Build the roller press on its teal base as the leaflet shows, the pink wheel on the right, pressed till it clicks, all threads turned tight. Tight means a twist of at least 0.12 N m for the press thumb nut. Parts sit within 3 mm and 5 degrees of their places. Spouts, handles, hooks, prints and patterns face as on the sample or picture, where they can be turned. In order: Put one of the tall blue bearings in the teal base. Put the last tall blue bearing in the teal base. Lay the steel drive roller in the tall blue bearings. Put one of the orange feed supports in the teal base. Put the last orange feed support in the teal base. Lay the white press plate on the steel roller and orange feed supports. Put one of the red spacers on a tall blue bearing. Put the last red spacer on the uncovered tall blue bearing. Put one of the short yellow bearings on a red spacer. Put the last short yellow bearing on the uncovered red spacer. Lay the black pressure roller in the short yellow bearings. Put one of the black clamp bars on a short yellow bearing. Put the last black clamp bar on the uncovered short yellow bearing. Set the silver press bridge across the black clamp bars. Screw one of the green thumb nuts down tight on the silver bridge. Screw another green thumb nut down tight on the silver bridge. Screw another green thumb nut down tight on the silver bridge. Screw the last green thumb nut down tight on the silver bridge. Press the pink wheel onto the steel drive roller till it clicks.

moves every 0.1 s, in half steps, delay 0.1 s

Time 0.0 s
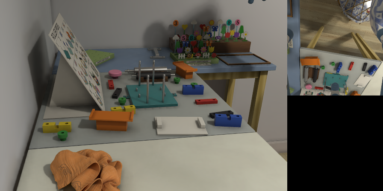C523 R620528548501600499487499401142t500418647i571541647m429541647e688453505

hold
B503500503
B510501510
B519502520
B527502529
B534503536
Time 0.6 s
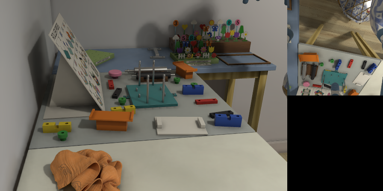C523 R609528545501600499493499400142t500418647i571541647m429541647e679453505

B539504541
B542504545
B543504546
B541504544
B538504540
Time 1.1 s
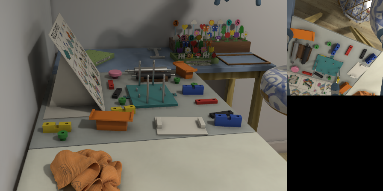C523 R579528531501600500510499400142t500418647i571541647m429541647e654453504

B533504534
B526503527
B517501518
B508500509
hold
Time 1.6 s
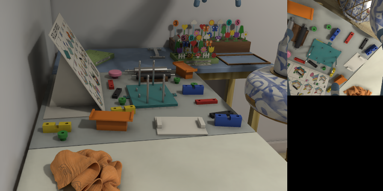C523 R563528521501600500519500402142t500418647i571541647m429541647e641453501

hold
hold
hold
hold
hold
Rt500499499i501501499m499501499
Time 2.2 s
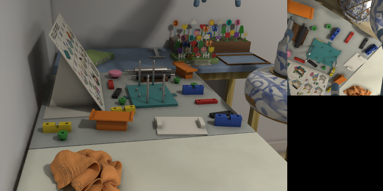C523 R563528521501600500519499402142t500418647i571541647m429541647e641453501

Rt500493496i507504496m493504496
Rt500483490i515509491m485509491
Rt500477484i521512485m479512485
Rt500480484i519511485m481511485
Rt500488489
hold
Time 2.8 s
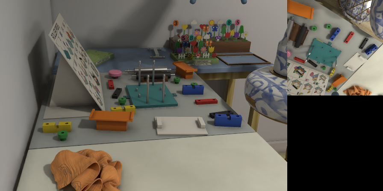C523 R563528521501600500519499402142t500394630i592553632m408553632e641453501

hold
hold
R498512499t500505505i496498503m504498503
R495528495500502500500t500511509i490494507m510494507
R491552490t500512510i489494508m511494508
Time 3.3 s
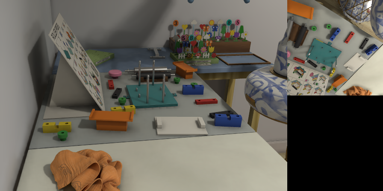C523 R563530521501600500519499402142t500394629i593554630m407554630e641453501

R485574485500504500500t500512510i490494508m510494508
R481592483500506500500t500512508i491495507m509495507
R480606481500506500500t500512508i489494508m511494508
R479610479t500512506i488493508m512493508
R479610479501504502500t500509504i489493506m511493506
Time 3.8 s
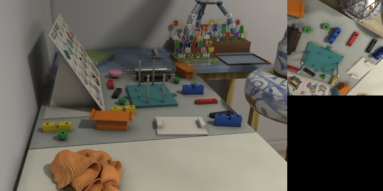C523 R558557516502600499514499401142t500414645i576544643m424544643e621451490

R479610479499506502500t500507502i490494503m510494503
R478608481499506502500t500505500i491495501m509495501
R481598485501506502500t500504500i490494500m510494500
R485582485501506502500t500504500i489494500m511494500
R490558488t500507500i489494500m511494500
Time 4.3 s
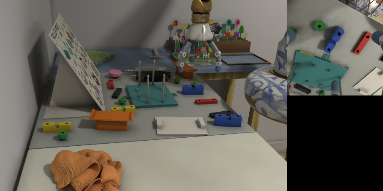C523 R553585511502600500508499400127t500424647i560535647m440535647e591459478

R493536491t500510500i489494500m511494500
R497516497t500510500i489494500m511494500
Rt500509500i489494500m511494500
Rt500508500i489494500m511494500
Rt500508500i490494500m510494500
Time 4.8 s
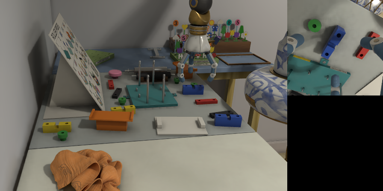C523 R552590510501600499508499400094t500438647i544526646m456526646e587461478

Rt500509500i490494500m510494500
Rt500510500i490494500m510494500
Rt500510500i490494500m510494500
Rt500510500i490494500m510494500
Rt500512500i496497500m504497500
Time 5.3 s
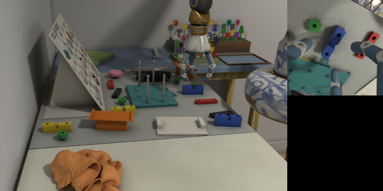C523 R552590510501600499508499400065t500451647i531518647m469518647e587461478

Rt500512500i496497500m504497500
Rt500512500i497498500m503498500
Rt500509500i499500500m501500500
R500502500t500503499i494497499m506497499
R500514500t500502500i499499500m501499500
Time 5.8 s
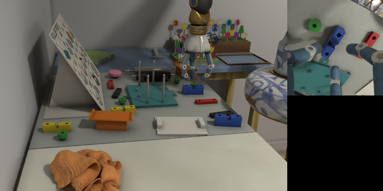C523 R552590510501600499508499400046t500467647i526515647m474515647e587461478

R500528500500502500500t500502500i499499500m501499500
R500540500t500506499i496498498m504498498
R500546500t500503500i501501500m499501500
R501540502t500502499i497498499m503498499
R501528502t500500501i503501501m497501501
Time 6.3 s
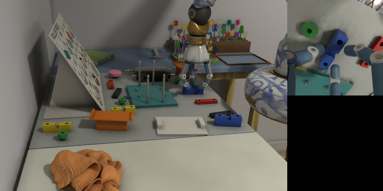C523 R552601510501600499507499400038t500471646i523513646m477513646e579466481

R500516500i502501501m498501501
hold
hold
Rt500503500i498499500m502499500
Rt500509500i493496500m507496500
Rt500506500i491495500m509495500
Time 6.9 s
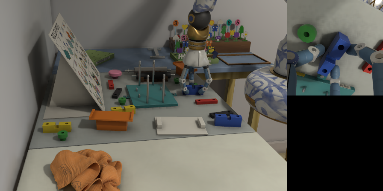C523 R552603510501600499507499400036t500474647i523513647m477513647e577467482

Rt500506500i496498500m504498500
Rt500502500i495498500m505498500
Rt500504498i497498498m503498498
Rt500507497i493495496m507495496
Rt500509496i492494495m508494495
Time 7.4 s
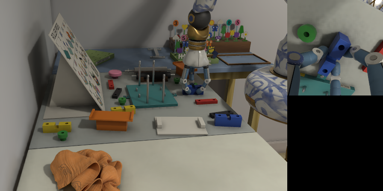C523 R552603510501600499507499400023t500479647i516510646m484510646e577467482

Ri494495497m506495497
Ri495495498m505495498
Ri495495498m505495498
hold
hold
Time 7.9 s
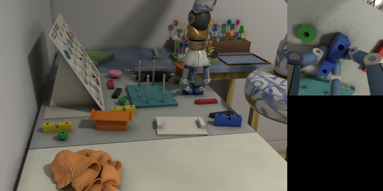C523 R552603510501600499507499400018t500479647i512510645m488509645e577467482

R500486500
R500468500e521486479
R498444501
R490424503
R468416511502498499500
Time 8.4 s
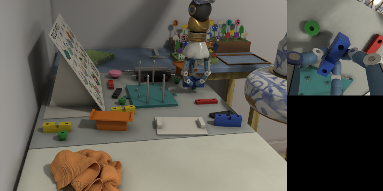C523 R552593510501600499507499400018t500479647i512509645m488509645e582464479

R440424517502496499500
R415440522499494498500
R397452527499492498500e453528497
R392458528500490500500e443536497
R393462526501490502500
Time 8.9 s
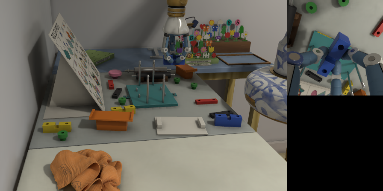C523 R527574517502600500514499401018t500479647i512509645m488509645e580466476

R403472523501492502500
R417482521498494501500
R449502512
R481518505
R496516501
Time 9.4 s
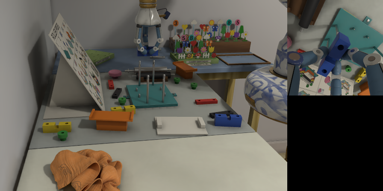C523 R510572521502600499518498402018t500479647i512509645m488509645e569474480

R500506500501500502500
hold
R500498500
hold
R502504499505498503500
R502512499509498502500
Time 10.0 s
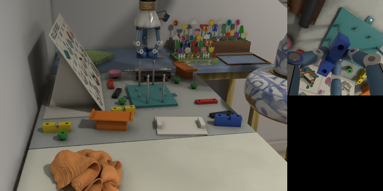C523 R509573521501600499518499402018t500479647i512509645m488509645e569475480

R502516499509500502500
R500518500
R500518500
R500518500
R500516500
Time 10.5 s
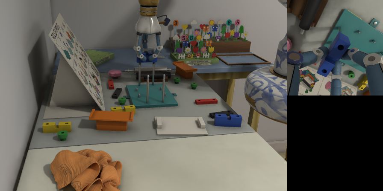C523 R510578521500600504519504402018t500479647i512509645m488509645e568476478

R500514500
R500508500
hold
hold
R500512500e492508494
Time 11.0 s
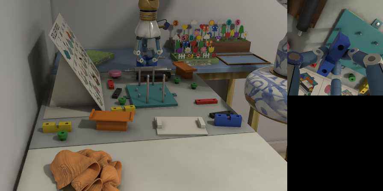C523 R510581521500600504519504402018t500479647i512509645m488509645e567476478

R500526500
R500542500
R500556500
R500562500
R501556502
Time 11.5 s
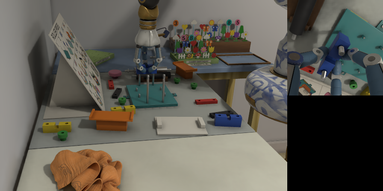C523 R510592521500600504519504402017t500479647i511509644m489510644e562482479

R500542500
R500528500t500507497i498497498m502496498
R500514500t500502499i500499499m501499499
Rt500499500i501500500m499500500
Rt500498500i501500500m499500500
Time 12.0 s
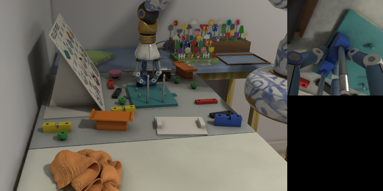C523 R510601521500600504519504402018t500479647i511510644m489510644e559485480

Rt500498500i502500500m498501500
Rt500498500i503501500m497501500
Rt500495500i508503501m492503501
Rt500495500i511504502m491503502
Ri509503502m491503502
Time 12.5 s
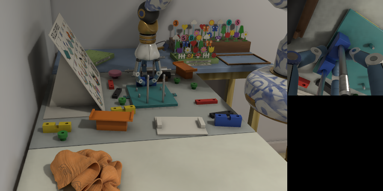C523 R510600522500600504519504402028t500474647i516512645m484512645e559485480

hold
Ri503500501
Rm498500500
hold
hold
R500488500
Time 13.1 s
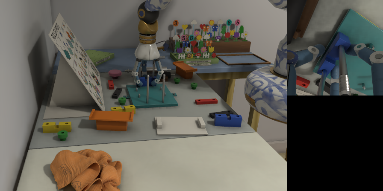C523 R510600522500600504519504402040t500472647i524514647m476514646e559485480

R500472500e509490489
R502448499
R502426499
R502414499
R503412497
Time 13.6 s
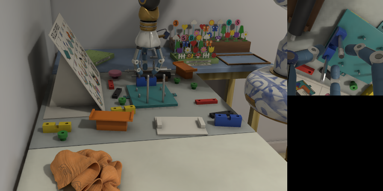C523 R510587521500600504519504402040t500472647i524514647m476514646e564480478

R517420479e544460479
R536436459499504498500
R557472436499508498500
R569504422499508498500
R572518415498508499500
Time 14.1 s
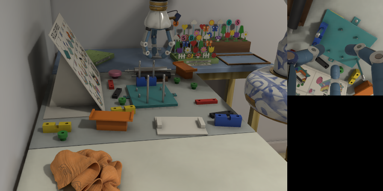C523 R521572508500600504514504401040t500472647i524514647m476514646e581466471

R573522413498508499500e560470471
R576520414498508499500e559474473
R576520414498508499500e559476481
R574520415498508499500e556480486
R572518415498508499500e553482489
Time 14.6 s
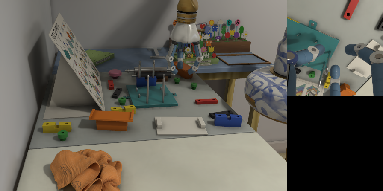C523 R542578484500600503506503400040t500472647i524514647m476514646e599458465

R574518415498508499500e552484494
R574520415498508499500e548488495
R574520415498508499500e542490494
R572520417498508499500e537494492
R565522428496506499500e527500484
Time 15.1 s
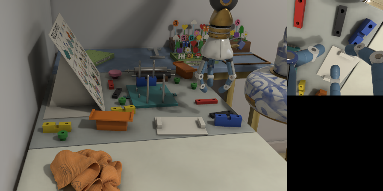C523 R563583461500600502498502400040t500472647i524514647m476514646e612455462

R550526442498506499500e512504478
R528528465498504499500e495508476
R509526487
R502514499
hold
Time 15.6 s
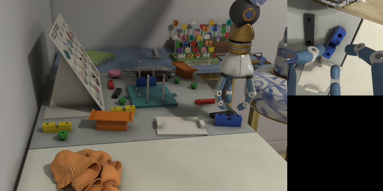C523 R570590452500600501495501400040t500472647i524514647m476514646e612457457

R500500500
hold
R498502501
R500512500
R499526498
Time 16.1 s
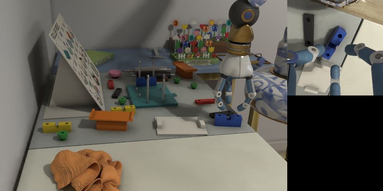C523 R570591452500600501496501400040t500472647i524514647m476514646e611457457

R499540498
R498546499
R498540501
R501530502
R501516502
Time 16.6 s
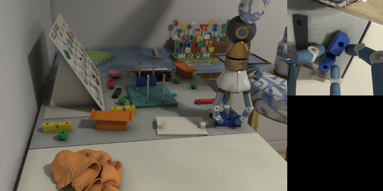C523 R570601452500600501496501400040t500472647i524514647m476514646e601462451

hold
hold
Rt500503500i497499500m502499500
Rt500509500i495497500m507496500
Rt500510500m509495500
Rt500505500i495497500m504498500
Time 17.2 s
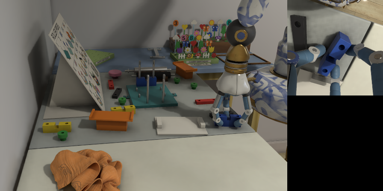C523 R570602452500600501496501400032t500477647i521512647m479512646e599463451

Rt500500499i495497500m504497500
Rt500503498i496497498m502498498
Rt500508497i494496496m506495496
Rt500511497i493495496m508494496
Rt500509497i493495496m508495496
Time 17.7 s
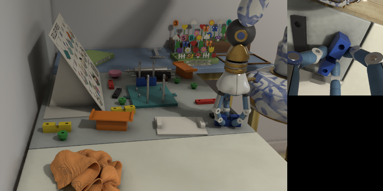C523 R570603452500600501496501400024t500479646i516510646m484510646e599463451

Rm506495497
Ri496494497
Ri496495498
hold
R500498500
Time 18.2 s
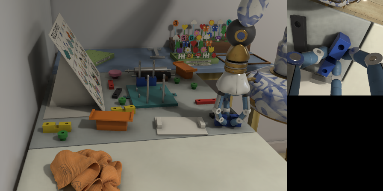C523 R570603452500600501496501400019t500480647i513510645m487510644e599463451

R500488500
R497474503
R480456512500498500500
R462444521500496500500
R438446536500492500500e510488520
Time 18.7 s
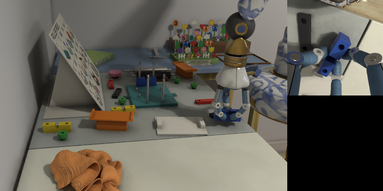C523 R567595454500600500497500400019t500480647i513510645m487510644e605459455

R420452548502490499500
R411454552502490499500
R409454555500488500500
R413454552500488500500
R412454550501490502500
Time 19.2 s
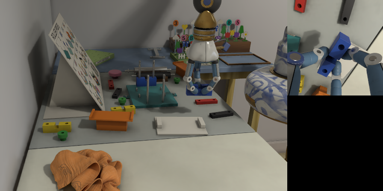C523 R546583466501600500506500400019t500480647i513510645m487510644e600459459

R410456550501490502500
R413456552502490501500e455520504
R422466547502490501500e457524502
R438482536501492502500e458522506
R462502521e468518503
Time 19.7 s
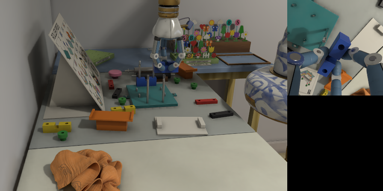C523 R522571480501600500516500401019t500480647i513510645m487510644e588464462

R486516508501498502500
R496512501
R500504500
hold
hold
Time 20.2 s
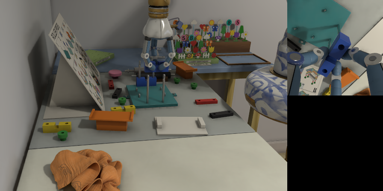C523 R517573482501600501518500402019t500480647i513510645m487510644e583467462

R500506500504500501500
R500512500511500501500
R502516499510500499500
R500518500i498494498m503494498
R501520502502498499500
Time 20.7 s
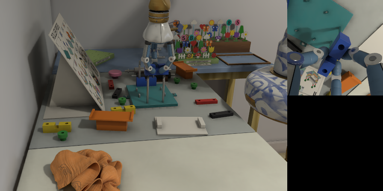C523 R517577483501600506518506402019t500480647i513510645m487510644e582469459

R500520500
R500516500501500502500
R500514500i496496498m504495498
R502508499
R500502500
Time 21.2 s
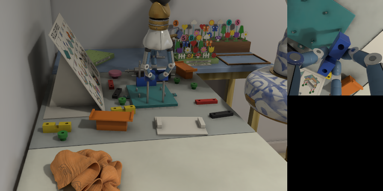C523 R517581483500600507519507402019t500480647i513510645m487510645e581470458

hold
hold
R500512500
R500526500
R500542500
R500556500
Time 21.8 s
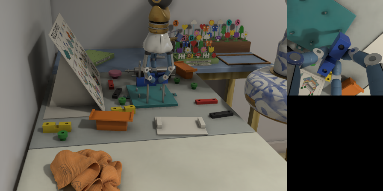C523 R517584483500600507519507402018t500480647i512510645m488510645e579471458

R500560500e471530492
R500556500e473528493
R502542499e479520500
R501528502t500506497i499497498m502496498e488512501
R500512500t500502499i500499499m501499499e494506500
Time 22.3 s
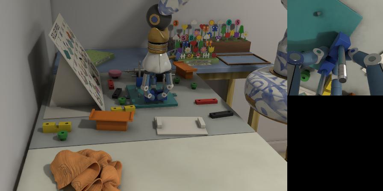C523 R517599483500600507519507402018t500480647i512510644m488510644e572479457

R500502500t500499500i501500500m499500500e498500501
Rt500499500i501501500m499501500e500498500
Rt500498500i502501500m498501500
Rt500498500i503501500m497501500
Rt500494500i506502501m493502501
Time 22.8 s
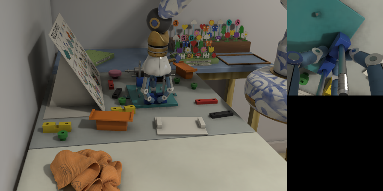C523 R517600483500600507518507402021t500478647i513511644m487511644e571479457

Ri509503502m491503502
Ri508502502m492502502
Ri506501502m494501502
Ri504500501m496500501
hold
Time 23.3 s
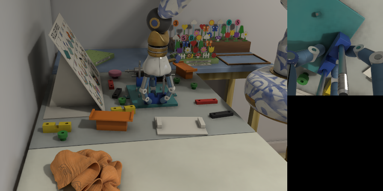C523 R517600483500600507518507402037t500472647i522514646m478514646e571479457

hold
R500488500
R500470500
R500446500
R501426502e538466502
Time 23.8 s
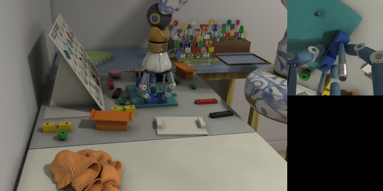C523 R517594483500600507518507402040t500472647i524514647m476514647e574476458

R501412502e545464504
R500408506500500500500e543464511
R499422534e527470523
R495440564498500499500t500498500i502501500m498501500e509480533
R494474591t500493500i506504500m494504500
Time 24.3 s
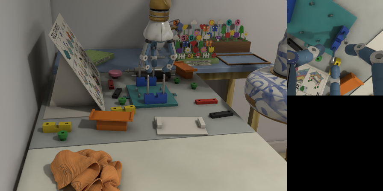C523 R517572490499600506519506402040t500472647i524514647m475514647e583467463

R495504607498502499500
R493516616498502499500
R494518618498500501500i502501500e457522554
R495518616498500501500e458526556
R495518614498502501500e459528561
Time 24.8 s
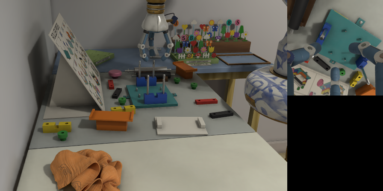C523 R515575521501600503518503402053t500465647i530517647m470518647e572472478

R495518616498502501500e461532567
R495518616498502501500e464538570
R495518616498502501500e467542574
R496522609498500501500e471546573
R497540584
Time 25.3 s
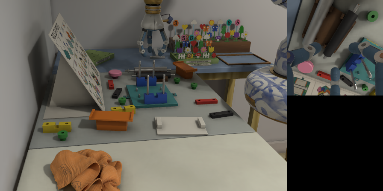C523 R514581553501600499517499401053t500465647i530517647m470518647e562483498

R497554557501502502500
R498548530501502502500
R498534509
R500516500
hold
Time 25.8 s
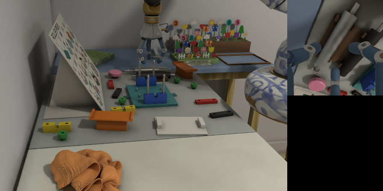C523 R514592561501600499516499401053t500465647i530517647m470518647e559491505

hold
hold
R499510498
R499522498
R499536498
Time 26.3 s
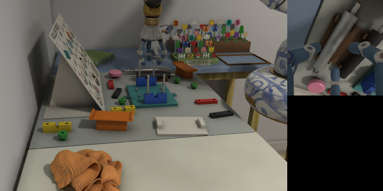C523 R514593561501600499516499401053t500465647i530517647m470518647e558491505

R500544500
R500538500
R498526501t500503500i497499500m503498500
R500514500t500509500i493496500m508495500
R500506500t500513500i490494500m511494500
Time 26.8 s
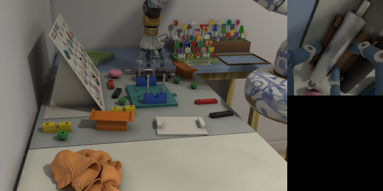C523 R514603561501600499516499401051t500466647i529517647m471517647e556496507

R500504500t500513500i490494500m511494500
R500504500t500504498i496497498m505497498
R500504500t500514493i484490491m516489490
Rt500524486i472482480m528482479
R500502500t500530482i468480475m532480474
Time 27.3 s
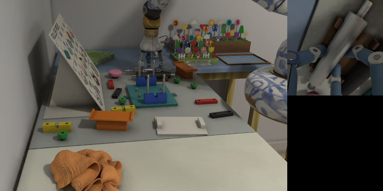C523 R514604561501600499516499401023t500475646i512512643m488512642e556496507

Rt500529483i476482480m524481480
Rt500532482i483482486m517482486
Rt500532483i484482487m516482487
R500498500m515481487
R500488500i484481485e500498492
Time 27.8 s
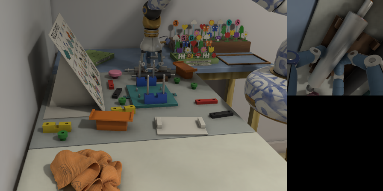C523 R514604561501600500516499401016t500475646i506511640m495511640e556496507

R500472500
R500446500
R502420501i481482483m518482483
R500406500
R500406494500504500500
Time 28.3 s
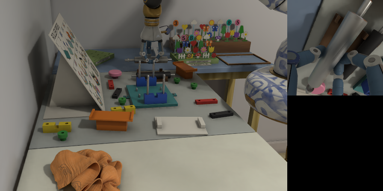C523 R514588561500600499516499401016t500475646i506510640m495510640e560489505

R500414471500522500500e518462462
R498432442500544500500e512466440
R496458418499562498500e510472433
R497482407499572498500
R496496404499574498500
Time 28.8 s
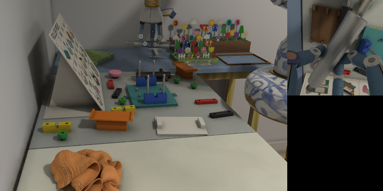C523 R513573547500600499478499402016t500475646i506510640m495510640e563481493

R495498402499574498500
R496498404499574498500e509496423
R496496404500576500500e511500422
R498498403500576500500e515502427
R499504407499572498500e514506432
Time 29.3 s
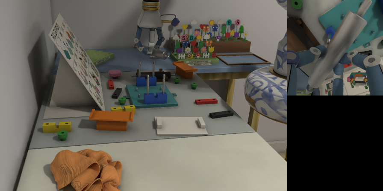C523 R512573520500600499419500442016t500475646i506510640m495510640e567478472

R497528424499560498500e503518443
R498554442498546499500e491528459
R499568467498526501500
R501568489500508500500
R500552500
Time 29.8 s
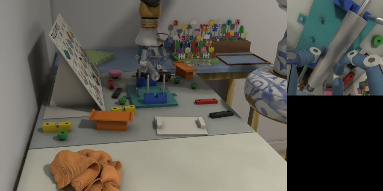C523 R511588504501600499402501481016t500475646i506510640m495510640e565485458

R501532502
R501512502
hold
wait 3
R502494499
hold
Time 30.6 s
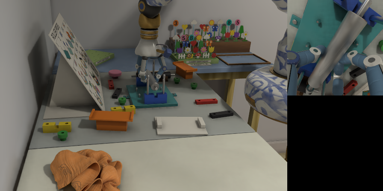C523 R511593504501600499402501481016t500475646i506510640m495510640e563487459

hold
hold
R500502500
R501510502
R501514502500502500500
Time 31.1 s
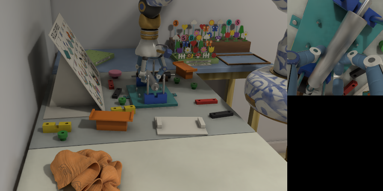C523 R511594504501600499402501481016t500475646i506510640m495510640e563488459

R501514502
R502512499
R502512499
R500510500
R500508500e495510497
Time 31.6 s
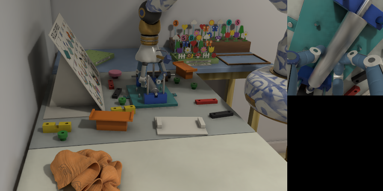C523 R511599504501600499402501482016t500475646i506510640m495510640e561490459

Re497508497
R500498500
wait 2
R502500499t500525488i485487488m515487488
Rt500509497i495495497m505495497
Rt500499500i500500501m500500501
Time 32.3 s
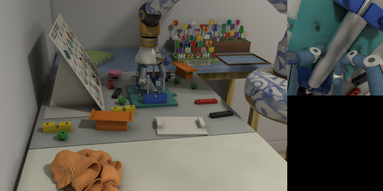C523 R512600504501600499402501482016t500475646i506511640m495511640e561491459

R500498500t500499500i501500500m499500500
Rt500499500i501500500m499500500
Rt500499499i502500499m498500499
Rt500495499i508503501m492503501
Rt500492499i516505504m483506504
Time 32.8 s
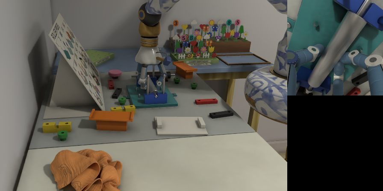C523 R511600504501600499402501482022t500471647i508512641m493512641e561491459

Ri519505505m479505505
Rt500499500i514503504m485503504
hold
Ri503500501m498500501
Rm499500501
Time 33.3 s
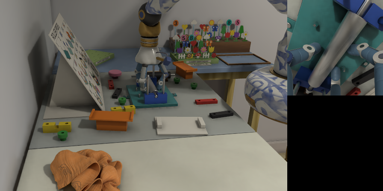C523 R512600504501600499402501482049t500466646i527517646m472517646e561491459

Rt500501501
hold
R500498500
R500488500
R500474500
R498450499500498500500
R488432495500492500500t500498499i503501500m498501500
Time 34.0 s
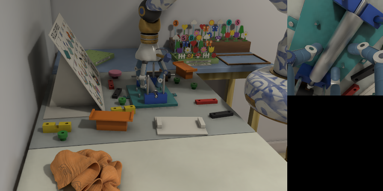C523 R511593504501600499402500481049t500467647i528516646m472517646e563488459

R459440480500474500500t500492499i507504500m493504500e508490500
R431456463500454500500t500487500i512507500m488506500e490512501
R422478443500440500500t500483500i515509500m485508500e482524501
R427496427500432500500t500482500i516509500m484509500e482528497
R448502411500428500500t500482500i517510500m483510500e492520486
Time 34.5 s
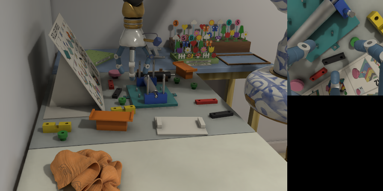C523 R495584491502600499420501440083t500449647i543525647m457525647e562490458

R467502399501428502500t500482500i517510500m483510500e504508476
R480500393499426502500t500484500i517510500m483510500e509504473
R485500394499428502500t500480500i516509500m484509500
R485502404499436502500t500483499i515509498m485509498
R487502418498446501500
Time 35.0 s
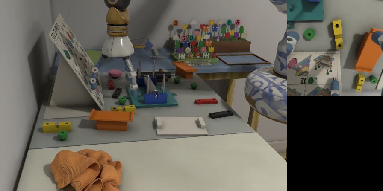C523 R488584463501600500476500403142t500420647i568540647m432540647e563493451

R492500444500462500500t500495498
R495500466500476500500t500498499
R498500484i501500500
R499500496498498501500
hold
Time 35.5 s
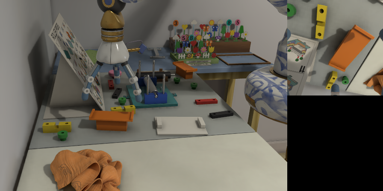C523 R487585454501600500497500400142t500415645i573543645m427542645e563494450

hold
hold
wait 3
R500514500
R500530500
R499542502
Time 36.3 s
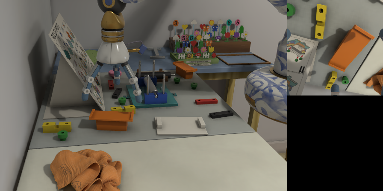C523 R487587454501600500497500400142t500415645i574542645m427542645e562495450

R501546502e491526490
R500540500e495522489
R499530498
R500516500
hold
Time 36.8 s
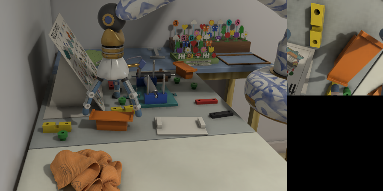C523 R487597455501600500497500400142t500415645i574542645m427542645e560500448

hold
Rt500505501i496498501m502498501
Rt500508501i491495501m507496501
Rt500506501i490494501m510494501
Rt500506501i495497501m506497501
Ri501501500m500500501
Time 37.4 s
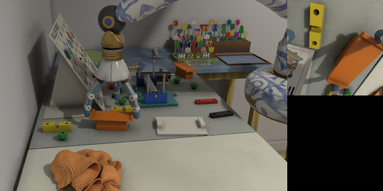C523 R487597455501600500497500400139t500422646i566538646m433539646e560500448

Rt500503500
Rt500503500m500501500
Rt500500501i494497502m506497502
Rt500504502i489494503m511494502
Rt500504502i488493503m511494503
hold
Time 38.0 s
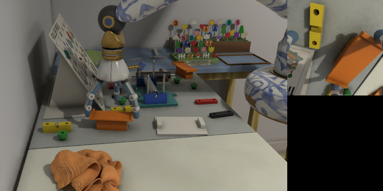C523 R487597455501600500497500400134t500426648i566537647m434537647e560500448

hold
Rm510497502
hold
hold
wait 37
R500486500
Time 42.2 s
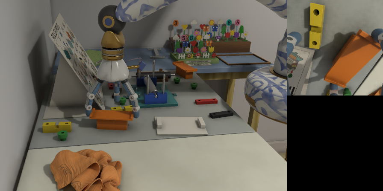C523 R487597455501600500497500400129t500430649i566534647m435534647e560500449

R501468502502502499500
R505444509502508501500
R511426524500518500500
R527432553498540501500
R540452582498564501500
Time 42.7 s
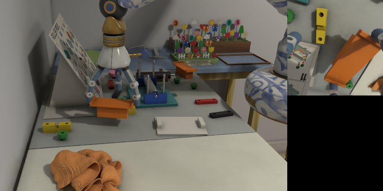C523 R488586457501600500490500401129t500430649i566534647m435534647e563494450

R547466595499574498500e526460511
R551474598499578498500e521470509
R551478600500580500500
R550480602500580500500
R550488602499580498500
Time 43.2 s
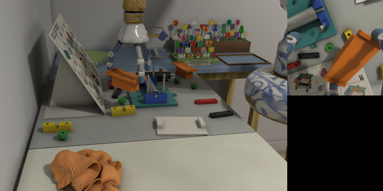C523 R500576482499600499428499430129t500430649i566534647m435534647e570482454

R545500593499572498500e496496514
R532532564502550499500
R518560534502528499500
R506558515
R501538504500502500500
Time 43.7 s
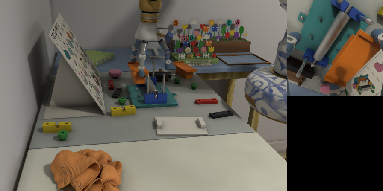C523 R511583503500600499402500481129t500430649i566534647m435534647e567483458

R502516499
R502504499
hold
hold
R500504500
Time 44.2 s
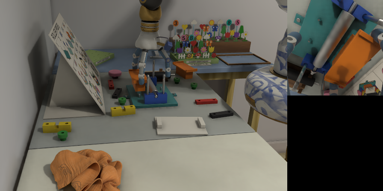C523 R511587503500600499402499481129t500430649i566534647m435534647e566484458

R500512500
R500516500501500502500
R500516500
R500516500
R498516501
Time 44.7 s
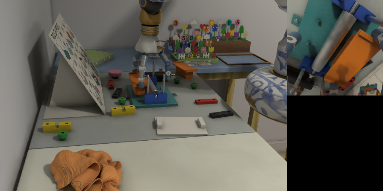C523 R511590503499600500402499481129t500430649i566534647m435534647e565485458

R500514500e493510498
R500510500e495510495
hold
R500500500
hold
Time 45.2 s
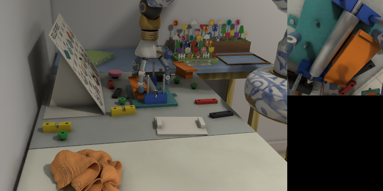C523 R511594503499600500402499481129t500430649i566534647m435534647e563488458

hold
R502500499i490498502
R504500501t500496499i494501501m505501501
R504498501t500489497i502505499m497506499
R504498501t500485496i508508498m492509498
R504500501i509508497m492508497
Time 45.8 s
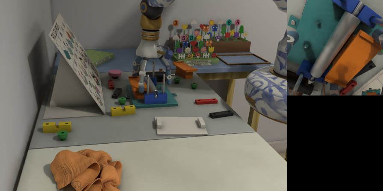C523 R512594503499600500402499481137t500424647i567537647m433537647e564487458

Rt500493498
Ri502502499
hold
hold
hold
R500488500
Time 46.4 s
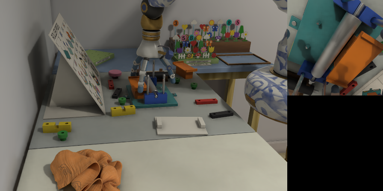C523 R512594504499600500402499481142t500414644i574543644m426543644e564487458

R501472502
R502448501
R502428501
R509418510e530466502
R518422526500498500500t500501501i499499501m501499501e529466508
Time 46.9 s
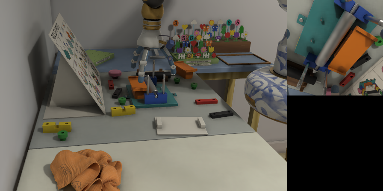C523 R512581504498600500402498481142t500414645i574543644m426543644e570479458

R537456552499494498500
R557492577499492498500
R565510590499492498500t500501500
R565516590501492498500e495490547
R565520590502490499500e491496548
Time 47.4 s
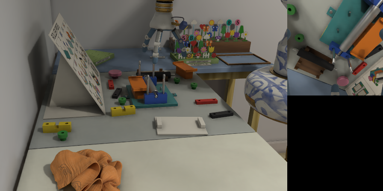C523 R524574520499600499403499475142t500415645i573542645m426542645e573473467

R567520589502490499500
R567520591501492498500
R567520589501492498500
R564518588502492499500
R564518588502492499500e491510563
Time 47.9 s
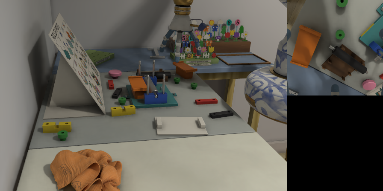C523 R543580545500600499406500467142t500415645i573542645m427542645e571472483

R560516581501494498500e489514557
R548514566501494498500e494512552
R533510545e498508536
R520506528502498499500e500506521
R510502512e500502508
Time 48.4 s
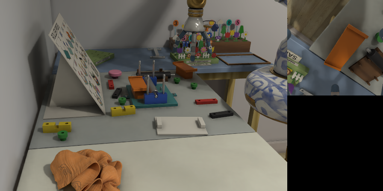C523 R557584564501600499408500461142t500415645i573542645m427542645e570475498

R503500503
hold
hold
R500512500
R500528500
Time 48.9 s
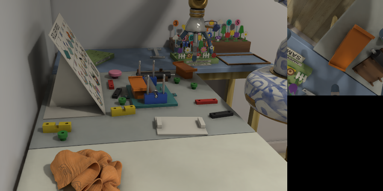C523 R558585566501600500408501461142t500415645i573542645m427542645e569476500

R500542500
R500548500499500502500
R500540500
R500528500e487518506
R499514498e489512499
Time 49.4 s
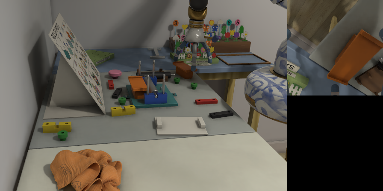C523 R559595566500600499408500461142t500415645i573542645m427542645e567480504

Re498502499
R500500500
Rt500504501i497498501m503498501
Rt500509501i492496501m508496501
Rt500508501i496498501m504498501
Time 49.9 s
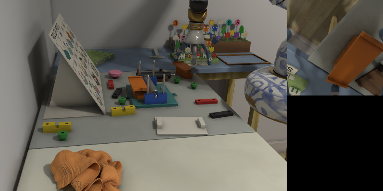C523 R558597566500600499408500461142t500417646i572541646m428542646e565481504

Rt500506502i493496503m507496503
Rt500506502i490494503m509495503
Rt500506502m510494503
hold
Ri491497502
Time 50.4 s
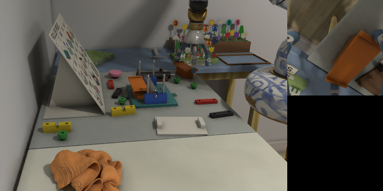C523 R558597566500600499408500461130t500430649i566535648m434536648e566481504

hold
hold
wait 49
R500488500
R501474496
R501456481500502500500
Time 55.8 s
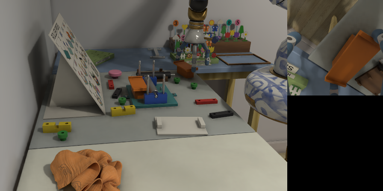C523 R558594565500600499408500461130t500430649i566535648m434535648e567479503

R499446461500504500500
R496460428500506500500
R495482402500508500500e526466424
R490496391499510498500
R482502391498510499500
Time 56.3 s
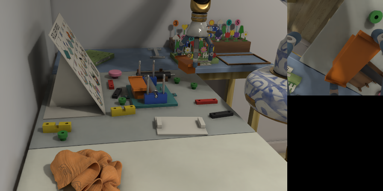C523 R557586544500600501406500467130t500430649i566535648m434535648e574469485

R466502395498510501500
R453502399498510501500e513500430
R440502407498510501500e501512431
R431502418498510501500
R434502429498510501500
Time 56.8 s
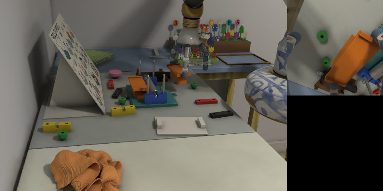C523 R545586520500600500403500476130t500430649i566535648m434535648e577469469

R443500439498508501500
R459500458499504502500
R475500476499502502500
R489498491
R497498497
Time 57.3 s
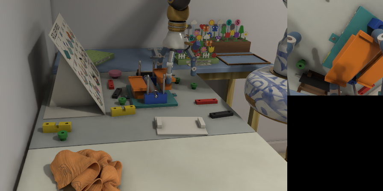C523 R533587507500600500402500481130t500430649i566535648m434535648e576473460

hold
R500500500500500500500
hold
hold
R501498502
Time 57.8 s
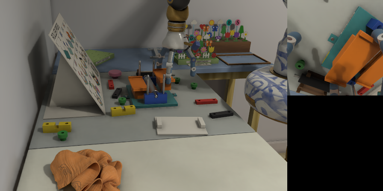C523 R533587507500600500402500481130t500430649i566535648m434535648e576473460

hold
hold
R500506500501500502500
R500512500499500504500
R500514500499500504500
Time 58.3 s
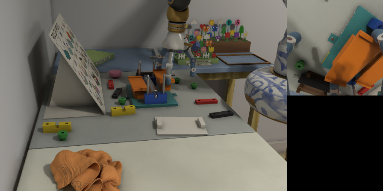C523 R533588507499600500402499481130t500430649i566535648m434535648e576473460

R501516502499500504500
R500516500e492508500
R500516500
R500514500
R500510500
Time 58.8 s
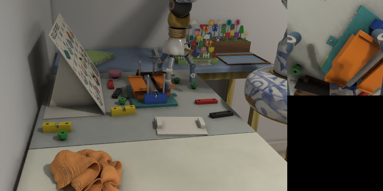C523 R533593507497600500402497481130t500430649i566535648m434535648e574475461

R500506500
hold
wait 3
R502498501t500498500i494499502m507500502
R504498501t500492498i500503500m500503500
R504500501t500486497i507507498m494507498
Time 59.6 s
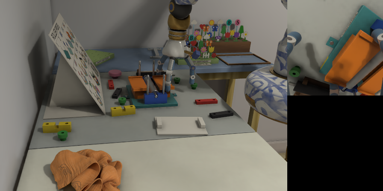C523 R533594508496600499402496481130t500430649i566535648m434535648e573476461

R504500501t500487496i508508497m492507497
Ri508507496m492507496
R502500501i504503498m496503498
hold
Rt500499500
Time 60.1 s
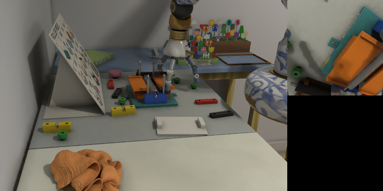C523 R534594508496600499402496481142t500415644i575543644m426543644e573475462

hold
hold
R502486499
R507472494t500505502i496498502m503498502
R522464473501502502500t500510502i491495502m508495502
R538464450499504504500t500513502i488493502m511493502
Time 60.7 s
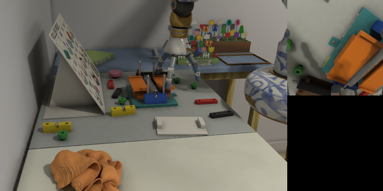C523 R535590507496600500402496481142t500416645i573543645m427543645e579471460

R556482426499506504500e577460470
R564504409499508504500t500504500i491494500m509495500e578468466
R556512397499508504500t500506500i490494500m510494500e574476469
R542512391497508505500t500507500i490494500m510494500e568484468
R524512385498508507500t500507500i490494500m510494500e559498458
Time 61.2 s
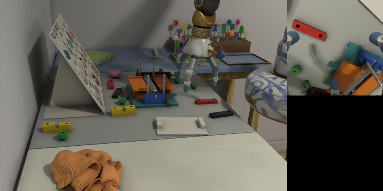C523 R550588483490600500401490488118t500430647i557533647m442533647e600463452

R507510384497506505500t500507500i490494500m510494500
R494510391497506505500t500507500i490494500m510494500
R488508406499506504500t500508500i490494500m510494500
R490506434t500508500i490494500m510494500
R495504460499500502500t500509500i490494500m510494500
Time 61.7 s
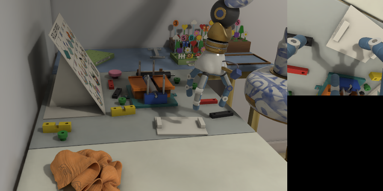C523 R550591457485599501401485494091t500440647i544525647m455525647e609466440

R497500482t500509500i490494500m511494500
R499498496498500501500t500509500i489494500m511494500
Rt500510500i489494500m511494500
Rt500512500i489494500m511494500
R500500500t500512500i495497500m505497500
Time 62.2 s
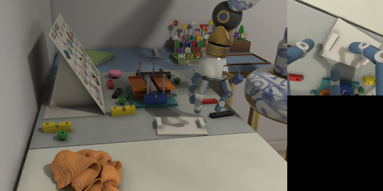C523 R549591451484599500401484495056t500456647i528516647m472516647e611467438

Rt500513500i496497500m505497500
Rt500513500i498499500
Rt500503499i494497499m506497499
Rt500505498i491495497m509495497
Rt500502500i499500500m501500500
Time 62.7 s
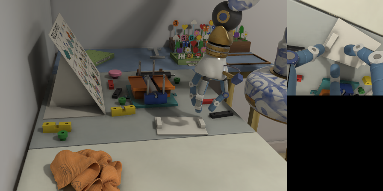C523 R549591451484599500401484495036t500472647i522512647m478512647e611467438

Rt500504500i503501500m497501500
R500508500i505503501m495503501e496506493
R500520500e485512490
R500534500e471514492
R500544500e460518492
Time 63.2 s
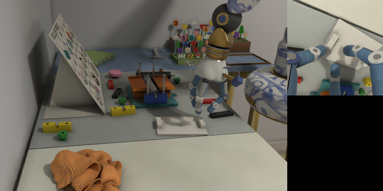C523 R549593451485599500401485495034t500475646i521512646m479512646e609468437

R500544500e461520494
R500536500498500501500e468516497
R501522502e479510500
Re492504500
R502500499
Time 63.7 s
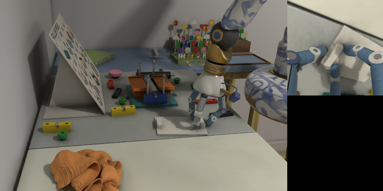C523 R549604451484599500401484495034t500475646i522513646m478513646e600473435

Rt500504500i496498500m504498500
Rt500510500i491495500m509495500
Rt500511500i490494500m510494500
Rt500502500i497498499m503498499
Rt500505497i493495496m507495496
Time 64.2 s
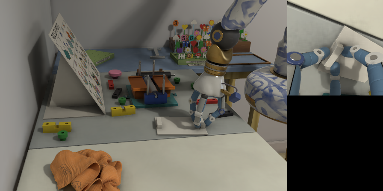C523 R550603451484599499401484495019t500483647i515510647m485509647e600473435

Rt500509494i488492492m512492492
Rt500512494i486491492m514491492
hold
hold
hold
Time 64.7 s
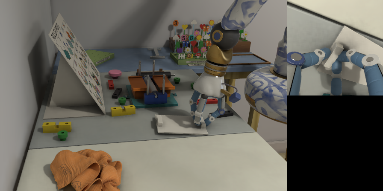C523 R550604451485599499401484495009t500483645i507508643m493508643e600473435

R500486500
R500470500
R501444502
R501422502
R500410500e572468519
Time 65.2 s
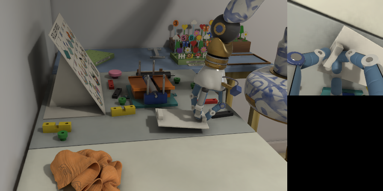C523 R549597451484599499401484495009t500483645i507508643m493508643e606469437

R497406505502500499500e570474520
R491410521501500498500e552476529
R483420542501498498500e524478535
R469450573501494498500e484482538
R457478599501494498500e446488538
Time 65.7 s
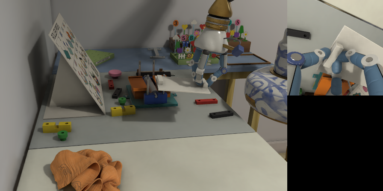C523 R547571458486599499401486493009t500483645i507507643m493507643e618460448

R453492613501494498500e430496539
R454498611501492498500e427502535
R456498610501492498500e424510532
R456500610501492498500e421516531
R458508608499492498500e417524530
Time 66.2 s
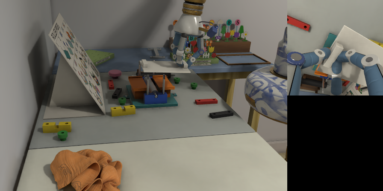C523 R535570488490599498402489486009t500483645i507507643m493507643e597461458

R463520596499494498500
R475544565502496499500
R487564535
R495556512
R499536502
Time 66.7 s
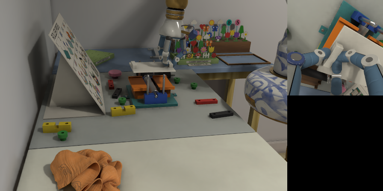C523 R528581506492600497402491481009t500483645i507507643m493507643e579469464

R502516499
hold
hold
hold
R500508500499500498500
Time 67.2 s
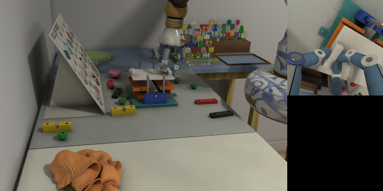C523 R528584506491600497402491482009t500483645i507507643m493507643e578470464

R498518501
R498524501499500498500
R500524500501500498500
R500520500
R500516500e489512497
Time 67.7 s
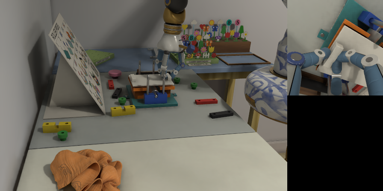C523 R527590507494600498402493482009t500483645i507507643m493507643e575473464

R500508500
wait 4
Rt500506498i497496498m503496498
Rt500500499i499500500m501500500
Rt500499500i501500500m499500500
R500502500t500498500i502501500m498501500
Rt500498500i502501500m498501500
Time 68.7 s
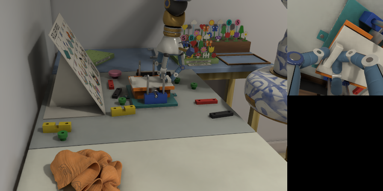C523 R527591507493600498402493482012t500481646i508509643m492509643e573474464

Rt500497500i503501500m497501500
Rt500496500i504502500m496502500
Rt500497500m496502500
Rt500499500i502501500
Rt500501500m499500500
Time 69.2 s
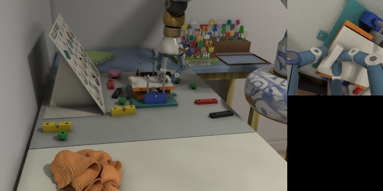C523 R527592507493600498402493482020t500478646i512511643m488511643e573474464

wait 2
R502488499500498500500
R504476499500494500500
R518466497500476500500t500499500i505501502m495501502
R532464495501456498500t500496501i509502503m492502503
R542476492503442497500t500490501i514505503m486505503
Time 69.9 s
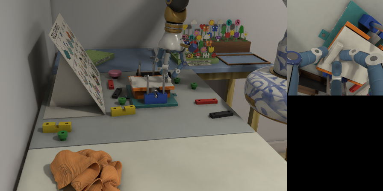C523 R530586506494600497405493469022t500478646i514511644m486511643e580469465

R549492488504434499500t500486501i517508502m484508502e537470514
R551502488504430499500t500483500i518509501m482510501
R551506488503428497500t500482500i518510501m482510501
R551506488503428497500t500481500i518510500m482510500
R551506488503430497500t500482500i516509500m483509500
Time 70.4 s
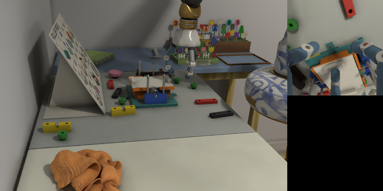C523 R542585503497600497438496421064t500459647i535520647m466520646e588462470

R551506488503430497500t500488500i511506500
R549508488503430497500
R546514487504434499500e520490511
R542522488504442499500e508496506
R527526492501462498500e493504504
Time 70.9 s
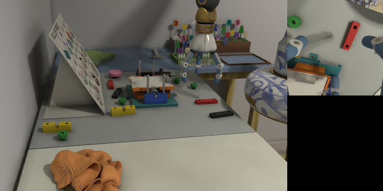C523 R558588499500600499507499400101t500441647i550529647m449529646e596457476

R510522499499484498500
R502514501
R502504499500500500500
hold
hold
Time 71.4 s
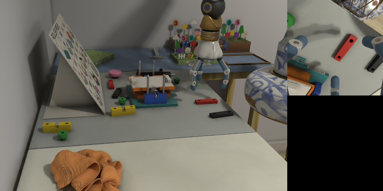C523 R560592499501600500519499402101t500441647i550529647m449529646e594458476

R500514500
R500528500
R498540501
R500546500
R500540500
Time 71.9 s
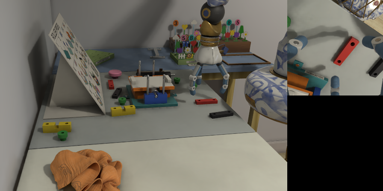C523 R560599499501600500519500402101t500441647i550529647m449529646e585463479

R500528500
R500514500
hold
hold
Rt500505500i498499500m503498500
R500500500t500510500i493496500m508496500
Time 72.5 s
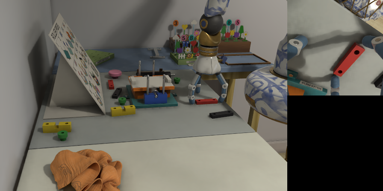C523 R560604499501600500519499402101t500441647i550529647m449529646e581465481

Rt500502500i500500499m501499500
Rt500503500i496498500m505497500
Rt500497500i499499500m502499500
Rt500504500i496497500m505498500
Rt500502500i496498500m505498500
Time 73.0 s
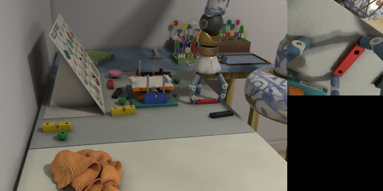C523 R560604499501600500519499402090t500447647i546527647m455526646e581465481

Rt500504500i496498500m504498500
Rt500504500i500501500m500500501
Rt500502500i497499500m503498500
Rt500504499i492496499m508496499
Rt500506499i488494499m512493498
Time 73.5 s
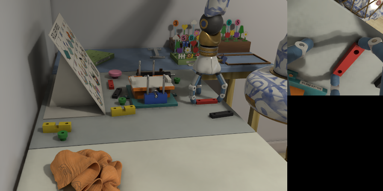C523 R560604499501600500519499402084t500451647i545526647m456525647e581465481

hold
hold
Rt500497500i496501500m502503500
Rt500496501i496502500
Ri495502500m503504501
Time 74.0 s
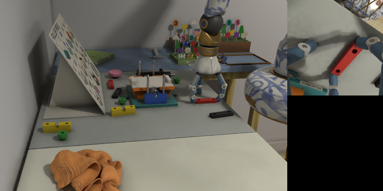C523 R560604499501600500519499402079t500455646i544522647m457522646e581465481

Rm505503501
Ri494501500
Ri494500500m507500500
hold
Ri493499500m508498500
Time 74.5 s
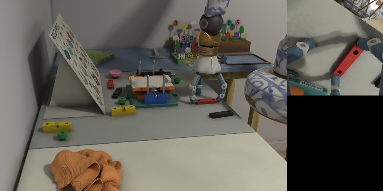C523 R560604499501600500519499402083t500453647i543525647m456526647e581465481

R500494500m509498499
R500480500i492498499
R498460501m509498499
R491436505i491497499m510497499
R472426518i490498499
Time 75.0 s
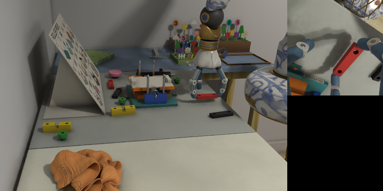C523 R559595499501600499519499402082t500453647i543524647m457525647e590460478

R443432535502502499500i490498499
R420446548i489498499m511497499
R408456555
R404462558500500500500i488497499m512497498
R404464558e444530508
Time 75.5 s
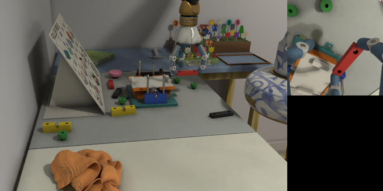C523 R538581512501600500518500402081t500453647i543524647m457524647e586462479

R404464556i487497499m513497498e443534510
R404464556e443538518
R411468554i486497498e446540523
R422478547i485497498m513498498e451540526
R441494533e460536522
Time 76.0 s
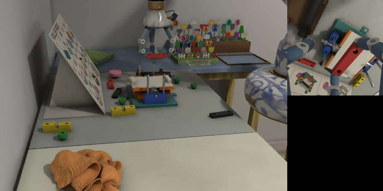C523 R513572527502600499519499402080t500453647i543523647m457523646e571473484

R469514517i485498498m514498498
R491518505i484498498
R498510501m515498498
R500502500
Ri483498498m516498499
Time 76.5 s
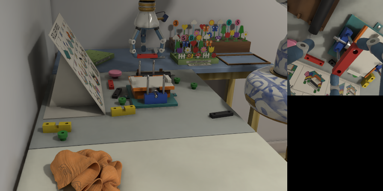C523 R509575529501600500518499402080t500453647i543524646m457523646e567476485

hold
Ri482497498
R500502500m517498498
R500508500496500499500m518498498
R500514500493500498500i482497498
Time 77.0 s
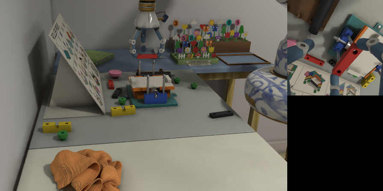C523 R509576529501600498518498402080t500453647i542524647m457524647e567477486

R498516501i481497497m519498497
R500518500
R499518498500498500500m520497497
R500518500
R500516500i480497497
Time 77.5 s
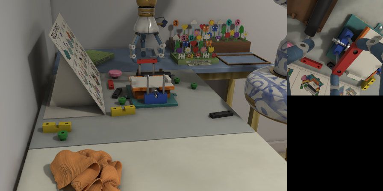C523 R508580529502600497519496402080t500453647i542524647m457524647e565479487

R500514500m521497497
R500508500
Ri479497497m522497496
hold
hold
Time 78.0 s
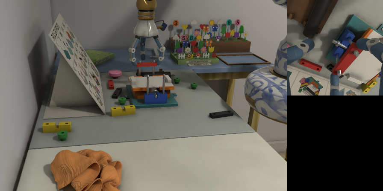C523 R508583529502600497519496402080t500453647i542524647m457524647e564480487

R500510500m523497496
R500524500i478497497
R500540500498502501500i478497496
R502548499i477497496
R502540499m524497496e484520502
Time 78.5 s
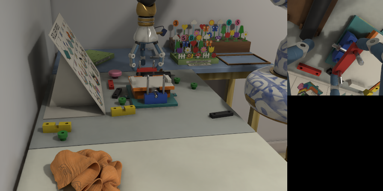C523 R509589529502600496518495402080t500453647i543524647m458524647e562482488

R500526500t500497500i480498497m521499497e489514499
R500512500t500491500i485502498m515502498e494508500
Rt500489500i488504499m512504499
Ri489504499m511504499
Ri491504499m509504499
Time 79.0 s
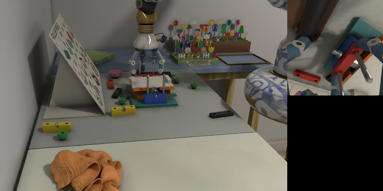C523 R509594529501600496518496402089t500443647i543526647m457526647e560485489

Ri492504499m508504499
Ri494504500m507504500
Ri495504500m506504500
Ri497504500m504504500
Ri498504500m503504500
Ri499503500m502503500
Ri500503500m501503500
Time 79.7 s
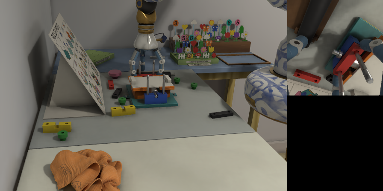C523 R509594529501600496518496402094t500442647i544530647m456530647e560485489

Ri501503500m500503500
Ri501502500m499502500
R500500500i502502500m498502500
Ri503499499m498501499
Ri504497500m495497500
Ri504497500m495496500
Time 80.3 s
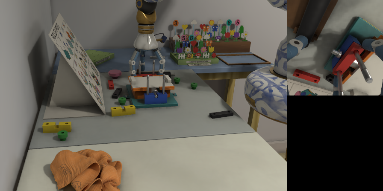C523 R509594529501600496518496402099t500442647i548532647m453533647e560485489

Ri503498500
hold
hold
R500486500
R500468500
R500442500
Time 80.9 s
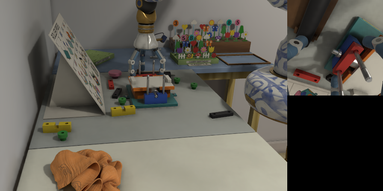C523 R509592529501600496518496402100t500442647i550530647m450529647e561483488

R498422501500504500500
R490426501499520498500
R477444500499540498500
R465480500499558498500e481522485
R458510499502572499500
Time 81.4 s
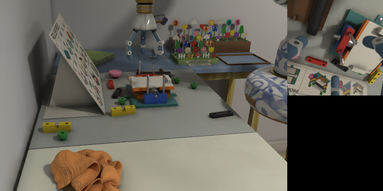C523 R506576529501600496503496400100t500442647i551530647m450529647e565479487

R454530498502578499500
R453536497502580499500
R454538498501580498500
R454538498502580499500e465562493
R454538500502580499500e469564494
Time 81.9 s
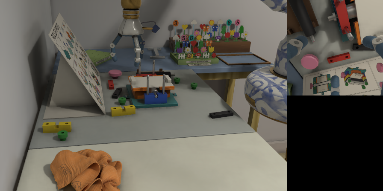C523 R492584528501600497429499430100t500442647i551530647m450529647e553496484

R456538498502578499500
R465532500502564501500
R475522499501546502500
R485510498501526502500
hold
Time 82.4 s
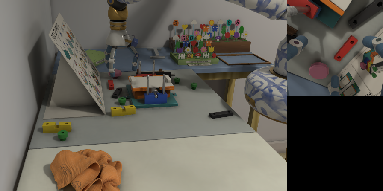C523 R483592528501600499402501481100t500442647i551530647m450529647e548508485

hold
hold
R501512502
R501528502
R501542502500498500500
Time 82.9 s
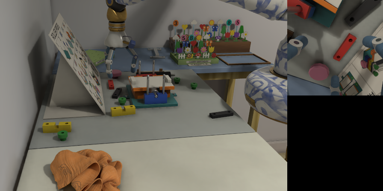C523 R482594528500600499402500483100t500442647i551530647m450529647e547509485

R502546499
R502540499
R500530500
R500516500
hold
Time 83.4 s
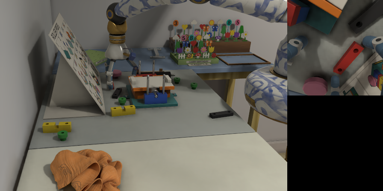C523 R482605528500600499402500482100t500442647i551530647m450529647e546514486

hold
Rt500503500i498498500m502499500
Rt500509500i493495500m507496500
Rt500501500i499499500m501499500
Rt500504500i495497500m505497500
Rt500498500i498499500m501499500
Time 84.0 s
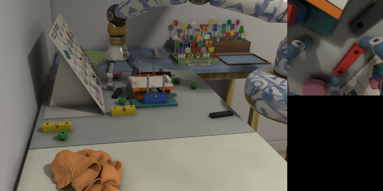C523 R482605528500600499402500482091t500447647i547527647m454527647e546514486

Rt500505500i496498500m504498500
Rt500502500i496498500m504498500
Rt500503500i496498500m504498500
Rt500504500i500501500m499500500
Rt500502500i497499500m503499500
Rt500505499i492496499m508496499
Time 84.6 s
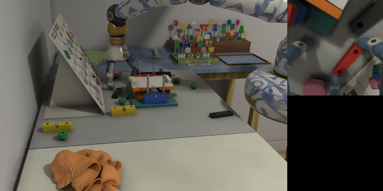C523 R483605528500600499402500482085t500451647i544525647m455525647e546514486

Rt500506499i488494499m512494499
hold
hold
Rt500497500i497502500m503502500
Rm504503500
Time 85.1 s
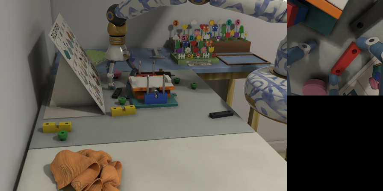C523 R483605528500600499402500482077t500457646i543522646m457521647e546514486

Ri496503500
Rm505502500
Ri494501500m506500500
Ri494500500
Ri493499499m507499499
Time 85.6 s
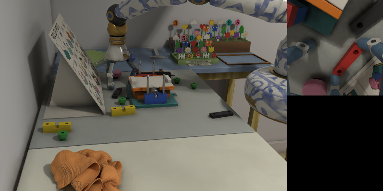C523 R483605528500600499402500482082t500453646i544525647m456525647e546514486

R501494502i493499500m508499499
R501482502i492498500
R500460500m509498499
R500436500i491498499e508474492
R500420500i490497499m509498499
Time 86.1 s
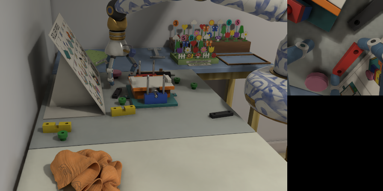C523 R482596528500600499402500482081t500453646i544525647m457525647e547510485

R500412500m510498499
R505410495501506498500i490497499
R512412484499516498500i489497499m511498499
R527432463500534500500
R547466437500556500500i488498499e532450422
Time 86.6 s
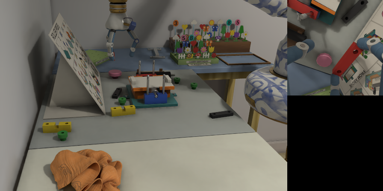C523 R485573524500600499400500496081t500453646i543524647m457524647e553497480

R556490420500568500500m512497499e538458406
R560502417499574498500i487498499e542466407
R562506416499576498500i487498498m513497498e544472413
R562508416499574498500i486497498m513497499e549478416
R561508414499574498500m514497499e552486419
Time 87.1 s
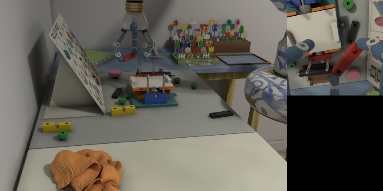C523 R502573502499600500421500561080t500453646i543523647m457524646e565487455

R560506417499574498500i485498498e555490422
R557506422499570498500e555494428
R552506427499564498500i485498498m515497498e552500435
R542504442499552498500m516497498e544504448
R527502463499534498500i484498498
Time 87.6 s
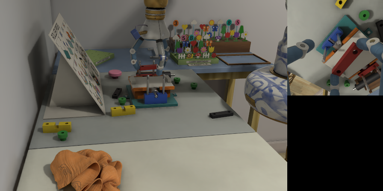C523 R516574481499600500472500596080t500453646i543523647m457524647e580485436

R515502479499520498500m517497498
hold
Ri483498498m518497498
hold
Rm518497497
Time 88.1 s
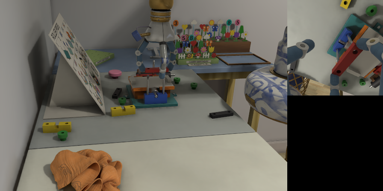C523 R518575479500600500480500598080t500453646i543523647m457524647e582486434

Ri482498497m519497497
R500506500502500501500
R500512500i481498497m519497497
R500516500m520497497
R500518500
R500518500i480498498
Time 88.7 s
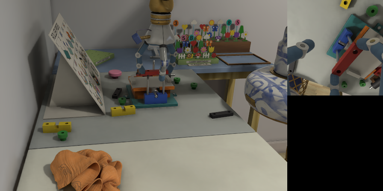C523 R518578479500600501480499598080t500453646i543523646m457523647e581487434

R500518500i480498497m521497496
R500516500i479498497
R501514502
R501508502m522498497
R500506500500500500500i478497497
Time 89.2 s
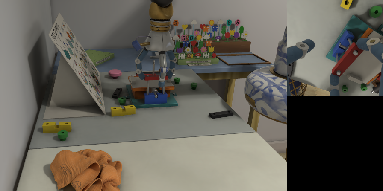C523 R518581479499600501480499598080t500453646i543524646m458523646e580488433

Rm522498497
R500506500500500500500i477497497
hold
Rm523498497
R501504502i476497496
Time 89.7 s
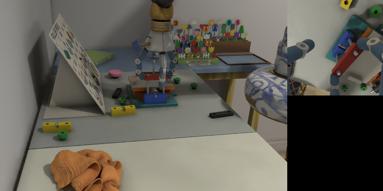C523 R518581478499600502480498598080t500453646i543524646m458523646e580489433

R502500501499500498500
R502502501i475497496m524498497
R501504502
R501504502
R500506500i475496496m525497496
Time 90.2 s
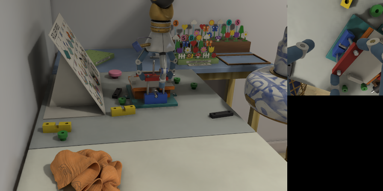C523 R519582479500600502480498598080t500453646i543524647m458524647e580489433

Ri474496496
hold
Ri474496495m526497495
Ri473496495
hold
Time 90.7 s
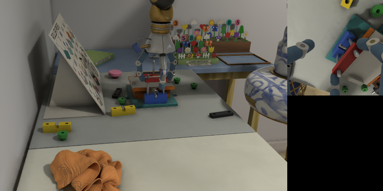C523 R519583479500600502480498598080t500453646i543524647m458524647e580489433

R500508500m527497495
R500520500i472496495
R500536500502500499500
R500548500i472496494e485530490
R500542500
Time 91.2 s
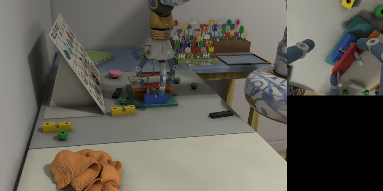C523 R519590479500600503480497598080t500453646i542524647m458524647e577493432

R500528500500502500500t500497500i473497494m526498495
R501512502t500492501i478500497m521501497
Rt500489501i482503498m517503498
R500502500t500491500i484504498m515504498
Ri485504499m514505499
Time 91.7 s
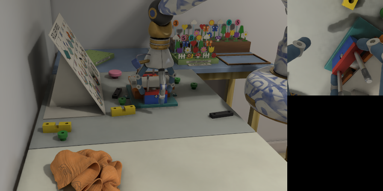C523 R519594479500600503481497598086t500445647i542525647m457525647e576495432

Ri487504499m513505499
Ri489504499m511504499
Ri490504499m510504499
Ri492505499m509505499
Ri493505499m507505499
Ri495505500m506505500
Ri496504500m505504500
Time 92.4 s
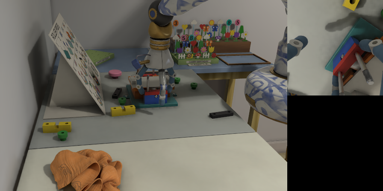C523 R519594478500600503481497598092t500441646i543529646m457529646e576495432

Ri497504500m504504500
Ri498503500m503503500
Ri498503500m502503500
Ri499503500m501503500
Ri500502500m500502500
Ri501502500m499502500
Ri502501500m499500500
Ri502500500m498500500
Ri505496500m497499500
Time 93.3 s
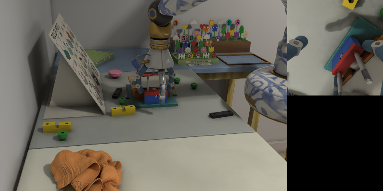C523 R519594479500600503481497598098t500442646i546534647m455533647e576495432

Ri505495500m495496500
hold
hold
R498486501
R495470504
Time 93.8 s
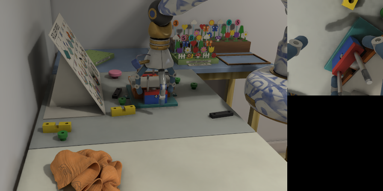C523 R518593479500600503481497598100t500442646i550529647m450529647e576495432

R476454511500496500500
R449446517499494498500t500504500i498499500m501499500
R420452512498492499500t500509500i493496500m506496500
R404464498498490501500t500513500i490494500m509494500e450526537
R414478462498488501500i490494500m510494500e464532519
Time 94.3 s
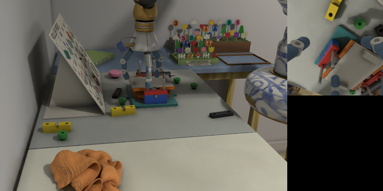C523 R502581481501600502475498597087t500449646i545526647m455526647e569495440

R434494429496488501500i490494500m510494500e480530502
R460528439t500508500i490494500m510494500
R480560464499496502500t500511500i489494500m511494500
R492558486499498502500t500511500i489494500m511494500
R498538494t500511500i495497500m506496500
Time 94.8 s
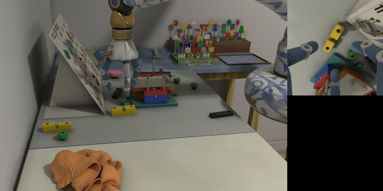C523 R492588469501600501469500595059t500462646i532518647m468519647e565503439

R502520499t500505500i495497500m505497500
Rt500505500i497498500m503498500
Rt500502499i494497498m505497498
Rt500502500i498499500m502499500
R500500500
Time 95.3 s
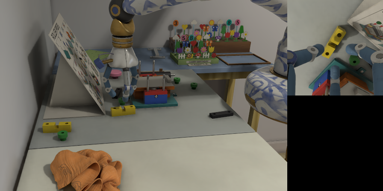C523 R492592469500600500469500595040t500471646i524514646m476514646e564505439

R498512501
R498528501
R500540500
R500546500e491528496
R500542500e493526496
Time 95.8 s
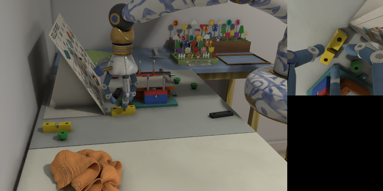C523 R492599469500600500469500595041t500471646i525514647m475514647e563508439

R500530500e494516500
R502514499e496506501
R502504499e498502501
Re500500500
Rt500502500i497498500m503498500
Rt500508500i492495500m505497500
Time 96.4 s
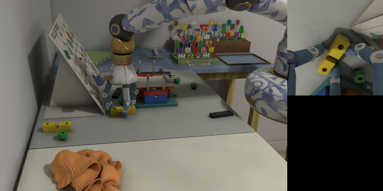C523 R492604469500600500469500595040t500472646i524514647m476514647e562511439

Rt500511500i495497500
Rt500505500i495497499m505497499
Rt500502500i496498499m505497499
Rt500502499m503498499
Rt500506498i494496498m505497498
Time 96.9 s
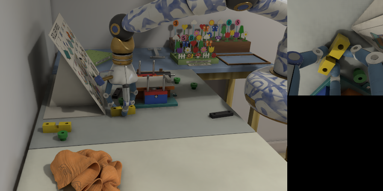C523 R492604469500600500469500595027t500478647i518511647m481511647e562511439

Rt500510496i492494496m507495496
hold
Rt500510496i494493496m506494497
Ri496493497m504494498
Rt500508497m503494499
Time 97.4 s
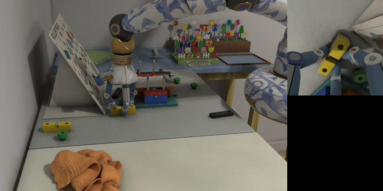C523 R492604469500600500469500595020t500480646i514510645m485510645e562511439

Ri497493498
R500498500
R500488500t500509496i497493498m502494498
R500474500
R500450500
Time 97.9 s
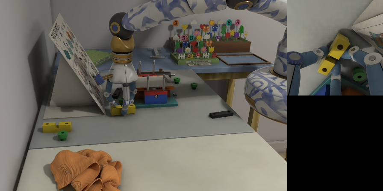C523 R492602469500600500469500595021t500480647i514509646m485510646e562511439

R501430502i498492498m501494498e513468501
R503416503e515462502
R510412507499502498500e519458503
R531420522499506498500t500510496m500494499
R556434538500508500500
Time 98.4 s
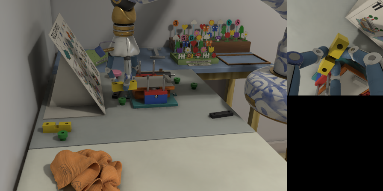C523 R495580471500600500471500596021t500479647i515509646m485509645e568498439

R574450550500510500500
R582466556499512498500e543452496
R577482553501512498500e534466497
R564496542501510498500e526474497
R539510526e510490499
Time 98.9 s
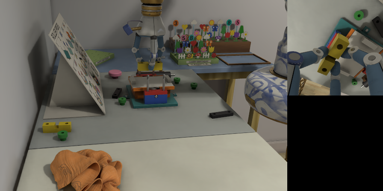C523 R513571483500600499480500598021t500479647i514509646m485509646e577487438

R515520510501502498500
R503514503
hold
hold
hold
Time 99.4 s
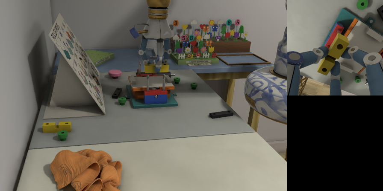C523 R517574486500600500482500598021t500479647i514509646m485509646e578486438

R500506500498502499500
R501514502494502500500
R499518502
R501516502498502501500
R502516499
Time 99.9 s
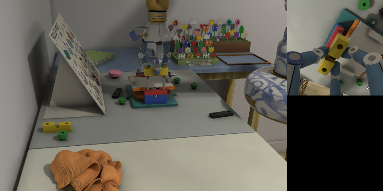C523 R517578486501600497483503599021t500479647i514509646m485509646e576487440

R500518500
R500516500
R500514500
R500508500
hold
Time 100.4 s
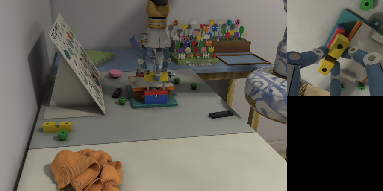C523 R517582486501600497483503599021t500479647i514509646m485509646e575488439

hold
R500506500
R500518500
R501530502
R501536502e484522496
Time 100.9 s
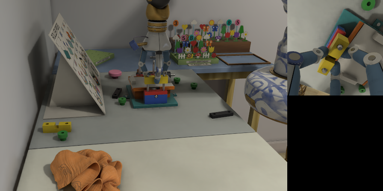C523 R517586486501600497483503599021t500479647i514509646m485509646e573490440

R500530500499500498500
R499520498t500508497i499495499m500496499
Rt500503499i500498500m500498500
Rt500499500i501500500m499500500
R500500500t500499500i501500500m499501500
Rt500498500i502501500m498501500
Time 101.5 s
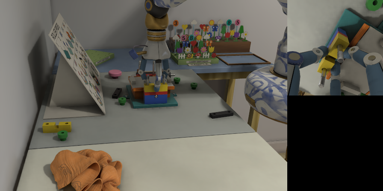C523 R517590486502600497483503599022t500478647i515509646m485510646e571493439

Rt500498500i503501500m497501500
Rt500495499i508504500m494503500
Rt500495499i508504500m493503500
Rm494503501
Rt500499500i504502501
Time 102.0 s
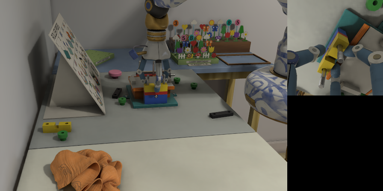C523 R517590486502600497483503599036t500472646i521513646m478513646e571493439

Ri504502501m497501501
Ri504502501m497501501
Ri504502501m496501501
hold
Ri503501501m497501501
R501500502
R501490502
R500474500i502501501m498501501
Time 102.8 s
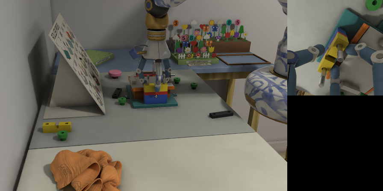C523 R517590486502600497483503599041t500472646i525515647m475514647e571493439

R500448500i499500500m501500500
R496430495
R480432474499500504500e525480493
R463450450500502508500m502499499
R446482428498502509500t500504499i495497498m506497498
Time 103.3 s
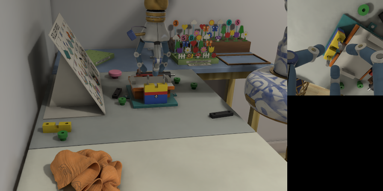C523 R512574480498600497484503599041t500472646i525515647m475514647e578487438

R437512418499502511500t500501500i498499500m501499500
R430526416499502513500t500503499i496497499m504498499
R425528417498502515500t500499501i501500501m498501501e485544477
R419528425498502515500e477550484
R415530433498502515500e469550494
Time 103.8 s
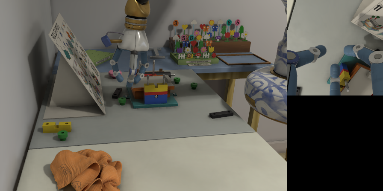C523 R492579458487599497485501599036t500473647i523513647m477513647e574497432

R409530443498502515500e462554505
R400530449498502515500e454560515
R396528457498502515500e447566527
R398528464498502515500
R404526471498500515500
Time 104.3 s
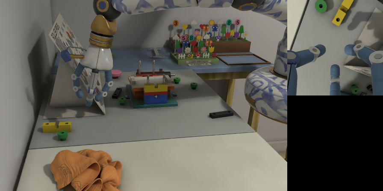C523 R468586445477597497487500599038t500473647i523513647m476514647e564511436

R419520477497500513500
R444514485496502509500
R466510491498500507500
R482504497
R494502500499500502500
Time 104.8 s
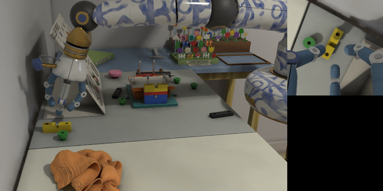C523 R452591440470595497488500599038t500473647i523513647m476514647e552525449

hold
hold
R498512501
R499528502
R501542502
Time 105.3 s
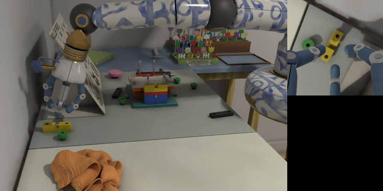C523 R451594440469595496488500599038t500473647i523513647m476514647e551527450

R502548499
R500540500
R500530500
R500516500
hold
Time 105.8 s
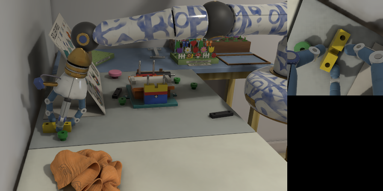C523 R451603440469595496488500599038t500473647i523513647m476514647e551532450

hold
Rt500504500i497499500m503498500
Rt500506500i495497500m505497500
Rt500506500
Rt500506500i495497500m505497500
Rt500502499i499499499m501499499
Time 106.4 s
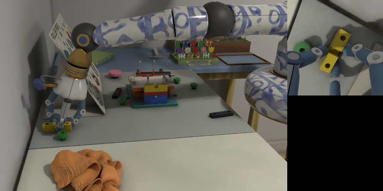C523 R451603440469595496488500599028t500478647i520511647m480511647e551532450

Rt500504498i495497498m505497498
Rt500507496i491494495m509495495
Rt500508497m509494496
Rt500509497
Rt500508497i494495497
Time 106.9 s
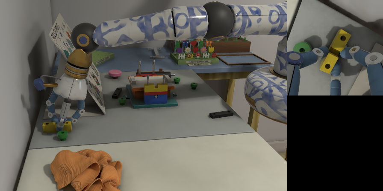C523 R451603440469595496488500599019t500479646i513509644m487510645e551532450

hold
Ri498497499m504494497
hold
R500496500
R500486500
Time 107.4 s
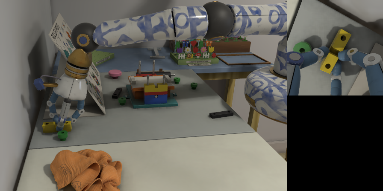C523 R451603440469595496488500599017t500480647i510509643m487510644e551532450

R500472500
R500448500
R500426500
R502412501
R503408503e504462505
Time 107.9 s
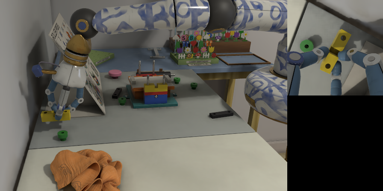C523 R451590440469595496488500599017t500480647i510509643m487510644e552523450

R515408510e515454485
R530420519i500496499m503495498e533436468
R553446535e553426446
R577478551500498500500e567426435
R590498560
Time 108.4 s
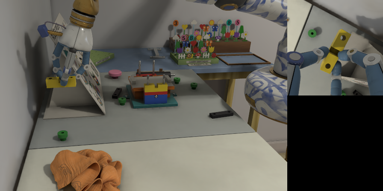C523 R458570445468595495488501599017t500480647i510508643m488510644e559510443

R592504570501498498500
R585506580
R577508588e532454501
R568506595501498498500e518462514
R560506602e506464527
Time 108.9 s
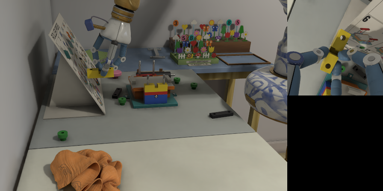C523 R481571465468594494486501599017t500480647i510508643m488510644e574492436

R553506606501498498500e498468536
R551506606e492472540
R553506606502498499500e490476544
R551504606502498499500e486478547
R551504606e484482552
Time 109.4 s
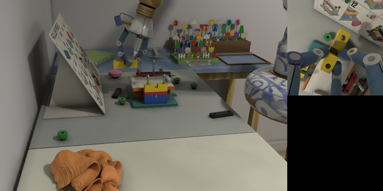C523 R498572496468595494483501599017t500480647i510508643m488510644e573482450

R550504602502498499500e482486555
R546504595m502494498e484490552
R540502582e483494549
R529500558e487498535
R519500536
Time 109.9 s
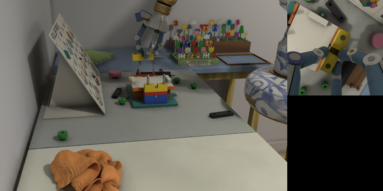C523 R509573520468595494482500598017t500480647i510508643m488510644e569479461

R509500518
hold
hold
R500500500500498500500
R500500500
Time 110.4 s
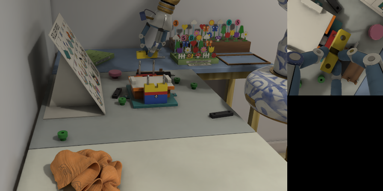C523 R512573525468595494482500598017t500480647i510508643m487510644e568479464

R500502500498500501500
R500508500492500500500
R501514502488500501500
R501516502492500502500
R500518500497500503500
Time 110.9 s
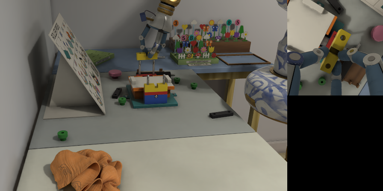C523 R512575525468594488482506598017t500480647i510508643m487510644e566479468

R500518500
R500518500
R502516499
R502512499
R500506500
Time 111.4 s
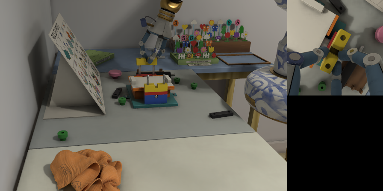C523 R512580525467593488481506598017t500480647i510508643m487510644e565481469

hold
hold
R500508500
R500518500
R500530500
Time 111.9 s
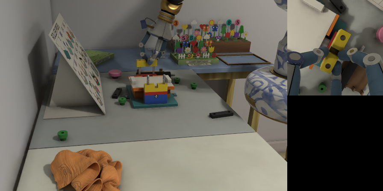C523 R512582525467593488481506598017t500480647i510508643m487510644e564482470

R500536500t500509496i500495499m501493498e482522503
R500528500
R500518500t500507497i500497499m501495499
R500508500t500502499i500499500m501499500
R500504500t500499500i501500500m500501500
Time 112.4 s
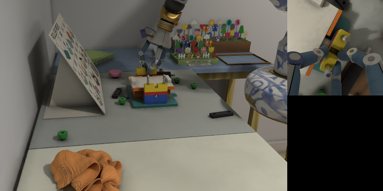C523 R512590525467593488481506598017t500480647i510508643m487510644e561486470

Rt500499500i502501500m499501500
R500500500499500498500t500498500m498501500
Rt500498500i503501500m497501500
Rt500494500i508504502m493503501
Ri512505503m492502501
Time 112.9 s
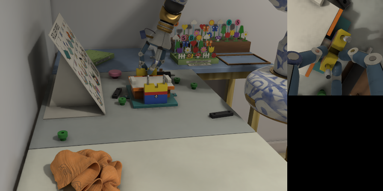C523 R512590525467594488482507598022t500477647i512509643m485512644e560486471

Ri513505503m492502502
Ri508503502
Ri503501501
hold
Rm499500500
Rm499500500
hold
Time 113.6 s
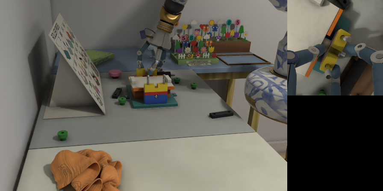C523 R512590525467594488481507598040t500472647i524514646m476514647e560486471

R500496500m499500500
R500486500
R495474505
R480466526504500491500
R469466550507500481500t500497500i503501500m498501500
R479488574510500470500t500494500i506503500m494503500e460554528
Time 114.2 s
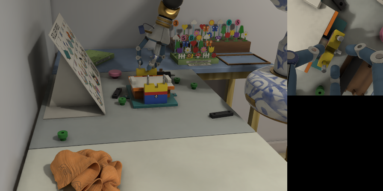C523 R509584529472595489482506598040t500472647i524514646m476514647e559487472

R500510587514502463500t500494500e453570538
R529522573514502467500e465556531
R552526552510500476500e482534516
R541528526506500486500
R517526510
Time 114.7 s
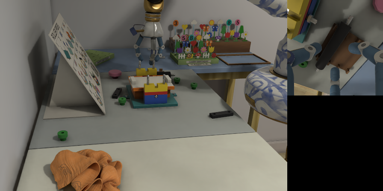C523 R516588547499600499483501599053t500465647i530517646m470517647e551500479

R502516501
hold
hold
hold
hold
R500514500
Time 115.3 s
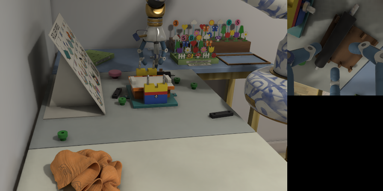C523 R516591548500600500483500599053t500465647i530517646m470517647e551501479

R501528502
R501540502
R500546500
R499540498
R500530500
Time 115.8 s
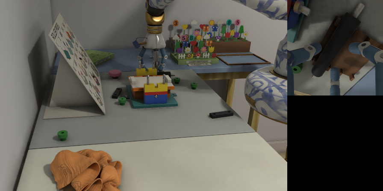C523 R517600548501600500483500599053t500465647i530517646m470517647e549506481

hold
R500504500
hold
Rt500506500i495497500m505497500
Rt500512500i491495500m510495500
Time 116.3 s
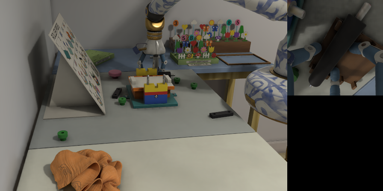C523 R517603548501600500483500599053t500465647i530517646m470517647e548507481

Rt500503499i497498499m503498499
Rt500507498i492495498m508495498
Rt500501500i497498500m503498500
Rt500499501
Ri497498501m497501501
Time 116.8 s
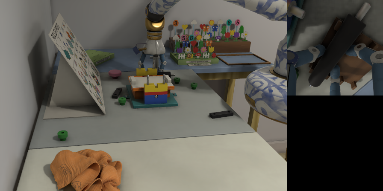C523 R517603548500600500483500599037t500472647i522514646m478513647e548507481

Rt500504498i497497498m503498498
Rt500509497i492495496m509495496
Rt500514495i487492493m515491493
Rm512492495
Ri492492496m507492497
Ri496492498m503492498
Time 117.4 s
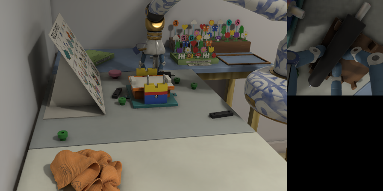C523 R517603548501600500483500599026t500474646i514512644m485512644e548507481

Ri498492498
Ri498491498
R500490500e500500494
R500480500i498491498m502491498e502496493
R502462499i494494496m506493496e507482494
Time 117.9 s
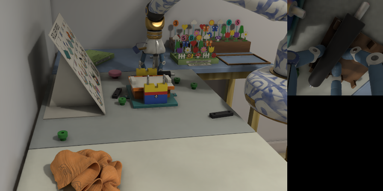C523 R516601548500600500483500599026t500473647i515511644m485512644e548506480

R502438499e512468492
R500416500500502500500e517460493
R500408500e519460493
R501414487500514500500
R500426465499536498500i496493498m505493497
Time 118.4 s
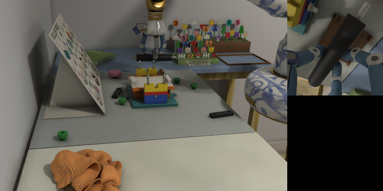C523 R516582548500600500486500599025t500474647i513512643m486512644e552498478

R499448444499554498500
R498476434498566499500
R499494430498572499500e510512439
R498500428499574498500e509518435
R498500426499574498500e513516436
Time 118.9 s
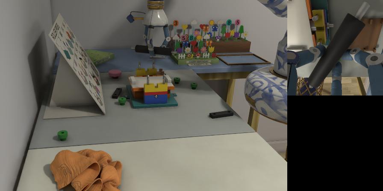C523 R516573529501600499549500587025t500474647i513512644m486512644e557496461

R498502428498574499500e515516442
R499502430500574500500e517518443
R498504428499574498500i497492497m504492497e519518443
R500518434498568499500e515524450
R500538448498556501500
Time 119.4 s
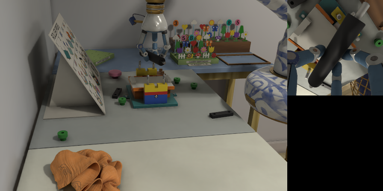C523 R515576509501600498593500536025t500474647i513512644m486512644e562501445

R498544465500538500500
R500536484499516498500
R501522496
R500508500
hold
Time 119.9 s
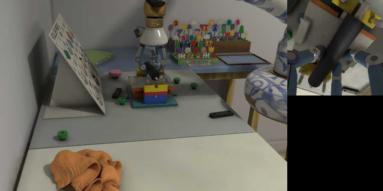C523 R515584504501600498598499519025t500473647i513512644m486512644e562506441

hold
R500506500502500501500
R502514499505502503500
R502518499
R500518500502500501500
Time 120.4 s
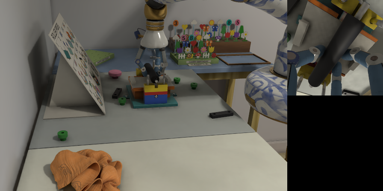C523 R515586504500600500598500518025t500473647i513512644m486512644e562507440

R500516500
R499514498
R500508500
Ri497491497m503491497
hold
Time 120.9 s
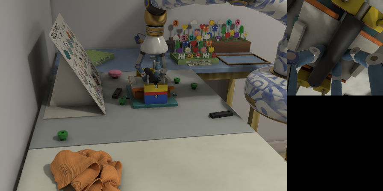C523 R515590504500600501598500518025t500473647i513511644m486511644e562509439

hold
R500500500t500506498i499496499m502496499
Rt500501500i500501500m501500500
Rt500499500i501501500m499501500
Rt500499500i502501500m498501500
Rt500498500i502500500m497501500
Rt500497499i503501500m497501500
Rt500494499i511504501m490503501
Rt500496500i511503502m490503502
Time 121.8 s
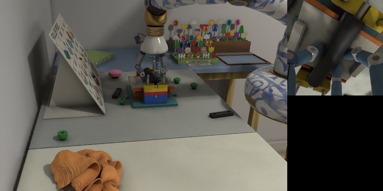C523 R515590504499600501598500518032t500470647i516513644m483513644e562509439

Rt500499500i510503502m490503502
hold
Rt500501500i503501501
hold
hold
R500488500i501500500m499500500e501502498
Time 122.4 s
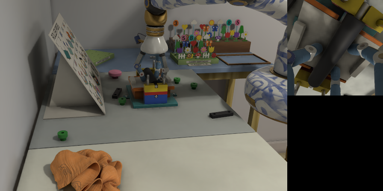C523 R515590504499600501598500518048t500467647i527517646m473517646e562509439

R498474501
R488456501499504498500
R473446506499510498500t500503500i498498500m501499500
R441462512499518496500t500505500i496497500m503498500
R411488517498526494500t500505500e451532562
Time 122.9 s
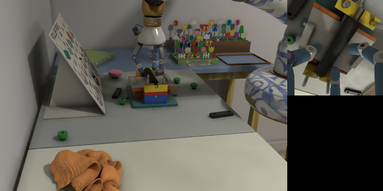C523 R510580505500600501599499513047t500469647i527516646m472516646e560507444

R398508521500530494500t500504500i496498500m503498500e445544576
R404522519500530494500t500501500i499500500m501499500e449548583
R429538514499522496500t500504499i496497499m504498499e461546569
R452554507498514501500t500501500i499499500m501499500e474540547
R476546503499508502500t500502499i497498499m502499499e487532520
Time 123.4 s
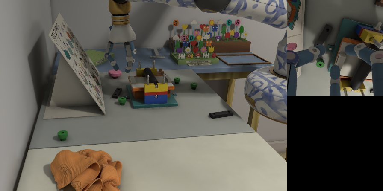C523 R489585509508600500599492490039t500473646i524514646m476514646e549517461

R492532502t500505498i493496497m506496498e495518505
R498516501t500499501i501501501m500500501
Rt500498501
hold
hold
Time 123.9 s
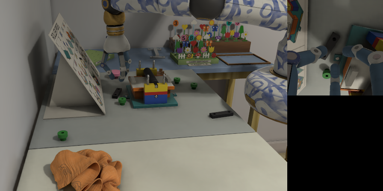C523 R485592510507600499599493487035t500475646i522513647m478513646e547522463

R502512499
R502528499
R500540500
R500546500
R500540500
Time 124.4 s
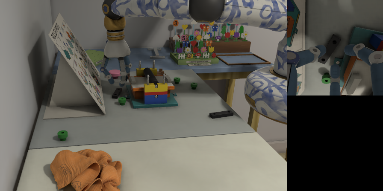C523 R485599510507600499599493487036t500474647i523513647m477513647e547525463

R500530500
R500516500
R500504500
hold
Rt500503500i497498500m502499500
Rt500505500i495497500m504498500
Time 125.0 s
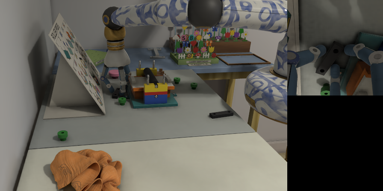C523 R485604510507600499599493487036t500474647i523513647m477513647e547527464

hold
Rt500505500i495497500m504497500
Rt500502500m504497500
Rt500502499i497498498m502499499
Rt500505498i494496497m506497497
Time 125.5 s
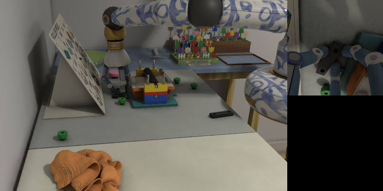C523 R485604510507600499599493487026t500478647i518511647m481511647e547527464

Rt500508496i491494495m509495495
Rm507495496
Rt500509497i494494497m505494498
Ri498494498m501495499
Rm501494499
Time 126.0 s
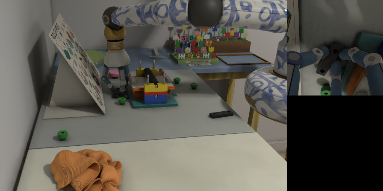C523 R485604510507600499599493487019t500479646i512509645m487510644e547527464

Ri499493499
R500498500
R500486500t500509496i499493498m500494499
R500468500e498492501
R500442500
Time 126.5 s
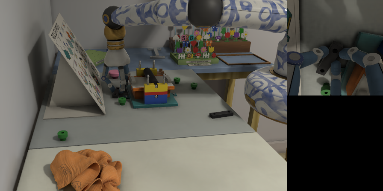C523 R485603510507600499599493487019t500479647i513509645m487509645e547526464

R502422501499496498500
R512416507499474498500i500493499m499494499
R520424513500450500500e510458491
R526442518500432500500e513464486
R528460519500424500500e511466488
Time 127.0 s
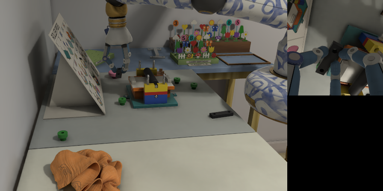C523 R488582512506600501599494514019t500479647i513508645m486509645e549514462

R531472520500420500500e513466488
R531478520500418500500e513470488
R531480520501420498500
R531482520502420499500
R531482520500418500500
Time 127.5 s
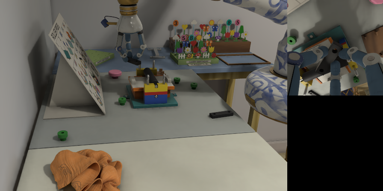C523 R496575517504600505567494574019t500478647i513508645m486509645e553507459

R531482520499418498500e516466498
R529484521500418500500e516468500
R528492519500422500500
R520508513500446500500
R510520507502470499500
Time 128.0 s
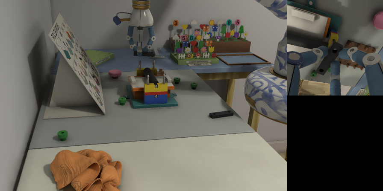C523 R505572523499600506492494599019t500478647i513508645m486509645e558495459

R503516503
hold
R500500500500500500500
hold
R500500500499500498500
R501504502495500497500
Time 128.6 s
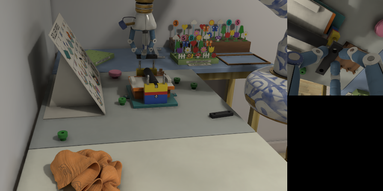C523 R505575523499600506483494598019t500478647i513508645m486509645e558496459

R499512504493498496500
R499516504
R501518502498500499500
R500518500
R500518500
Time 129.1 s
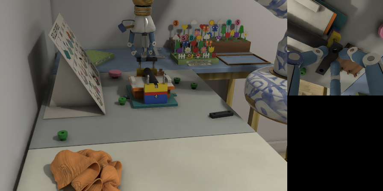C523 R505578524502600502482498598019t500478647i513508645m486509645e556498462

R500516500
R500514500
hold
hold
hold
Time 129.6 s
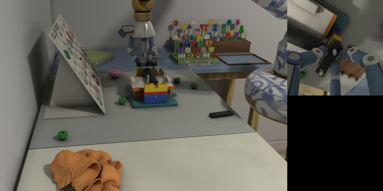C523 R505582524502600502482498598019t500478647i513508645m486509645e555499462

R500504500498498501500
R500510500496498499500
R501512502496500499500e493510504
R501512502t500508497i500496499m499497500
Rt500503499i500498500m500499500
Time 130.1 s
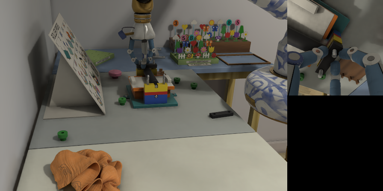C523 R505584524502600500482501598019t500478647i512508645m486509645e554500463

Rt500499500i501500500m499500500
Rt500498500i502500500m499500500
Rt500498500i502501500m498501500
Rt500498500i503501500m497501500
Rt500495499i507504500m494503500
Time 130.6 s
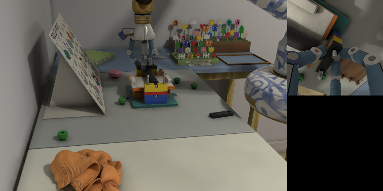C523 R505585524502600500482501598024t500476647i514510645m485510645e554500463

Rt500493499i509504501m493504501
Rt500495499i508504501m493503501
Rt500499500m495502501
Rt500502500i503501500m497501501
Ri502500500
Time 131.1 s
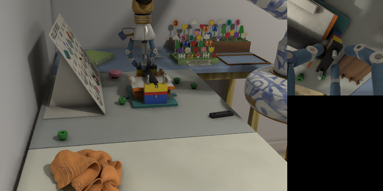C523 R506585524502600500482501598039t500471646i524514646m476514646e554500463

hold
hold
R502490499
R502478499
R500460500
R500444500
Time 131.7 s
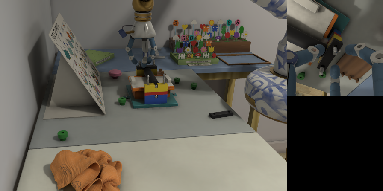C523 R506581524502600500481500598040t500472646i524514646m476514647e555499463

R500438500
R500440500e510480506
R501454502e507486504
R501474502e503492503
R500488500e501498502
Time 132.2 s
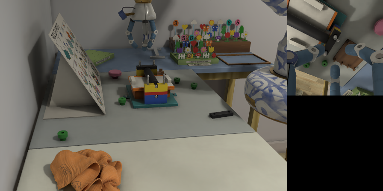C523 R506566524502600500481501598040t500472646i524514646m476514647e558492464

R500496500
hold
hold
hold
B500493500
B499482500
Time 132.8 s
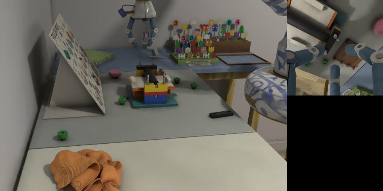C523 R506566524502600500481501598040t500472646i524514646m476514647e558492465

B499470500
B499461500
B499455500
B498454499
B498456499
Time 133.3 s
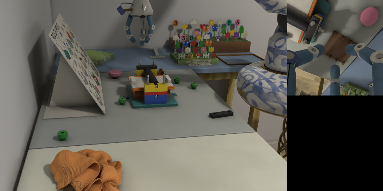C523 R503566541502600500481500598040t500472646i524514646m476514647e555492481

B499463500
B500471500
B500483500
hold
R501498496500500500500
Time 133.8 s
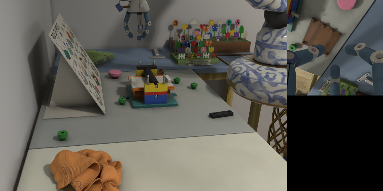C523 R500566560502600499482501598040t500472646i524514646m476514647e552492499

hold
hold
R501500502
hold
hold
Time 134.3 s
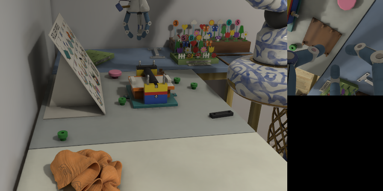C523 R500566559502600499482501598040t500472646i524514646m476514647e552492499

R509502489
R520506474
R533510455500498500500
R547514439500496500500
R559516423500496500500e552478427
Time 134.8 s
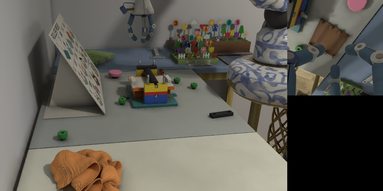C523 R505568552501600499481501598040t500472646i524514646m476514647e556490494

R567518413500496500500e561482422
R568522408500496500500e569482427
R570522408499496498500e574482431
R570520410499496498500e578486437
R570520410499496498500e583490441
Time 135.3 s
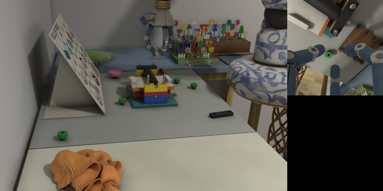C523 R526574525500600500476500597040t500472646i524514646m476514647e579483470

R570522408499496498500e588494444
R570522408499496498500e592496451
R570520408499494498500e594498457
R570520408e599502462
R570522410500496500500e601508469
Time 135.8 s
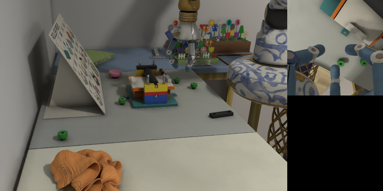C523 R543579502500600500472500596040t500472646i524514646m476514647e600482458

R570522410500496500500e604510477
R570520408499496498500e603512483
R568520410498496499500e599516491
R561524422498496499500
R549530436498496499500
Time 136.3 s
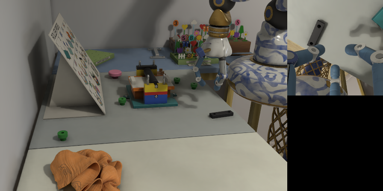C523 R564586475499600501469499595040t500472646i524514646m476514647e634487452

R528530461
R510526485
R501516498
hold
R500500500500500500500
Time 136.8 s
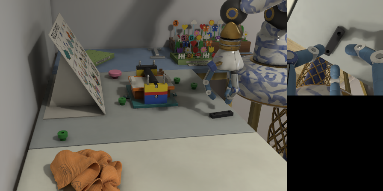C523 R568592470500600500468500595040t500472646i524514646m476514647e637489451

hold
hold
R501512502
R499528502
R499540502e482524482
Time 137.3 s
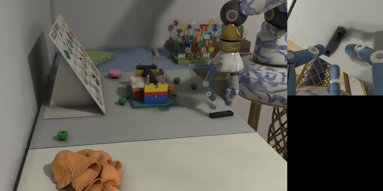C523 R568595470500600500468500595040t500472646i524514646m476514647e635490450

R501546502e482530480
R500540500e483524484
R500530500e488518489
R500514500
hold
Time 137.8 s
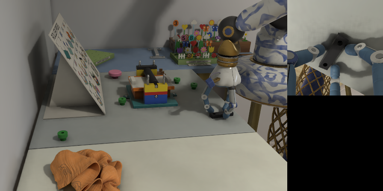C523 R568604470500600501468499595040t500472646i524514646m476514647e632496446

R500500500
Rt500505500i496498500m505497500
Rt500510500i491495500m509495500
Rt500502499i496498499m504498499
Rt500501500i499500500m501499500
Ri497498500m500499500
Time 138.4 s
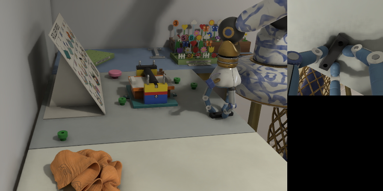C523 R568604470500600501468499595028t500477646i519511646m482511646e632496446

Rt500502500i498499500m503498499
Rt500505498i493496497m507496497
Rt500501500i498498500m503498500
Rt500502500i498498500m501499500
Rt500505498i496497498m503497498
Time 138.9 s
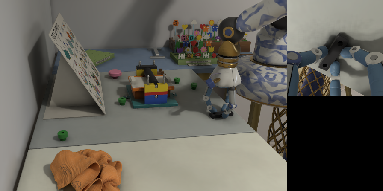C523 R568604470500600501468499595024t500477646i516510646m484510646e632496446

Rt500508497i493495496m506495496
hold
Rt500508498i495495498m505495498
Rt500508497
Ri498495499m503495499
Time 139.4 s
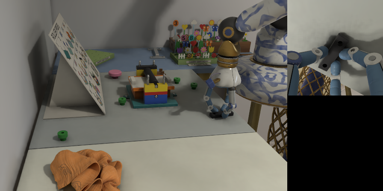C523 R568604470500600501468499595019t500478646i512509644m487509644e632496446

hold
hold
R500488500i498494498m503494498
R498472501
R495452504
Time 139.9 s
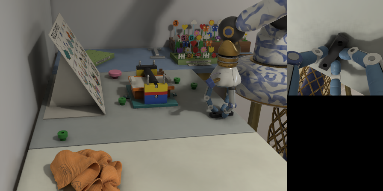C523 R568602470500600500468499595019t500478646i513509645m487509645e633494447

R487434504t500507497i495496497m505496497e512468521
R462430511500502500500e487474514
R435434520500504500500e454482507
R412446527500506500500
R403458532502508499500
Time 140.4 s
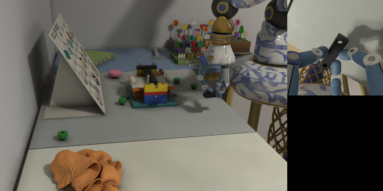C523 R557585473500600500470500595017t500478646i511509644m489509644e625487451

R401462532502508499500
R401462532500508500500e410506507
R401462532499508502500e413510510
R402464530501508502500
R414474526500506500500
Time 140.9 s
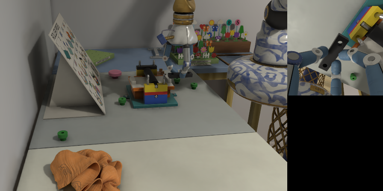C523 R530574482501600500477500597017t500478646i511509644m489509644e599489453

R429486522498506501500
R460504513499504502500
R485518504
R498514499
R500504500
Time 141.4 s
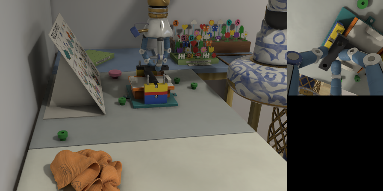C523 R517574486501600500481500598017t500478646i511509644m489509644e589491456

hold
hold
R500506500496500499500
R501514502494502500500
R501518502496502499500
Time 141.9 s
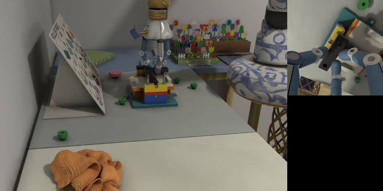C523 R517575486501600498481502598017t500478646i511509644m489509644e589491456

R502518499498500499500e493512496
R500518500
R500518500
R500516500
R500514500
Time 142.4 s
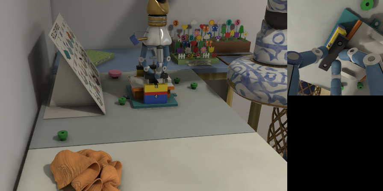C523 R517581486501600496481504598017t500478646i511509644m489509644e587494456

hold
hold
hold
R500506500498500501500
R500510500498500499500
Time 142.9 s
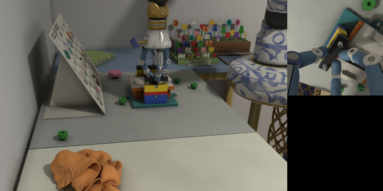C523 R517582486501600496481504598017t500478646i511509644m489509644e586494456

R500506500t500504498i501498499m499498499
R500502500t500498499i508502501m492502501
Rt500494500i513505502m487505502
Rt500494501i513505503m487505503
Rt500495501i509504502m490504502
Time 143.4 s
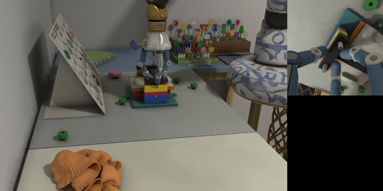C523 R517584486502600495481505598026t500476646i517511645m484511645e586494456

Ri504502501m496502501
Rt500499500
hold
hold
R501486502
R501470502
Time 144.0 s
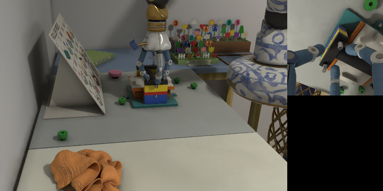C523 R517582486502600495481505598041t500471647i525514647m475514647e586494456

R500446508500504500500
R500430523500508500500e510472514
R502448560500518500500e493480519
R504478595499528498500e470490527
R503500613501534498500e455498531
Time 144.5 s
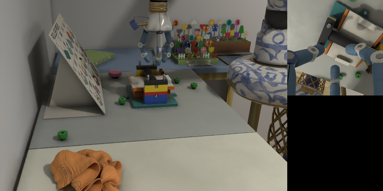C523 R517570495501600495492505600041t500471647i525514647m475514647e587488459

R505514619502536499500e445506534
R504518617502534499500e440510538
R505518619502534499500e438512545
R504518617502536499500e437514551
R505518619504536499500e437518557
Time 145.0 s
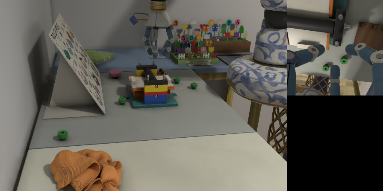C523 R518574528500600495525505597041t500471647i525514647m475514647e572489470

R504518617504534499500e439520563
R502518618502536499500e439524571
R503516620502536499500e443526576
R504516617502534499500e450526581
R504518617502534501500e455528585
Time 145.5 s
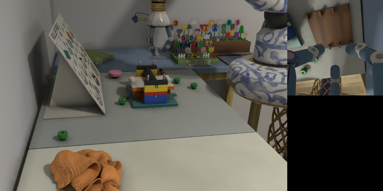C523 R520579562500600496557503582041t500471647i525514647m475514647e554495490

R504516617502536501500e460530588
R504516617504536499500e466534593
R504518617504534499500e473534597
R504516617502534501500e481536601
R502516618502536501500e490538603
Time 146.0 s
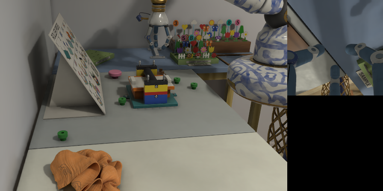C523 R521584598500600497583501556041t500471647i525514647m475514647e543506522

R502516618502536501500e498540604
R502516618504534501500
R502516618504534501500
R502516616502534501500
R502514601502530501500
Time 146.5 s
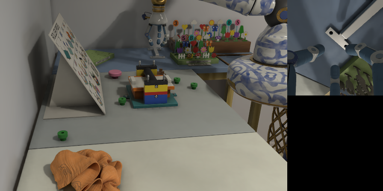C523 R522589631501600498597500525041t500471647i525514647m475514647e547518555

R501512583502526501500
R499508563502520501500
R498506544503512503500
R498502523503506503500
R498498507502502501500
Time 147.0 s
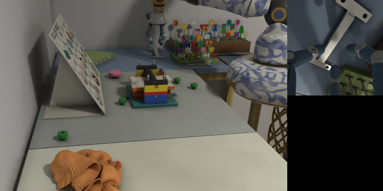C523 R523592646500600499600500509041t500471647i525514647m475514647e556524572

hold
hold
hold
hold
R499514498
R501530498e494520500
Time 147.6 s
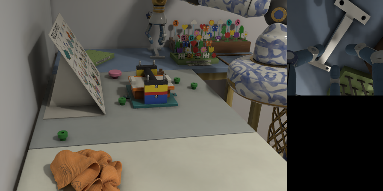C523 R523592646500600500600500508041t500471647i525514647m475514647e556525572

R501542498e493528498
R502546499
R500540500
R498530501
R498514501
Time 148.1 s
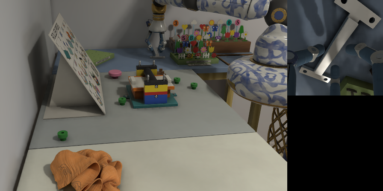C523 R523603646500600500600500508041t500471647i525514647m475514647e555531572

R500504500
hold
Rt500503500i497499500m503498500
Rt500508500i493496500m508496500
Rt500502499i498499499m502499499
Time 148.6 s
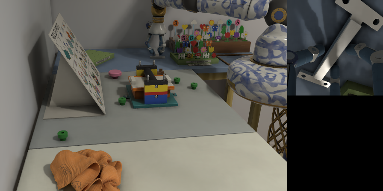C523 R523604646500600500600500508039t500473647i524514647m476514647e555531572

Rt500505498i494496497m507496497
Rt500503500i497498500m503498500
Rt500503501
Rt500497501m502499501
Rt500499500m499500500
Rt500504498i497498498m504497498
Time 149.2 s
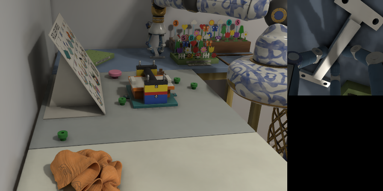C523 R523604646500600500600500508027t500476647i518511647m482510646e555531572

Rt500509497i492495496m508495496
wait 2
Rt500507498i498496499m502496499
hold
Rm501495499
R500498500
R499486498
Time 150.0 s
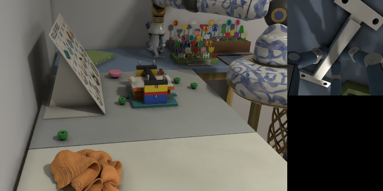C523 R523604646500600500600500508019t500479646i513510645m487509645e555531572

R500472492500496500500t500507497i500495499
R493458469500480500500
R486450442499462498500
R478456415499444498500m500495499e454456409
R473466396500432500500e453458393
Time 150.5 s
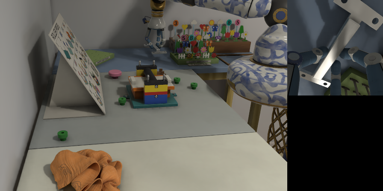C523 R520595637500600500596500529019t500478647i513509645m487509645e550524564

R470472388500426500500
R471474383498424499500
R472472385498424499500
R472472385499424498500i501495499m499495499e495460402
R474472385499424498500e503464401
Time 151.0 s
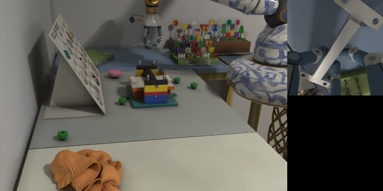C523 R512587606499600500554501584019t500478647i513509645m487509645e542511534

R476472384499424498500e511460407
R480472385498424499500e521458411
R485472382498424499500e528456415
R490474382499424498500e535456417
R494472383500424500500e542456422
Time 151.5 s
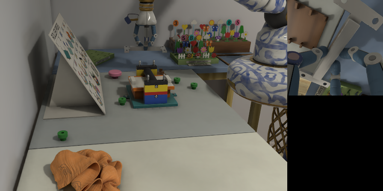C523 R507580574500600500484500599019t500478647i514509645m487508645e546500508

R502472383498424499500e548454428
R507472386498426499500e554454435
R509472385499426498500e560456439
R511472383499424498500e563458445
R511474385498426499500e564460453
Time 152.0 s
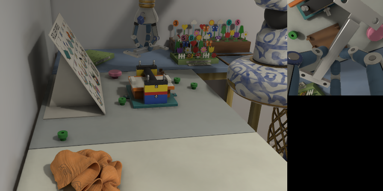C523 R509572539500600500418500557019t500478647i514509645m487508645e565485485

R511474385498426499500e564462461
R511474385499426498500e564466468
R510478389500428500500e557472475
R509502406498440501500e538486481
R507528429498454499500
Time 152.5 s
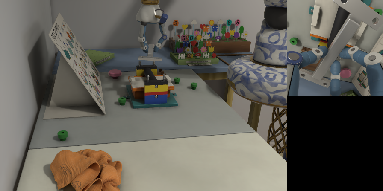C523 R512568508500600500400500492019t500478647i514509645m487508645e581477476

R504536462499474498500t500507497i497497498m503497498
R503530487
R500516500
R500504500498500501500
R500498500
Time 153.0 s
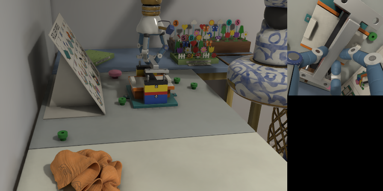C523 R512574503501600500402501481019t500478646i513509644m488509644e580478474

hold
hold
R499506502501502498500
R499512502502502493500
R498516501
R498518501
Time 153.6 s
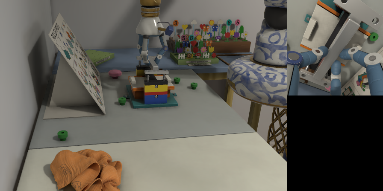C523 R512576504503600500402503482019t500478646i513509644m488509644e578480474

R500516500
R500516500
R500516500
R500514500
hold
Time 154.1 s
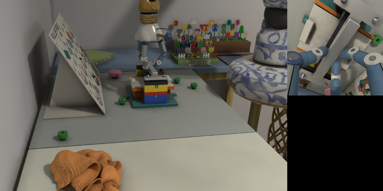C523 R512581504504600500402504482019t500478646i513509644m488509644e576482474

hold
hold
R500500500t500503499i499498499m501498499
Rt500501500i499500500m501500500
Rt500499500i501500500m499500500
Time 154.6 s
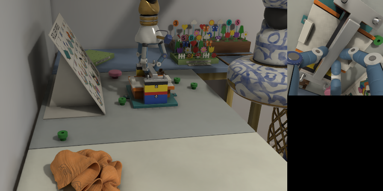C523 R512582504504600500402504482020t500477647i513510644m488510645e576482474

Rt500498500i502501500m498501500
Rt500498500i503501500m497501500
Rt500497500i503501500m497501500
Rt500495500i507503501m492503501
Rt500496500i508503502m492503502
Rt500498500i507503502m492503502
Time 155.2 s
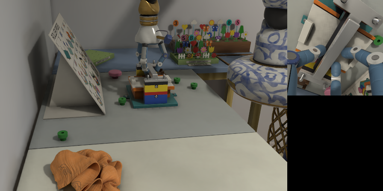C523 R512582503504600500402504482033t500472647i519512645m481512645e576482474

Ri505502501
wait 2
Rm499500500
Rm499500500
hold
R500492500
R501478502e507496496
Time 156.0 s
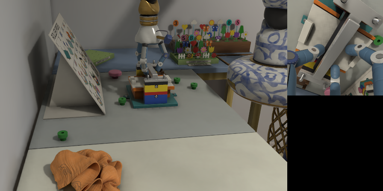C523 R512582503504600500402504482040t500472647i524514646m476514647e576482474

R507462510500490500500
R519450522500472500500
R531458537500452500500t500501500m501499500
R541484551498434501500t500505498i496497498m505497498
R545506558498424501500t500503500i499499500m502499500e518458549
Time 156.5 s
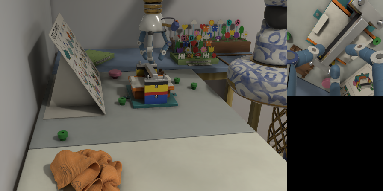C523 R517572510503600501411503455039t500472647i524514646m476514647e582472481

R547514562500420500500t500502500i499499500m502499500e514464550
R548516561500420500500t500504499i496497499m505497499e513466554
R548516561500420500500t500501500i501500501m500500501e514468558
R548518559500420500500t500503499i496498499m504498499e512472559
R548518559500422500500t500498501i501501501m498501501e510476557
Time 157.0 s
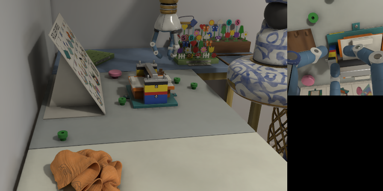C523 R530576526502600501467501406030t500477646i521512646m480511646e586463497

R545530556500428500500e498486551
R536550546501438502500e478500539
R523554531500458500500e468510528
R511542516500480500500e471514514
R503526503
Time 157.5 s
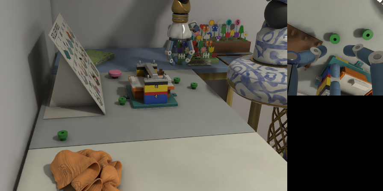C523 R540586538501600500519500402033t500475647i521512646m479512647e582462506

hold
R500500500
hold
hold
R500514500
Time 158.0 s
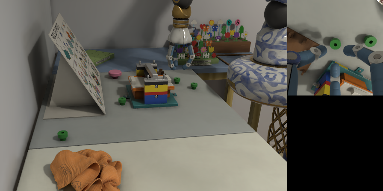C523 R540590539501600500522500402033t500475647i522512646m479512647e580463507

R500528500
R499540498500498500500
R501546498
R502542499
R500530500
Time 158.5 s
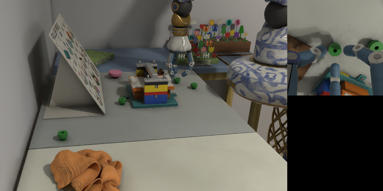C523 R540599538501600500522500403033t500475647i522512646m479512647e572468509

R500514500
hold
R501500502
Rt500503500i498499500m502499500
Rt500505500i496498500m504498500
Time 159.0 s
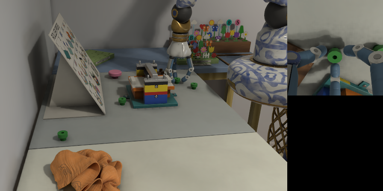C523 R540602538501600500522500403033t500475647i522512646m479512647e570469510

Rt500505500
Rt500505500i496498500m505497500
Rt500505500i496498500m504497500
Ri496498500
Rt500502499i498498499m503498498
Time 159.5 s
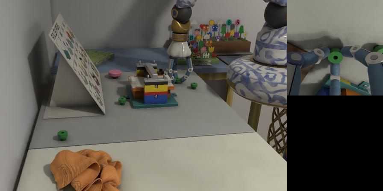C523 R540602538501600500522500403022t500482647i517510647m483510647e570469510

Rt500505497i494496497m508496496
Rt500508495i490494494m512493493
Ri489494494
hold
Rt500508497i490495495m510494495
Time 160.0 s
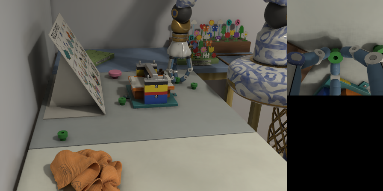C523 R540602538501600500522500403020t500482646i516509646m485509646e570469510

hold
hold
R500488500
R498474499500496500500
R490456493500482500500e529482484
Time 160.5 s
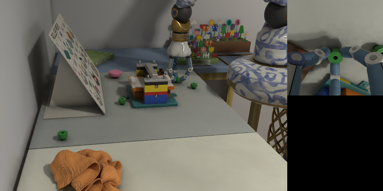C523 R540601539501600500523500403020t500482646i516509646m484509646e572468509

R477440486500466500500e539478483
R465438479500450500500e535478492
R458444477499436498500e527482507
R455446473499430498500e524482525
R453446474500430500500e520484536
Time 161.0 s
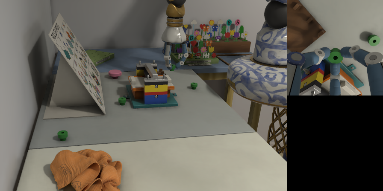C523 R532585533501600500563499422020t500482646i516509646m484509646e581462510

R453446474500428500500e515488537
R453448474500430500500e510492535
R458458475498436501500e502496545
R462468477498442501500e496500568
R471484485498458501500e493506562
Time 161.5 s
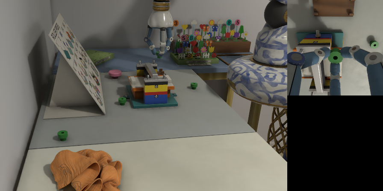C523 R519572526502600500597498477020t500482646i516510646m484509646e583460523

R485506490499478502500e489508534
R494516493e490506515
hold
hold
hold
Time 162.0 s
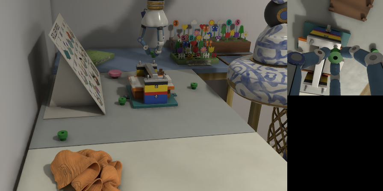C523 R516573524501600500600499492020t500482646i516510646m484509646e581461527

R501506498500500500500
R501514498
R502518499
R502518499
R502516499i491494495
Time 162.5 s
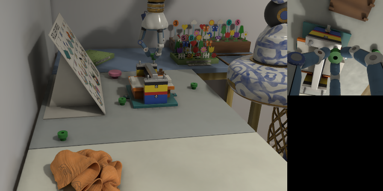C523 R516575524501600500600499493020t500482646i516510646m484509646e580462527

R500512500500508500500
R500506500500548500500
R500502500500592500500
R500502500500610500500
R500502500500614500500
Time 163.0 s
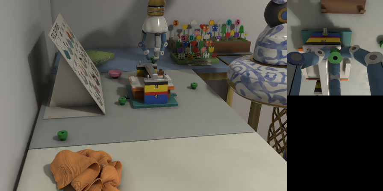C523 R516578524501600500591499458020t500482646i517509645m485509646e579463526

R500502500500616500500
R502502501501616498500
R502502499501614498500
R502502499500616500500
R502502499500616500500
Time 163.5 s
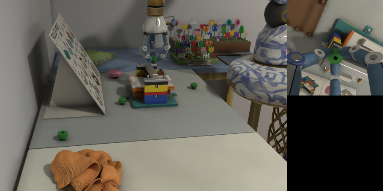C523 R516578524502600500503500400020t500482646i516509645m485509646e578463519

R502502499500616500500
R502502499500614500500
R502502499499616498500
R501502498499616498500
R501502498500616500500
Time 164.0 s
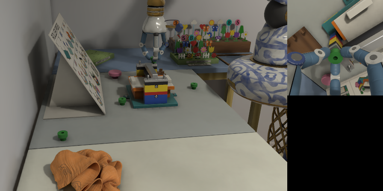C523 R516578524502600500412501452020t500482646i517509645m485509646e578463513

R501502498500614500500e498508465
R501502498500614500500
R501502498500616500500
R501502498500616500500t500508496i490496496m510493495
R499502498500616500500
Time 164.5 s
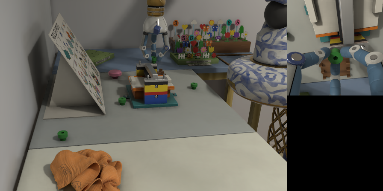C523 R516578524501600499424501565020t500483646i517509645m485509646e577466503

R499502498500616500500
R499502498500614500500
R499502498500614500500e494518458
R499502498500616500500
R500502500500616500500
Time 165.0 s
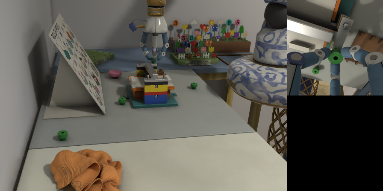C523 R516578524500600499523501597020t500483646i516510646m485509646e576469493

R500502500500616500500
R500502500500616500500
R500502500502616499500
R500502500502616499500
R500502500500614500500e489538455
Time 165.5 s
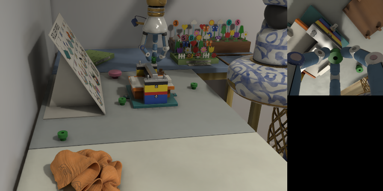C523 R516578524500600500594500533020t500482646i516510646m484509646e575475485

R500502500500606500500
R500502500500568500500
hold
hold
hold
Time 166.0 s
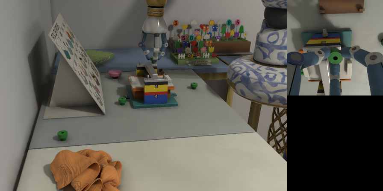C523 R516578524500600501592500462022t500481646i517510646m484509646e574481477

Rt500504498i495497498m505497498
Rt500501500i499500500m501500500
Rt500499500i501501500m499500500
Rt500498500i501501500m499501500
Rt500498500i502501500m498501500
Rt500497500i502501500m498501500
Ri502501500m498501500
Rt500498500m497502500
Rt500498500i502501500
hold
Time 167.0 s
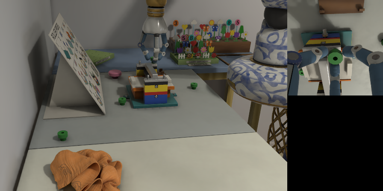C523 R516578524500600501592500462029t500477646i519512646m480511646e573481477

R500498500500476500500
R500498500499432498500
R502498499499402498500t500499500
R500496500498394501500
R500498500498392501500
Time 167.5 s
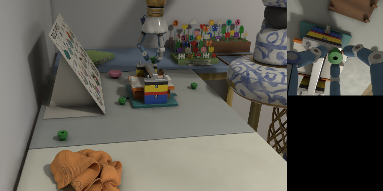C523 R516578524501600500600499506032t500476646i521512646m479512647e574477482

R501498502500392500500
R500498500500392500500
R500500500500392500500e504482530
R500500500500392500500
R502500499500392500500
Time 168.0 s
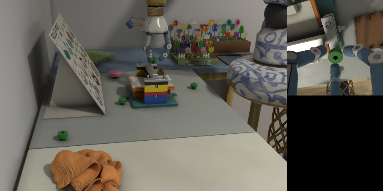C523 R516578524501600500535500594032t500475646i521512646m479512647e576469494

R501500502500394500500
R500498500498392501500
R500498500498392501500
R500500500500392500500
R500500500500392500500
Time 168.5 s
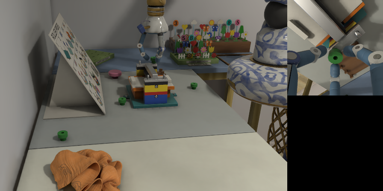C523 R516578524501600500445501584032t500475646i521512646m479512647e577466502

R500500500500392500500
R500498500500394500500
R500500500500392500500
R500500500500392500500e500498521
R500500500499392498500
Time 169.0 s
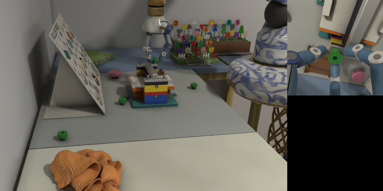C523 R516578524501600500401501485032t500475646i521512646m479512647e578463511

R500500500499392498500
R500500500500392500500
R500498500500392500500
R500498500500392500500
R500500500498392501500
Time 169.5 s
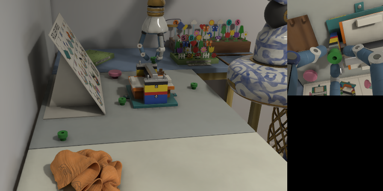C523 R516578524501600500464500407032t500475646i521512646m479512647e578463518

R502500499498394501500
R500500500500394500500
R500500500500392500500
R500500500500392500500
R501498502500392500500e500500516
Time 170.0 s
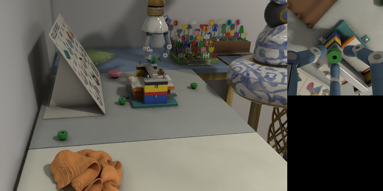C523 R516578524501600499562499422032t500475646i521512646m479512647e578463525

R500498500500416500500t500504500i497498500m504498500
R500500500500460500500
Rt500504500m504498500
Rt500504500i497498500m504498500
Rt500504500i497498500m504498500
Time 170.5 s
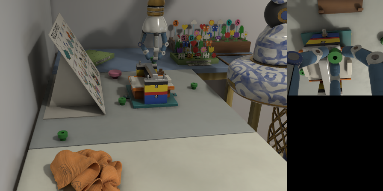C523 R516578524501600500592499460024t500480646i518510646m483510647e578463526

Rt500502501i497498501
Rt500501500i499500500m502499499
Rt500504498i496497498m506496497
Rt500508496i492495495m510494495
Rt500509496i490494495m512493494
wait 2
R500500500500548500500
R500500500500596500500m510494494
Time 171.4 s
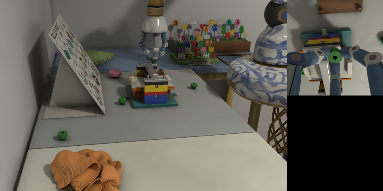C523 R516578524501600500584499446020t500482646i516509646m485509647e578463526

R502500499500610500500
R502500499500614500500
R500500500500612500500
R500500500500612500500
R502500499500612500500
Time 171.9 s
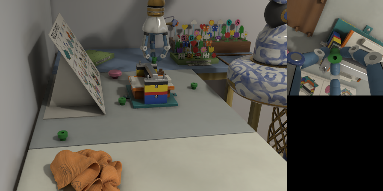C523 R516578524501600499493499400020t500481646i516509646m485509646e578463520

R502500499500612500500e498504469
R502500499499612498500
R500500500499614498500
R500500500500612500500
R502500499502612499500
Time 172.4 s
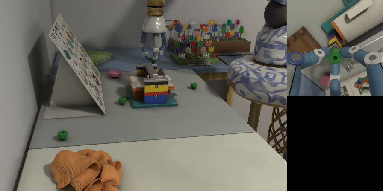C523 R516578524501600499408501460020t500482646i516509646m484509646e578464512

R502500499502612499500
R499500498500610500500
R500500500500612500500
R500500500500612500500e498510465
R502500499500612500500
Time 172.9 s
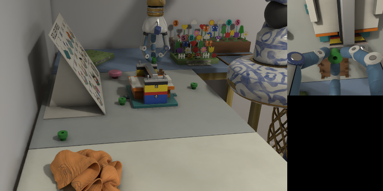C523 R516578524501600499422501562020t500482646i516509646m484509646e577465504

R502500499500612500500
R500500500502612499500i490495495m510492495
R500500500502612499500
R500500500500612500500
R502500499500612500500e494518458
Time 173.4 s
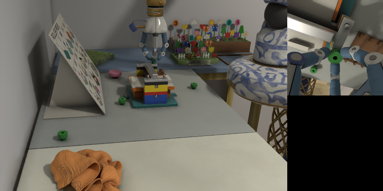C523 R516578524501600500508500600020t500482646i516510646m484509646e576468497

R500500500502612499500
R499500498502612499500
R500500500500612500500
R502500499500612500500
R502500499500612500500
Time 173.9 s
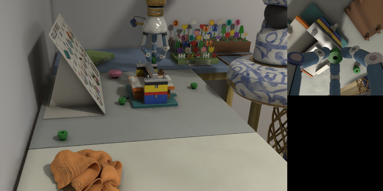C523 R516578524501600500596499529020t500482646i516510646m484509646e575475484

R500500500500612500500t500508496i491494495m510494495
R500500500502610499500e491538459
R500500500502604499500
R500500500500564500500
hold
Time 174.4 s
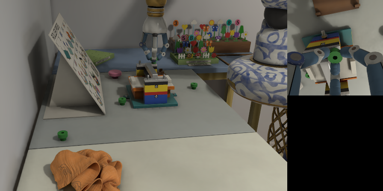C523 R516578524500600500583500444020t500481646i516509646m485509646e573483476

Rt500507497i492496496m507495496
R500500500500500500500t500506497i494497497m506496497
hold
Rt500504498i495498498m504497498
Rt500502499i498499499m502499499
Rt500499500i501500500m499500500
Rt500499500m499500500
Rt500498500i502501500m498501500
Rt500498500i502501500m498501500
Rt500497500i503502500m497502500
Ri502501500m497502500
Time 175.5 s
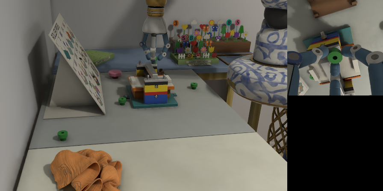C523 R516578524500600500580500441026t500478646i519510646m482510646e573483475

R500498500500492500500i501501500
R500498500500452500500t500499500
R500500500500410500500
R500500500500392500500i501501500
R502498499500388500500
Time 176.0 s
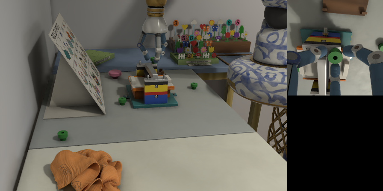C523 R516578524500600500600500494031t500476646i520511646m479512646e574478481

R502498499500388500500e507474533
R500500500500388500500
R500500500500388500500
R501498502500388500500
R501498502500390500500
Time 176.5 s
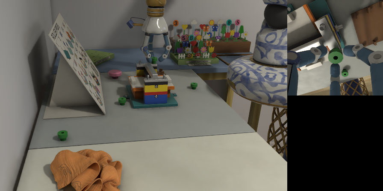C523 R516578524501600500551499586032t500476646i521512646m479512646e576471491

R500500500498390501500
R500500500498388501500
R500498500500388500500
R500498500500388500500
R500500500500388500500
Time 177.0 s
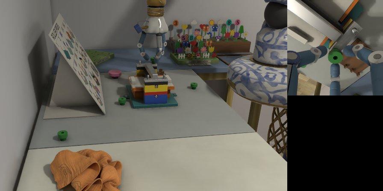C523 R516578524501600500448500586032t500476646i521512646m479512646e577466502

R500500500500390500500e501494525
R500500500499388498500
R500500500499388498500
R500500500498388501500
R500500500498388501500
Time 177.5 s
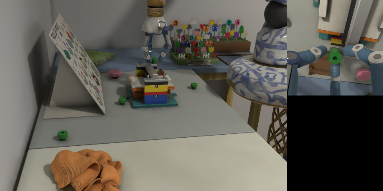C523 R516578524501600500400501506032t500476646i521512646m479512646e577464508

R500498500500388500500
R500498500500390500500
R500500500500388500500
R501500502500388500500
R500500500500388500500
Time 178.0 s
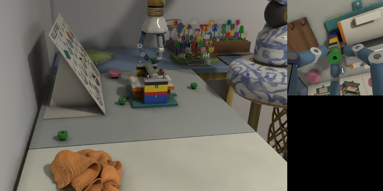C523 R516578524501600500458500409032t500476646i521512646m479512646e578463517

R500500500500388500500
R500498500500388500500e501500518
R500498500500390500500
R500500500500390500500
R500500500498386501500
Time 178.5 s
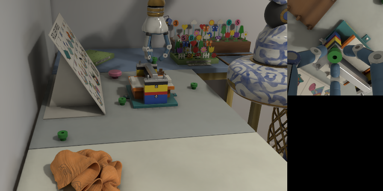C523 R516578524501600500560499420032t500476646i521512646m479512646e578463523

R500500500498396501500t500502500i499500500m502499500
R502500499500436500500t500504500i494497500m504498500
Ri493496500
R500500500500498500500t500504500i497498500m504498500
Rt500499500i501500500m504497500
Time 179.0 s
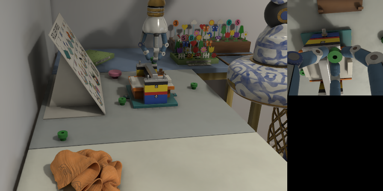C523 R516578524501600499591499459024t500479646i517510647m483510647e578463527

Rt500504498i495497497m505497497
Rt500507497i490494495m509495495
hold
Rt500508497i489494495m510494495
Rt500510496i488492494m512493494
Ri487492493m513493493
hold
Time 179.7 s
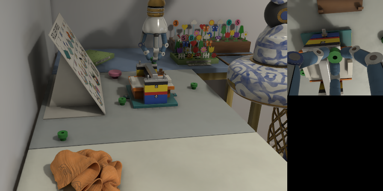C523 R516578524501600499591499459020t500481646i516510645m485509646e578463527

hold
R501498502500546500500
R501498502500592500500
R500500500500606500500t500511495i486492493m514491492
R500500500500608500500t500512494i484491491m515490491
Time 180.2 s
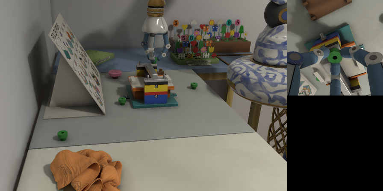C523 R516579524501600499556499417020t500481646i516509645m485509646e578463524

R502498499500608500500t500514493i482490489m517489489e498500469
R502498499500608500500t500515493i481489489m518489489
R502500499499608498500
R502500499499608498500
R502498499502608499500
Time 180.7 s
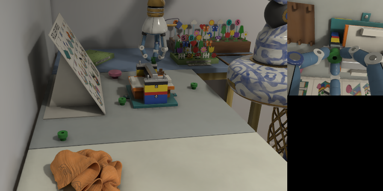C523 R516579524501600499467500406019t500481646i515509645m485509646e578463518

R502498499502608499500
R502500499500608500500
R502500499500608500500
R502498499500608500500
R502498499500608500500e498506469
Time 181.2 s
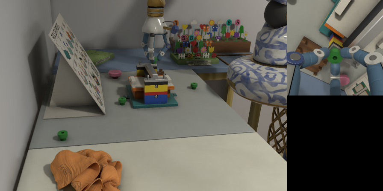C523 R516579524501600500400501492019t500482645i515509645m485509646e578464510

R502500499500608500500
R501500498500608500500
R501498498500608500500
R501500498500608500500
R501500498500606500500e497514466
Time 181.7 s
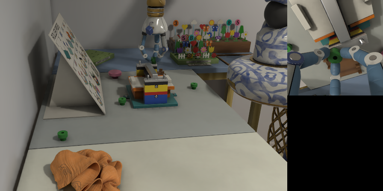C523 R516579524501600500435501576019t500482645i515509645m485509646e577465504

R499498498500606500500
R499500498500608500500
R499500498500608500500
R499500498500606500500
R499500498500608500500
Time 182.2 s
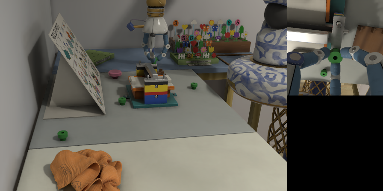C523 R516578524501600500533500594019t500482645i515510645m485509646e576469494

R499500498502608499500e494524456
R500500500502608499500i480490489m518488489
R500500500500606500500
R500500500500606500500
R500500500500608500500
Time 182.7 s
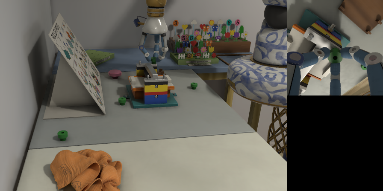C523 R516578524501600500600499510019t500482645i515510646m485509646e574477482

R500500500500602500500e492534463
R500498500500562500500
R500498500500520500500
hold
Rt500512494i483491490m515490491
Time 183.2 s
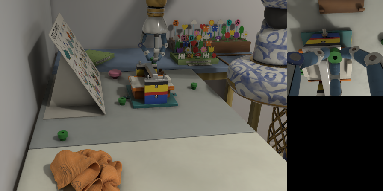C523 R516578524500600500593500462020t500482646i515510646m485509646e573481477

Rt500507497i490495495m509494496
Rt500502499i496498499m503498499
Rt500499500i501500500m500501500
Ri501501500m499500500
Rt500499500i501501500m499501500
Rt500498500i501501500m498501500
Ri502501499m498501499
hold
Rt500499500i502501500m498501500
Rt500499500m498501501
R500500500500494500500t500498500i502500501m498501501
R500500500500458500500
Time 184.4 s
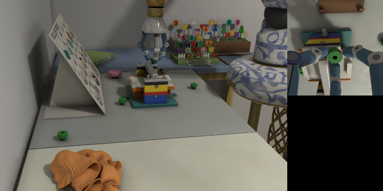C523 R516578524500600500593500462029t500477646i519512646m481511646e573481477

R500500500500422500500m498500500
R500498500500406500500m499500500
R500498500500402500500
R500498500500402500500
R500500500500400500500
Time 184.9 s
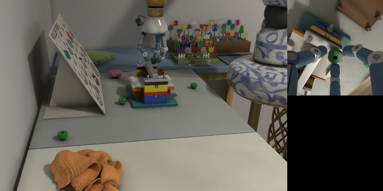C523 R516578524501600500595499530032t500476646i521512646m479512646e574475484

R502500499500402500500
R500498500500402500500e506484529
R500498500500402500500
R501500502500402500500
R501500502498402501500
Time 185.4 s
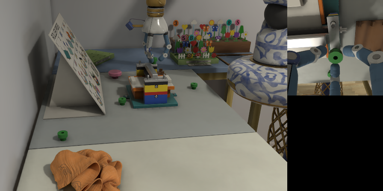C523 R516578524501600500531499595032t500476646i521512646m479512646e576470493

R500500500498410501500t500501500i498499500m502499500
R500498500500446500500t500504500i496498500m504498500
R500498500500482500500
Rt500504500i496498500m504498500
Rt500504500i496498500m504498500
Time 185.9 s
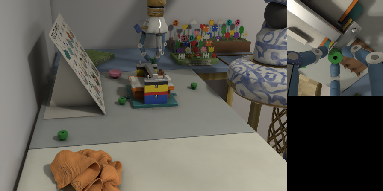C523 R516578524501600500469500595026t500479646i518510646m482510647e577467500

Ri501500500m500500499
Rt500502499i496498498m505497498
Rt500508496i487493493m513492493
Rt500514493i479488488m521488488
Rt500515492i478488487m522488487
R500500500500506500500i479489488
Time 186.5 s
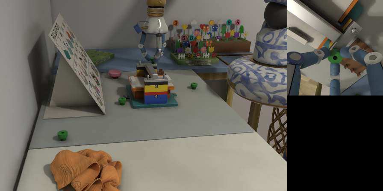C523 R516578524501600500469500595020t500482645i516509646m484509646e577467499

R502500499500542500500
R502500499500582500500
R500500500499600498500t500514493i480488488e494518462
R500500500500594500500
R500500500502558499500
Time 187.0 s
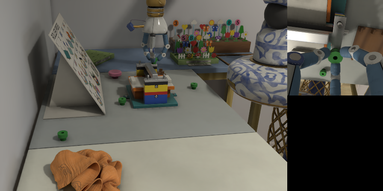C523 R516578524501600500537500593020t500482645i517507646m485511646e576470493

R500500500500520500500i478492488m519486488
hold
Ri476494488m518485488
hold
hold
R501500498
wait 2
R499500498500544500500
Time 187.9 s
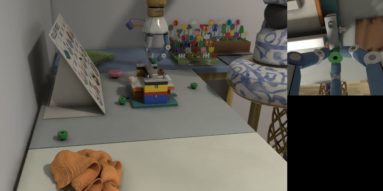C523 R516578524501600500545500589020t500482645i517508646m486510646e576471492

R499500498500588500500i476493487m517484488
R499500498500602500500
R501500498500596500500
R502500499500560500500i475496487m515482488
R502500499i473499487m512479488
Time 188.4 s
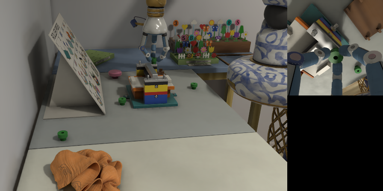C523 R516578524500600500592500539020t500483645i518504646m488513645e575475485

Ri474502488m512477488
hold
R501500498499506498500t501515493i472502487m513475487
R501500498499532498500t501516492i471502486m513474486
R501500498500554500500t501516492i471503486m513473486e497518474
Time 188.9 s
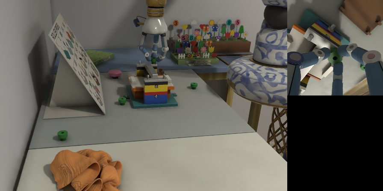C523 R516578525501600500596499527019t500482645i517503645m488514646e574476484

R501500496500540500500t501516491i471505486m513471485
R499500496500516500500t501517491i474501487m511471485
R499500496t501518491i476496487
Rt501518491i493484494m515482488
Rt501513494i503494502m508499498
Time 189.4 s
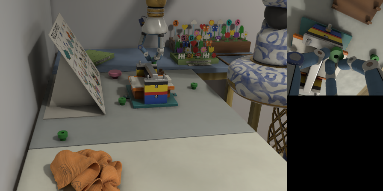C523 R516579524501600500600499504014t500484645i492514636m491489637e574478481

Rt500504498i504499502m498504503
Rt500499500i504503501m494506504
Rt500498500i505503502m493507504
Rt500498500i505503502m493507504
Rt500497500i505502502m494507504
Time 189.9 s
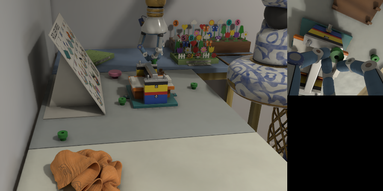C523 R516578524501600500600499503018t500481645i495516637m487490639e574478481

Rt500493500i512503503m491512504
Rt500490500i520505506m488514504
Rt500492501i527502508m490520505
Rt500497501i523500507m495513503
Ri512495504m500507502
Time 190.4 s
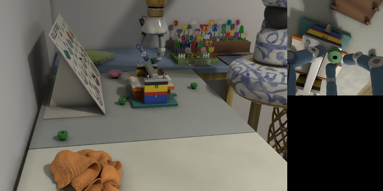C523 R516578524501600500600499504039t500471646i517519644m474510646e574478481

R500496500i503495501m502501500
R500492500m502500500
R500490500
R500490500
hold
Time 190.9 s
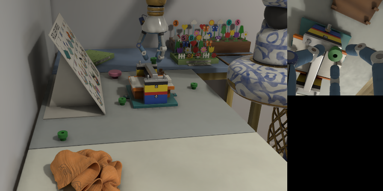C523 R516577524501600500600499504040t500472646i524514646m476514646e575477481

hold
hold
R500504500500458500500
R500506500500416500500
R500508500500404500500
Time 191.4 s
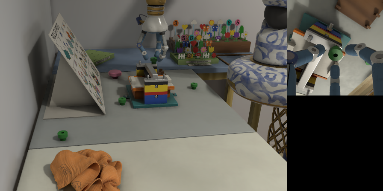C523 R516577524501600500594499535040t500472646i524514646m476514646e575475484

R500508500500404500500
R500504500500404500500
R500500500498402501500
R500500500498402501500
R500500500500404500500
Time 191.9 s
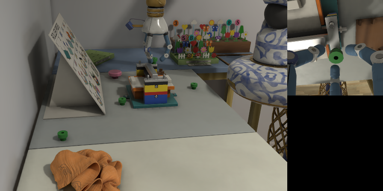C523 R516578524501600500527500596039t500472646i524514646m476514646e576469494

R500500500500404500500
R500498500500410500500t500502500i498499500m502499500e503490524
R501498502500444500500t500508500i493496500m507496500
Rt500511500i490494500m510494500
Rt500502499i497498499m503499499
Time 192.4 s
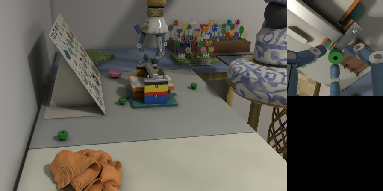C523 R516578524501600500466500594028t500479646i519511647m481511647e577467499

Rt500507497i490494496m510494496
Rt500503500i500499500m501500500
Rt500506499i493496498m507496498
Rt500510496i485491492m515492492
R500500500500506500500t500515492i478487487m522488487
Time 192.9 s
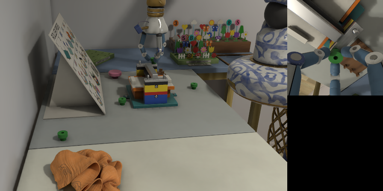C523 R516578524501600500467500594021t500482646i517510646m484509646e577467499

R500500500500542500500
R500500500500582500500
R499500498500600500500i478490487m519487488
R499500498500594500500i476494488m516484489
R500500500500558500500i475498488m513480489
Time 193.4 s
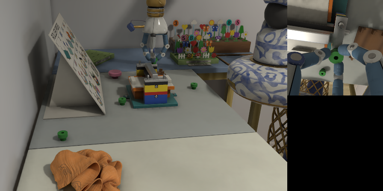C523 R516579524501600500527500596019t500484645i518503645m489515645e576469495

Ri475502489m511476488
R502500499500504500500i475504489m510474488
Ri474505489m510473488
hold
R502498501500504500500t501514493i471506488m516477486
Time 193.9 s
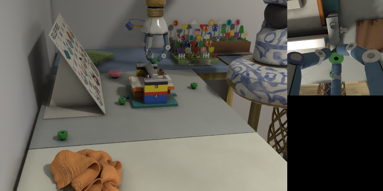C523 R516579524501600500543500590019t500484645i518501645m485511646e576470492

R502498501500532500500i470506486m517478485e500508484
R502500501500554500500t501515492i470507486m517477485
R502500501502540499500t501514493i469507486m520480484
Ri477494487m522500490
Rm515506496
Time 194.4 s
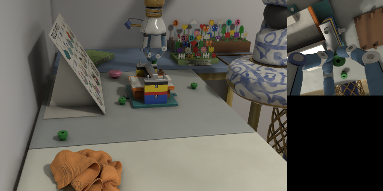C523 R514579523500600500565500576010t500489643i514503644m490491638e575472489

hold
Rt500508496i485495492m510501496
Rt500503499i496501500m504501499
Rt500499500i502504502m499500500
R512500505499500498500i502505502m498501500
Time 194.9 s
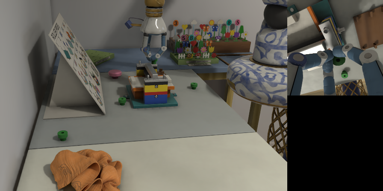C523 R515578523500600500566500575010t500488643i514496642m491490638e575472489

Rt500499499i502505501m498502500
R507502504t500500499i502505501m498503500
Rt500496499i505507501m493507502
Rt500489501i509511502m489515506
Rt500487502i507516502m485519508
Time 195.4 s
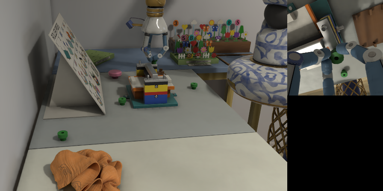C523 R516578524501600500566500575020t500482644i521501644m486492638e575472489

Rt500489502i504513502m485520508
Rt500496502i500507502m493516505
R500496500t500500501i499501501m500507502
R500492500t500502501
R500490500
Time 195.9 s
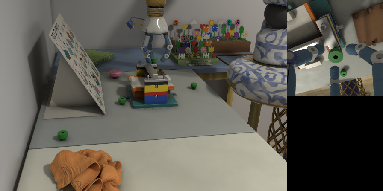C523 R516578524501600500566499575041t500472647i525514647m474515647e576472489

R500490500
hold
hold
hold
R500504500500460500500
R500508500500418500500
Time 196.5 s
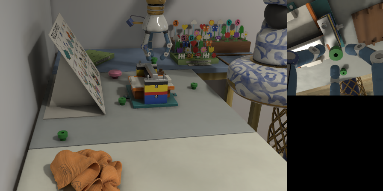C523 R516577524501600500566499575040t500472647i525514647m475514647e576471489

R500508500500406500500
R500506500498404501500
R500504500498404501500
R500500500500410500500t500503500i497499500m503498500
R500498500500446500500t500509500i492496500m508496500
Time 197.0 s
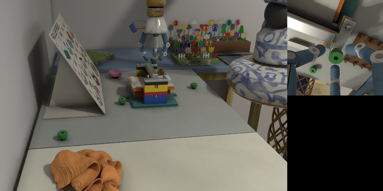C523 R516579524501600500477500597040t500473647i525514647m475514647e577467499

Rt500507500i494497500m506497500
Rt500506498i493496497m508496497
Rt500502500i498499500m502499500
Rt500504500i496498500m504497500
Rt500504499i495497498m506497498
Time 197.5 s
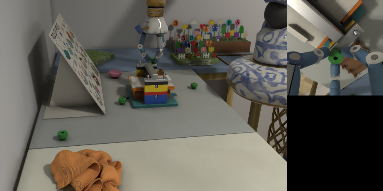C523 R516578524501600500462501593024t500481646i518510646m482510646e577467500

Rt500510495i486492493m514492492
Rt500515491i479488487m521488486
Ri480489488
R500498500500506500500m520489488
R500498500500542500500t500514493
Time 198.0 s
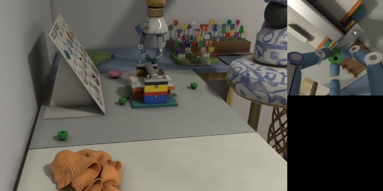C523 R516579524501600500464501593019t500483645i516509646m484509646e576467500

R500500500500582500500e497512468
R500500500500598500500m518488488
R500498500500594500500t500509496i484498493m509488494
R500498500502558499500t500510495i481500492m508483492
R502498499502520499500t500512494i479503491m509478491
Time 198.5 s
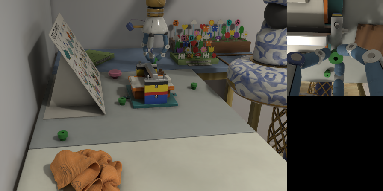C523 R516579524501600500537500593020t500483645i518501645m489516645e575470492

Rt500514493i477503490m510476489
Ri476504490m510474488
Rt500510495i482500492m510482491
Rt500503499i494500498m504494498
Rt500499500i501500500m503505500
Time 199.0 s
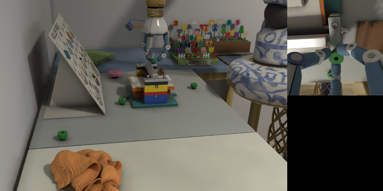C523 R516579524501600500538500592019t500484645i518501645m485511646e575470492

Rt500498500i501501500m501503500
Rt500498500i500502500m500504500
Rt500497500i500502500m500503500
Rt500497500i501503500m499504500
hold
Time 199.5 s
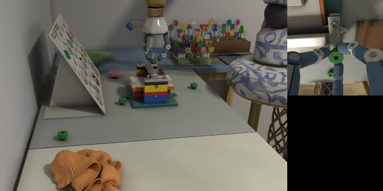C523 R516578524501600500538499592026t500480645i521502645m486517646e576470492

R500500500m499501499
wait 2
Rt500499501i500503501m497498501
Rt500498501i500506501m495496501
Rt500497501i500506501m495496501
Ri500505501
R500498500
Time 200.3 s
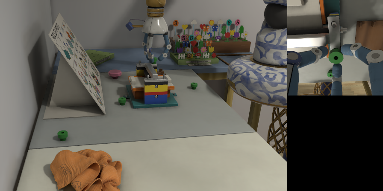C523 R516578524501600500538500592031t500477646i521510646m481514646e576470492

R500488500500498500500t500498500
R497474497500490500500t500499500m499499500
R492468486500466500500i500501500
R485470477500442500500
R480480474500428500500
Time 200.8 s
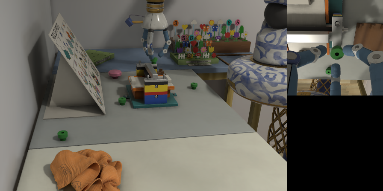C523 R515574523501600500527500596033t500475646i521511647m479513646e578468493

R482496472500422500500
R481504470498422501500
R479506471498422501500
R479506471500424500500
R482506472500424500500
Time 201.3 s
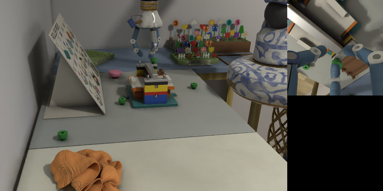C523 R510572514501600500455501589033t500475646i521512647m479513646e577468497

R481508470498422501500
R479508471498422501500e488508501
R480506472500422500500
R481506470500422500500
R481508470498422501500
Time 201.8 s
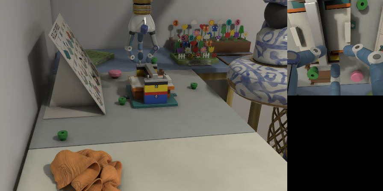C523 R504575505501600500404501527033t500475646i521512647m479513646e573470498

R481508470498422501500
R481508470500422500500
R482506472500424500500
R480506472498422501500
R480508472498422501500
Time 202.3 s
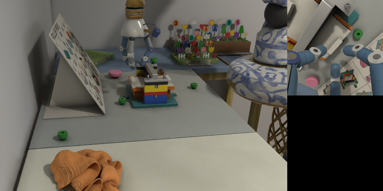C523 R499577498502600500408502461033t500475646i521512647m479513646e569473500

R481508470500422500500
R481508470501422502500
R481514470499422502500
R481520470498424501500
R482534474500430500500
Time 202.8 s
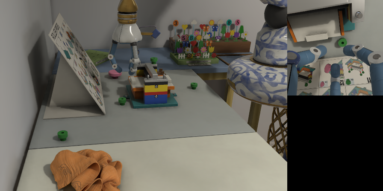C523 R494580490501600500461500408033t500475646i521512647m479513646e563477502

R485544477500440500500e475532493
R492542486500462500500
R496532493500484500500
R500516500
R501504502499500502500
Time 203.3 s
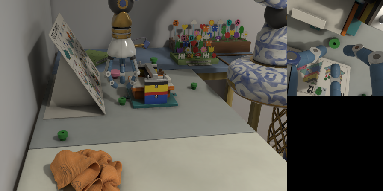C523 R490590484502600500506500400033t500475646i521512647m479513646e557485501

hold
hold
R500512500
R500528500
R500540500
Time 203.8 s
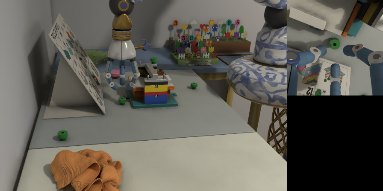C523 R490591485501600500506500400033t500475646i521512647m479513646e557485501

R500546500
R501540502
R501530502
R500516500
hold
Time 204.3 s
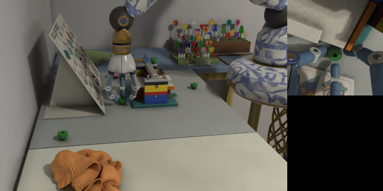C523 R491602485501600500505500400033t500475646i521512647m479513646e553490501

hold
Rt500502500i498499500m501499500
Rt500504500i496498500m503498500
Rt500504500i496498500
Rt500504500i496498500m503498500
Rt500504500i496497500m503498500
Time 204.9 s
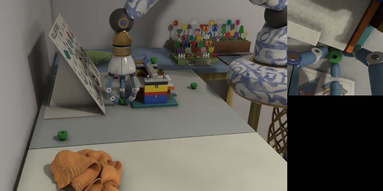C523 R490603485501600500505500400026t500479646i518510647m481511646e553491500

Rt500504500i496498500m503498500
Rt500499500i499500500m503498500
Rt500502499i497498498m502499499
Rt500505498i493495496m506496497
Rt500509497i490493495m508495496
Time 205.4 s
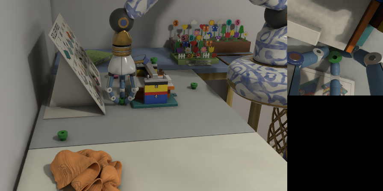C523 R490603485501600500505500400022t500480647i516509647m483510646e553491500

Rt500507497i492495496m507496496
Rm507497497
hold
hold
R500488500
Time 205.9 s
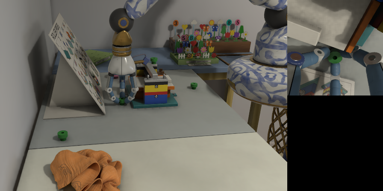C523 R490603485501600500505500400021t500481646i516509646m484510646e553491500

R501474502
R502454506500496500500
R505436511500490500500
R510428528500470500500
R517432547501450498500
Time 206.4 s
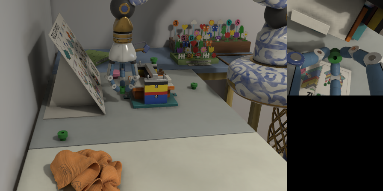C523 R491591487501600500512499401021t500482646i516509646m484510646e557485502

R521444561501436498500i492494496m507495496
R522458564500430500500t500507497i490494495m508494496
R523464566500430500500t500508496m509494495
R523464568500430500500i489494495
R525464568500430500500i490493495
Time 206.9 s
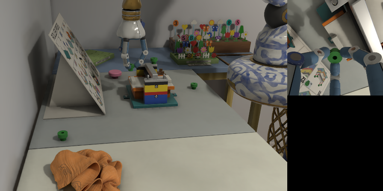C523 R498576506500600499574499432020t500482646i515509646m484509646e567471519

R525466566501430498500t500508497
R522472562501432498500
R520484557500438500500
R514502535500460500500
R504516515
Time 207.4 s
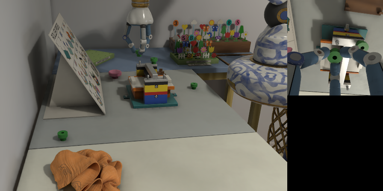C523 R503571521500600499598499483020t500481646i516509646m484509645e573467529

R501514502499496498500t500507497i491495496m507496497e493504496
R500504500t500506498i493496497m506497498
hold
Ri493495497
hold
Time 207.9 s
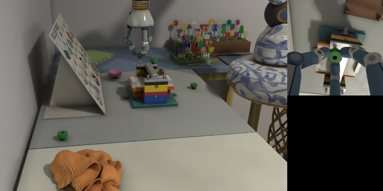C523 R504573521501600499599499484021t500481646i516509646m484509646e572467529

R500506500502500501500
R500514500
R500516500
R500516500
R500516500
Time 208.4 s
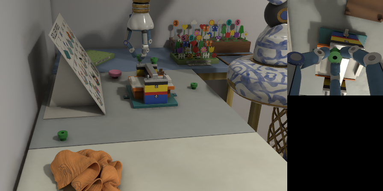C523 R504576521501600500599499484021t500481646i516509647m484510646e571468528

R500514500501508502500
R500506500501548502500
R500502500500590500500t500506497i492495496m506495497
R500504500500610500500t500507497i491494495m507494496
R500502500500612500500t500508497i489494495m508494496
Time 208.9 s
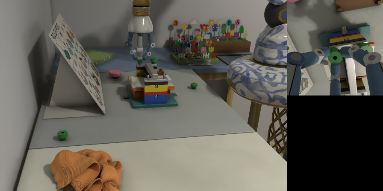C523 R504578521501600501574500433020t500482646i516509646m484510646e570468524

R500502500500612500500t500508496m509494495
R500502500500612500500
R499502498500612500500
R499502498500612500500
R500502500500612500500e499504467
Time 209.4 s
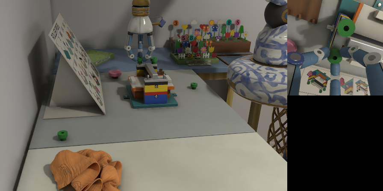C523 R503578521501600501478501403020t500481646i516508646m484509645e570469517

R500502500500612500500
R499502498500612500500
R500502500498612501500
R500502500501612502500
R499502498500612500500
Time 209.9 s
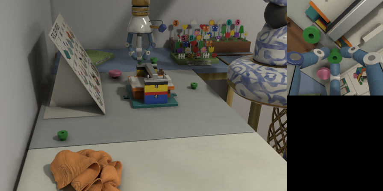C523 R503578521501600500404501473020t500481646i515509646m484509645e570470510

R499502498500614500500
R500502500500614500500e498508463
R500502500500612500500
R500502500500612500500
R500502500501612502500
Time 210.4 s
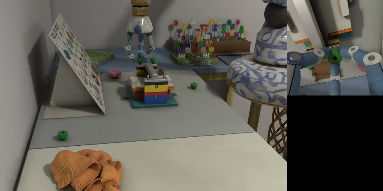C523 R503578522501600499430501571020t500482646i515509646m484509645e569472501

R500502500501614502500
R500502500500612500500
R500502500498612501500e497520461
R499502498500612500500
R499502498500614500500
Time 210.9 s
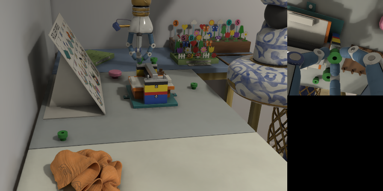C523 R503578522500600500519500598020t500482646i515509646m484509645e569475494

R500502500501614502500
R502502499500612500500
R500502500500612500500
R500502500500614500500
R501502498500614500500
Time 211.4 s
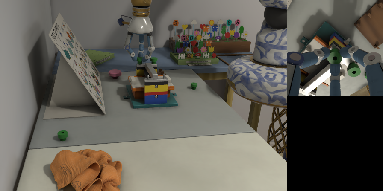C523 R503578522500600501598500520020t500482646i515509646m484509645e568483483

R499502498500604500500e495532466
R500502500500564500500
R500502500500522500500
hold
hold
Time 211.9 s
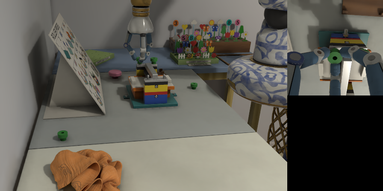C523 R503578522500600501596500471022t500481646i516509647m483510646e567487478

Rt500504498i495496497m504497498
Rt500501500i499500500m500500501
Rt500499500i501500500m499500500
Rt500498500i501501500m499501500
Rt500498500i502501500m498501500
Rt500497500i502501500m498501500
Ri502501500m498501500
Ri503502500
Rt500499500m499501500
Rm498501501
R500498500500476500500t500499501
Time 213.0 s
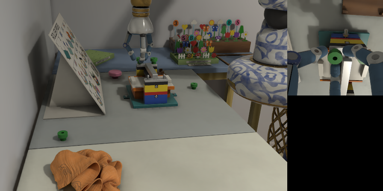C523 R503578522500600501596500471030t500477646i521512647m480512646e567487478

R500498500500432500500
R500498500498402499500
R500498500499394498500
R500498500500394500500e505478526
R499498498500392500500
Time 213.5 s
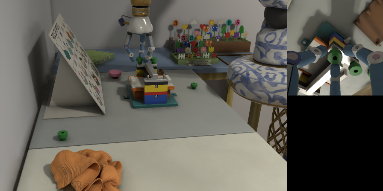C523 R503578522500600501590499544032t500476647i521512647m479512647e568482484

R500498500500392500500
R500500500500392500500
R500500500500392500500
R500500500500392500500
R500498500499394498500
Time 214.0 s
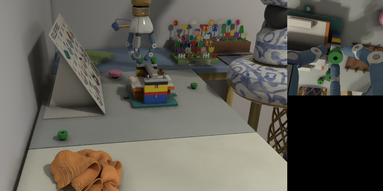C523 R503578522500600500497500600032t500476647i521512647m479512647e569475495

R500498500499392498500
R500500500500392500500e503488526
R500500500500392500500
R500500500500394500500
R501500502500394500500
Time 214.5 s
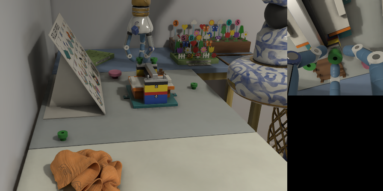C523 R503578521500600500412500548032t500476647i521512647m479512647e570471503

R502498499500392500500
R500500500499394498500
R500500500499392498500
R500500500500392500500
R500498500500394500500
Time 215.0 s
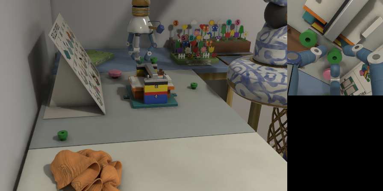C523 R503578521501600500410501457032t500476647i521512647m479512647e570470510

R500498500500394500500
R500500500500392500500e501498518
R500500500500394500500
R500500500502392499500
R501500502500392500500
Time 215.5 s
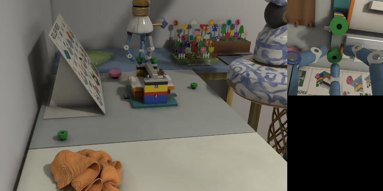C523 R503578521501600500501500400032t500476647i521512647m479512647e570469518

R500500500500394500500
R500500500500392500500
R500500500500392500500
R500500500500394500500
R502498499500418500500t500506500i495497500m505497500
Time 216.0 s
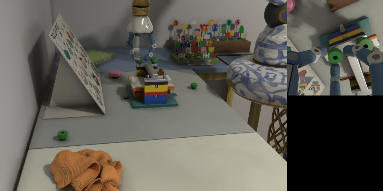C523 R503578521501600500581499442032t500476647i521512647m479512647e570469525

R500498500500462500500
R500500500t500506500i495497500
Rt500502499i498499499m501499499
Rt500504498i495497497m504497498
Rt500506497i492495496m508496496
hold
Rt500507498
Rt500506497
Rm506496497
Rt500506497i492496496
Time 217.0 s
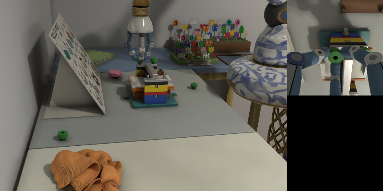C523 R503578521501600500594499466021t500482647i517509646m484509646e570469528

R500498500500526500500
R500500500500572500500
R500500500500602500500
R500500500500610500500t500507497i491495496m508496496
R500500500500612500500t500508497m509495496e500498465
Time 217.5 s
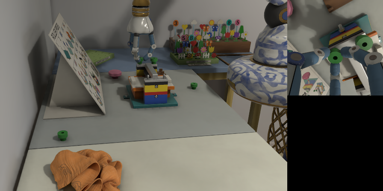C523 R503578521501600500551499414021t500482646i516509646m484509646e570469523

R502500499500610500500t500509496i489494495m510494495
R501500498500612500500
R499500498500612500500
R500500500500612500500i490494495
R500498500500612500500
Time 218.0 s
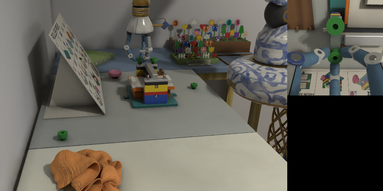C523 R503578522501600500458500409020t500482646i516509646m484509646e570469516

R500500500500612500500
R499500498500610500500
R499500498500612500500
R500500500501612502500e500506465
R500500500501610502500
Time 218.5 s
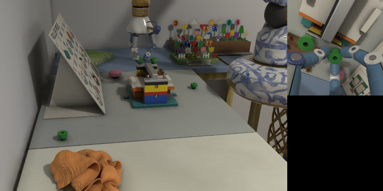C523 R503578522501600500400501505020t500482646i516509646m484509646e570470507

R499500498500612500500
R500500500500612500500
R500500500500612500500
R500500500501612502500
R500500500501612502500e500516463
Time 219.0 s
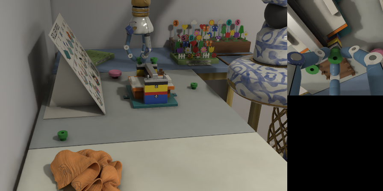C523 R503578522501600500448500585020t500482646i516509646m484509646e569473500

R499500498500610500500
R499500498500610500500
R500500500500612500500
R500500500501612502500
R500500500501610502500
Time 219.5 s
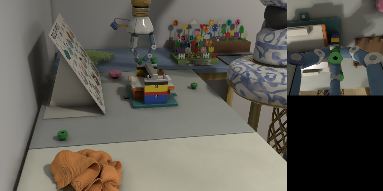C523 R503578522501600500551499586020t500482646i516510646m484509646e568477491

R500500500500612500500e494526462
R500500500500612500500
R500500500500612500500
R502500499500612500500
R500500500500610500500
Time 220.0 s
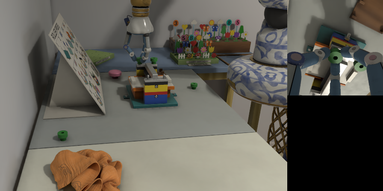C523 R503578522500600500599500486020t500482646i516509646m484509646e567486480

R500500500500586500500e497526476
R500500500500540500500
R500498500500510500500
Rt500506498i493495497m506497497
hold
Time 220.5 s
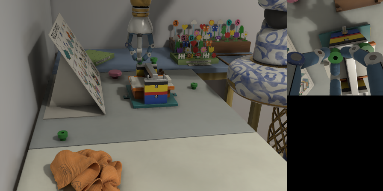C523 R503578522500600500586500449022t500481646i517510647m484509646e566489477

Rt500503499i496497499m503498499
Rt500500499i499500500m500499500
Rt500499500i500501500m499500500
Rt500499500i501501500m499501500
Rt500498499i502501499m498501499
Rt500497499i502501499m498502499
Ri503501500m498501500
Rt500498500i502501500m498501500
R500500500500474500500t500498501m498501501
R500500500500428500500i501501500
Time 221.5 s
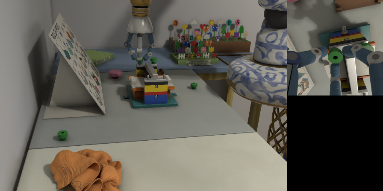C523 R503578522500600500587500451029t500477646i520511646m481511646e566488478

R501500502500398500500
R502498501500390500500
R502498499500390500500m499500500e505476526
R500500500500390500500
R500500500500388500500
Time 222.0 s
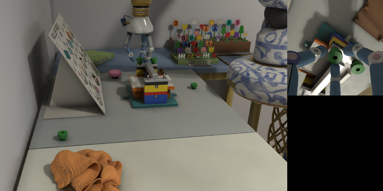C523 R503578522500600500589500545032t500476647i521512646m479512646e568481485

R500498500500388500500
R500498500500388500500
R500500500500390500500
R500500500500388500500
R500498500500388500500
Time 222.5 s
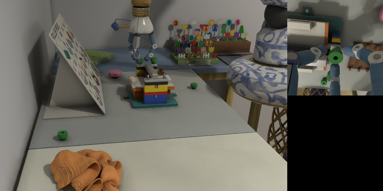C523 R503578522500600500502500600032t500476647i521512646m479512646e569474495

R500498500500390500500e501488527
R500500500500388500500
R500500500500388500500
R501500502502388499500
R500500500501390498500
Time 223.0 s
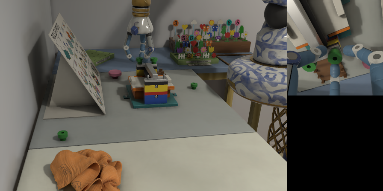C523 R503578522500600500418500558032t500476647i521512646m479512646e569472502

R499500498499390498500
R500500500500388500500
R501498502500388500500
R500498500499390498500
R500500500499388498500
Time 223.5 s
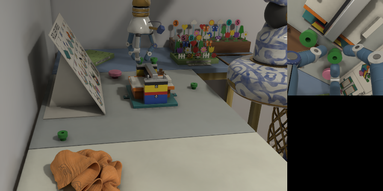C523 R503578522500600500410501456032t500476647i521512646m479512646e570469511

R500500500500388500500e502498522
R500498500500388500500
R500498500500390500500
R500500500500390500500
R502500499500388500500
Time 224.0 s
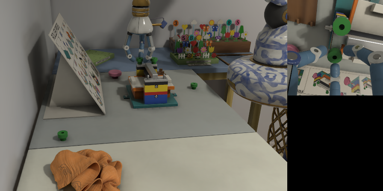C523 R503578521501600500507500400032t500476647i521512646m479512646e570469520

R500500500500388500500
R500500500500388500500
R500500500500390500500
R500500500500416500500t500505500i496498500m504498500
R500500500500460500500
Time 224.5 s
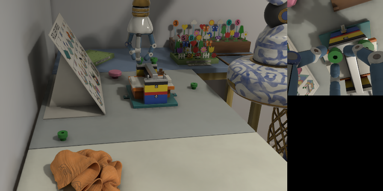C523 R503578521501600500590499457032t500476647i521512646m479512646e570469528

Rt500505500i496498500m504498500
Rt500505500i496498500m504498500
Rt500501500i499500500m501500500
Rt500505498i493496497m506497497
Rt500510495i488492493m512493493
Rt500512494i485491491m514492492
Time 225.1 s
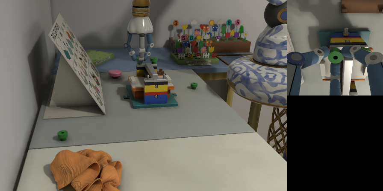C523 R503578521501600500594499466023t500481647i518510647m484510646e570469528

hold
Ri486492493
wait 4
R502496499
hold
hold
R500498500500548500500m512493494
R500498500500596500500t500513493i485490491m514492492
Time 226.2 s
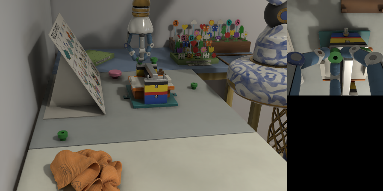C523 R503578521501600500594499466020t500482646i516509646m485509645e570469528

R502498499500610500500t500512494i486491492m513492493e500496465
R502498499500612500500t500514493i483490490m515491491
R502498499500610500500t500515492i481490489m517490490
R502498499500610500500t500516492m518489490
R502498499500612500500
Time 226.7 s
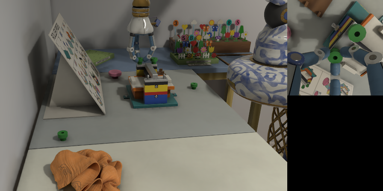C523 R503579521501600500510500401019t500482646i516509646m485509645e570469519

R502498499500612500500t500516492i481489489
R502498499500612500500
R502498499500610500500
R501498498500610500500
R501498498500612500500e498506465
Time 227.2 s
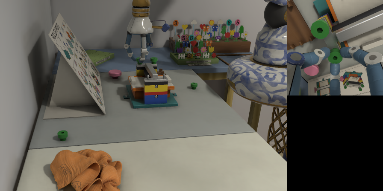C523 R503579522501600500417501444019t500482646i516509646m485509646e570469511

R501498498500612500500
R499498498500610500500
R500498500500610500500
R501498498501612502500
R501498498501612502500
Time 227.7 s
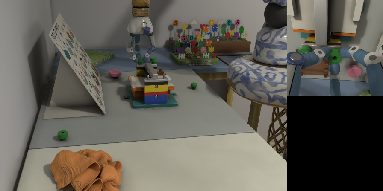C523 R503579522501600500411501546019t500482646i516509646m485508646e569471502

R499498498498612501500e498514463
R500498500498612501500
R500498500500612500500
R500498500500612500500m519488488
R500498500500612500500
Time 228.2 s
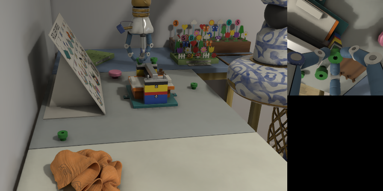C523 R503579522501600500488500599019t500483646i516509646m485509646e569475495

R500498500500610500500
R500498500501612502500
R500498500501612502500e497526461
R500498500500612500500
R500498500500612500500
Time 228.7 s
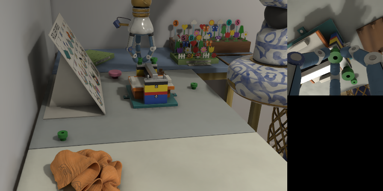C523 R503579522500600500588500548019t500482646i516509646m485509646e567482484

R500498500500610500500
R500498500500612500500
R500498500500606500500
R500498500500564500500
R502498499500520500500i480489488m517488489
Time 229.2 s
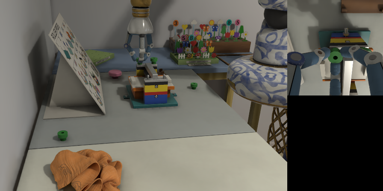C523 R503578522500600500590500457019t500482646i516509646m485509646e566488478

Rt500513493i483491490m514490491
Rt500511495i486493493m511492494
Rt500509496i489494494m509494495
Rt500504499i496498499m503498499
R500498500t500500499i501500500m500501500
Rt500499500i501501500m499501500
Rt500499499i501501499m499501499
Rt500498500i501501500m498501500
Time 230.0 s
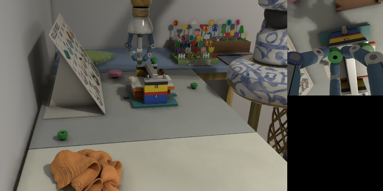C523 R503578522500600500586500449025t500479646i519510646m483510646e566488477

Rt500497500i502501500m497501500
Rt500498500i502501500m498501500
Ri502501500m498501500
Rt500499500i501501500m498502500
R501500502500494500500i501501500
R501500502500454500500e502492506
R500498500500412500500t500499500
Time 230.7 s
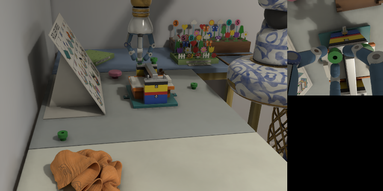C523 R503578522500600500593500463031t500476646i521511646m480512646e566488478

R500498500500394500500
R500498500500392500500
R500500500500392500500
R500500500502390499500
R500498500502390499500e505480526
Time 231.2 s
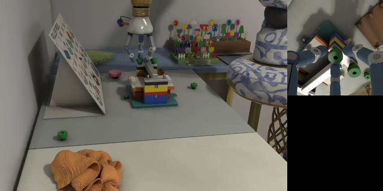C523 R503578522500600501579499561032t500476646i521512646m480512646e568480486

R500498500500392500500
R500500500499392498500
R501500502499392498500
R500500500500390500500
R500498500500398500500t500502500i498499500m501499500
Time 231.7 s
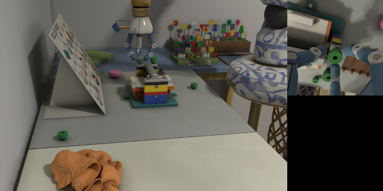C523 R503578522501600501485499599032t500476646i521512646m480512646e569475495

R500498500500438500500t500504500i496498500m503498500
hold
Rt500504500i496498500
R502500499500500500500t500504500i496498500m503498500
Rt500504500i496498500
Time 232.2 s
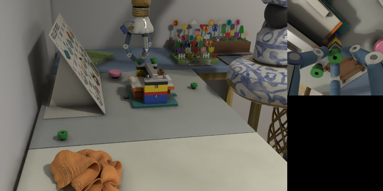C523 R503578522500600501458499591023t500481646i517510647m483510646e569473498

Rt500499500i500501500m503498500
R500500500t500503498i495497497m504498498
Rt500510495i486492492m512493493
Rt500515493i481489489m517490490
R500500500500508500500t500511495i485491492m513492493
R500498500498544501500
R500498500498582501500m513492493e496514472
R500500500500598500500t500511495i484491492m514492492
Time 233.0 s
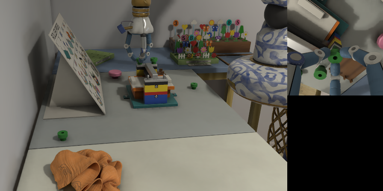C523 R503578522500600500491500600020t500482646i516509646m484509646e569475495

R500500500500594500500t500513494i482490490m516490491
R500500500500558500500t500515493i480490488m518488489
Rt500510495i484493492m511490493
Rt500511495i483493492m512489493
R500498500500500500500t500513494i480492490m514488491
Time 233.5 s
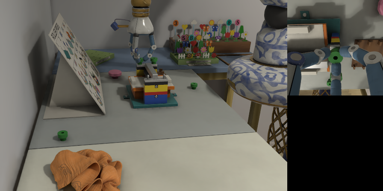C523 R503578522500600500535500594020t500482646i517507646m485511645e568477491

R500498500500508500500t500515492i477491487m517486489
R500500500500544500500
R500500500500582500500
R500500500500600500500m516486489
R500500500500596500500i476494487m515483489
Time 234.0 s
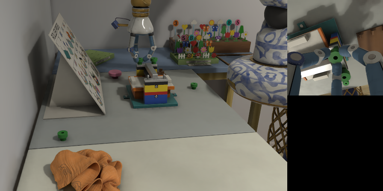C523 R503578522500600500571500571019t500483645i517505646m487513645e568479488

R502498499500558500500i476498489m513480489
R502498499500520500500i475502489m512477489
R502498499500504500500i474504488
Ri473504488m512477488e500504494
Ri473505488m512477488
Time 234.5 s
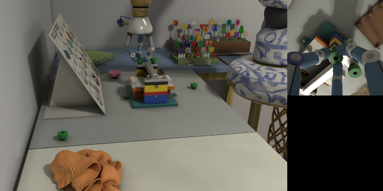C523 R503578522500600500591500541019t500483645i518502645m487513645e567482484

hold
R502498499500504500500t501516492i471503486m514476486
R502500499500530500500t501517492i472498486
R501500498500554500500m515476486
R501500496500540500500t501518491i474498486m516475485
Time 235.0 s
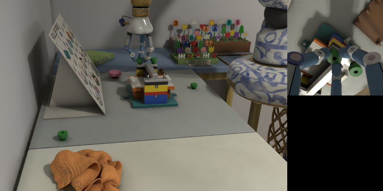C523 R503578522500600501598500521019t500482646i511512645m486512645e567483482

R499500496500514500500t501519490i480491487m514475485
R498500499500504500500t501519490i489484491m514476486
Rt501520489i505485501m517486487
Rt500514493i506491503m507500498
Rt500505498i502498501m498504503
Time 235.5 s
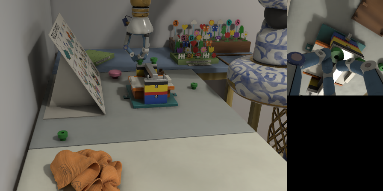C523 R503578521500600500599500514014t500484645i494515637m491490637e567484482

Rt500499500i501500499m494506504
Rt500498500i502500500m494507504
Rt500497500i503500500m493507504
Rt500497500i504501501m494507504
Rt500494500i511503503m491509504
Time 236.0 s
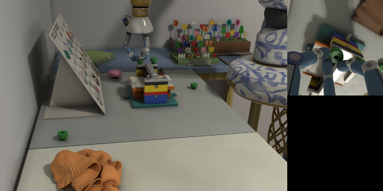C523 R503578522500600500599500514019t500480646i495516637m485493640e567484482

Rt500493500i523503507m488515505
Rt500494501i528505509m488522506
Ri531500508m494516504
Ri518497504m500508502
R500496500t500499500i504495501
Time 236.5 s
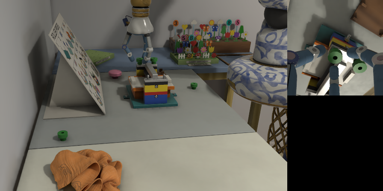C523 R503578522500600501599500514043t500473647i525518646m473514646e567484482

R500492500i496497500m502499500
R500490500i495498500
R500490500
hold
hold
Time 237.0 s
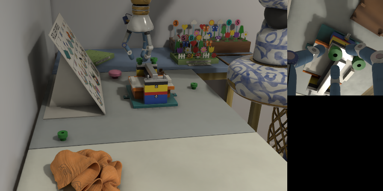C523 R503576522500600501599500514040t500472646i525514647m476514646e568483482

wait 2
R500502500500458500500
R500506500500416500500
R500508500500404500500
R500508500500404500500e500484523
R502504499500404500500e502486522
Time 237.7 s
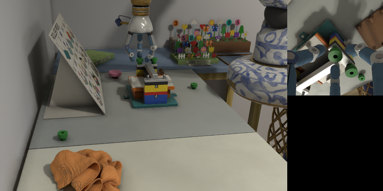C523 R503578522500600501574499567040t500472646i524514647m476514646e568479487

R502500499500404500500
R500498500500404500500
R501500502499404498500m500502501
R501500502500404500500
R500498500500410500500t500502500i498499500m502499500
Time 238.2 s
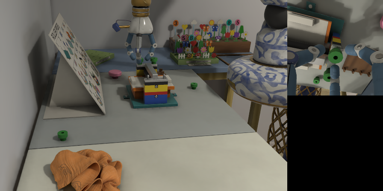C523 R503578522501600500490500600040t500472646i524514647m476514647e569474496

R500498500500446500500t500508500i493496500m507496500
Rt500512500i490494500m510494500
R500500500500498500500t500504499i494497498m506496498
Rt500501500i499499500m501499500
Rt500503499i497498499m504497498
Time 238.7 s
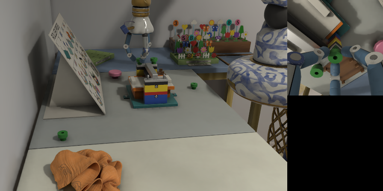C523 R503578522500600500457500590024t500481647i517510647m482510647e569473498

Rt500511497i488493495m513493495
Rt500516493i481489490m520489489
R500500500500508500500m519489489
R500500500500544500500t500512494i485492492m516491491
R500500500500582500500t500511495
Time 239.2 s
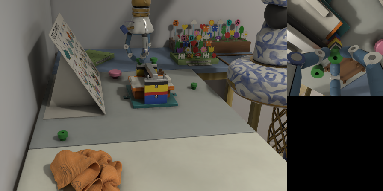C523 R503578522500600500471500596020t500483646i517507646m484510646e569474497

R500500500500598500500t500512494i483494491m516489491
R500500500500594500500t500511495i483496492m512487492e497518466
R500500500500560500500t500512495i480499492m510483492
Rt500513493i478501491m510479490
Rt500515492i477502490m512476488
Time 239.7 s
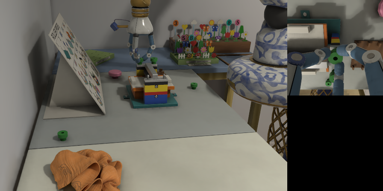C523 R503579522501600500534499594019t500483646i517502645m489516645e568477491

R502498499500500500500t500516492i476503490m512474488
Rt500512494i482499492m512482490
Rt500504498i494500498m504494498
Rt500499500i501500500m499500500
Rt500498500i501501500m498500500
Rt500498500i501502500m498500500
Rt500498500i501502500m497500500
Rt500496500i502503500m496501500
Rt500497500i502503500
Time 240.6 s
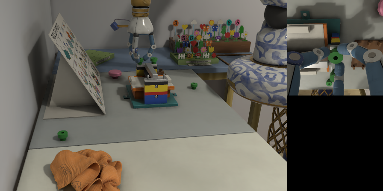C523 R503578522501600500534500594024t500480646i520502645m487517646e568477491

Rm498501500
Rt500499500i501503500m498499500
Rt500498501i500505501m497497501
Ri500506501m496496501
Ri500505501m496496501
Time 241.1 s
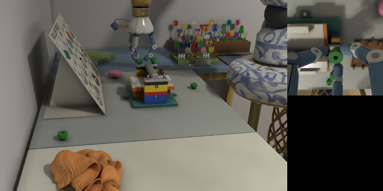C523 R503578522501600500534500594031t500476647i521509646m481515646e568477491

Rt500499500
hold
R501498502i500501500
R502488501500498500500m499500500
R506474500500490500500
R516466500500468500500
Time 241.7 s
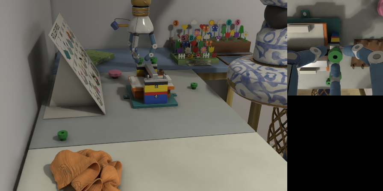C523 R504576522501600500532500595033t500475647i521512646m479513647e570476491

R528466503500444500500
R534476503500430500500
R536490502500424500500
R536500502502422499500
R538502504501422498500
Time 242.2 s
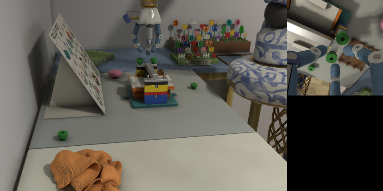C523 R512571522500600500473500596033t500475647i521512646m479513647e579466498

R538502504499424498500
R538504502499424498500
R536504502499422498500
R536502502500422500500
R538502502500422500500
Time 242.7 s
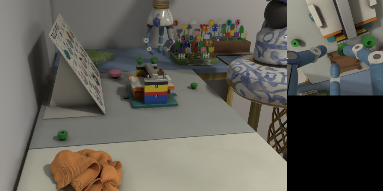C523 R521571523500600500419500558033t500475647i521512646m479513647e585461505

R538504502501422498500
R536504502501424498500
R538504502499424498500
R538502502500422500500
R538502502500422500500
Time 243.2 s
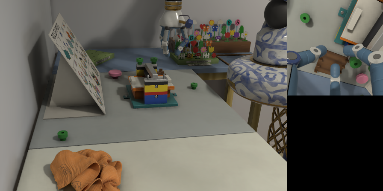C523 R533573523500600500402500480033t500475647i521512646m479513647e594456513

R538504504501424498500
R538504504501422498500
R536504502499422498500
R536504502500422500500
R538506502500422500500
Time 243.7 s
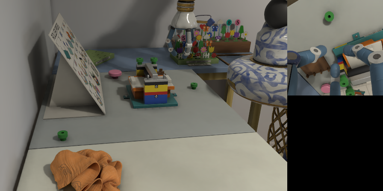C523 R542573524500600500437500423033t500475647i521512646m479513647e600453517

R538508502501424498500
R536516502501424498500
R534528503500426500500
R528548503500444500500
R519562501499464498500
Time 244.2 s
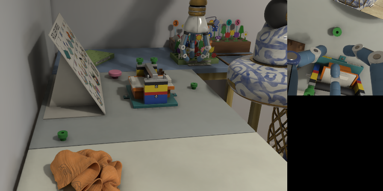C523 R553578524500600500505500400033t500475647i521512646m479513647e605452519

R508554500500482500500
R502536499500494500500e463512488
R500516500
hold
hold
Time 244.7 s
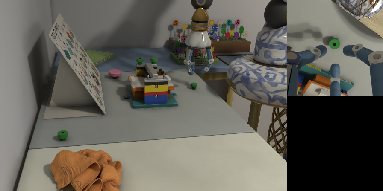C523 R555590525501600500522500403033t500475647i521512646m479513647e594455517

hold
R500514500
R500530500
R500540500
R500546500
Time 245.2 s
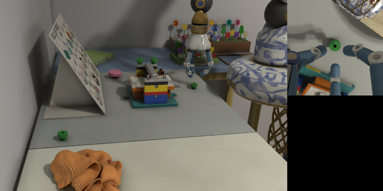C523 R555593525501600500522500402033t500475647i521512646m479513647e590457516

R500540500
R500528500
R500516500
hold
hold
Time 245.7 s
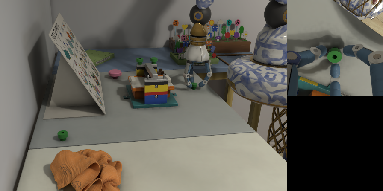C523 R555602525501600500522500402033t500475647i521512646m479513647e580462518

Rt500503500i498499500m502498500
Rt500505500i496498500m504497500
Rt500505500m504497500
Rt500505500i496498500m505498500
Rt500505500i496498500m505498500
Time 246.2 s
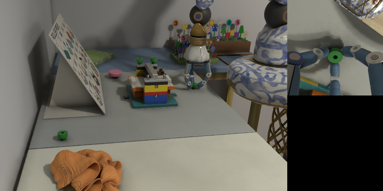C523 R555602525501600500522500402024t500480647i518510646m482510647e580462518

Ri496498500m504498500
Rt500503499i497498499m504497498
Rt500505497i492495496m508495495
Rt500508495i489493493m511493493
Ri489494494
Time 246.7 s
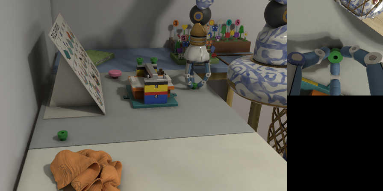C523 R555602525501600500522500402020t500482647i516509646m484509646e580462518

Rm510494495
Ri491495495m510495495
hold
hold
hold
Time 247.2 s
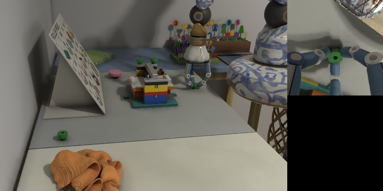C523 R555602525501600500522500402020t500482646i516509646m484509646e580462518

hold
R499500502
hold
R500500500
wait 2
R499486498
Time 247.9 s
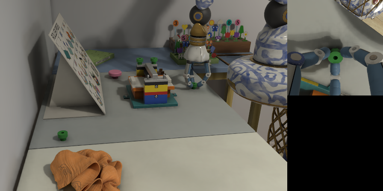C523 R555602525501600500522500402020t500482646i516509646m484509646e580462518

R496468495500494500500
R483450478500476500500
R468438459500456500500
R452438441500438500500
R443444429500426500500
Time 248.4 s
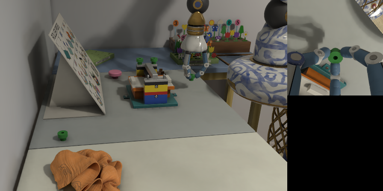C523 R548589516501600500551500414020t500482646i516509646m484509646e591457515

R439448424500420500500
R438448422500420500500
R441448423500422500500
R441450423498420501500
R442456427498424501500e478510481
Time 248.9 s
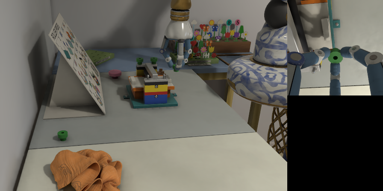C523 R531574495501600501597499475020t500482646i516509646m484509646e590457511

R449466436498432501500
R467492457500456500500
R485516483500482500500
R496516495
hold
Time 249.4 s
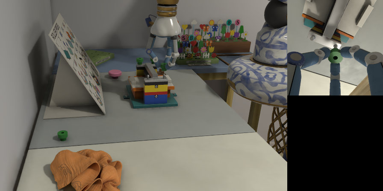C523 R523573485501600501600499510020t500482646i516509646m484509646e584461508

R502500501499500502500
R501500502
hold
R500502500
R500506500
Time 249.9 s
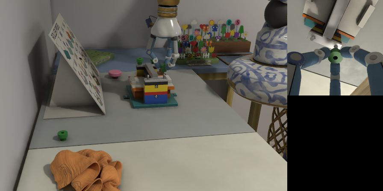C523 R524573485500600500600500510020t500482646i516509646m484509646e584460508

R500512500499500498500
R500516500
R500518500
R502516499
R500514500500508500500
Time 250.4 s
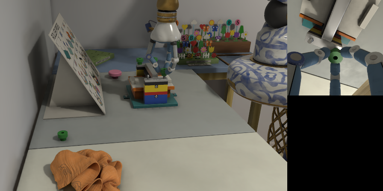C523 R524577485501600500600499510020t500482646i516509646m484509646e582462507

R501508502500548500500
R500502500500590500500t500507497i490494495m509493495
R500502500500608500500
R501502502502612499500
R500502500502612499500e508504471
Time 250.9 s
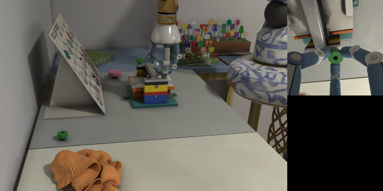C523 R524578485501600500584499445020t500482646i517509645m484509646e582462505

R500502500500612500500
R500502500500614500500
R500502500500614500500
R500502500500612500500
R502502499499612498500e506506471
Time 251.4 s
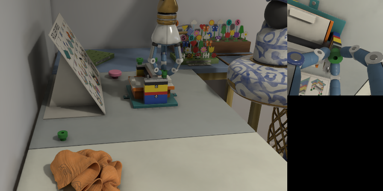C523 R524578485501600500492500400020t500482646i517509645m484509646e585463498

R502502499499612498500
R502502499502612499500
R502502499502614499500
R502502499500612500500
R502502499500612500500e509510466
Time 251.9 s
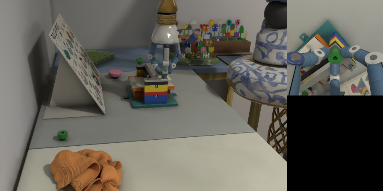C523 R524578486501600500405501469020t500482646i516509645m484509646e587464490

R501502498500614500500
R499502498500612500500
R500502500500612500500
R501502498500612500500e510518462
R499502498500612500500
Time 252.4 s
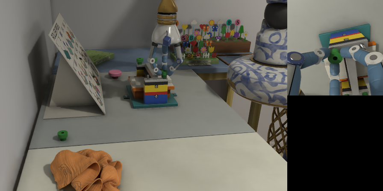C523 R524578485501600500421501561020t500482646i516509645m484509646e589467483

R499502498500612500500
R499502498500612500500
R499502498500612500500e510528456
R499502498500612500500
R499502498500612500500
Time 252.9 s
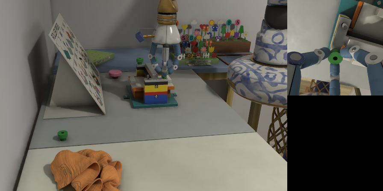C523 R524578485500600500526500596020t500482646i516509645m484509646e592474470

R500502500500612500500
R500502500502614499500
R498502501502614499500e505542457
R498502501500612500500
R500502500500604500500
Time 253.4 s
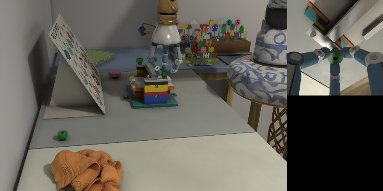C523 R523578485500600500595500533020t500482646i516509645m484509646e594482461

R500502500500564500500
R499502498500522500500
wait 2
Rt500506498i493496497m507496497
Rt500502499i498498499m503498499
Rt500499500i501500500m499500500
Rt500499500i501501500m499501500
Rt500498500i501501500m498501500
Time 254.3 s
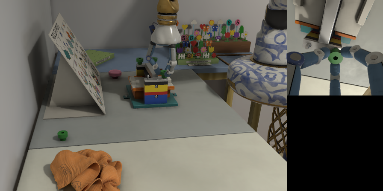C523 R523578485500600500600500494022t500482646i517510646m484509646e594486457

Rt500497500i502501500m498501500
Rm498501500
hold
R501498502500492500500t500499500m498501500
R501498502500454500500t500498500e498490509
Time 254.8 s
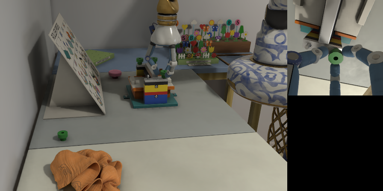C523 R523578485500600500600500495028t500478646i520511646m481511646e594486458

R500498500499414498500i501501501
R500498500499396498500m499501501
R501498502500392500500t500499501i501501501
R502498499500392500500
R500498500498394501500e495472533
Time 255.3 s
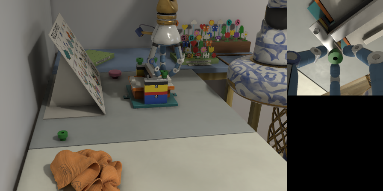C523 R524578486501600500569499573032t500476646i521512647m479512647e593477466

R500498500498394501500
R500500500500394500500
R500500500500394500500
R500498500500394500500
R500498500500394500500
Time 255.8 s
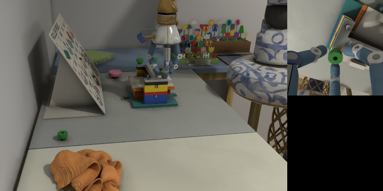C523 R524578485501600500474500596032t500476647i521512647m479512647e591470476

R500500500500392500500
R500500500500392500500e492486531
R501500502498392499500
R500498500498394499500
R500498500500394500500
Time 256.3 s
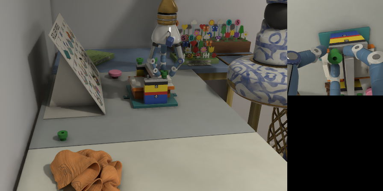C523 R524578485501600500407501535032t500476647i521512647m479512647e589467484

R500500500500394500500
R500500500500394500500e492494523
R500500500500392500500
R502500499500392500500
R501500502500392500500
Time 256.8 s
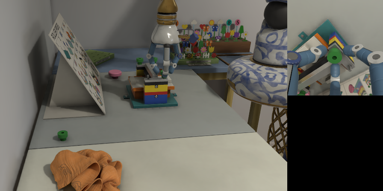C523 R524578485501600500428501430032t500476647i521512647m479512647e586464493

R501500502500392500500
R500500500500394500500e493496519
R500498500498394499500
R500498500499392498500
R500500500500392500500
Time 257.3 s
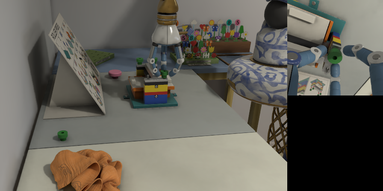C523 R524578485502600500523499403032t500476647i521512647m479512647e584462500

R500500500498392501500
R500500500498394501500
R500500500500394500500e496500516
R500500500500400500500t500504500i497498500m503498500
R500498500500438500500t500506500i496497500m505497500
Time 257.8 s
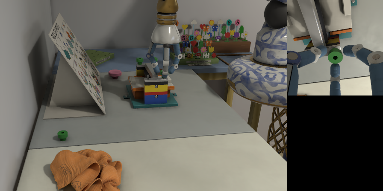C523 R524578485502600500595498470032t500476647i521512647m479512647e582462506

Rt500506500i495497500
R502500499498498501500t500505500i495497500m505497500
Rt500502499i497499499m503498499
R500500500500500500500t500505497i493497496m506496496
Rt500509495i490495494m510494494
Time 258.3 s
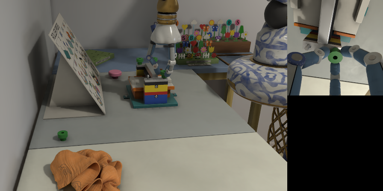C523 R524578485501600499599498487022t500481647i517509647m483509647e582462506

Rt500506497i493496496m507496496
hold
hold
R500500500500548500500
R500500500500596500500
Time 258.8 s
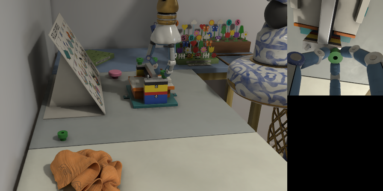C523 R524578485502600500596498473021t500482646i517509646m484509646e582462506

R500500500500612500500
R500500500502612499500t500507497i491496496m508495496e509502473
R500500500502612499500t500508497i490495496m509495496
R500500500500612500500i490495495m510494495
R500500500500612500500
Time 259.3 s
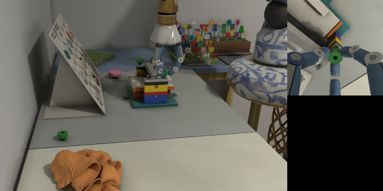C523 R524578485501600500532500405021t500482646i517509646m484509646e584463500

R500500500500612500500e508504471
R500500500500612500500
R502500499500612500500
R500500500500610500500
R499500498500612500500
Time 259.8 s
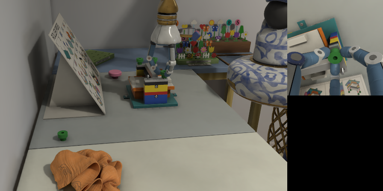C523 R524578485501600500431501427020t500482646i516509646m484509646e586463494

R499500498500612500500e509510466
R500500500500612500500
R500500500500612500500
R500500500500612500500
R499500498500612500500
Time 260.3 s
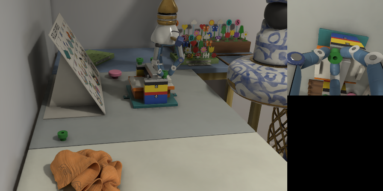C523 R524578486501600500404501526020t500482646i516509646m484509646e588466486

R500500500500612500500e509518460
R500500500500612500500
R500500500502612499500
R500500500500612500500
R500500500500610500500
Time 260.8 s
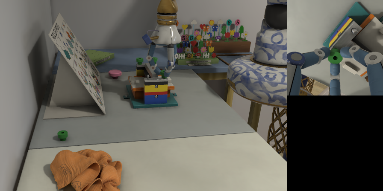C523 R524578485501600500489500599020t500482646i516509646m484509646e591472474

R500500500500610500500t500508496i491494496e509530458
R500500500502612499500
R500500500502612499500
R500500500500612500500
R500500500500612500500
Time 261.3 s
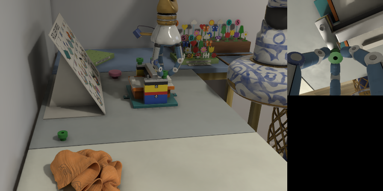C523 R524578485501600500575499566020t500482646i517509646m484509646e593479465

R500500500500612500500e504540463
R500500500502612499500
R500500500502604499500
R500500500500564500500
R500500500500522500500
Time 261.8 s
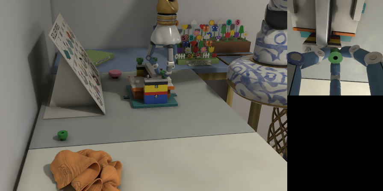C523 R523578485500600500595500469020t500482646i517509646m485509646e594489455

Rt500507497i491495496m507495497
Rt500505498i493496497m505496498
Rt500504498i495497497m504497498
Rt500501499i498499499m502499499
Rt500499500i501500500m500500499
Rt500499500i501501500m499501500
Rt500498500i501501500m498501500
Rt500498500i502501500m498501500
Rt500497500i503502500m497502500
Ri502501500m498501500
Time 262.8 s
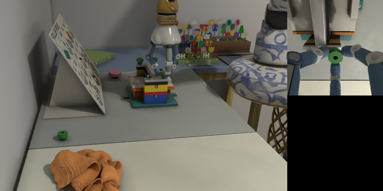C523 R523578485500600500595500468026t500479646i519510646m482511646e594489455

Rt500498500i501501500m498501500
Rm498501500
R501500502500492500500t500499500i500501500
R501498502498452501500
R500498500498410501500e498472521
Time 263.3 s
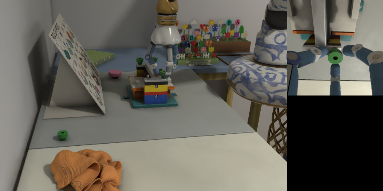C523 R523578486500600500599500483032t500476646i521512646m479512646e594487457

R500498500500392500500
R500500500500388500500
R500500500500388500500
R500498500500388500500
R500498500500388500500e495470535
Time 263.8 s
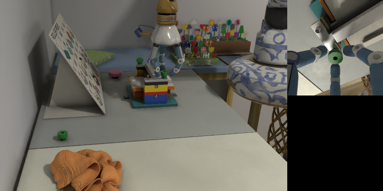C523 R523578485501600500562499578032t500476646i521512646m479512646e593478466

R500500500498388501500
R500500500498388501500
R501498502500388500500
R500498500500388500500e493478533
R500500500500388500500
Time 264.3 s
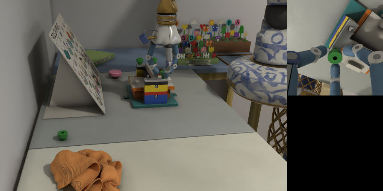C523 R524578485501600500460500592032t500476646i521512646m479512646e591470476

R500500500500388500500
R500498500498390501500
R500498500498388501500
R500500500500388500500e492490529
R500500500500388500500
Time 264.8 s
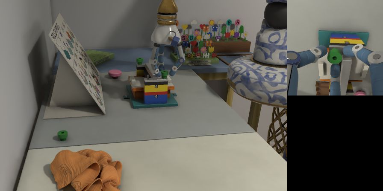C523 R524578485501600500400501508032t500476646i521512646m479512646e588466486

R500500500500390500500
R501498502499390498500
R500498500499390498500
R500500500500388500500e493494521
R500500500500388500500
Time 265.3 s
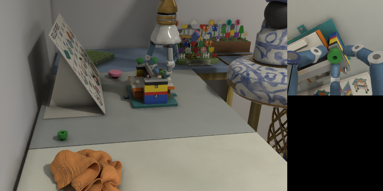C523 R524578485501600500437501422032t500476646i521512646m479512646e586464493

R502500499500388500500
R500500500498390501500
R500500500498388501500
R500500500500388500500
R500500500500388500500e495500518
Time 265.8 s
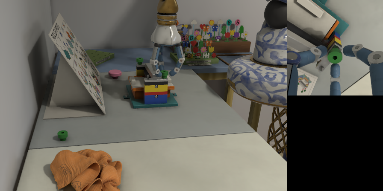C523 R524578485501600500540499408032t500476646i521512646m479512646e584462500

R500498500500388500500
R500498500500388500500
R501500502500398500500t500502500i498499500m501499500
R500500500500436500500t500504500i496498500m503498500
R500500500t500504500
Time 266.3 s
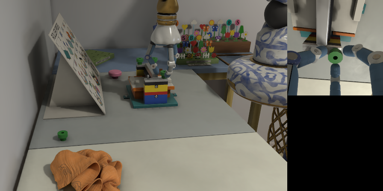C523 R524578485501600500599499487029t500478646i520511646m480512646e582462506

Rt500504500i496498500m503498500
Rt500504500i496498500m503498500
Rt500504500i501500500m503498500
Rt500499500i501500500m504498500
Rt500503498i494497497m504498498
Rt500510495i486492493m511494494
Rt500513494i482490491m514492492
Ri484491492
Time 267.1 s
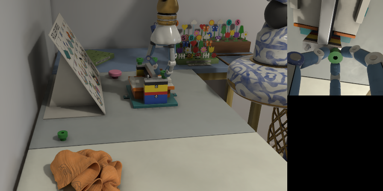C523 R524578485501600500599499487020t500482646i516510646m484509646e582462506

hold
hold
R500498500500546500500
R500500500500592500500
R500500500500608500500t500512495i484490492m514491492e509500474
R500500500500606500500t500514494i482489490m516490491
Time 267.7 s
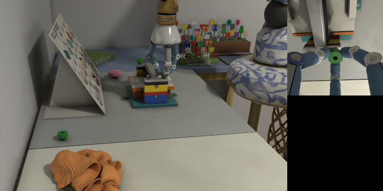C523 R524578485501600500589499454020t500482646i516509646m484509646e582462505

R500500500500608500500t500515492i480488488m518489489
R500500500500608500500t500517491i479488487m519489488
R499500498500608500500
R499500498500608500500t500516492e509504473
R500500500500608500500
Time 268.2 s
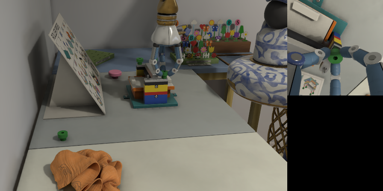C523 R524579485501600500505500400019t500482646i516508646m485509645e584463498

R499500498500610500500
R499500498500608500500
R500500500500608500500
R500500500500608500500i479489488m518488489e510508468
R499500498500608500500
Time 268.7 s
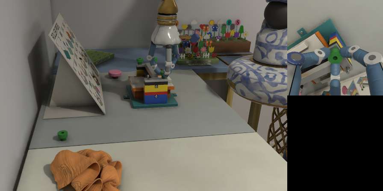C523 R524579486501600500416501445019t500482646i516508646m485509645e586464492

R499500498500608500500
R500500500500608500500
R500500500502608499500
R500500500502608499500e510518462
R500500500500608500500
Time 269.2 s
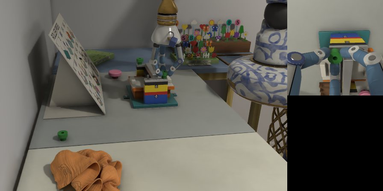C523 R524578485501600500411501545019t500482646i515509646m484509646e589467483

R500500500500608500500
R500500500500606500500e508520460
R500500500500606500500
R500500500500608500500
R500500500502608499500
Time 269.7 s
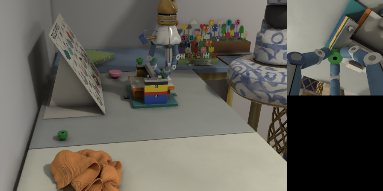C523 R524578485501600500493500600019t500483646i515509646m484509646e591472473

R500500500502608499500e509534458
R500500500500608500500
R500500500500608500500
R500500500502600499500
R500500500500562500500
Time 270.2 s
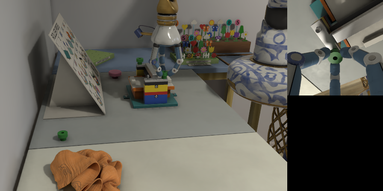C523 R523578486501600500588500548019t500483646i515509646m484509646e594482461

R500500500500520500500
hold
Rt500511495i486491493m513492493
Rt500508497i489493495m510494495
Rt500503499i496498499m504498499
Rt500500499i500500499m499500500
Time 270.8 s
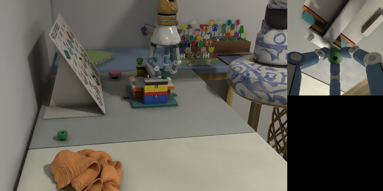C523 R523578486501600500595499531021t500482646i516509647m484509646e594483460

R500500500t500499500i501501500m499500500
Rt500498499i501501499m499501499
Rt500498500i501501500m498501500
Rt500497500i502501500m497502500
Ri502501500
Ri502501500m499501500
Rt500499500i502501500m499500500
R500500500500494500500t500499500m499500500
R500500500500458500500t500498500e498490509
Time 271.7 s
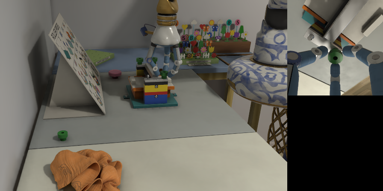C523 R523578485501600500594499533030t500477646i520512646m480511646e594483460

R500498500500420500500m499501500
R500498500498406501500
R500498500498404501500
R500498500500402500500e496476528
R500498500500402500500
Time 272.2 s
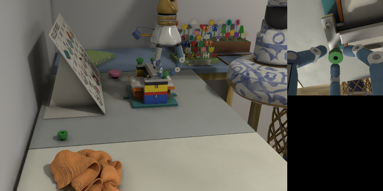C523 R524578485501600500536500593032t500475646i521512647m479512646e592476468

R500500500500404500500
R501500502500404500500
R500500500498404501500
R500500500498408501500t500502500i498499500m502499500
R500498500500444500500t500504500i496498500m503498500e497494513
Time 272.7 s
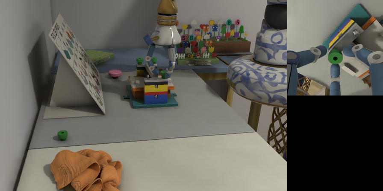C523 R524578485501600500448501585032t500476646i520512646m479512646e590469478

R500498500500482500500m503498500
Rt500504500i496497500m504498500
Rt500504500i496497500m504498500
Rt500504500m504498500
Rt500502499i496498498m503498498
Rt500508496i488494493m511493494
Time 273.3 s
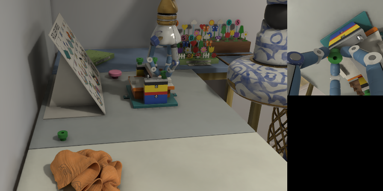C523 R524578485501600500441501581022t500481647i517509647m483510647e590469478

Rt500514493i481489488m519489489
Rt500516492i479488487m521488487
R500500500500508500500
R500500500500544500500m520489488
R500500500500582500500
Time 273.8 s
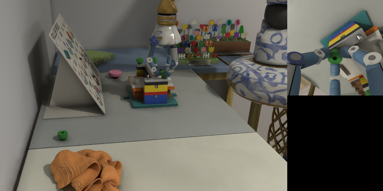C523 R524578485501600500447501585019t500482646i515508646m484509646e590470478

R500500500500598500500
R500500500502594499500
R500500500502558499500
R500500500500520500500e503508489
hold
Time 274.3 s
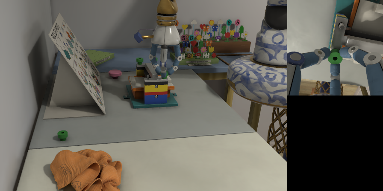C523 R523578485501600500515500599019t500483645i515508646m484509646e592474471

hold
R500500500500542500500
R500500500500586500500
R500498500500602500500
R500498500500594500500e507530465
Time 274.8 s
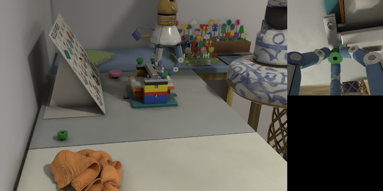C523 R523578485501600500555500584019t500482646i516508646m485510646e592477467

R500500500500558500500i478491488m518486489
Ri477495488m516483488
hold
Rt500514493i475497488m515481488
R502498499500508500500t500515492i474497487m516480487
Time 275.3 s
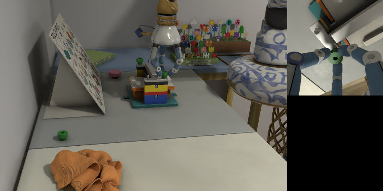C523 R523578486500600500581500559019t500483645i517505646m486513646e593481463

R502498499500550500500t500516492i473497486m517479486
R502500499502584499500
R501500498502562499500i472497486
hold
R500500500
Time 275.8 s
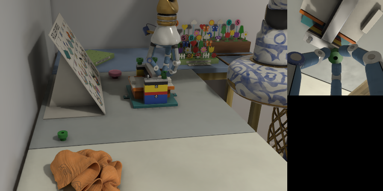C523 R523578485500600501598500520019t500483645i517505646m486511645e594484459

Ri471498485m516479487
Rt500512494i478495489m515488491
Rt500504498i492499497m504494497
Rt500499500i501500500m499500500
Rt500499500i501501500m498500500
Rt500498500i501502500m498500500
Rt500498500i501502500m498500500
Rt500497500i502503500m497501500
hold
Rt500498500i502503500
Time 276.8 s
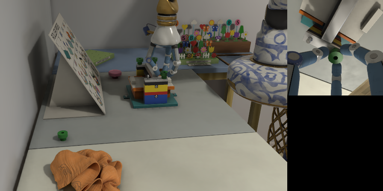C523 R523578485500600501598499520029t500478646i521508646m482514646e594485459

Rt500498500i501503500m497500500
Ri500503500m497499501
Rt500498501
Ri500502500m498499501
hold
Ri500501500
R500496500
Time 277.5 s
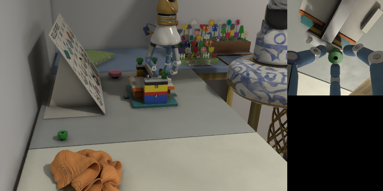C523 R523578485500600501598499520033t500475647i522512646m479513647e594485459

R500486500
R495474497500492500500
R481468483501468498500
R464470469505446496500t500499500i501501500m499501500
R454488463509432495500e477516498
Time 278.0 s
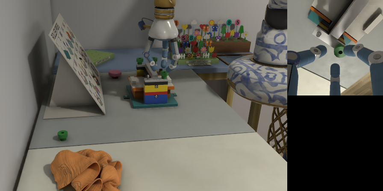C523 R520573483501600502593498536033t500475647i522512646m479512647e594483460

R453504457509424495500e469526494
R450512456508420498500
R451514458508422498500
R450516456507420496500
R450516456507422496500
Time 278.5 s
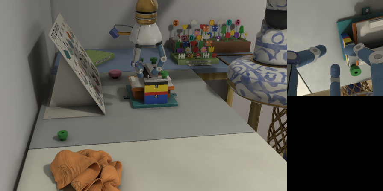C523 R505575470501599513537488592036t500474647i523513647m478513647e583490460

R451514458508422498500
R453514457508422498500
R453514457508422498500e470534498
R451514458508422498500
R450516456507422502500
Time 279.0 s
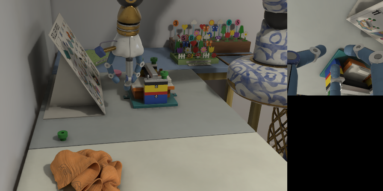C523 R493579459494598518470481594036t500474647i523513647m478513647e576497461

R448516455505422509500
R447516451503422512500
R447518451502422514500
R443518452500420515500
R443516454502422514500
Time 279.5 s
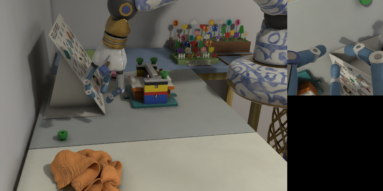C523 R476585445472596509413471540036t500474647i523513647m478513647e569504463

R443516454502422516500
R443518452502422516500
R443516454502422514500
R444516458501426512500
R458512468499442511500
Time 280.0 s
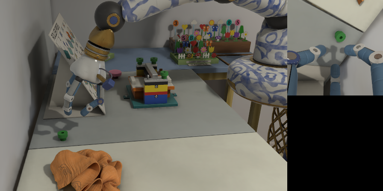C523 R462589432463592489411461477036t500474647i523513647m478513647e560511469

R471508477498462507500
R484504488499480504500
hold
hold
hold
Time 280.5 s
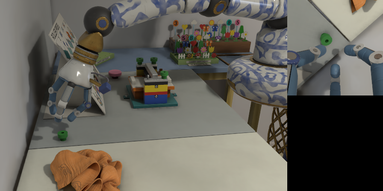C523 R456590428463590479421457456036t500474647i523513647m478513647e552521475

R500514500
R501530502
R501542502
R501546502
R500540500
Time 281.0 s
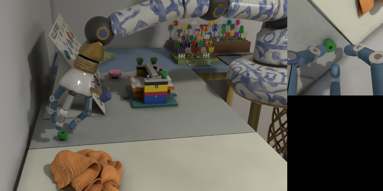C523 R456599428463590479421457456036t500474647i523513647m478513647e552525475

R500530500
R501516502
hold
R500500500
Rt500502500i498499500m503498500
Rt500505500i493496500m504497500
Ri491495500m504497500
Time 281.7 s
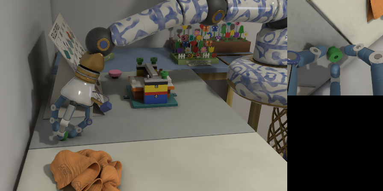C523 R456603428463590479421457456033t500476646i522513647m479513647e552527475

Rt500505500i496497500m505497500
Rt500505500i496497500m505497500
Rt500501500i499499500m501499500
Rt500503498i494496497m504497497
Rt500505497i490494495m508495495
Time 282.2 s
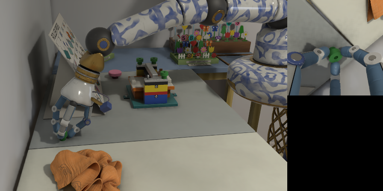C523 R456603428463590479421457456024t500480647i517510648m482511648e552527475

Rt500506497
hold
hold
R501486502498498501500
R504472505498494501500
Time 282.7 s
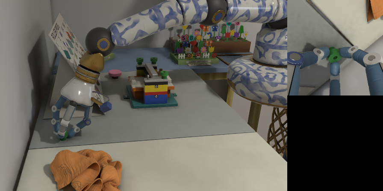C523 R456602428463590478421457456021t500481646i515509646m483509646e552525475

R516456520500474500500t500507498m508496497e509430510
R532448539502452499500t500507497i491495495
R544454552502434499500t500508497i490494495m510495496
R551466556502424499500t500508496i489493494
R552470558500420500500t500506498i492495496m508495496
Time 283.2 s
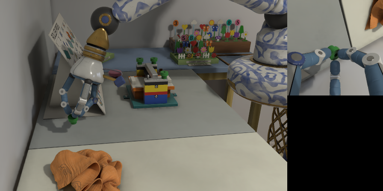C523 R464592437474590466445457428009t500486644i509505643m489507644e553507482

R552470558499418498500t500503499m504497498
R552472558501420498500t500493504i507505505m494503504
R552472558501420498500t500496502i504502503m498502502
R552472558501418498500t500496503i508505505m495504504
R534482540501444498500
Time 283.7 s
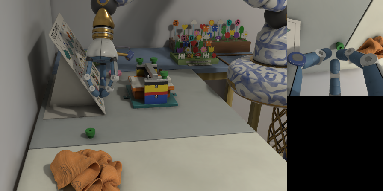C523 R480583452504590456510456411010t500485646i510505645m489506645e550496500

R513492517501478498500i504502502
hold
hold
R497502490502514499500t500498500i502501500m498501500
R492506479506532498500t500492500i507504500m493504500
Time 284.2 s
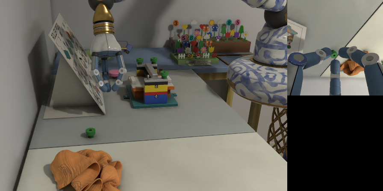C523 R483582454511590458522457412016t500484647i514508647m486508647e549496503

R489510470511548495500t500490500i508505500m491505500
R487514460513562494500
R486516456513568496500
R485514454513568496500
R483516455515568494500
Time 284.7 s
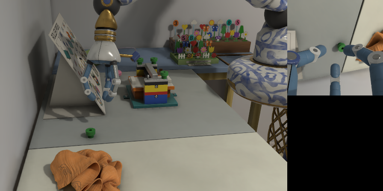C523 R479585446496594467474467409035t500474647i522512647m478513647e553496493

R483516455515570494500
R483516455513568496500
R484516457513566496500
R486512466511554495500
R491510476508540498500
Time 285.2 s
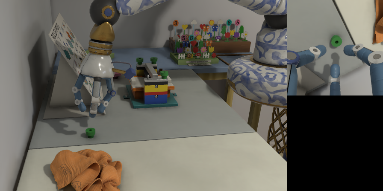C523 R474590434487598488420483442035t500474647i522513647m477513647e555513475

R496504487504520499500
R499500496500506500500
hold
hold
R500514500
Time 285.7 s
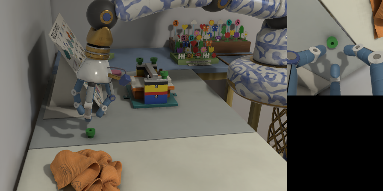C523 R473591432486599491415484450035t500474647i522513647m477513647e554517474

R500528500
R500540500
R501548502
R501542502
R500528500
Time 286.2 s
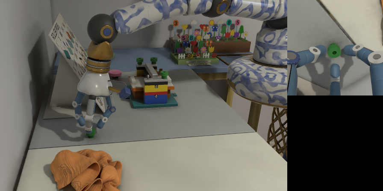C523 R473602432486599491415484450035t500474647i522513647m477513647e553522473

R500514500
hold
hold
R500500500t500505500i495497500m505497500
R500500500501500502500
Rt500505500i495497500
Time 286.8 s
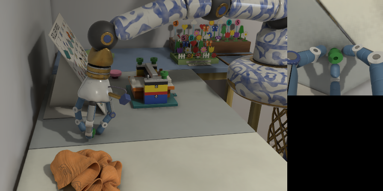C523 R473604432486599491415484450031t500476647i520512647m479512647e553523473

Rt500505500i495497500m505497500
Rt500505500m505497500
Rt500503499i495497498m504497498
Rt500506496i490494494m510494494
Rt500510494i484491491m515491491
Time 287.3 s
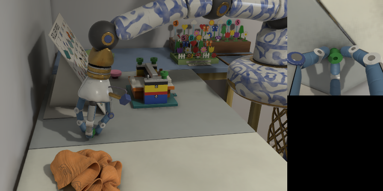C523 R473604432485599491415483450022t500481647i516509647m483510647e553522473

Rt500511494m514492492
Rt500511495i486493492
hold
hold
R501486502500498500500
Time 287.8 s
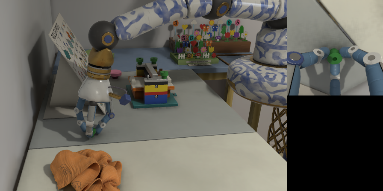C523 R473604432485599491415483450020t500481646i515508646m484509646e553522473

R504470505500492500500
R514456519500472500500
R522448535500450500500
R531454545502434499500e514416527
R537466550502424499500e512426534
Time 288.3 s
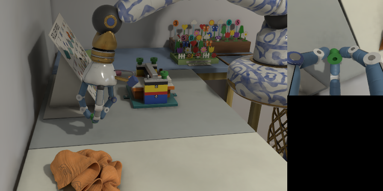C523 R477594437488598487432482428020t500481646i515508646m484509646e555509475

R537472552502422499500
R536472554502422499500
R536472554502420499500
R536472552503420497500
R537474552503422497500
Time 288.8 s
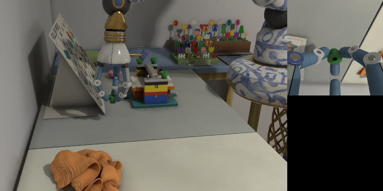C523 R488586451499599483500483401020t500481646i515508646m484509646e558491488

R537474552502420499500
R536472552502420499500
R535472550502422499500
R535472550502422499500e514472527
R537472552504420499500
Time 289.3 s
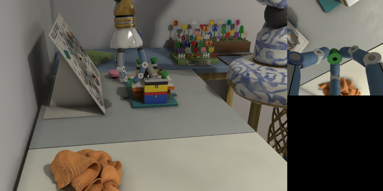C523 R498578466510599488568484429020t500481646i515508646m484509646e560482499

R537472550504422499500
R537474550501422498500
R537478550501422498500
R536486546502426499500
R523504529502452499500
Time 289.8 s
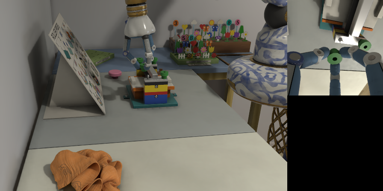C523 R510571481516599500599484501020t500481646i515508646m484509646e567472509

R510518514502478499500
R503516503502492499500
R500506500500498500500
R500500500
hold
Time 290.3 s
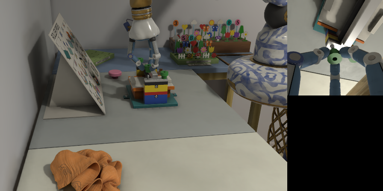C523 R511574483516599502598484512020t500481646i515508646m484509646e567472509

R500500500
R500506500
R502512499
R502516499
R500516500
R500514500
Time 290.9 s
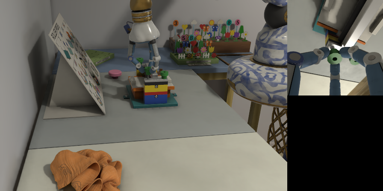C523 R511576483516599502598484512020t500481646i515508646m484509646e566473509

R500514500
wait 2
Rt500508497i490494495m510494495
Rt500503499i496498499m503498499
Rt500499500i501500500m499500500
Rt500499500i501501500m499501500
Rt500498500i501501500m499501500
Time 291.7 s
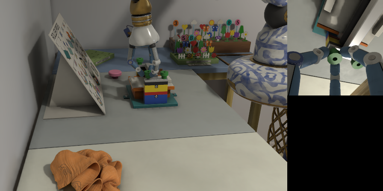C523 R511578483516599502598484511023t500480646i516509647m483510646e566473509

Rt500498500i502501500m498501500
Rt500497500i502501500m498501500
hold
Rt500499500i503502500m498501500
Rm498501500
R500500500499500502500
R500498500498500509500t500499500i501501500
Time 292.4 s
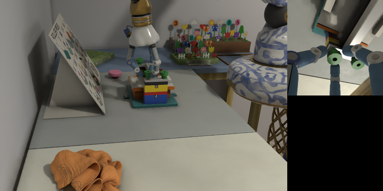C523 R511579483515599502598485512031t500476646i521511647m480512646e566473509

R502494499498500515500
R504494499497500518500
R504496499497500518500t500502500i498499500m502499500
Rt500504500i496498500m504498500
R500498500i496498500
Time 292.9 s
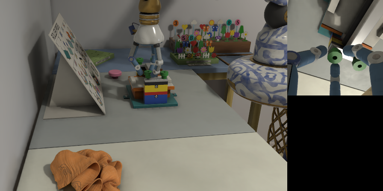C523 R511578483502600500599498512030t500477646i520511647m480512646e571468510

Rt500504500i496498500m504498500
Rt500504500i496498500m504498500
Rt500504500i499499500
Rt500502499i496498498m503498498
Rt500505497i492496496m507496496
Rt500508496i488493494m511494494
Rt500506497i491495495m508495496
R500498500500508500500t500504498i493496496m506496497
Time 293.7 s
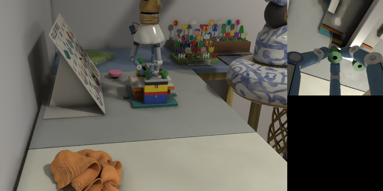C523 R511578483502600500599498512021t500481646i516509646m484509646e572468510

R500498500500548500500i493496497
R500500500500588500500t500505498e511496474
R500500500500604500500m507496497
R500500500500608500500t500506497i491495496m508496496
R500500500502608499500t500507497i490495495m509495495
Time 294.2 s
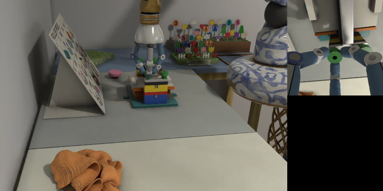C523 R511578483501600499579498439021t500481646i516509646m484509646e574468504

R500500500502608499500
R500500500500608500500t500507497
R501498502500608500500
R501498502500610500500e510504470
R500500500500608500500
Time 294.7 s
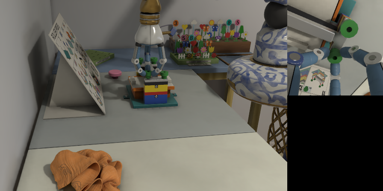C523 R511578483501600499487500401020t500481646i516509646m484509646e576468497

R502500499500608500500
R501498502500608500500
R500498500501608498500
R502500499499608498500
R502500499500608500500e510508468
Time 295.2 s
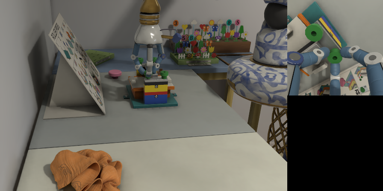C523 R511578483502600500412501453020t500481646i516509646m484509646e578469492

R502498499500608500500
R502498499500608500500
R502500499502608499500
R502500499502610499500e509516464
R500498500500608500500
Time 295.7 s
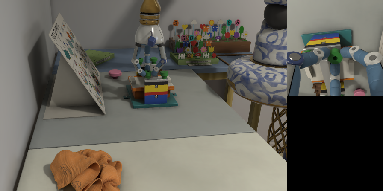C523 R511578483501600500421501561020t500482645i516509646m484509646e580473481

R500498500500608500500
R500500500500608500500
R502500499500608500500e509520464
R500500500500608500500
R500500500500608500500
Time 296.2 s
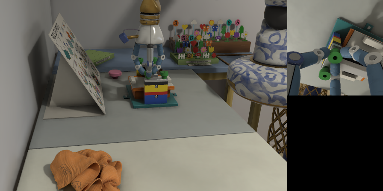C523 R511578483501600500503500600020t500481645i516509646m485509646e582477474

R500498500500608500500
R500498500502608499500e507528465
R500500500502608499500
R500500500500608500500
R500500500500608500500i490494495m509493496
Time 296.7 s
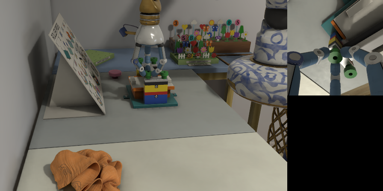C523 R511578483501600500588499548020t500481645i516509646m485509646e584484465

R500498500500608500500e504534470
R500498500500600500500e505542465
R500500500500562500500
R500500500500522500500e499514490
hold
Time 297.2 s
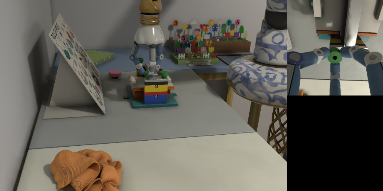C523 R511578483500600500595500470020t500481646i516509646m485509646e585492458

Rt500504498i493497497m505496497
Rt500503499i494497498m504497498
Rt500501499i498499499m501499499
Rt500499500i501500500m500501500
Ri501501500m499501500
Rt500498500i502501500m499501500
Rt500498500m498501500
Rt500498500i502501500
Rt500499500i502501500m497501500
R501498502500492500500t500499500i502501500m497501500
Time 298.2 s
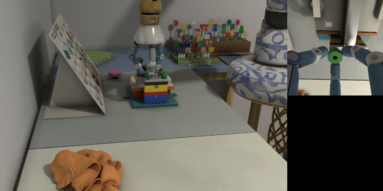C523 R511578483500600500595500470027t500478646i519510646m482511646e585493457

R501498502500452500500i501501500
R500498500500412500500t500498501i501501500
R500498500500396500500m499501500e498474521
R500498500500392500500
R500500500500392500500
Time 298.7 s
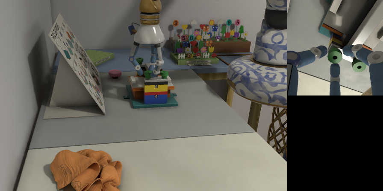C523 R511578483501600500597500525031t500476646i521512646m479512646e584488461

R500500500500392500500
R500500500500390500500e497474528
R500498500498392501500
R500498500498392501500
R499498502500390500500e494478529
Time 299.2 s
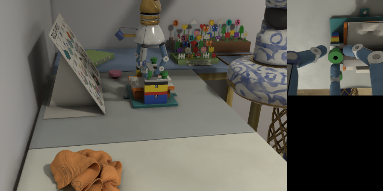C523 R511578483501600500516500599032t500475647i521512646m479512646e583479471

R500500500500392500500
R502500499500392500500
R501498502498392501500
R500498500498392501500
R500500500500392500500e493488527
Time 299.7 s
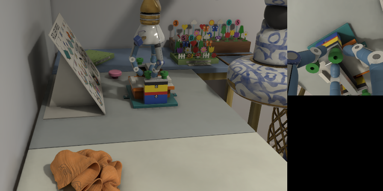C523 R511578483501600500422501563032t500475647i521512646m479512646e581473480

R500500500500392500500
R500500500500392500500
R501500502500392500500
R500498500500392500500
R500498500500392500500e492492523
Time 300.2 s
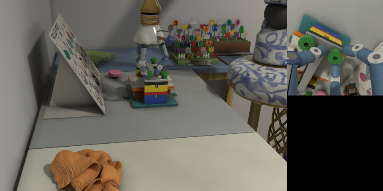C523 R511578483501600500403501474032t500475647i521512646m479512646e579471487

R498500501500392500500
R500500500500392500500
R500500500500392500500
R500500500500400500500t500503500i498499500m502499500
R500498500500438500500t500505500i496498500m503498500
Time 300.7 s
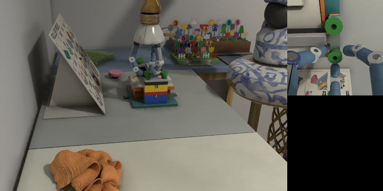C523 R511578483501600500484500401032t500476647i521512646m479512646e576468496

Rt500505500i496498500m503498500
Rt500505500i496498500m503498500
Rt500501500i496498500m504498500
Ri496498500
Rt500502499i498499499m501499500
Rt500507497i495497497m504497497
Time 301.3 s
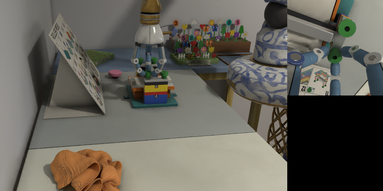C523 R511578483501600500501500400023t500480647i517509647m483510647e576468497

Rt500510496i491495495m508495495
Rt500511495i489494494m510494494
R500500500500506500500t500510496m510494495
R500500500500546500500
R500500500500588500500i490493495e507506475
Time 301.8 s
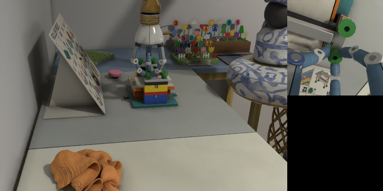C523 R511578483501600500486500401021t500482646i516509646m484510646e576468496

R500500500500604500500
R500500500500606500500
R500500500500608500500
R500500500500608500500e508510469
R500500500500606500500
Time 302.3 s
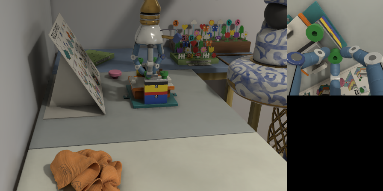C523 R511578483501600500413501451021t500482646i516509646m484510646e578470490

R500500500500606500500
R500500500500608500500
R500500500500608500500e509514466
R500500500500608500500
R500500500500606500500
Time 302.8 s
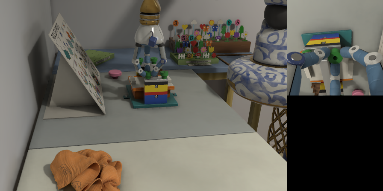C523 R511578483501600500414501550021t500482646i516509646m484510646e580473481

R501500502500606500500
R500500500502606499500e509522464
R500500500502606499500
R502500499500608500500
R502500501500608500500e507524467
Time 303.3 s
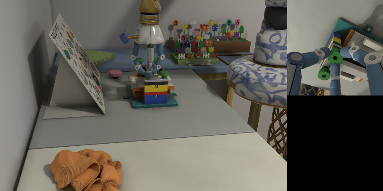C523 R511578483501600500499500600021t500482646i516509646m484510646e582478472

R500500500500608500500
R500500500502608499500
R502500499500608500500
R500500500500608500500e504532470
R500500500500606500500
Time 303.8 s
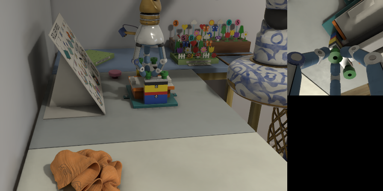C523 R511578483500600500591500542021t500482646i516509646m484510646e584487462

R502500499500606500500
R502500499499600498500
R500500500499562498500
R500500500500522500500
hold
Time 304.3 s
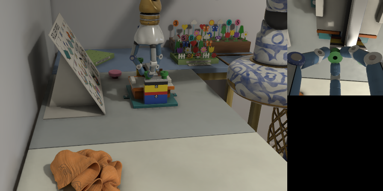C523 R511578483500600500597500475021t500482647i516509646m484509646e585492458

hold
Rt500507497i491495496m506496497
Rt500502499i497498499m502498499
Rt500499500i501500500m499500500
Rt500499500i501501500m499501500
Rt500498500i502501500m498501500
Rt500498500i502501500m498501500
Rt500496500i503502500m497502500
Rm499501500
Rm499501500
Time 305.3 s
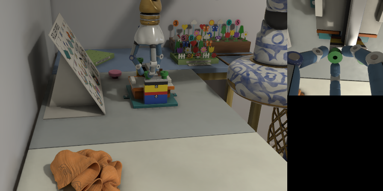C523 R511578483500600500597500475029t500477647i520511647m481511646e585492458

Rm499500501
R500500500500492500500
R500500500500454500500e499494504
R501500502500412500500m499500500
R501500502500396500500
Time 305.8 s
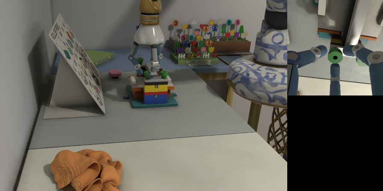C523 R511578483500600500600500490032t500476647i521512647m480512647e585491459

R500498500500392500500
R502498499500392500500e498472523
R500498500500392500500
R500500500500392500500
R500500500500392500500
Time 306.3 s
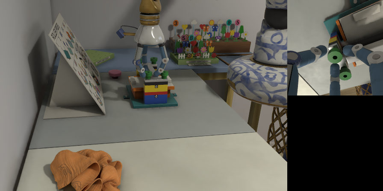C523 R511578483501600500551499586032t500476647i521512647m479512647e583482467

R500498500498392501500e498476530
R500498500498392501500
R500500500500394500500
R500500500500394500500
R500498500498392501500
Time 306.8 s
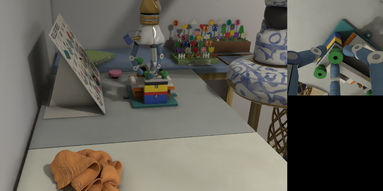C523 R511578483501600500452500588032t500476647i521512647m479512647e581476476

R501498502498392501500e494482529
R501500502500392500500
R500500500500392500500
R500498500500394500500
R500498500500394500500
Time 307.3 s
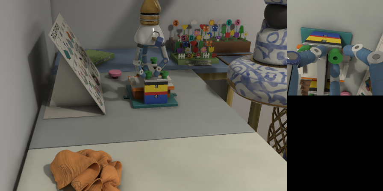C523 R511578483501600500401501512032t500476647i521512647m479512647e580472483

R500500500500392500500
R500500500500392500500e493494525
R500500500500394500500
R500500500500392500500
R501500502500392500500
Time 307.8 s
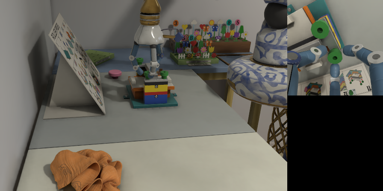C523 R511578483501600500448501415032t500476647i521512647m479512647e577469493

R500498500500400500500t500503500i497499500m503499500
R500498500500440500500t500506500i495498500m504498500
R500500500500478500500m504498500
Rt500506500i495497500m504498500
Rt500501500m504498500
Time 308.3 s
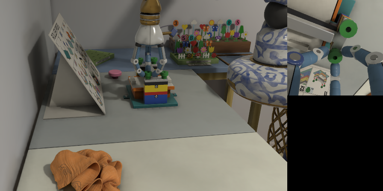C523 R511578483501600500505500400024t500480647i517510647m482510647e576468497

Rt500504498i496497498m504498498
Rt500507496i492495495m508495495
Rt500510495i489494494m511494494
R500500500500508500500m510494495
R500498500500546500500e506502484
R500498500500588500500i490494495
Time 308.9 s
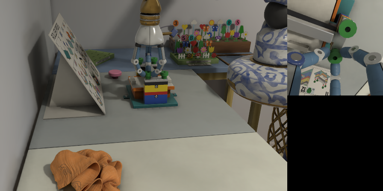C523 R511578483501600500489500401020t500482646i516509646m484510646e577469495

R500500500500606500500
R500500500500608500500
R500500500500606500500e508508471
R500500500500608500500
R500500500500608500500
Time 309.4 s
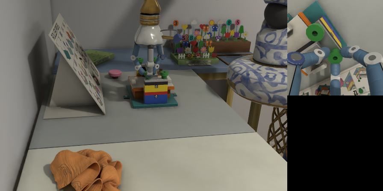C523 R511578483501600500414501449020t500482646i516509646m484510646e578470489

R500500500500608500500
R500500500500608500500e511514466
R500500500500608500500
R500500500500608500500
R500500500500608500500
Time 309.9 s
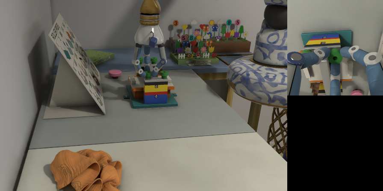C523 R511578483501600500419501558020t500482646i516509646m484510646e581474479

R502500499500606500500e509518464
R502500499500606500500t500508497m508493496
R500500500502608499500
R501500502502608499500
R502500499500608500500
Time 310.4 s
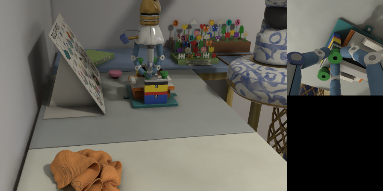C523 R511578483501600500508500600020t500482646i516509646m484509646e583480470

R502500499500608500500e507528467
R500500500500608500500
R500500500500608500500i489495494
R500500500500608500500
R502500499502608499500e504534470
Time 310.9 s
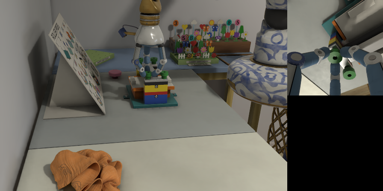C523 R511578483500600500586500552020t500482647i516509646m484509646e584486464

R502500499500606500500
R500500500500600500500
R500500500499564498500
hold
R500498500500502500500
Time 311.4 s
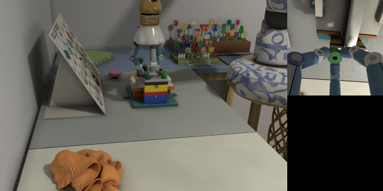C523 R511578483501600500597499475020t500482647i516509646m484509646e585493458

hold
Rt500507497i492496496m506495496
Rt500502499i497499499m502498499
Rt500499500i501500500m499500500
Rt500499500i501501500m499501500
Rt500498500i501501500m498501500
R500500500t500498500i502501500m498501500
Rt500496500i503502500m497502500
Rm498501500
Rm498501500
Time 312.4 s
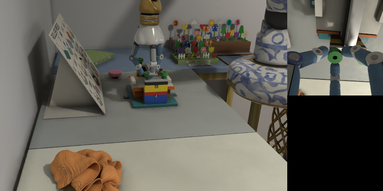C523 R511578483500600500597500475029t500477647i519511646m481511646e585493458

hold
R500500500500492500500
R500500500500454500500e500492506
R500498500500412500500
R501498502500394500500
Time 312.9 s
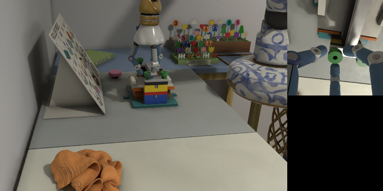C523 R511578483501600500600499500032t500476647i521512646m479512646e584490460

R501498502500392500500e498470523
R502500499500390500500
R502500499500390500500i501500500
R500498500498390501500e496474528
R498498501498392501500
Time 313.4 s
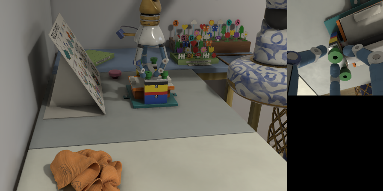C523 R511578483501600500550499587032t500476647i521512646m479512646e583482467

R500500500500392500500
R501500502500392500500
R500500500500392500500
R500498500500392500500e494480529
R500498500498392501500
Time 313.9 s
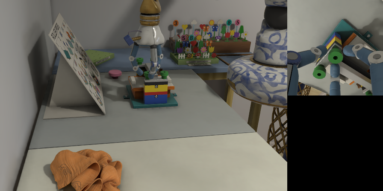C523 R511578483501600500449500586032t500476647i521512646m479512646e582476476

R500500500498392501500
R501500502500390500500
R500500500500390500500e493490527
R500498500500392500500
R500498500500392500500
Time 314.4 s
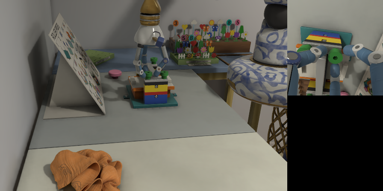C523 R511579483501600500400501499032t500476647i521512646m479512646e579472485

R501498502500392500500
R500500500500392500500
R500500500500392500500
R500500500500392500500e492494523
R500500500500390500500
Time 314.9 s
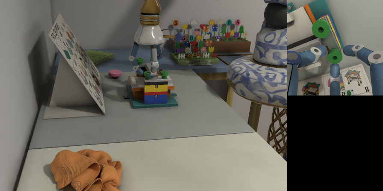C523 R511578483501600500451501413032t500476647i521512646m479512646e577469493

R500500500500398500500t500504500i498499500m502499500
R500498500500438500500t500506500i496498500m504498500
hold
R500500500t500505500i496498500m504498500
Rt500501499i496498500m504498500
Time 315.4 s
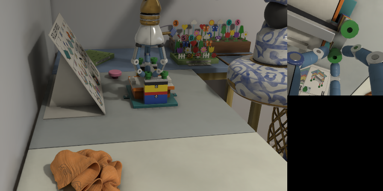C523 R511578483501600500509500400025t500480647i519511646m482510646e576468497

Ri496498500
Rt500508496i493496496m507495496
Rt500515493i486492491m515491491
R501500502500508500500t500515494i486492492
R500500500500546500500
R502500499500588500500
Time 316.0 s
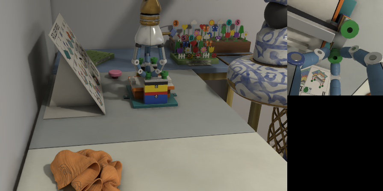C523 R511579483501600500500500400020t500482646i516509646m485510646e576469496

R502500499500606500500i486491492m514490491e510506468
R500500500500612500500t500515493i484490491m516489490
R500500500500612500500t500516492i482489489m519488488
R500500500500610500500t500517492i481489488m519487488
R500500500500610500500
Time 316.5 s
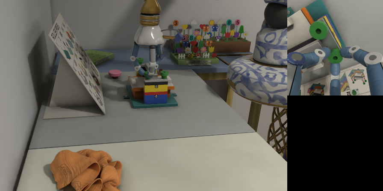C523 R511579483501600500421501439019t500483646i516509646m485509646e578470489

R500500500500612500500e509514466
R500500500500610500500
R500500500500608500500
R500500500500610500500
R500500500500612500500e511518464
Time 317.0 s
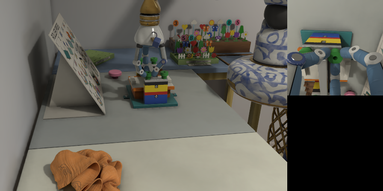C523 R511579483501600500408501539019t500483646i515509645m485509646e580473481

R500500500500612500500
R500500500500610500500
R500500500500608500500
R500500500502610499500e511524464
R500500500502610499500
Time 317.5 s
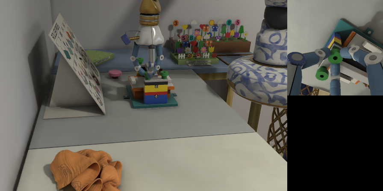C523 R511579483501600499501501600019t500483646i516509645m485510646e583480470

R500500500502610499500t500514493i483491491m516488490
R501500502500610500500t500511495i485494493m511488493e507530467
R501500502500602500500t500513494i482496492m512484491
R502498499502564499500t500512494i483501493m508483492
Rt500514494i479501492m510482491
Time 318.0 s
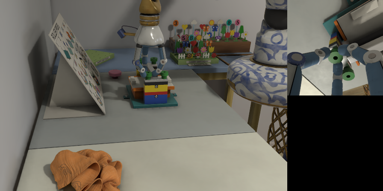C523 R511578483501600499581500559020t500483646i519503645m488513645e584486463

R502500501500504500500t500515492i477501490m511480489
Rt500517492i475500489m513478488
Rt500513494i483497492m513485491
Rt500505498i494500498m504494498
Rt500499500i501500500m500501500
Rt500499500i502501500m499501500
Rt500498500i502502500m498501500
R500500500t500498500m497501500
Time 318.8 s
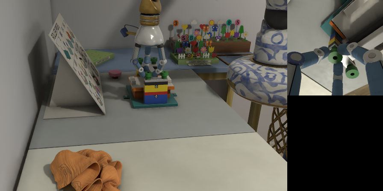C523 R511578483501600500586500550024t500480647i520503645m486515646e584487462

Rt500495499i503505500m495501500
Ri503507501m495499501
Rt500497500i502507501m495498501
Ri500505501
Rm497499500
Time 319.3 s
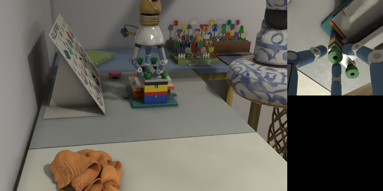C523 R511578483501600500586499550033t500475646i523510646m481514647e584487462

Rm498499500
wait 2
Rt500506500i496498500m504497500
hold
Rt500506500i496498500m504498500
Rt500505500i496498500m505498500
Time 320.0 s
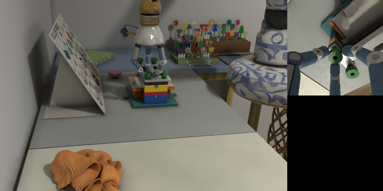C523 R511578483501600500586500550025t500480647i519510646m482510647e584487462

Rt500501499i496498500m504498500
Rt500500499i498500500m501499500
Rt500509496i491495496m509495495
Rt500516493i483491491m517490490
Rt500519491i480489487m520489487
Ri481488488
R502498501500520500500t500517492
R502498499500554500500t500519491i480487487m522488487
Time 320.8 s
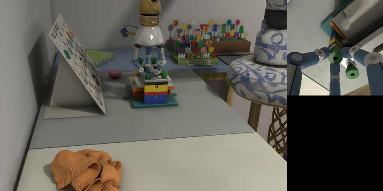C523 R511579483501600500589500545019t500482646i516509646m485509646e584488462

R500498500500578500500t500520490i478488486m522487486
R501498502500586500500m520485487
R501498502500568500500t500519490i475493486m517482487e501522483
R502498501500532500500i473496486m514479487
Ri475499487m514476486
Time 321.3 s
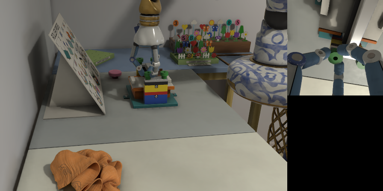C523 R511579483500600500599500486019t500483646i517502645m490515645e585492458

Ri475500488m513475486
Ri475501488m513474486
Rt500510496i488498495m508487494
Rt500501500i500499500m501500500
Rt500499500i501500500m500501500
Rt500499499i501502500m498501500
Rt500499499i501502500
Rt500498500i501503500m497501500
Rt500495499i503506500m494500500
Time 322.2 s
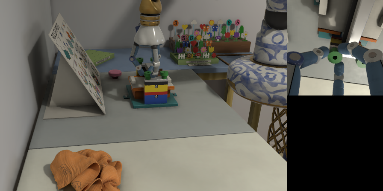C523 R511578483500600500599500486025t500479647i521503645m487516646e585492458

Rt500495500i503509501m493498501
Rt500497500i501508501m493497501
hold
hold
Ri499502501m498499500
hold
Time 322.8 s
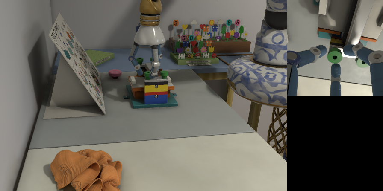C523 R511578483500600500599500486033t500475647i522512646m479513646e585492458

hold
R499486502
R496472509499494502500t500497500i502503500m498501500
R486460533497478511500t500492500i507504500m493504500
R475458559495460520500t500487500i512506500m488507500
R465474581491444527500t500483500i515508500m485509500
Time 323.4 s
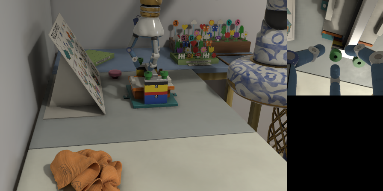C523 R507571490492600497600508503046t500468647i527516647m473516647e585485463

R456492595488432532500t500485500i515508500m486508500e466446580
R455498604489428536500t500490500e452454597
R455500604488430539500e444464609
R456500602477442542500e433480625
R457502599462456544500e423504638
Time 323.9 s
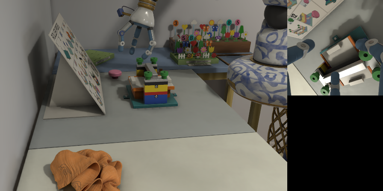C523 R495570516469590470571543555078t500453647i541524647m460523647e571474491

R457502599451466547500e413534649
R457502597443472549500e410566658
R457504597437474551500e415598671
R458510595437476549500e432628677
R464534585442478543500e459648672
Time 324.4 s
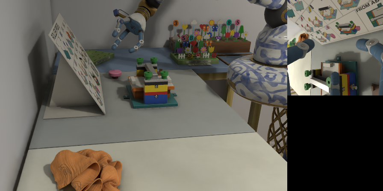C523 R482570541452542423526591534078t500453647i541524647m459523646e549495535

R472558570450482535500e489656661
R485574544469492521500e504628611
R497580518488498510500
R500562500497500503500
R499542498
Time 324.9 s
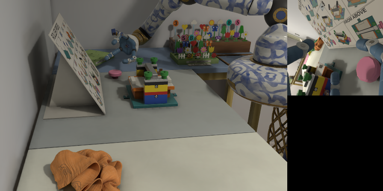C523 R478585551455514412507599512078t500453647i541524647m459523646e548522559

R499520498
R502506499
hold
R500500500
R499502498
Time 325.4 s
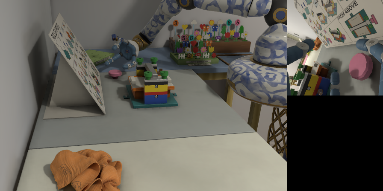C523 R478589551454514412507599512078t500453647i541524647m459523646e548527560

R499510498
R500518500
R500528500
R500534500
R500530500
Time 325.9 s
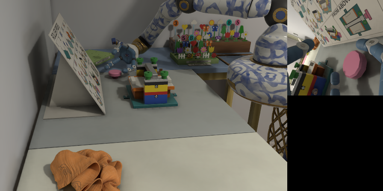C523 R478595551455514412507599512078t500453647i541524647m459523646e548532561

R500522500
hold
R500504500
Rt500503500i498499500m502499500
Rt500509500i493496500m507496500
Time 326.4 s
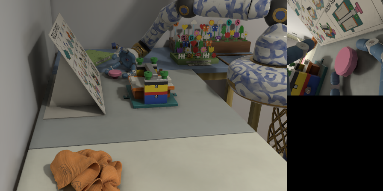C523 R478598551454514412507599512078t500453647i541524647m459523646e548535561

Rt500512500i490494500m510494500
Rt500504500i496498500m503498500
Rt500505499i493496499m506496499
Rt500509498i488493497m512493497
Rt500515496i482489494m518490494
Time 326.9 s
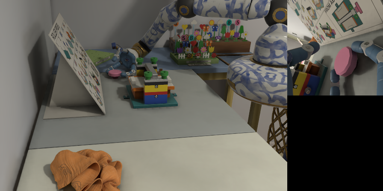C523 R478598551454514412507599512057t500465646i533518647m467518646e548535561

hold
Rt500495502i497502501m503502501
Rt500491503i498503501m502504502
Ri497504501
Ri495503500m505503500
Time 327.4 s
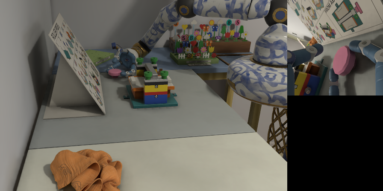C523 R478598551454514412507599512055t500467646i533516647m467517647e548535561

hold
Ri494502499m506501499
Rm507500499
Ri493499499m507499499
Ri492499498m508499498
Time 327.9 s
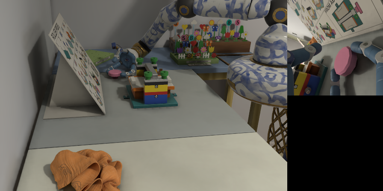C523 R478598551454514412507599512057t500466647i533520647m467519648e548535561

R500490500502500499500i492498498m508498498
R502478499506498498500i491498498m509498498
R507466496523490492500i491497498m509497498
R517458493545478483500m510497498
R522462490561470479500i490497498e483410426
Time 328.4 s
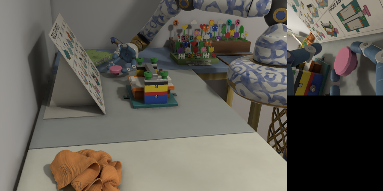C523 R479593550460527412510596525057t500466647i533519647m467519647e547528559

R522472490568468477500m511497497e483422411
R521480488569468480500i489497497m511497497e489430403
R523484487571470486500i488497497m512497497e494434391
R525486487572470490500i488497497
R525486485573468494500i487497497m512498497
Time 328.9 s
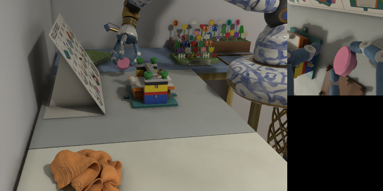C523 R487589548493584446507554584056t500466647i533518647m468517647e544503528

R523488485568462497500m513498497
R523490487558458500500i486497497
R520494490543446505500m514498497e520482417
R515494494523430506500i485497497
R511496495509422504500
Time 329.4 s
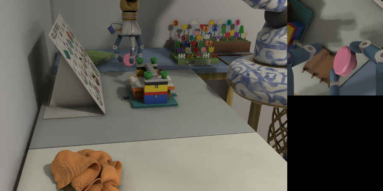C523 R493587546503599489461511592055t500466647i532517647m468517647e550494505

R512496497505422503500i485497496m515498496
R511496495504424505500i484497496
R511496495504422505500m516498496e513480496
R513496496504422505500e515480494
R511496495504422505500i483497496m517498496
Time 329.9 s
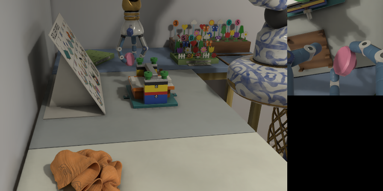C523 R497586545504600495409505541055t500466647i532517647m468517647e554488504

R512496497504422505500
R513496496505424505500i482497495
R513496496502424506500m518498495
R512496497497422505500
R512496499495422504500i481498495m519497495e513480523
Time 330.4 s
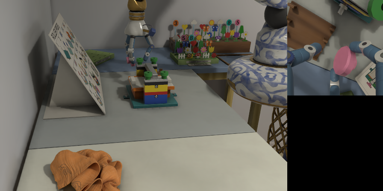C523 R500585544500600498406500467055t500466647i532517647m468517647e559480508

R512498499495422504500
R512498497495422504500
R512498499495424504500i480497495m520497495
R512502499495424504500i480497494
R512504499495422504500m521497494
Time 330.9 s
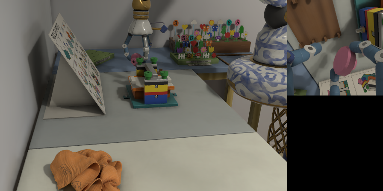C523 R503585543500600493447494416055t500466647i532517647m468517647e562476514

R512508497495422504500i479498494
R512514497495424504500e500500523
R510530497495438504500m522497494e490510517
R508550498496460501500i478497494
R504552499498480501500
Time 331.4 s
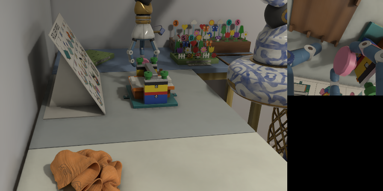C523 R506592542503599488513488402055t500466647i532517647m468517647e561477522

R500540500501492502500m523497493
R501522502i478498493
Ri477497493m524497493
R500506500
hold
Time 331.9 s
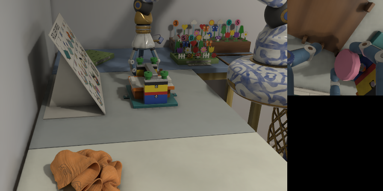C523 R506598542503599488517488402054t500466647i531518647m469518647e559480523

Ri477497493
hold
Rm524496493
Ri476496493
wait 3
Rm525496493
hold
Ri475496492
Rm525495492
hold
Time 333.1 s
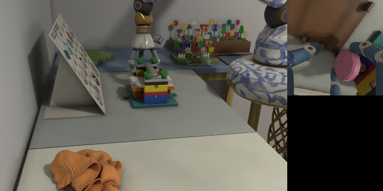C523 R507598542503599488516488402054t500466647i531518647m469518647e559480523

hold
hold
Ri474495492
hold
Rm526495491
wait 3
Ri474495492
hold
Rm527495490
Ri473495491
hold
hold
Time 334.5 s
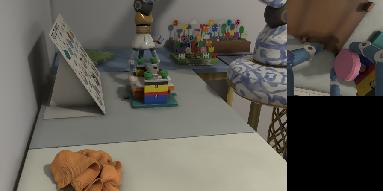C523 R507598542503599488516488402053t500466647i531517647m470517647e559480523

hold
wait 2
R499498496502498499500
R500498492504496499500m527496490
R500502492i472496490
R501506496502498501500
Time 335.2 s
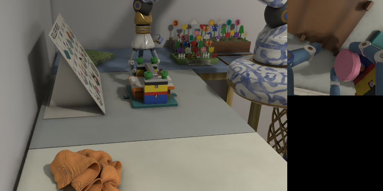C523 R506598541503599490518490402053t500466647i531517647m470517646e558480522

R501504498
hold
Ri480496493m519497493
Ri510503505m493505504
Ri516505506m487507506
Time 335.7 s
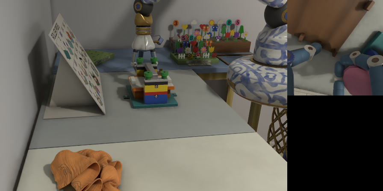C523 R507599541503600491519491402028t500466647i508514640m492514639e559480521

Ri520504507m481504507
Ri515501504m483501505
Ri509500502m489499503
Rm495499501
hold
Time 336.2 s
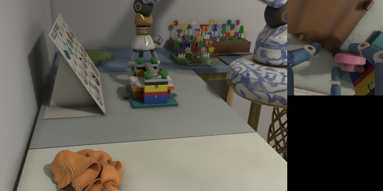C523 R507599541503600491519491402051t500466647i529517647m471518647e559480521

hold
hold
hold
hold
Rt500494500i505503500m495503500
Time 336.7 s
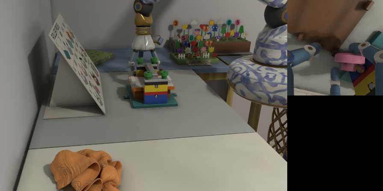C523 R507599541503600491519491402052t500466647i529518647m471517647e559480521

Rt500488500i510505500m490506500
Rt500484500i514508500m485508500
Rt500485500i514507500m486508500
hold
hold
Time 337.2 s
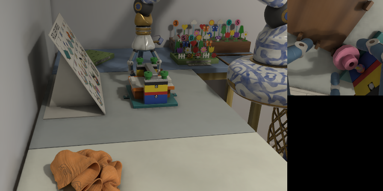C523 R507599541503600491519491402088t500447647i545526647m455526647e559480521

Rt500499500
hold
hold
hold
Ri499500500
R498500499501494498500t500505500i496498500m504498500
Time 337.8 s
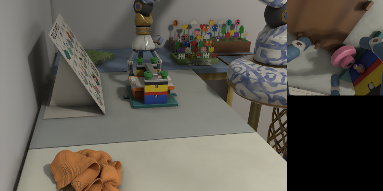C523 R507599541503600491519491402091t500446647i547526647m453527647e559480521

R495500497502486493500
R495500495506480490500t500505500i496498500m504498500
R495498495507474488500t500504500i496498500m504497500
R495498495507472488500i496498500
R492500494507472488500t500507499i490495499m509494499
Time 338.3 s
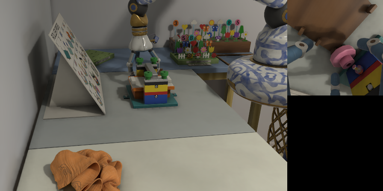C523 R505599540512599496535492407080t500452647i542524647m458524647e555483519

R492502494507472488500t500502500i498499500m502499500
R492506494507472488500t500499500i501501500
R495510495504480491500i504502500m497502500
R498514499503490495500t500498500
R500516500501496498500
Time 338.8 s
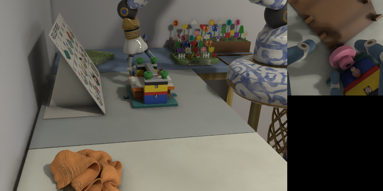C523 R504600539522597505555492417075t500454647i540523647m461523647e551489516

R500516500
hold
hold
Rt500503500i498499500m502499500
R500500500t500508500i493496500m507496500
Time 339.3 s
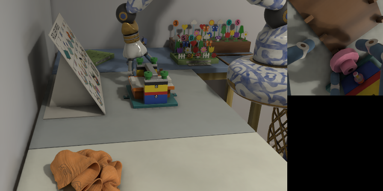C523 R504603539523597506556492417077t500453647i540523646m460523647e551490516

Rt500506500i496498500m504498500
Rt500504499i494496499m506497499
Rt500502500i499499500m502499500
Rt500505500i496498500m504498500
Ri496498501m504498501
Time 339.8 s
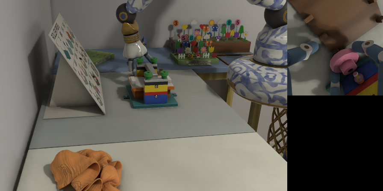C523 R504603539523597506556492417063t500461646i535520646m466520646e551490516

Rt500504500m504498500
Ri496498499m504498499
Rt500506498i490494497m510494497
R500500500t500511496i483491494m517491494
Rm517491495
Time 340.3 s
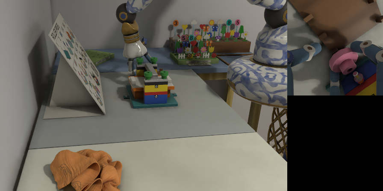C523 R504603539523597506556492417056t500466646i533518646m467518646e551490516

Rt500506498m516494495
Rt500492503i498503501m502503501
hold
Ri497504501m502505501
Ri495504500m504504500
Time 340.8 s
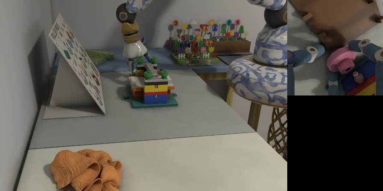C523 R504603539523597506556492417054t500468646i533516647m467516647e551490516

Ri494503500m505504500
Ri494502500m506503500
Ri493501500m506501500
Ri493499499m507499499
Ri492498499
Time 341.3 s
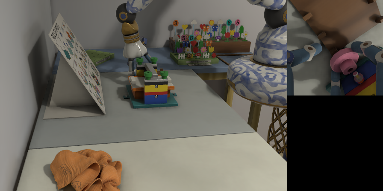C523 R504603539523597506556492417058t500466646i533520648m467521648e551490516

R496494499i492498498m508497498
R487486499i491497498
R475478499m509497498
R462474498i490497497m510497498
R456476500507504504500i490497497e490516486
R458480506517508510500m511497497e494512473
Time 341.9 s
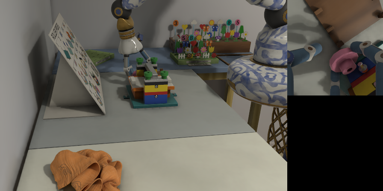C523 R499598538523597506556492417057t500466646i532519647m467519647e550492516

R465484510525510514500i489497497m512497497e502506462
R476492517532512518500
R481496520536514519500m513497497
R485500519536516519500i488498497
R486502518537516521500m514497497
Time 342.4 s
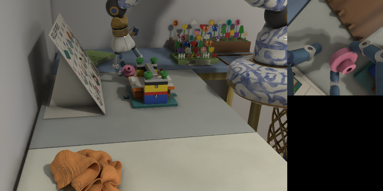C523 R489595543511594531544524413055t500466646i532517647m467518647e550495502

R487500520537514521500i487498497
R487500520539514520500m515497497
R487502520538514518500
R486502518536514519500i486499497
R485502521537514521500m516497496
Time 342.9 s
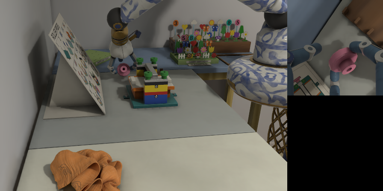C523 R485595550501579562524560424055t500466646i532517647m468517647e551506486

R485502521539514520500i485499497
R485504519537514521500e498588457
R488508516530512517500i484498496m517497495
R493514512522508511500
R496512507512504505500m518497495
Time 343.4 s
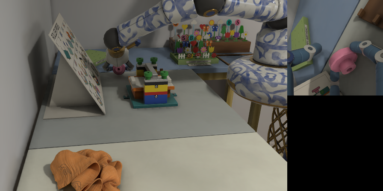C523 R481596556499555583503583445055t500466646i532518647m468517647e550526477

Ri483498495
Ri482498495
Rm518497495
Ri481498495m519497495
R500502500502500501500
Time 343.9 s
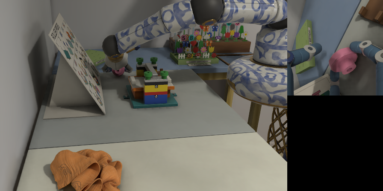C523 R481597557499552585501585448055t500466646i532518647m468517647e550527477

R501504502505500503500t500497500i482499495m518498495
Rt500492500i487502496m512501496
Rt500488500i492505497m507504497
R500500500i494505497m506505497
Ri495504498m505505498
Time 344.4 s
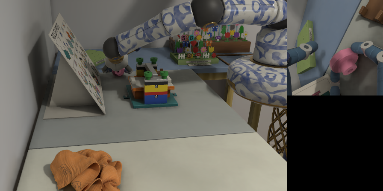C523 R481597557498550586500586450065t500456646i533521646m467520646e550529477

Ri497504499m504505499
Ri498504500m502505500
Ri499504500m501504500
Ri500503500m500504500
Ri501503500m499503500
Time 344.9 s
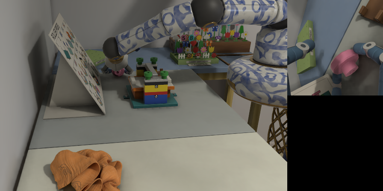C523 R481597557498550586500586450070t500454646i534524645m466524645e550529477

Ri502502501m498503501
Ri503502501m498502501
Ri505498501m495498501
Ri505497501
Rm496497500
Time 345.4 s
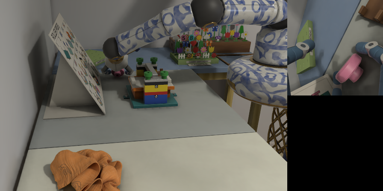C523 R481597557498550586500586450075t500454646i538524646m462525646e550529477

hold
hold
R499484498484500500500
R499470496465502502500
R501462496449510510500
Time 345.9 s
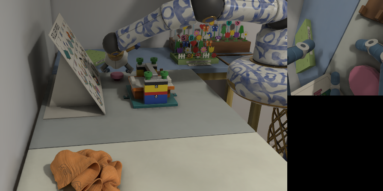C523 R480595556498558582500582442076t500454646i540523647m460523646e550525478

R499458496439522519500
R501462496441538527500
R501472498449552531500
R499478496457560531500e499462554
R499482498462566527500e497478547
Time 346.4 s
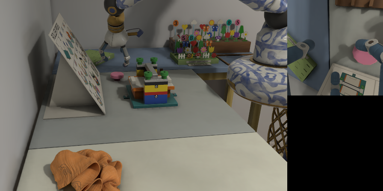C523 R480587553500591541454536419076t500454646i540523647m460523646e550498498

R499486498465568522500e494486545
R502488499466570518500e493492541
R502490499467574516500
R499492498470574513500
R499492498471574508500
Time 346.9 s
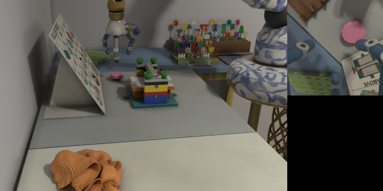C523 R480584552500599511407504463076t500454646i540523647m460523646e548495509

R502494499471574506500
R502494499472574504500
R502494499471574502500
R501498498471574500500e497502526
R502498499470574498500
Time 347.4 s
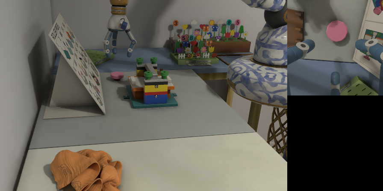C523 R480582550496599485406501534076t500454646i540523647m460523646e548495517

R502498499469572494500
R501498498466570491500
R501500498465568487500
R501502498462568484500e496512530
R501502498461566480500
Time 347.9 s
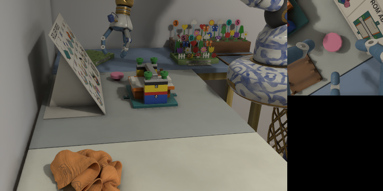C523 R480582549487591460450529582076t500454646i540523647m460523646e547496525

R501502498456564477500
R501506498454560476500
R501508498449554475500
R503510495443546476500
R502516493436538481500
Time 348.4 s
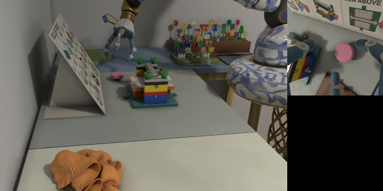C523 R480583547477569432507571570076t500454646i540523647m460523646e546503538

R502524491430522495500e495574576
R502530491427508512500e496604580
R502532493436502518500e505606576
R503528495453500517500e509594560
R501516498474500511500e507558533
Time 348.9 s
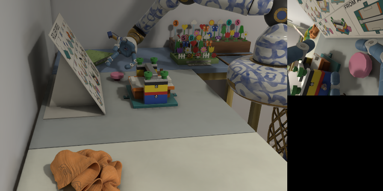C523 R480589544467518407507598517076t500454646i540523647m460523646e547526558

R501506498491500505500e503520510
hold
hold
hold
hold
R500510500
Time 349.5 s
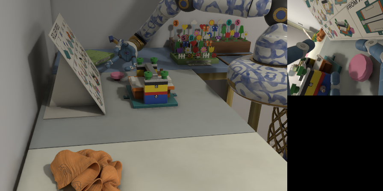C523 R480589544467514407505599513076t500454646i540523647m460523646e547529559

R501520502499502498500
R501528502
R500532500500502500500
R502528499
R500520500
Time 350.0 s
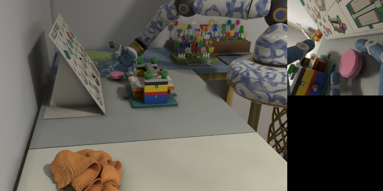C523 R480597544466514407505599513076t500454646i540523647m460523646e547535560

R500512500
hold
hold
Rt500505501i495497500m505497501
Rt500511501i490494500m509494501
Rt500502500i497498499m503498500
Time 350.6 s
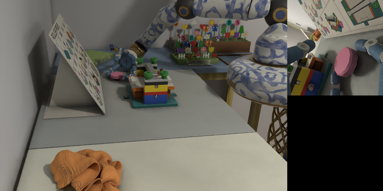C523 R480598544465514407505599513068t500458647i537521647m463521647e547536560

Rt500507499i491494498m509494498
Rt500504500i497498500m503498500
Rt500504499i496498499m504498499
Rt500506499i491496498m510496498
Rt500510497i484492495m516492495
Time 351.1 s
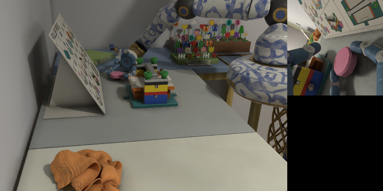C523 R480598544465514407505599513058t500464646i533518646m466518647e547536560

Rt500510497i483492495m517491495
hold
Rt500493503i498503501m502503501
Rm502504501
Ri498504501
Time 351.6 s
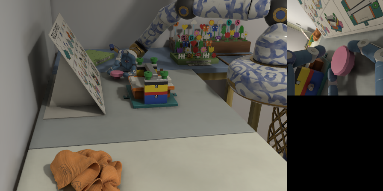C523 R480598544465514407505599513051t500470645i533514646m467514647e547536560

Ri496503500m505504500
Ri495502500m506503500
Ri494502500
Rm507500499
Ri493499499
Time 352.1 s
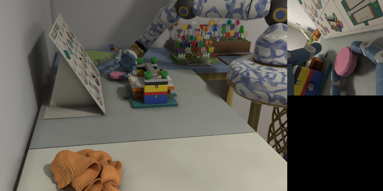C523 R480598544465514407505599513058t500466647i533520648m467520648e547536560

R500496500i492498498m508498498
R500484500
R504470499506500498500i491498498m509497498
R513452496524498495500i491497498m509497498
R522444496539494499500i490497497m510497497
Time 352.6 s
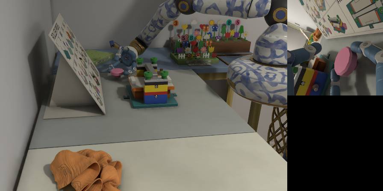C523 R481592544466522408507598520057t500466647i533519647m467519647e547525557

R524454495550488517500
R522470496554478537500i489497497
R518480497550468546500m511497497e505438451
R515484496547462549500
R512488497543460550500i488497497m512498497
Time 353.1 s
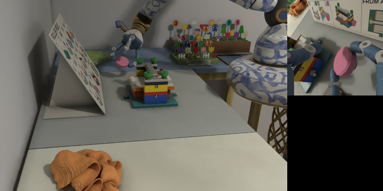C523 R487585543470550419474578557056t500465647i532518647m467518647e547505546

R512490497539458551500
R510492497537456550500i487497497m513498497
R510492497536452548500
R510494497536450546500i486498497m514498497
R510494497536448546500e507476473
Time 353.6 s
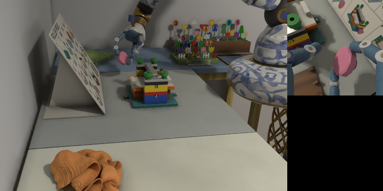C523 R490583543475567430418523552056t500465647i532517647m468517647e551493538

R508494498533448545500m515498497
R508496498533446543500i485498497
R510496497532444541500m516498497
R510496497532442539500i484498497
R508498498531442537500m517498496
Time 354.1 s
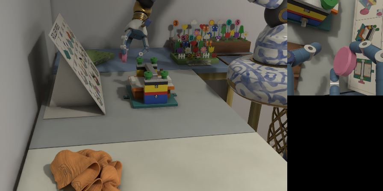C523 R493582542479578441403475501055t500465647i532517647m468517647e554487533

R508498498531440535500
R510498497530438533500i483498496m518498496e512482478
R510498497530438531500e512482478
R510498497529436529500m518498495e514482482
R510500497528434527500i482498495m519498495e512482482
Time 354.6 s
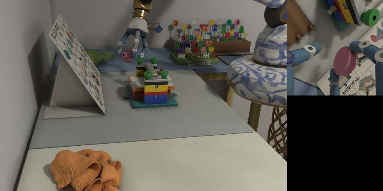C523 R495582542484587453429457445055t500465647i532517647m468517647e557482529

R511502495530434525500e511484480
R511502495531434520500i481498495
R513502496530432517500
R515504496532432512500i480498494m520498494
R517510495539436506500
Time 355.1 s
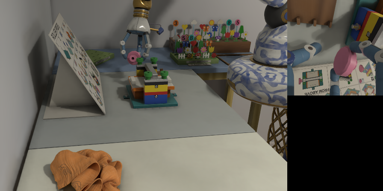C523 R499584542492596473495472404055t500465647i532517647m468517647e561477522

R523516492535446498500
R529528494518470489500i479498494m521497494e491510469
R530536496502490485500
R518534497497498490500
R506524500i478497494m522497494
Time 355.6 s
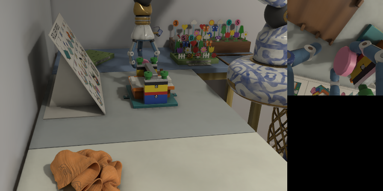C523 R506591541504599485520485403055t500465647i532517647m468517647e559479516

R502514499m522497493
Rm523497493
Ri477497493
hold
R500502500
R500510500i476497493m524497493
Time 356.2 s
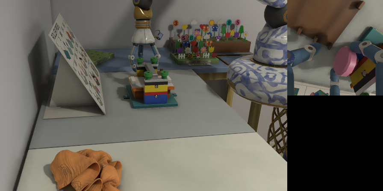C523 R506593541504599485519485403055t500465647i532517647m468517647e558480517

R500518500500502500500m524497492
R499522498
R501520496i475497492m525497492
R502512491
R503502487
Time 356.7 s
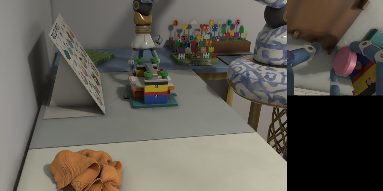C523 R507598540504599485518485403055t500465647i532517647m468517647e557482517

R503498487i474497492
R501500489m526497491
R501500496i474497491
Ri473497491
hold
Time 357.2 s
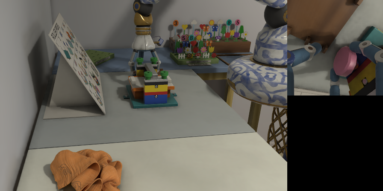C523 R507598537504599485519485403055t500465647i532517647m468517647e557481516

Rm527497491
R501498498i472497491
R502498491
R503500487i472497490m528497490
R504500484
R503498482i471498490
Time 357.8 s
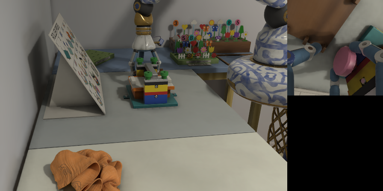C523 R507598536504599486518485403055t500465647i532517647m468517647e557481515

R503498487498500501500
R501500489m529501491
hold
Ri471502491
R502498493i470503491m530502491
R501498498m530503491
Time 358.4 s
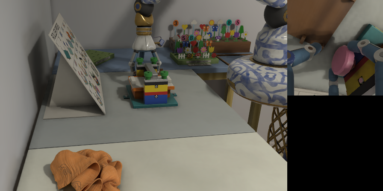C523 R507598535503599485518485403053t500465647i532514646m468514646e558480515

R499500504i470504491m530503491
R498500509i469504490m531504490
R497498513i469503490e496506499
R496498514e496506499
R497498513i468498489
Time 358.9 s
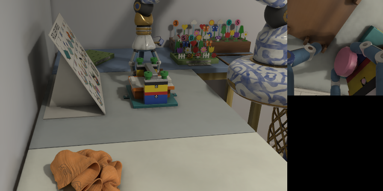C523 R507598538503599485518485403058t500465647i531521647m468522647e557482515

Ri468496489m531495489
R499498504i468495488m532494488
Ri467494488m533493488
Ri467493488m533492488
R501498502i467492487m533491487
R501498498i467491487m534490487
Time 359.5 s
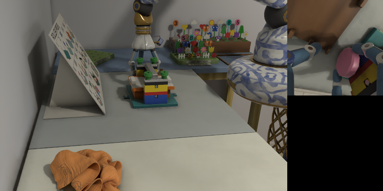C523 R507598539503599485519485403059t500465647i531523647m468523647e557482516

R500498494i466490487m534489487
R502498491i466489486m534489486
R502498491t500495500i470492488m530491488
R502498493t500490500i475496490m525496490
Rt500489499i478500491m522499491
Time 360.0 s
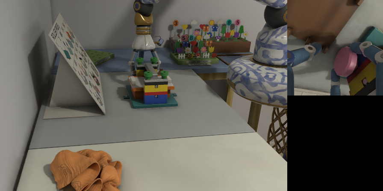C523 R507598537503599485518485403057t500463647i531518647m468518647e557481515

Ri480501492m521500491
Rt500496500i481502493m520501493
Ri483502494m518502494
Ri484503495m517502495
Ri485503496m515502496
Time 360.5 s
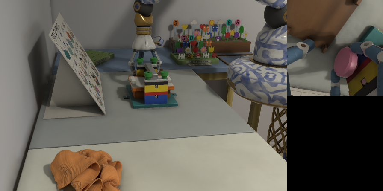C523 R507599537503599485518485403065t500454647i532520645m468520645e557481515

Ri486503497m514502496
Ri488504498m512503497
Ri489504498m511503498
R499498498i491504499m509503498
Ri492504499m508503499
Ri493504499m506503499
Ri495504500m505503500
Ri496505500m503504500
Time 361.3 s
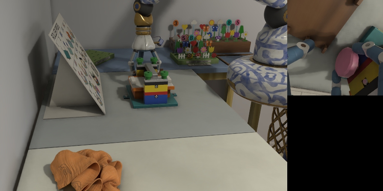C523 R507599537503599485518485403067t500453647i533522646m467522645e557481515

Ri497504500m502504500
Ri498504500m501503500
Ri499504500m500503500
Ri500503500m499503500
Ri501503500m498502500
Ri502500500m498502500
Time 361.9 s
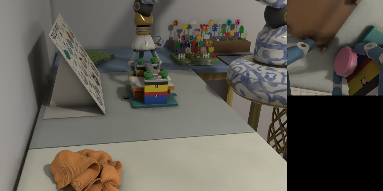C523 R507598537503599485518485403072t500453647i534527646m466526646e557481515

Ri503499500m495498501
Ri505496500m495497501
hold
Ri503497500m498498500
Ri502499500
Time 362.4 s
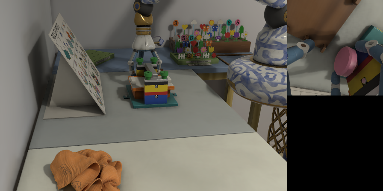C523 R507598537503599485518485403076t500453647i539523646m461523647e557481515

R500496500
R501484502
R501468504
R500446506
R496428514
R496416528
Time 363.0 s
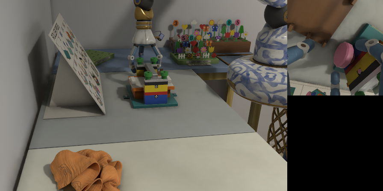C523 R507589538503599485518485403076t500453647i540523646m460523647e562476516

R494414537e521478509
R493422541
R492434538
R494454529
R498474515
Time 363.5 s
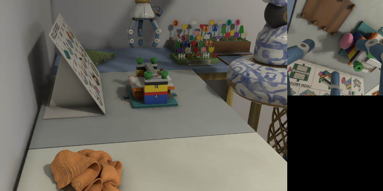C523 R505568548503599485518484403076t500453647i540523646m460523647e566472519

R499488504
R501496502
hold
hold
hold
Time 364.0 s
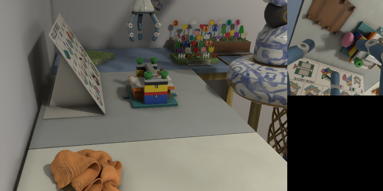C523 R505566549503599485519484403076t500453647i540523646m460523647e567471520

hold
hold
hold
hold
hold
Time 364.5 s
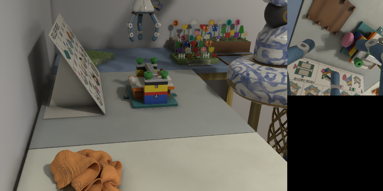C523 R505566549503599485519484403076t500453647i540523646m460523647e567471520

done
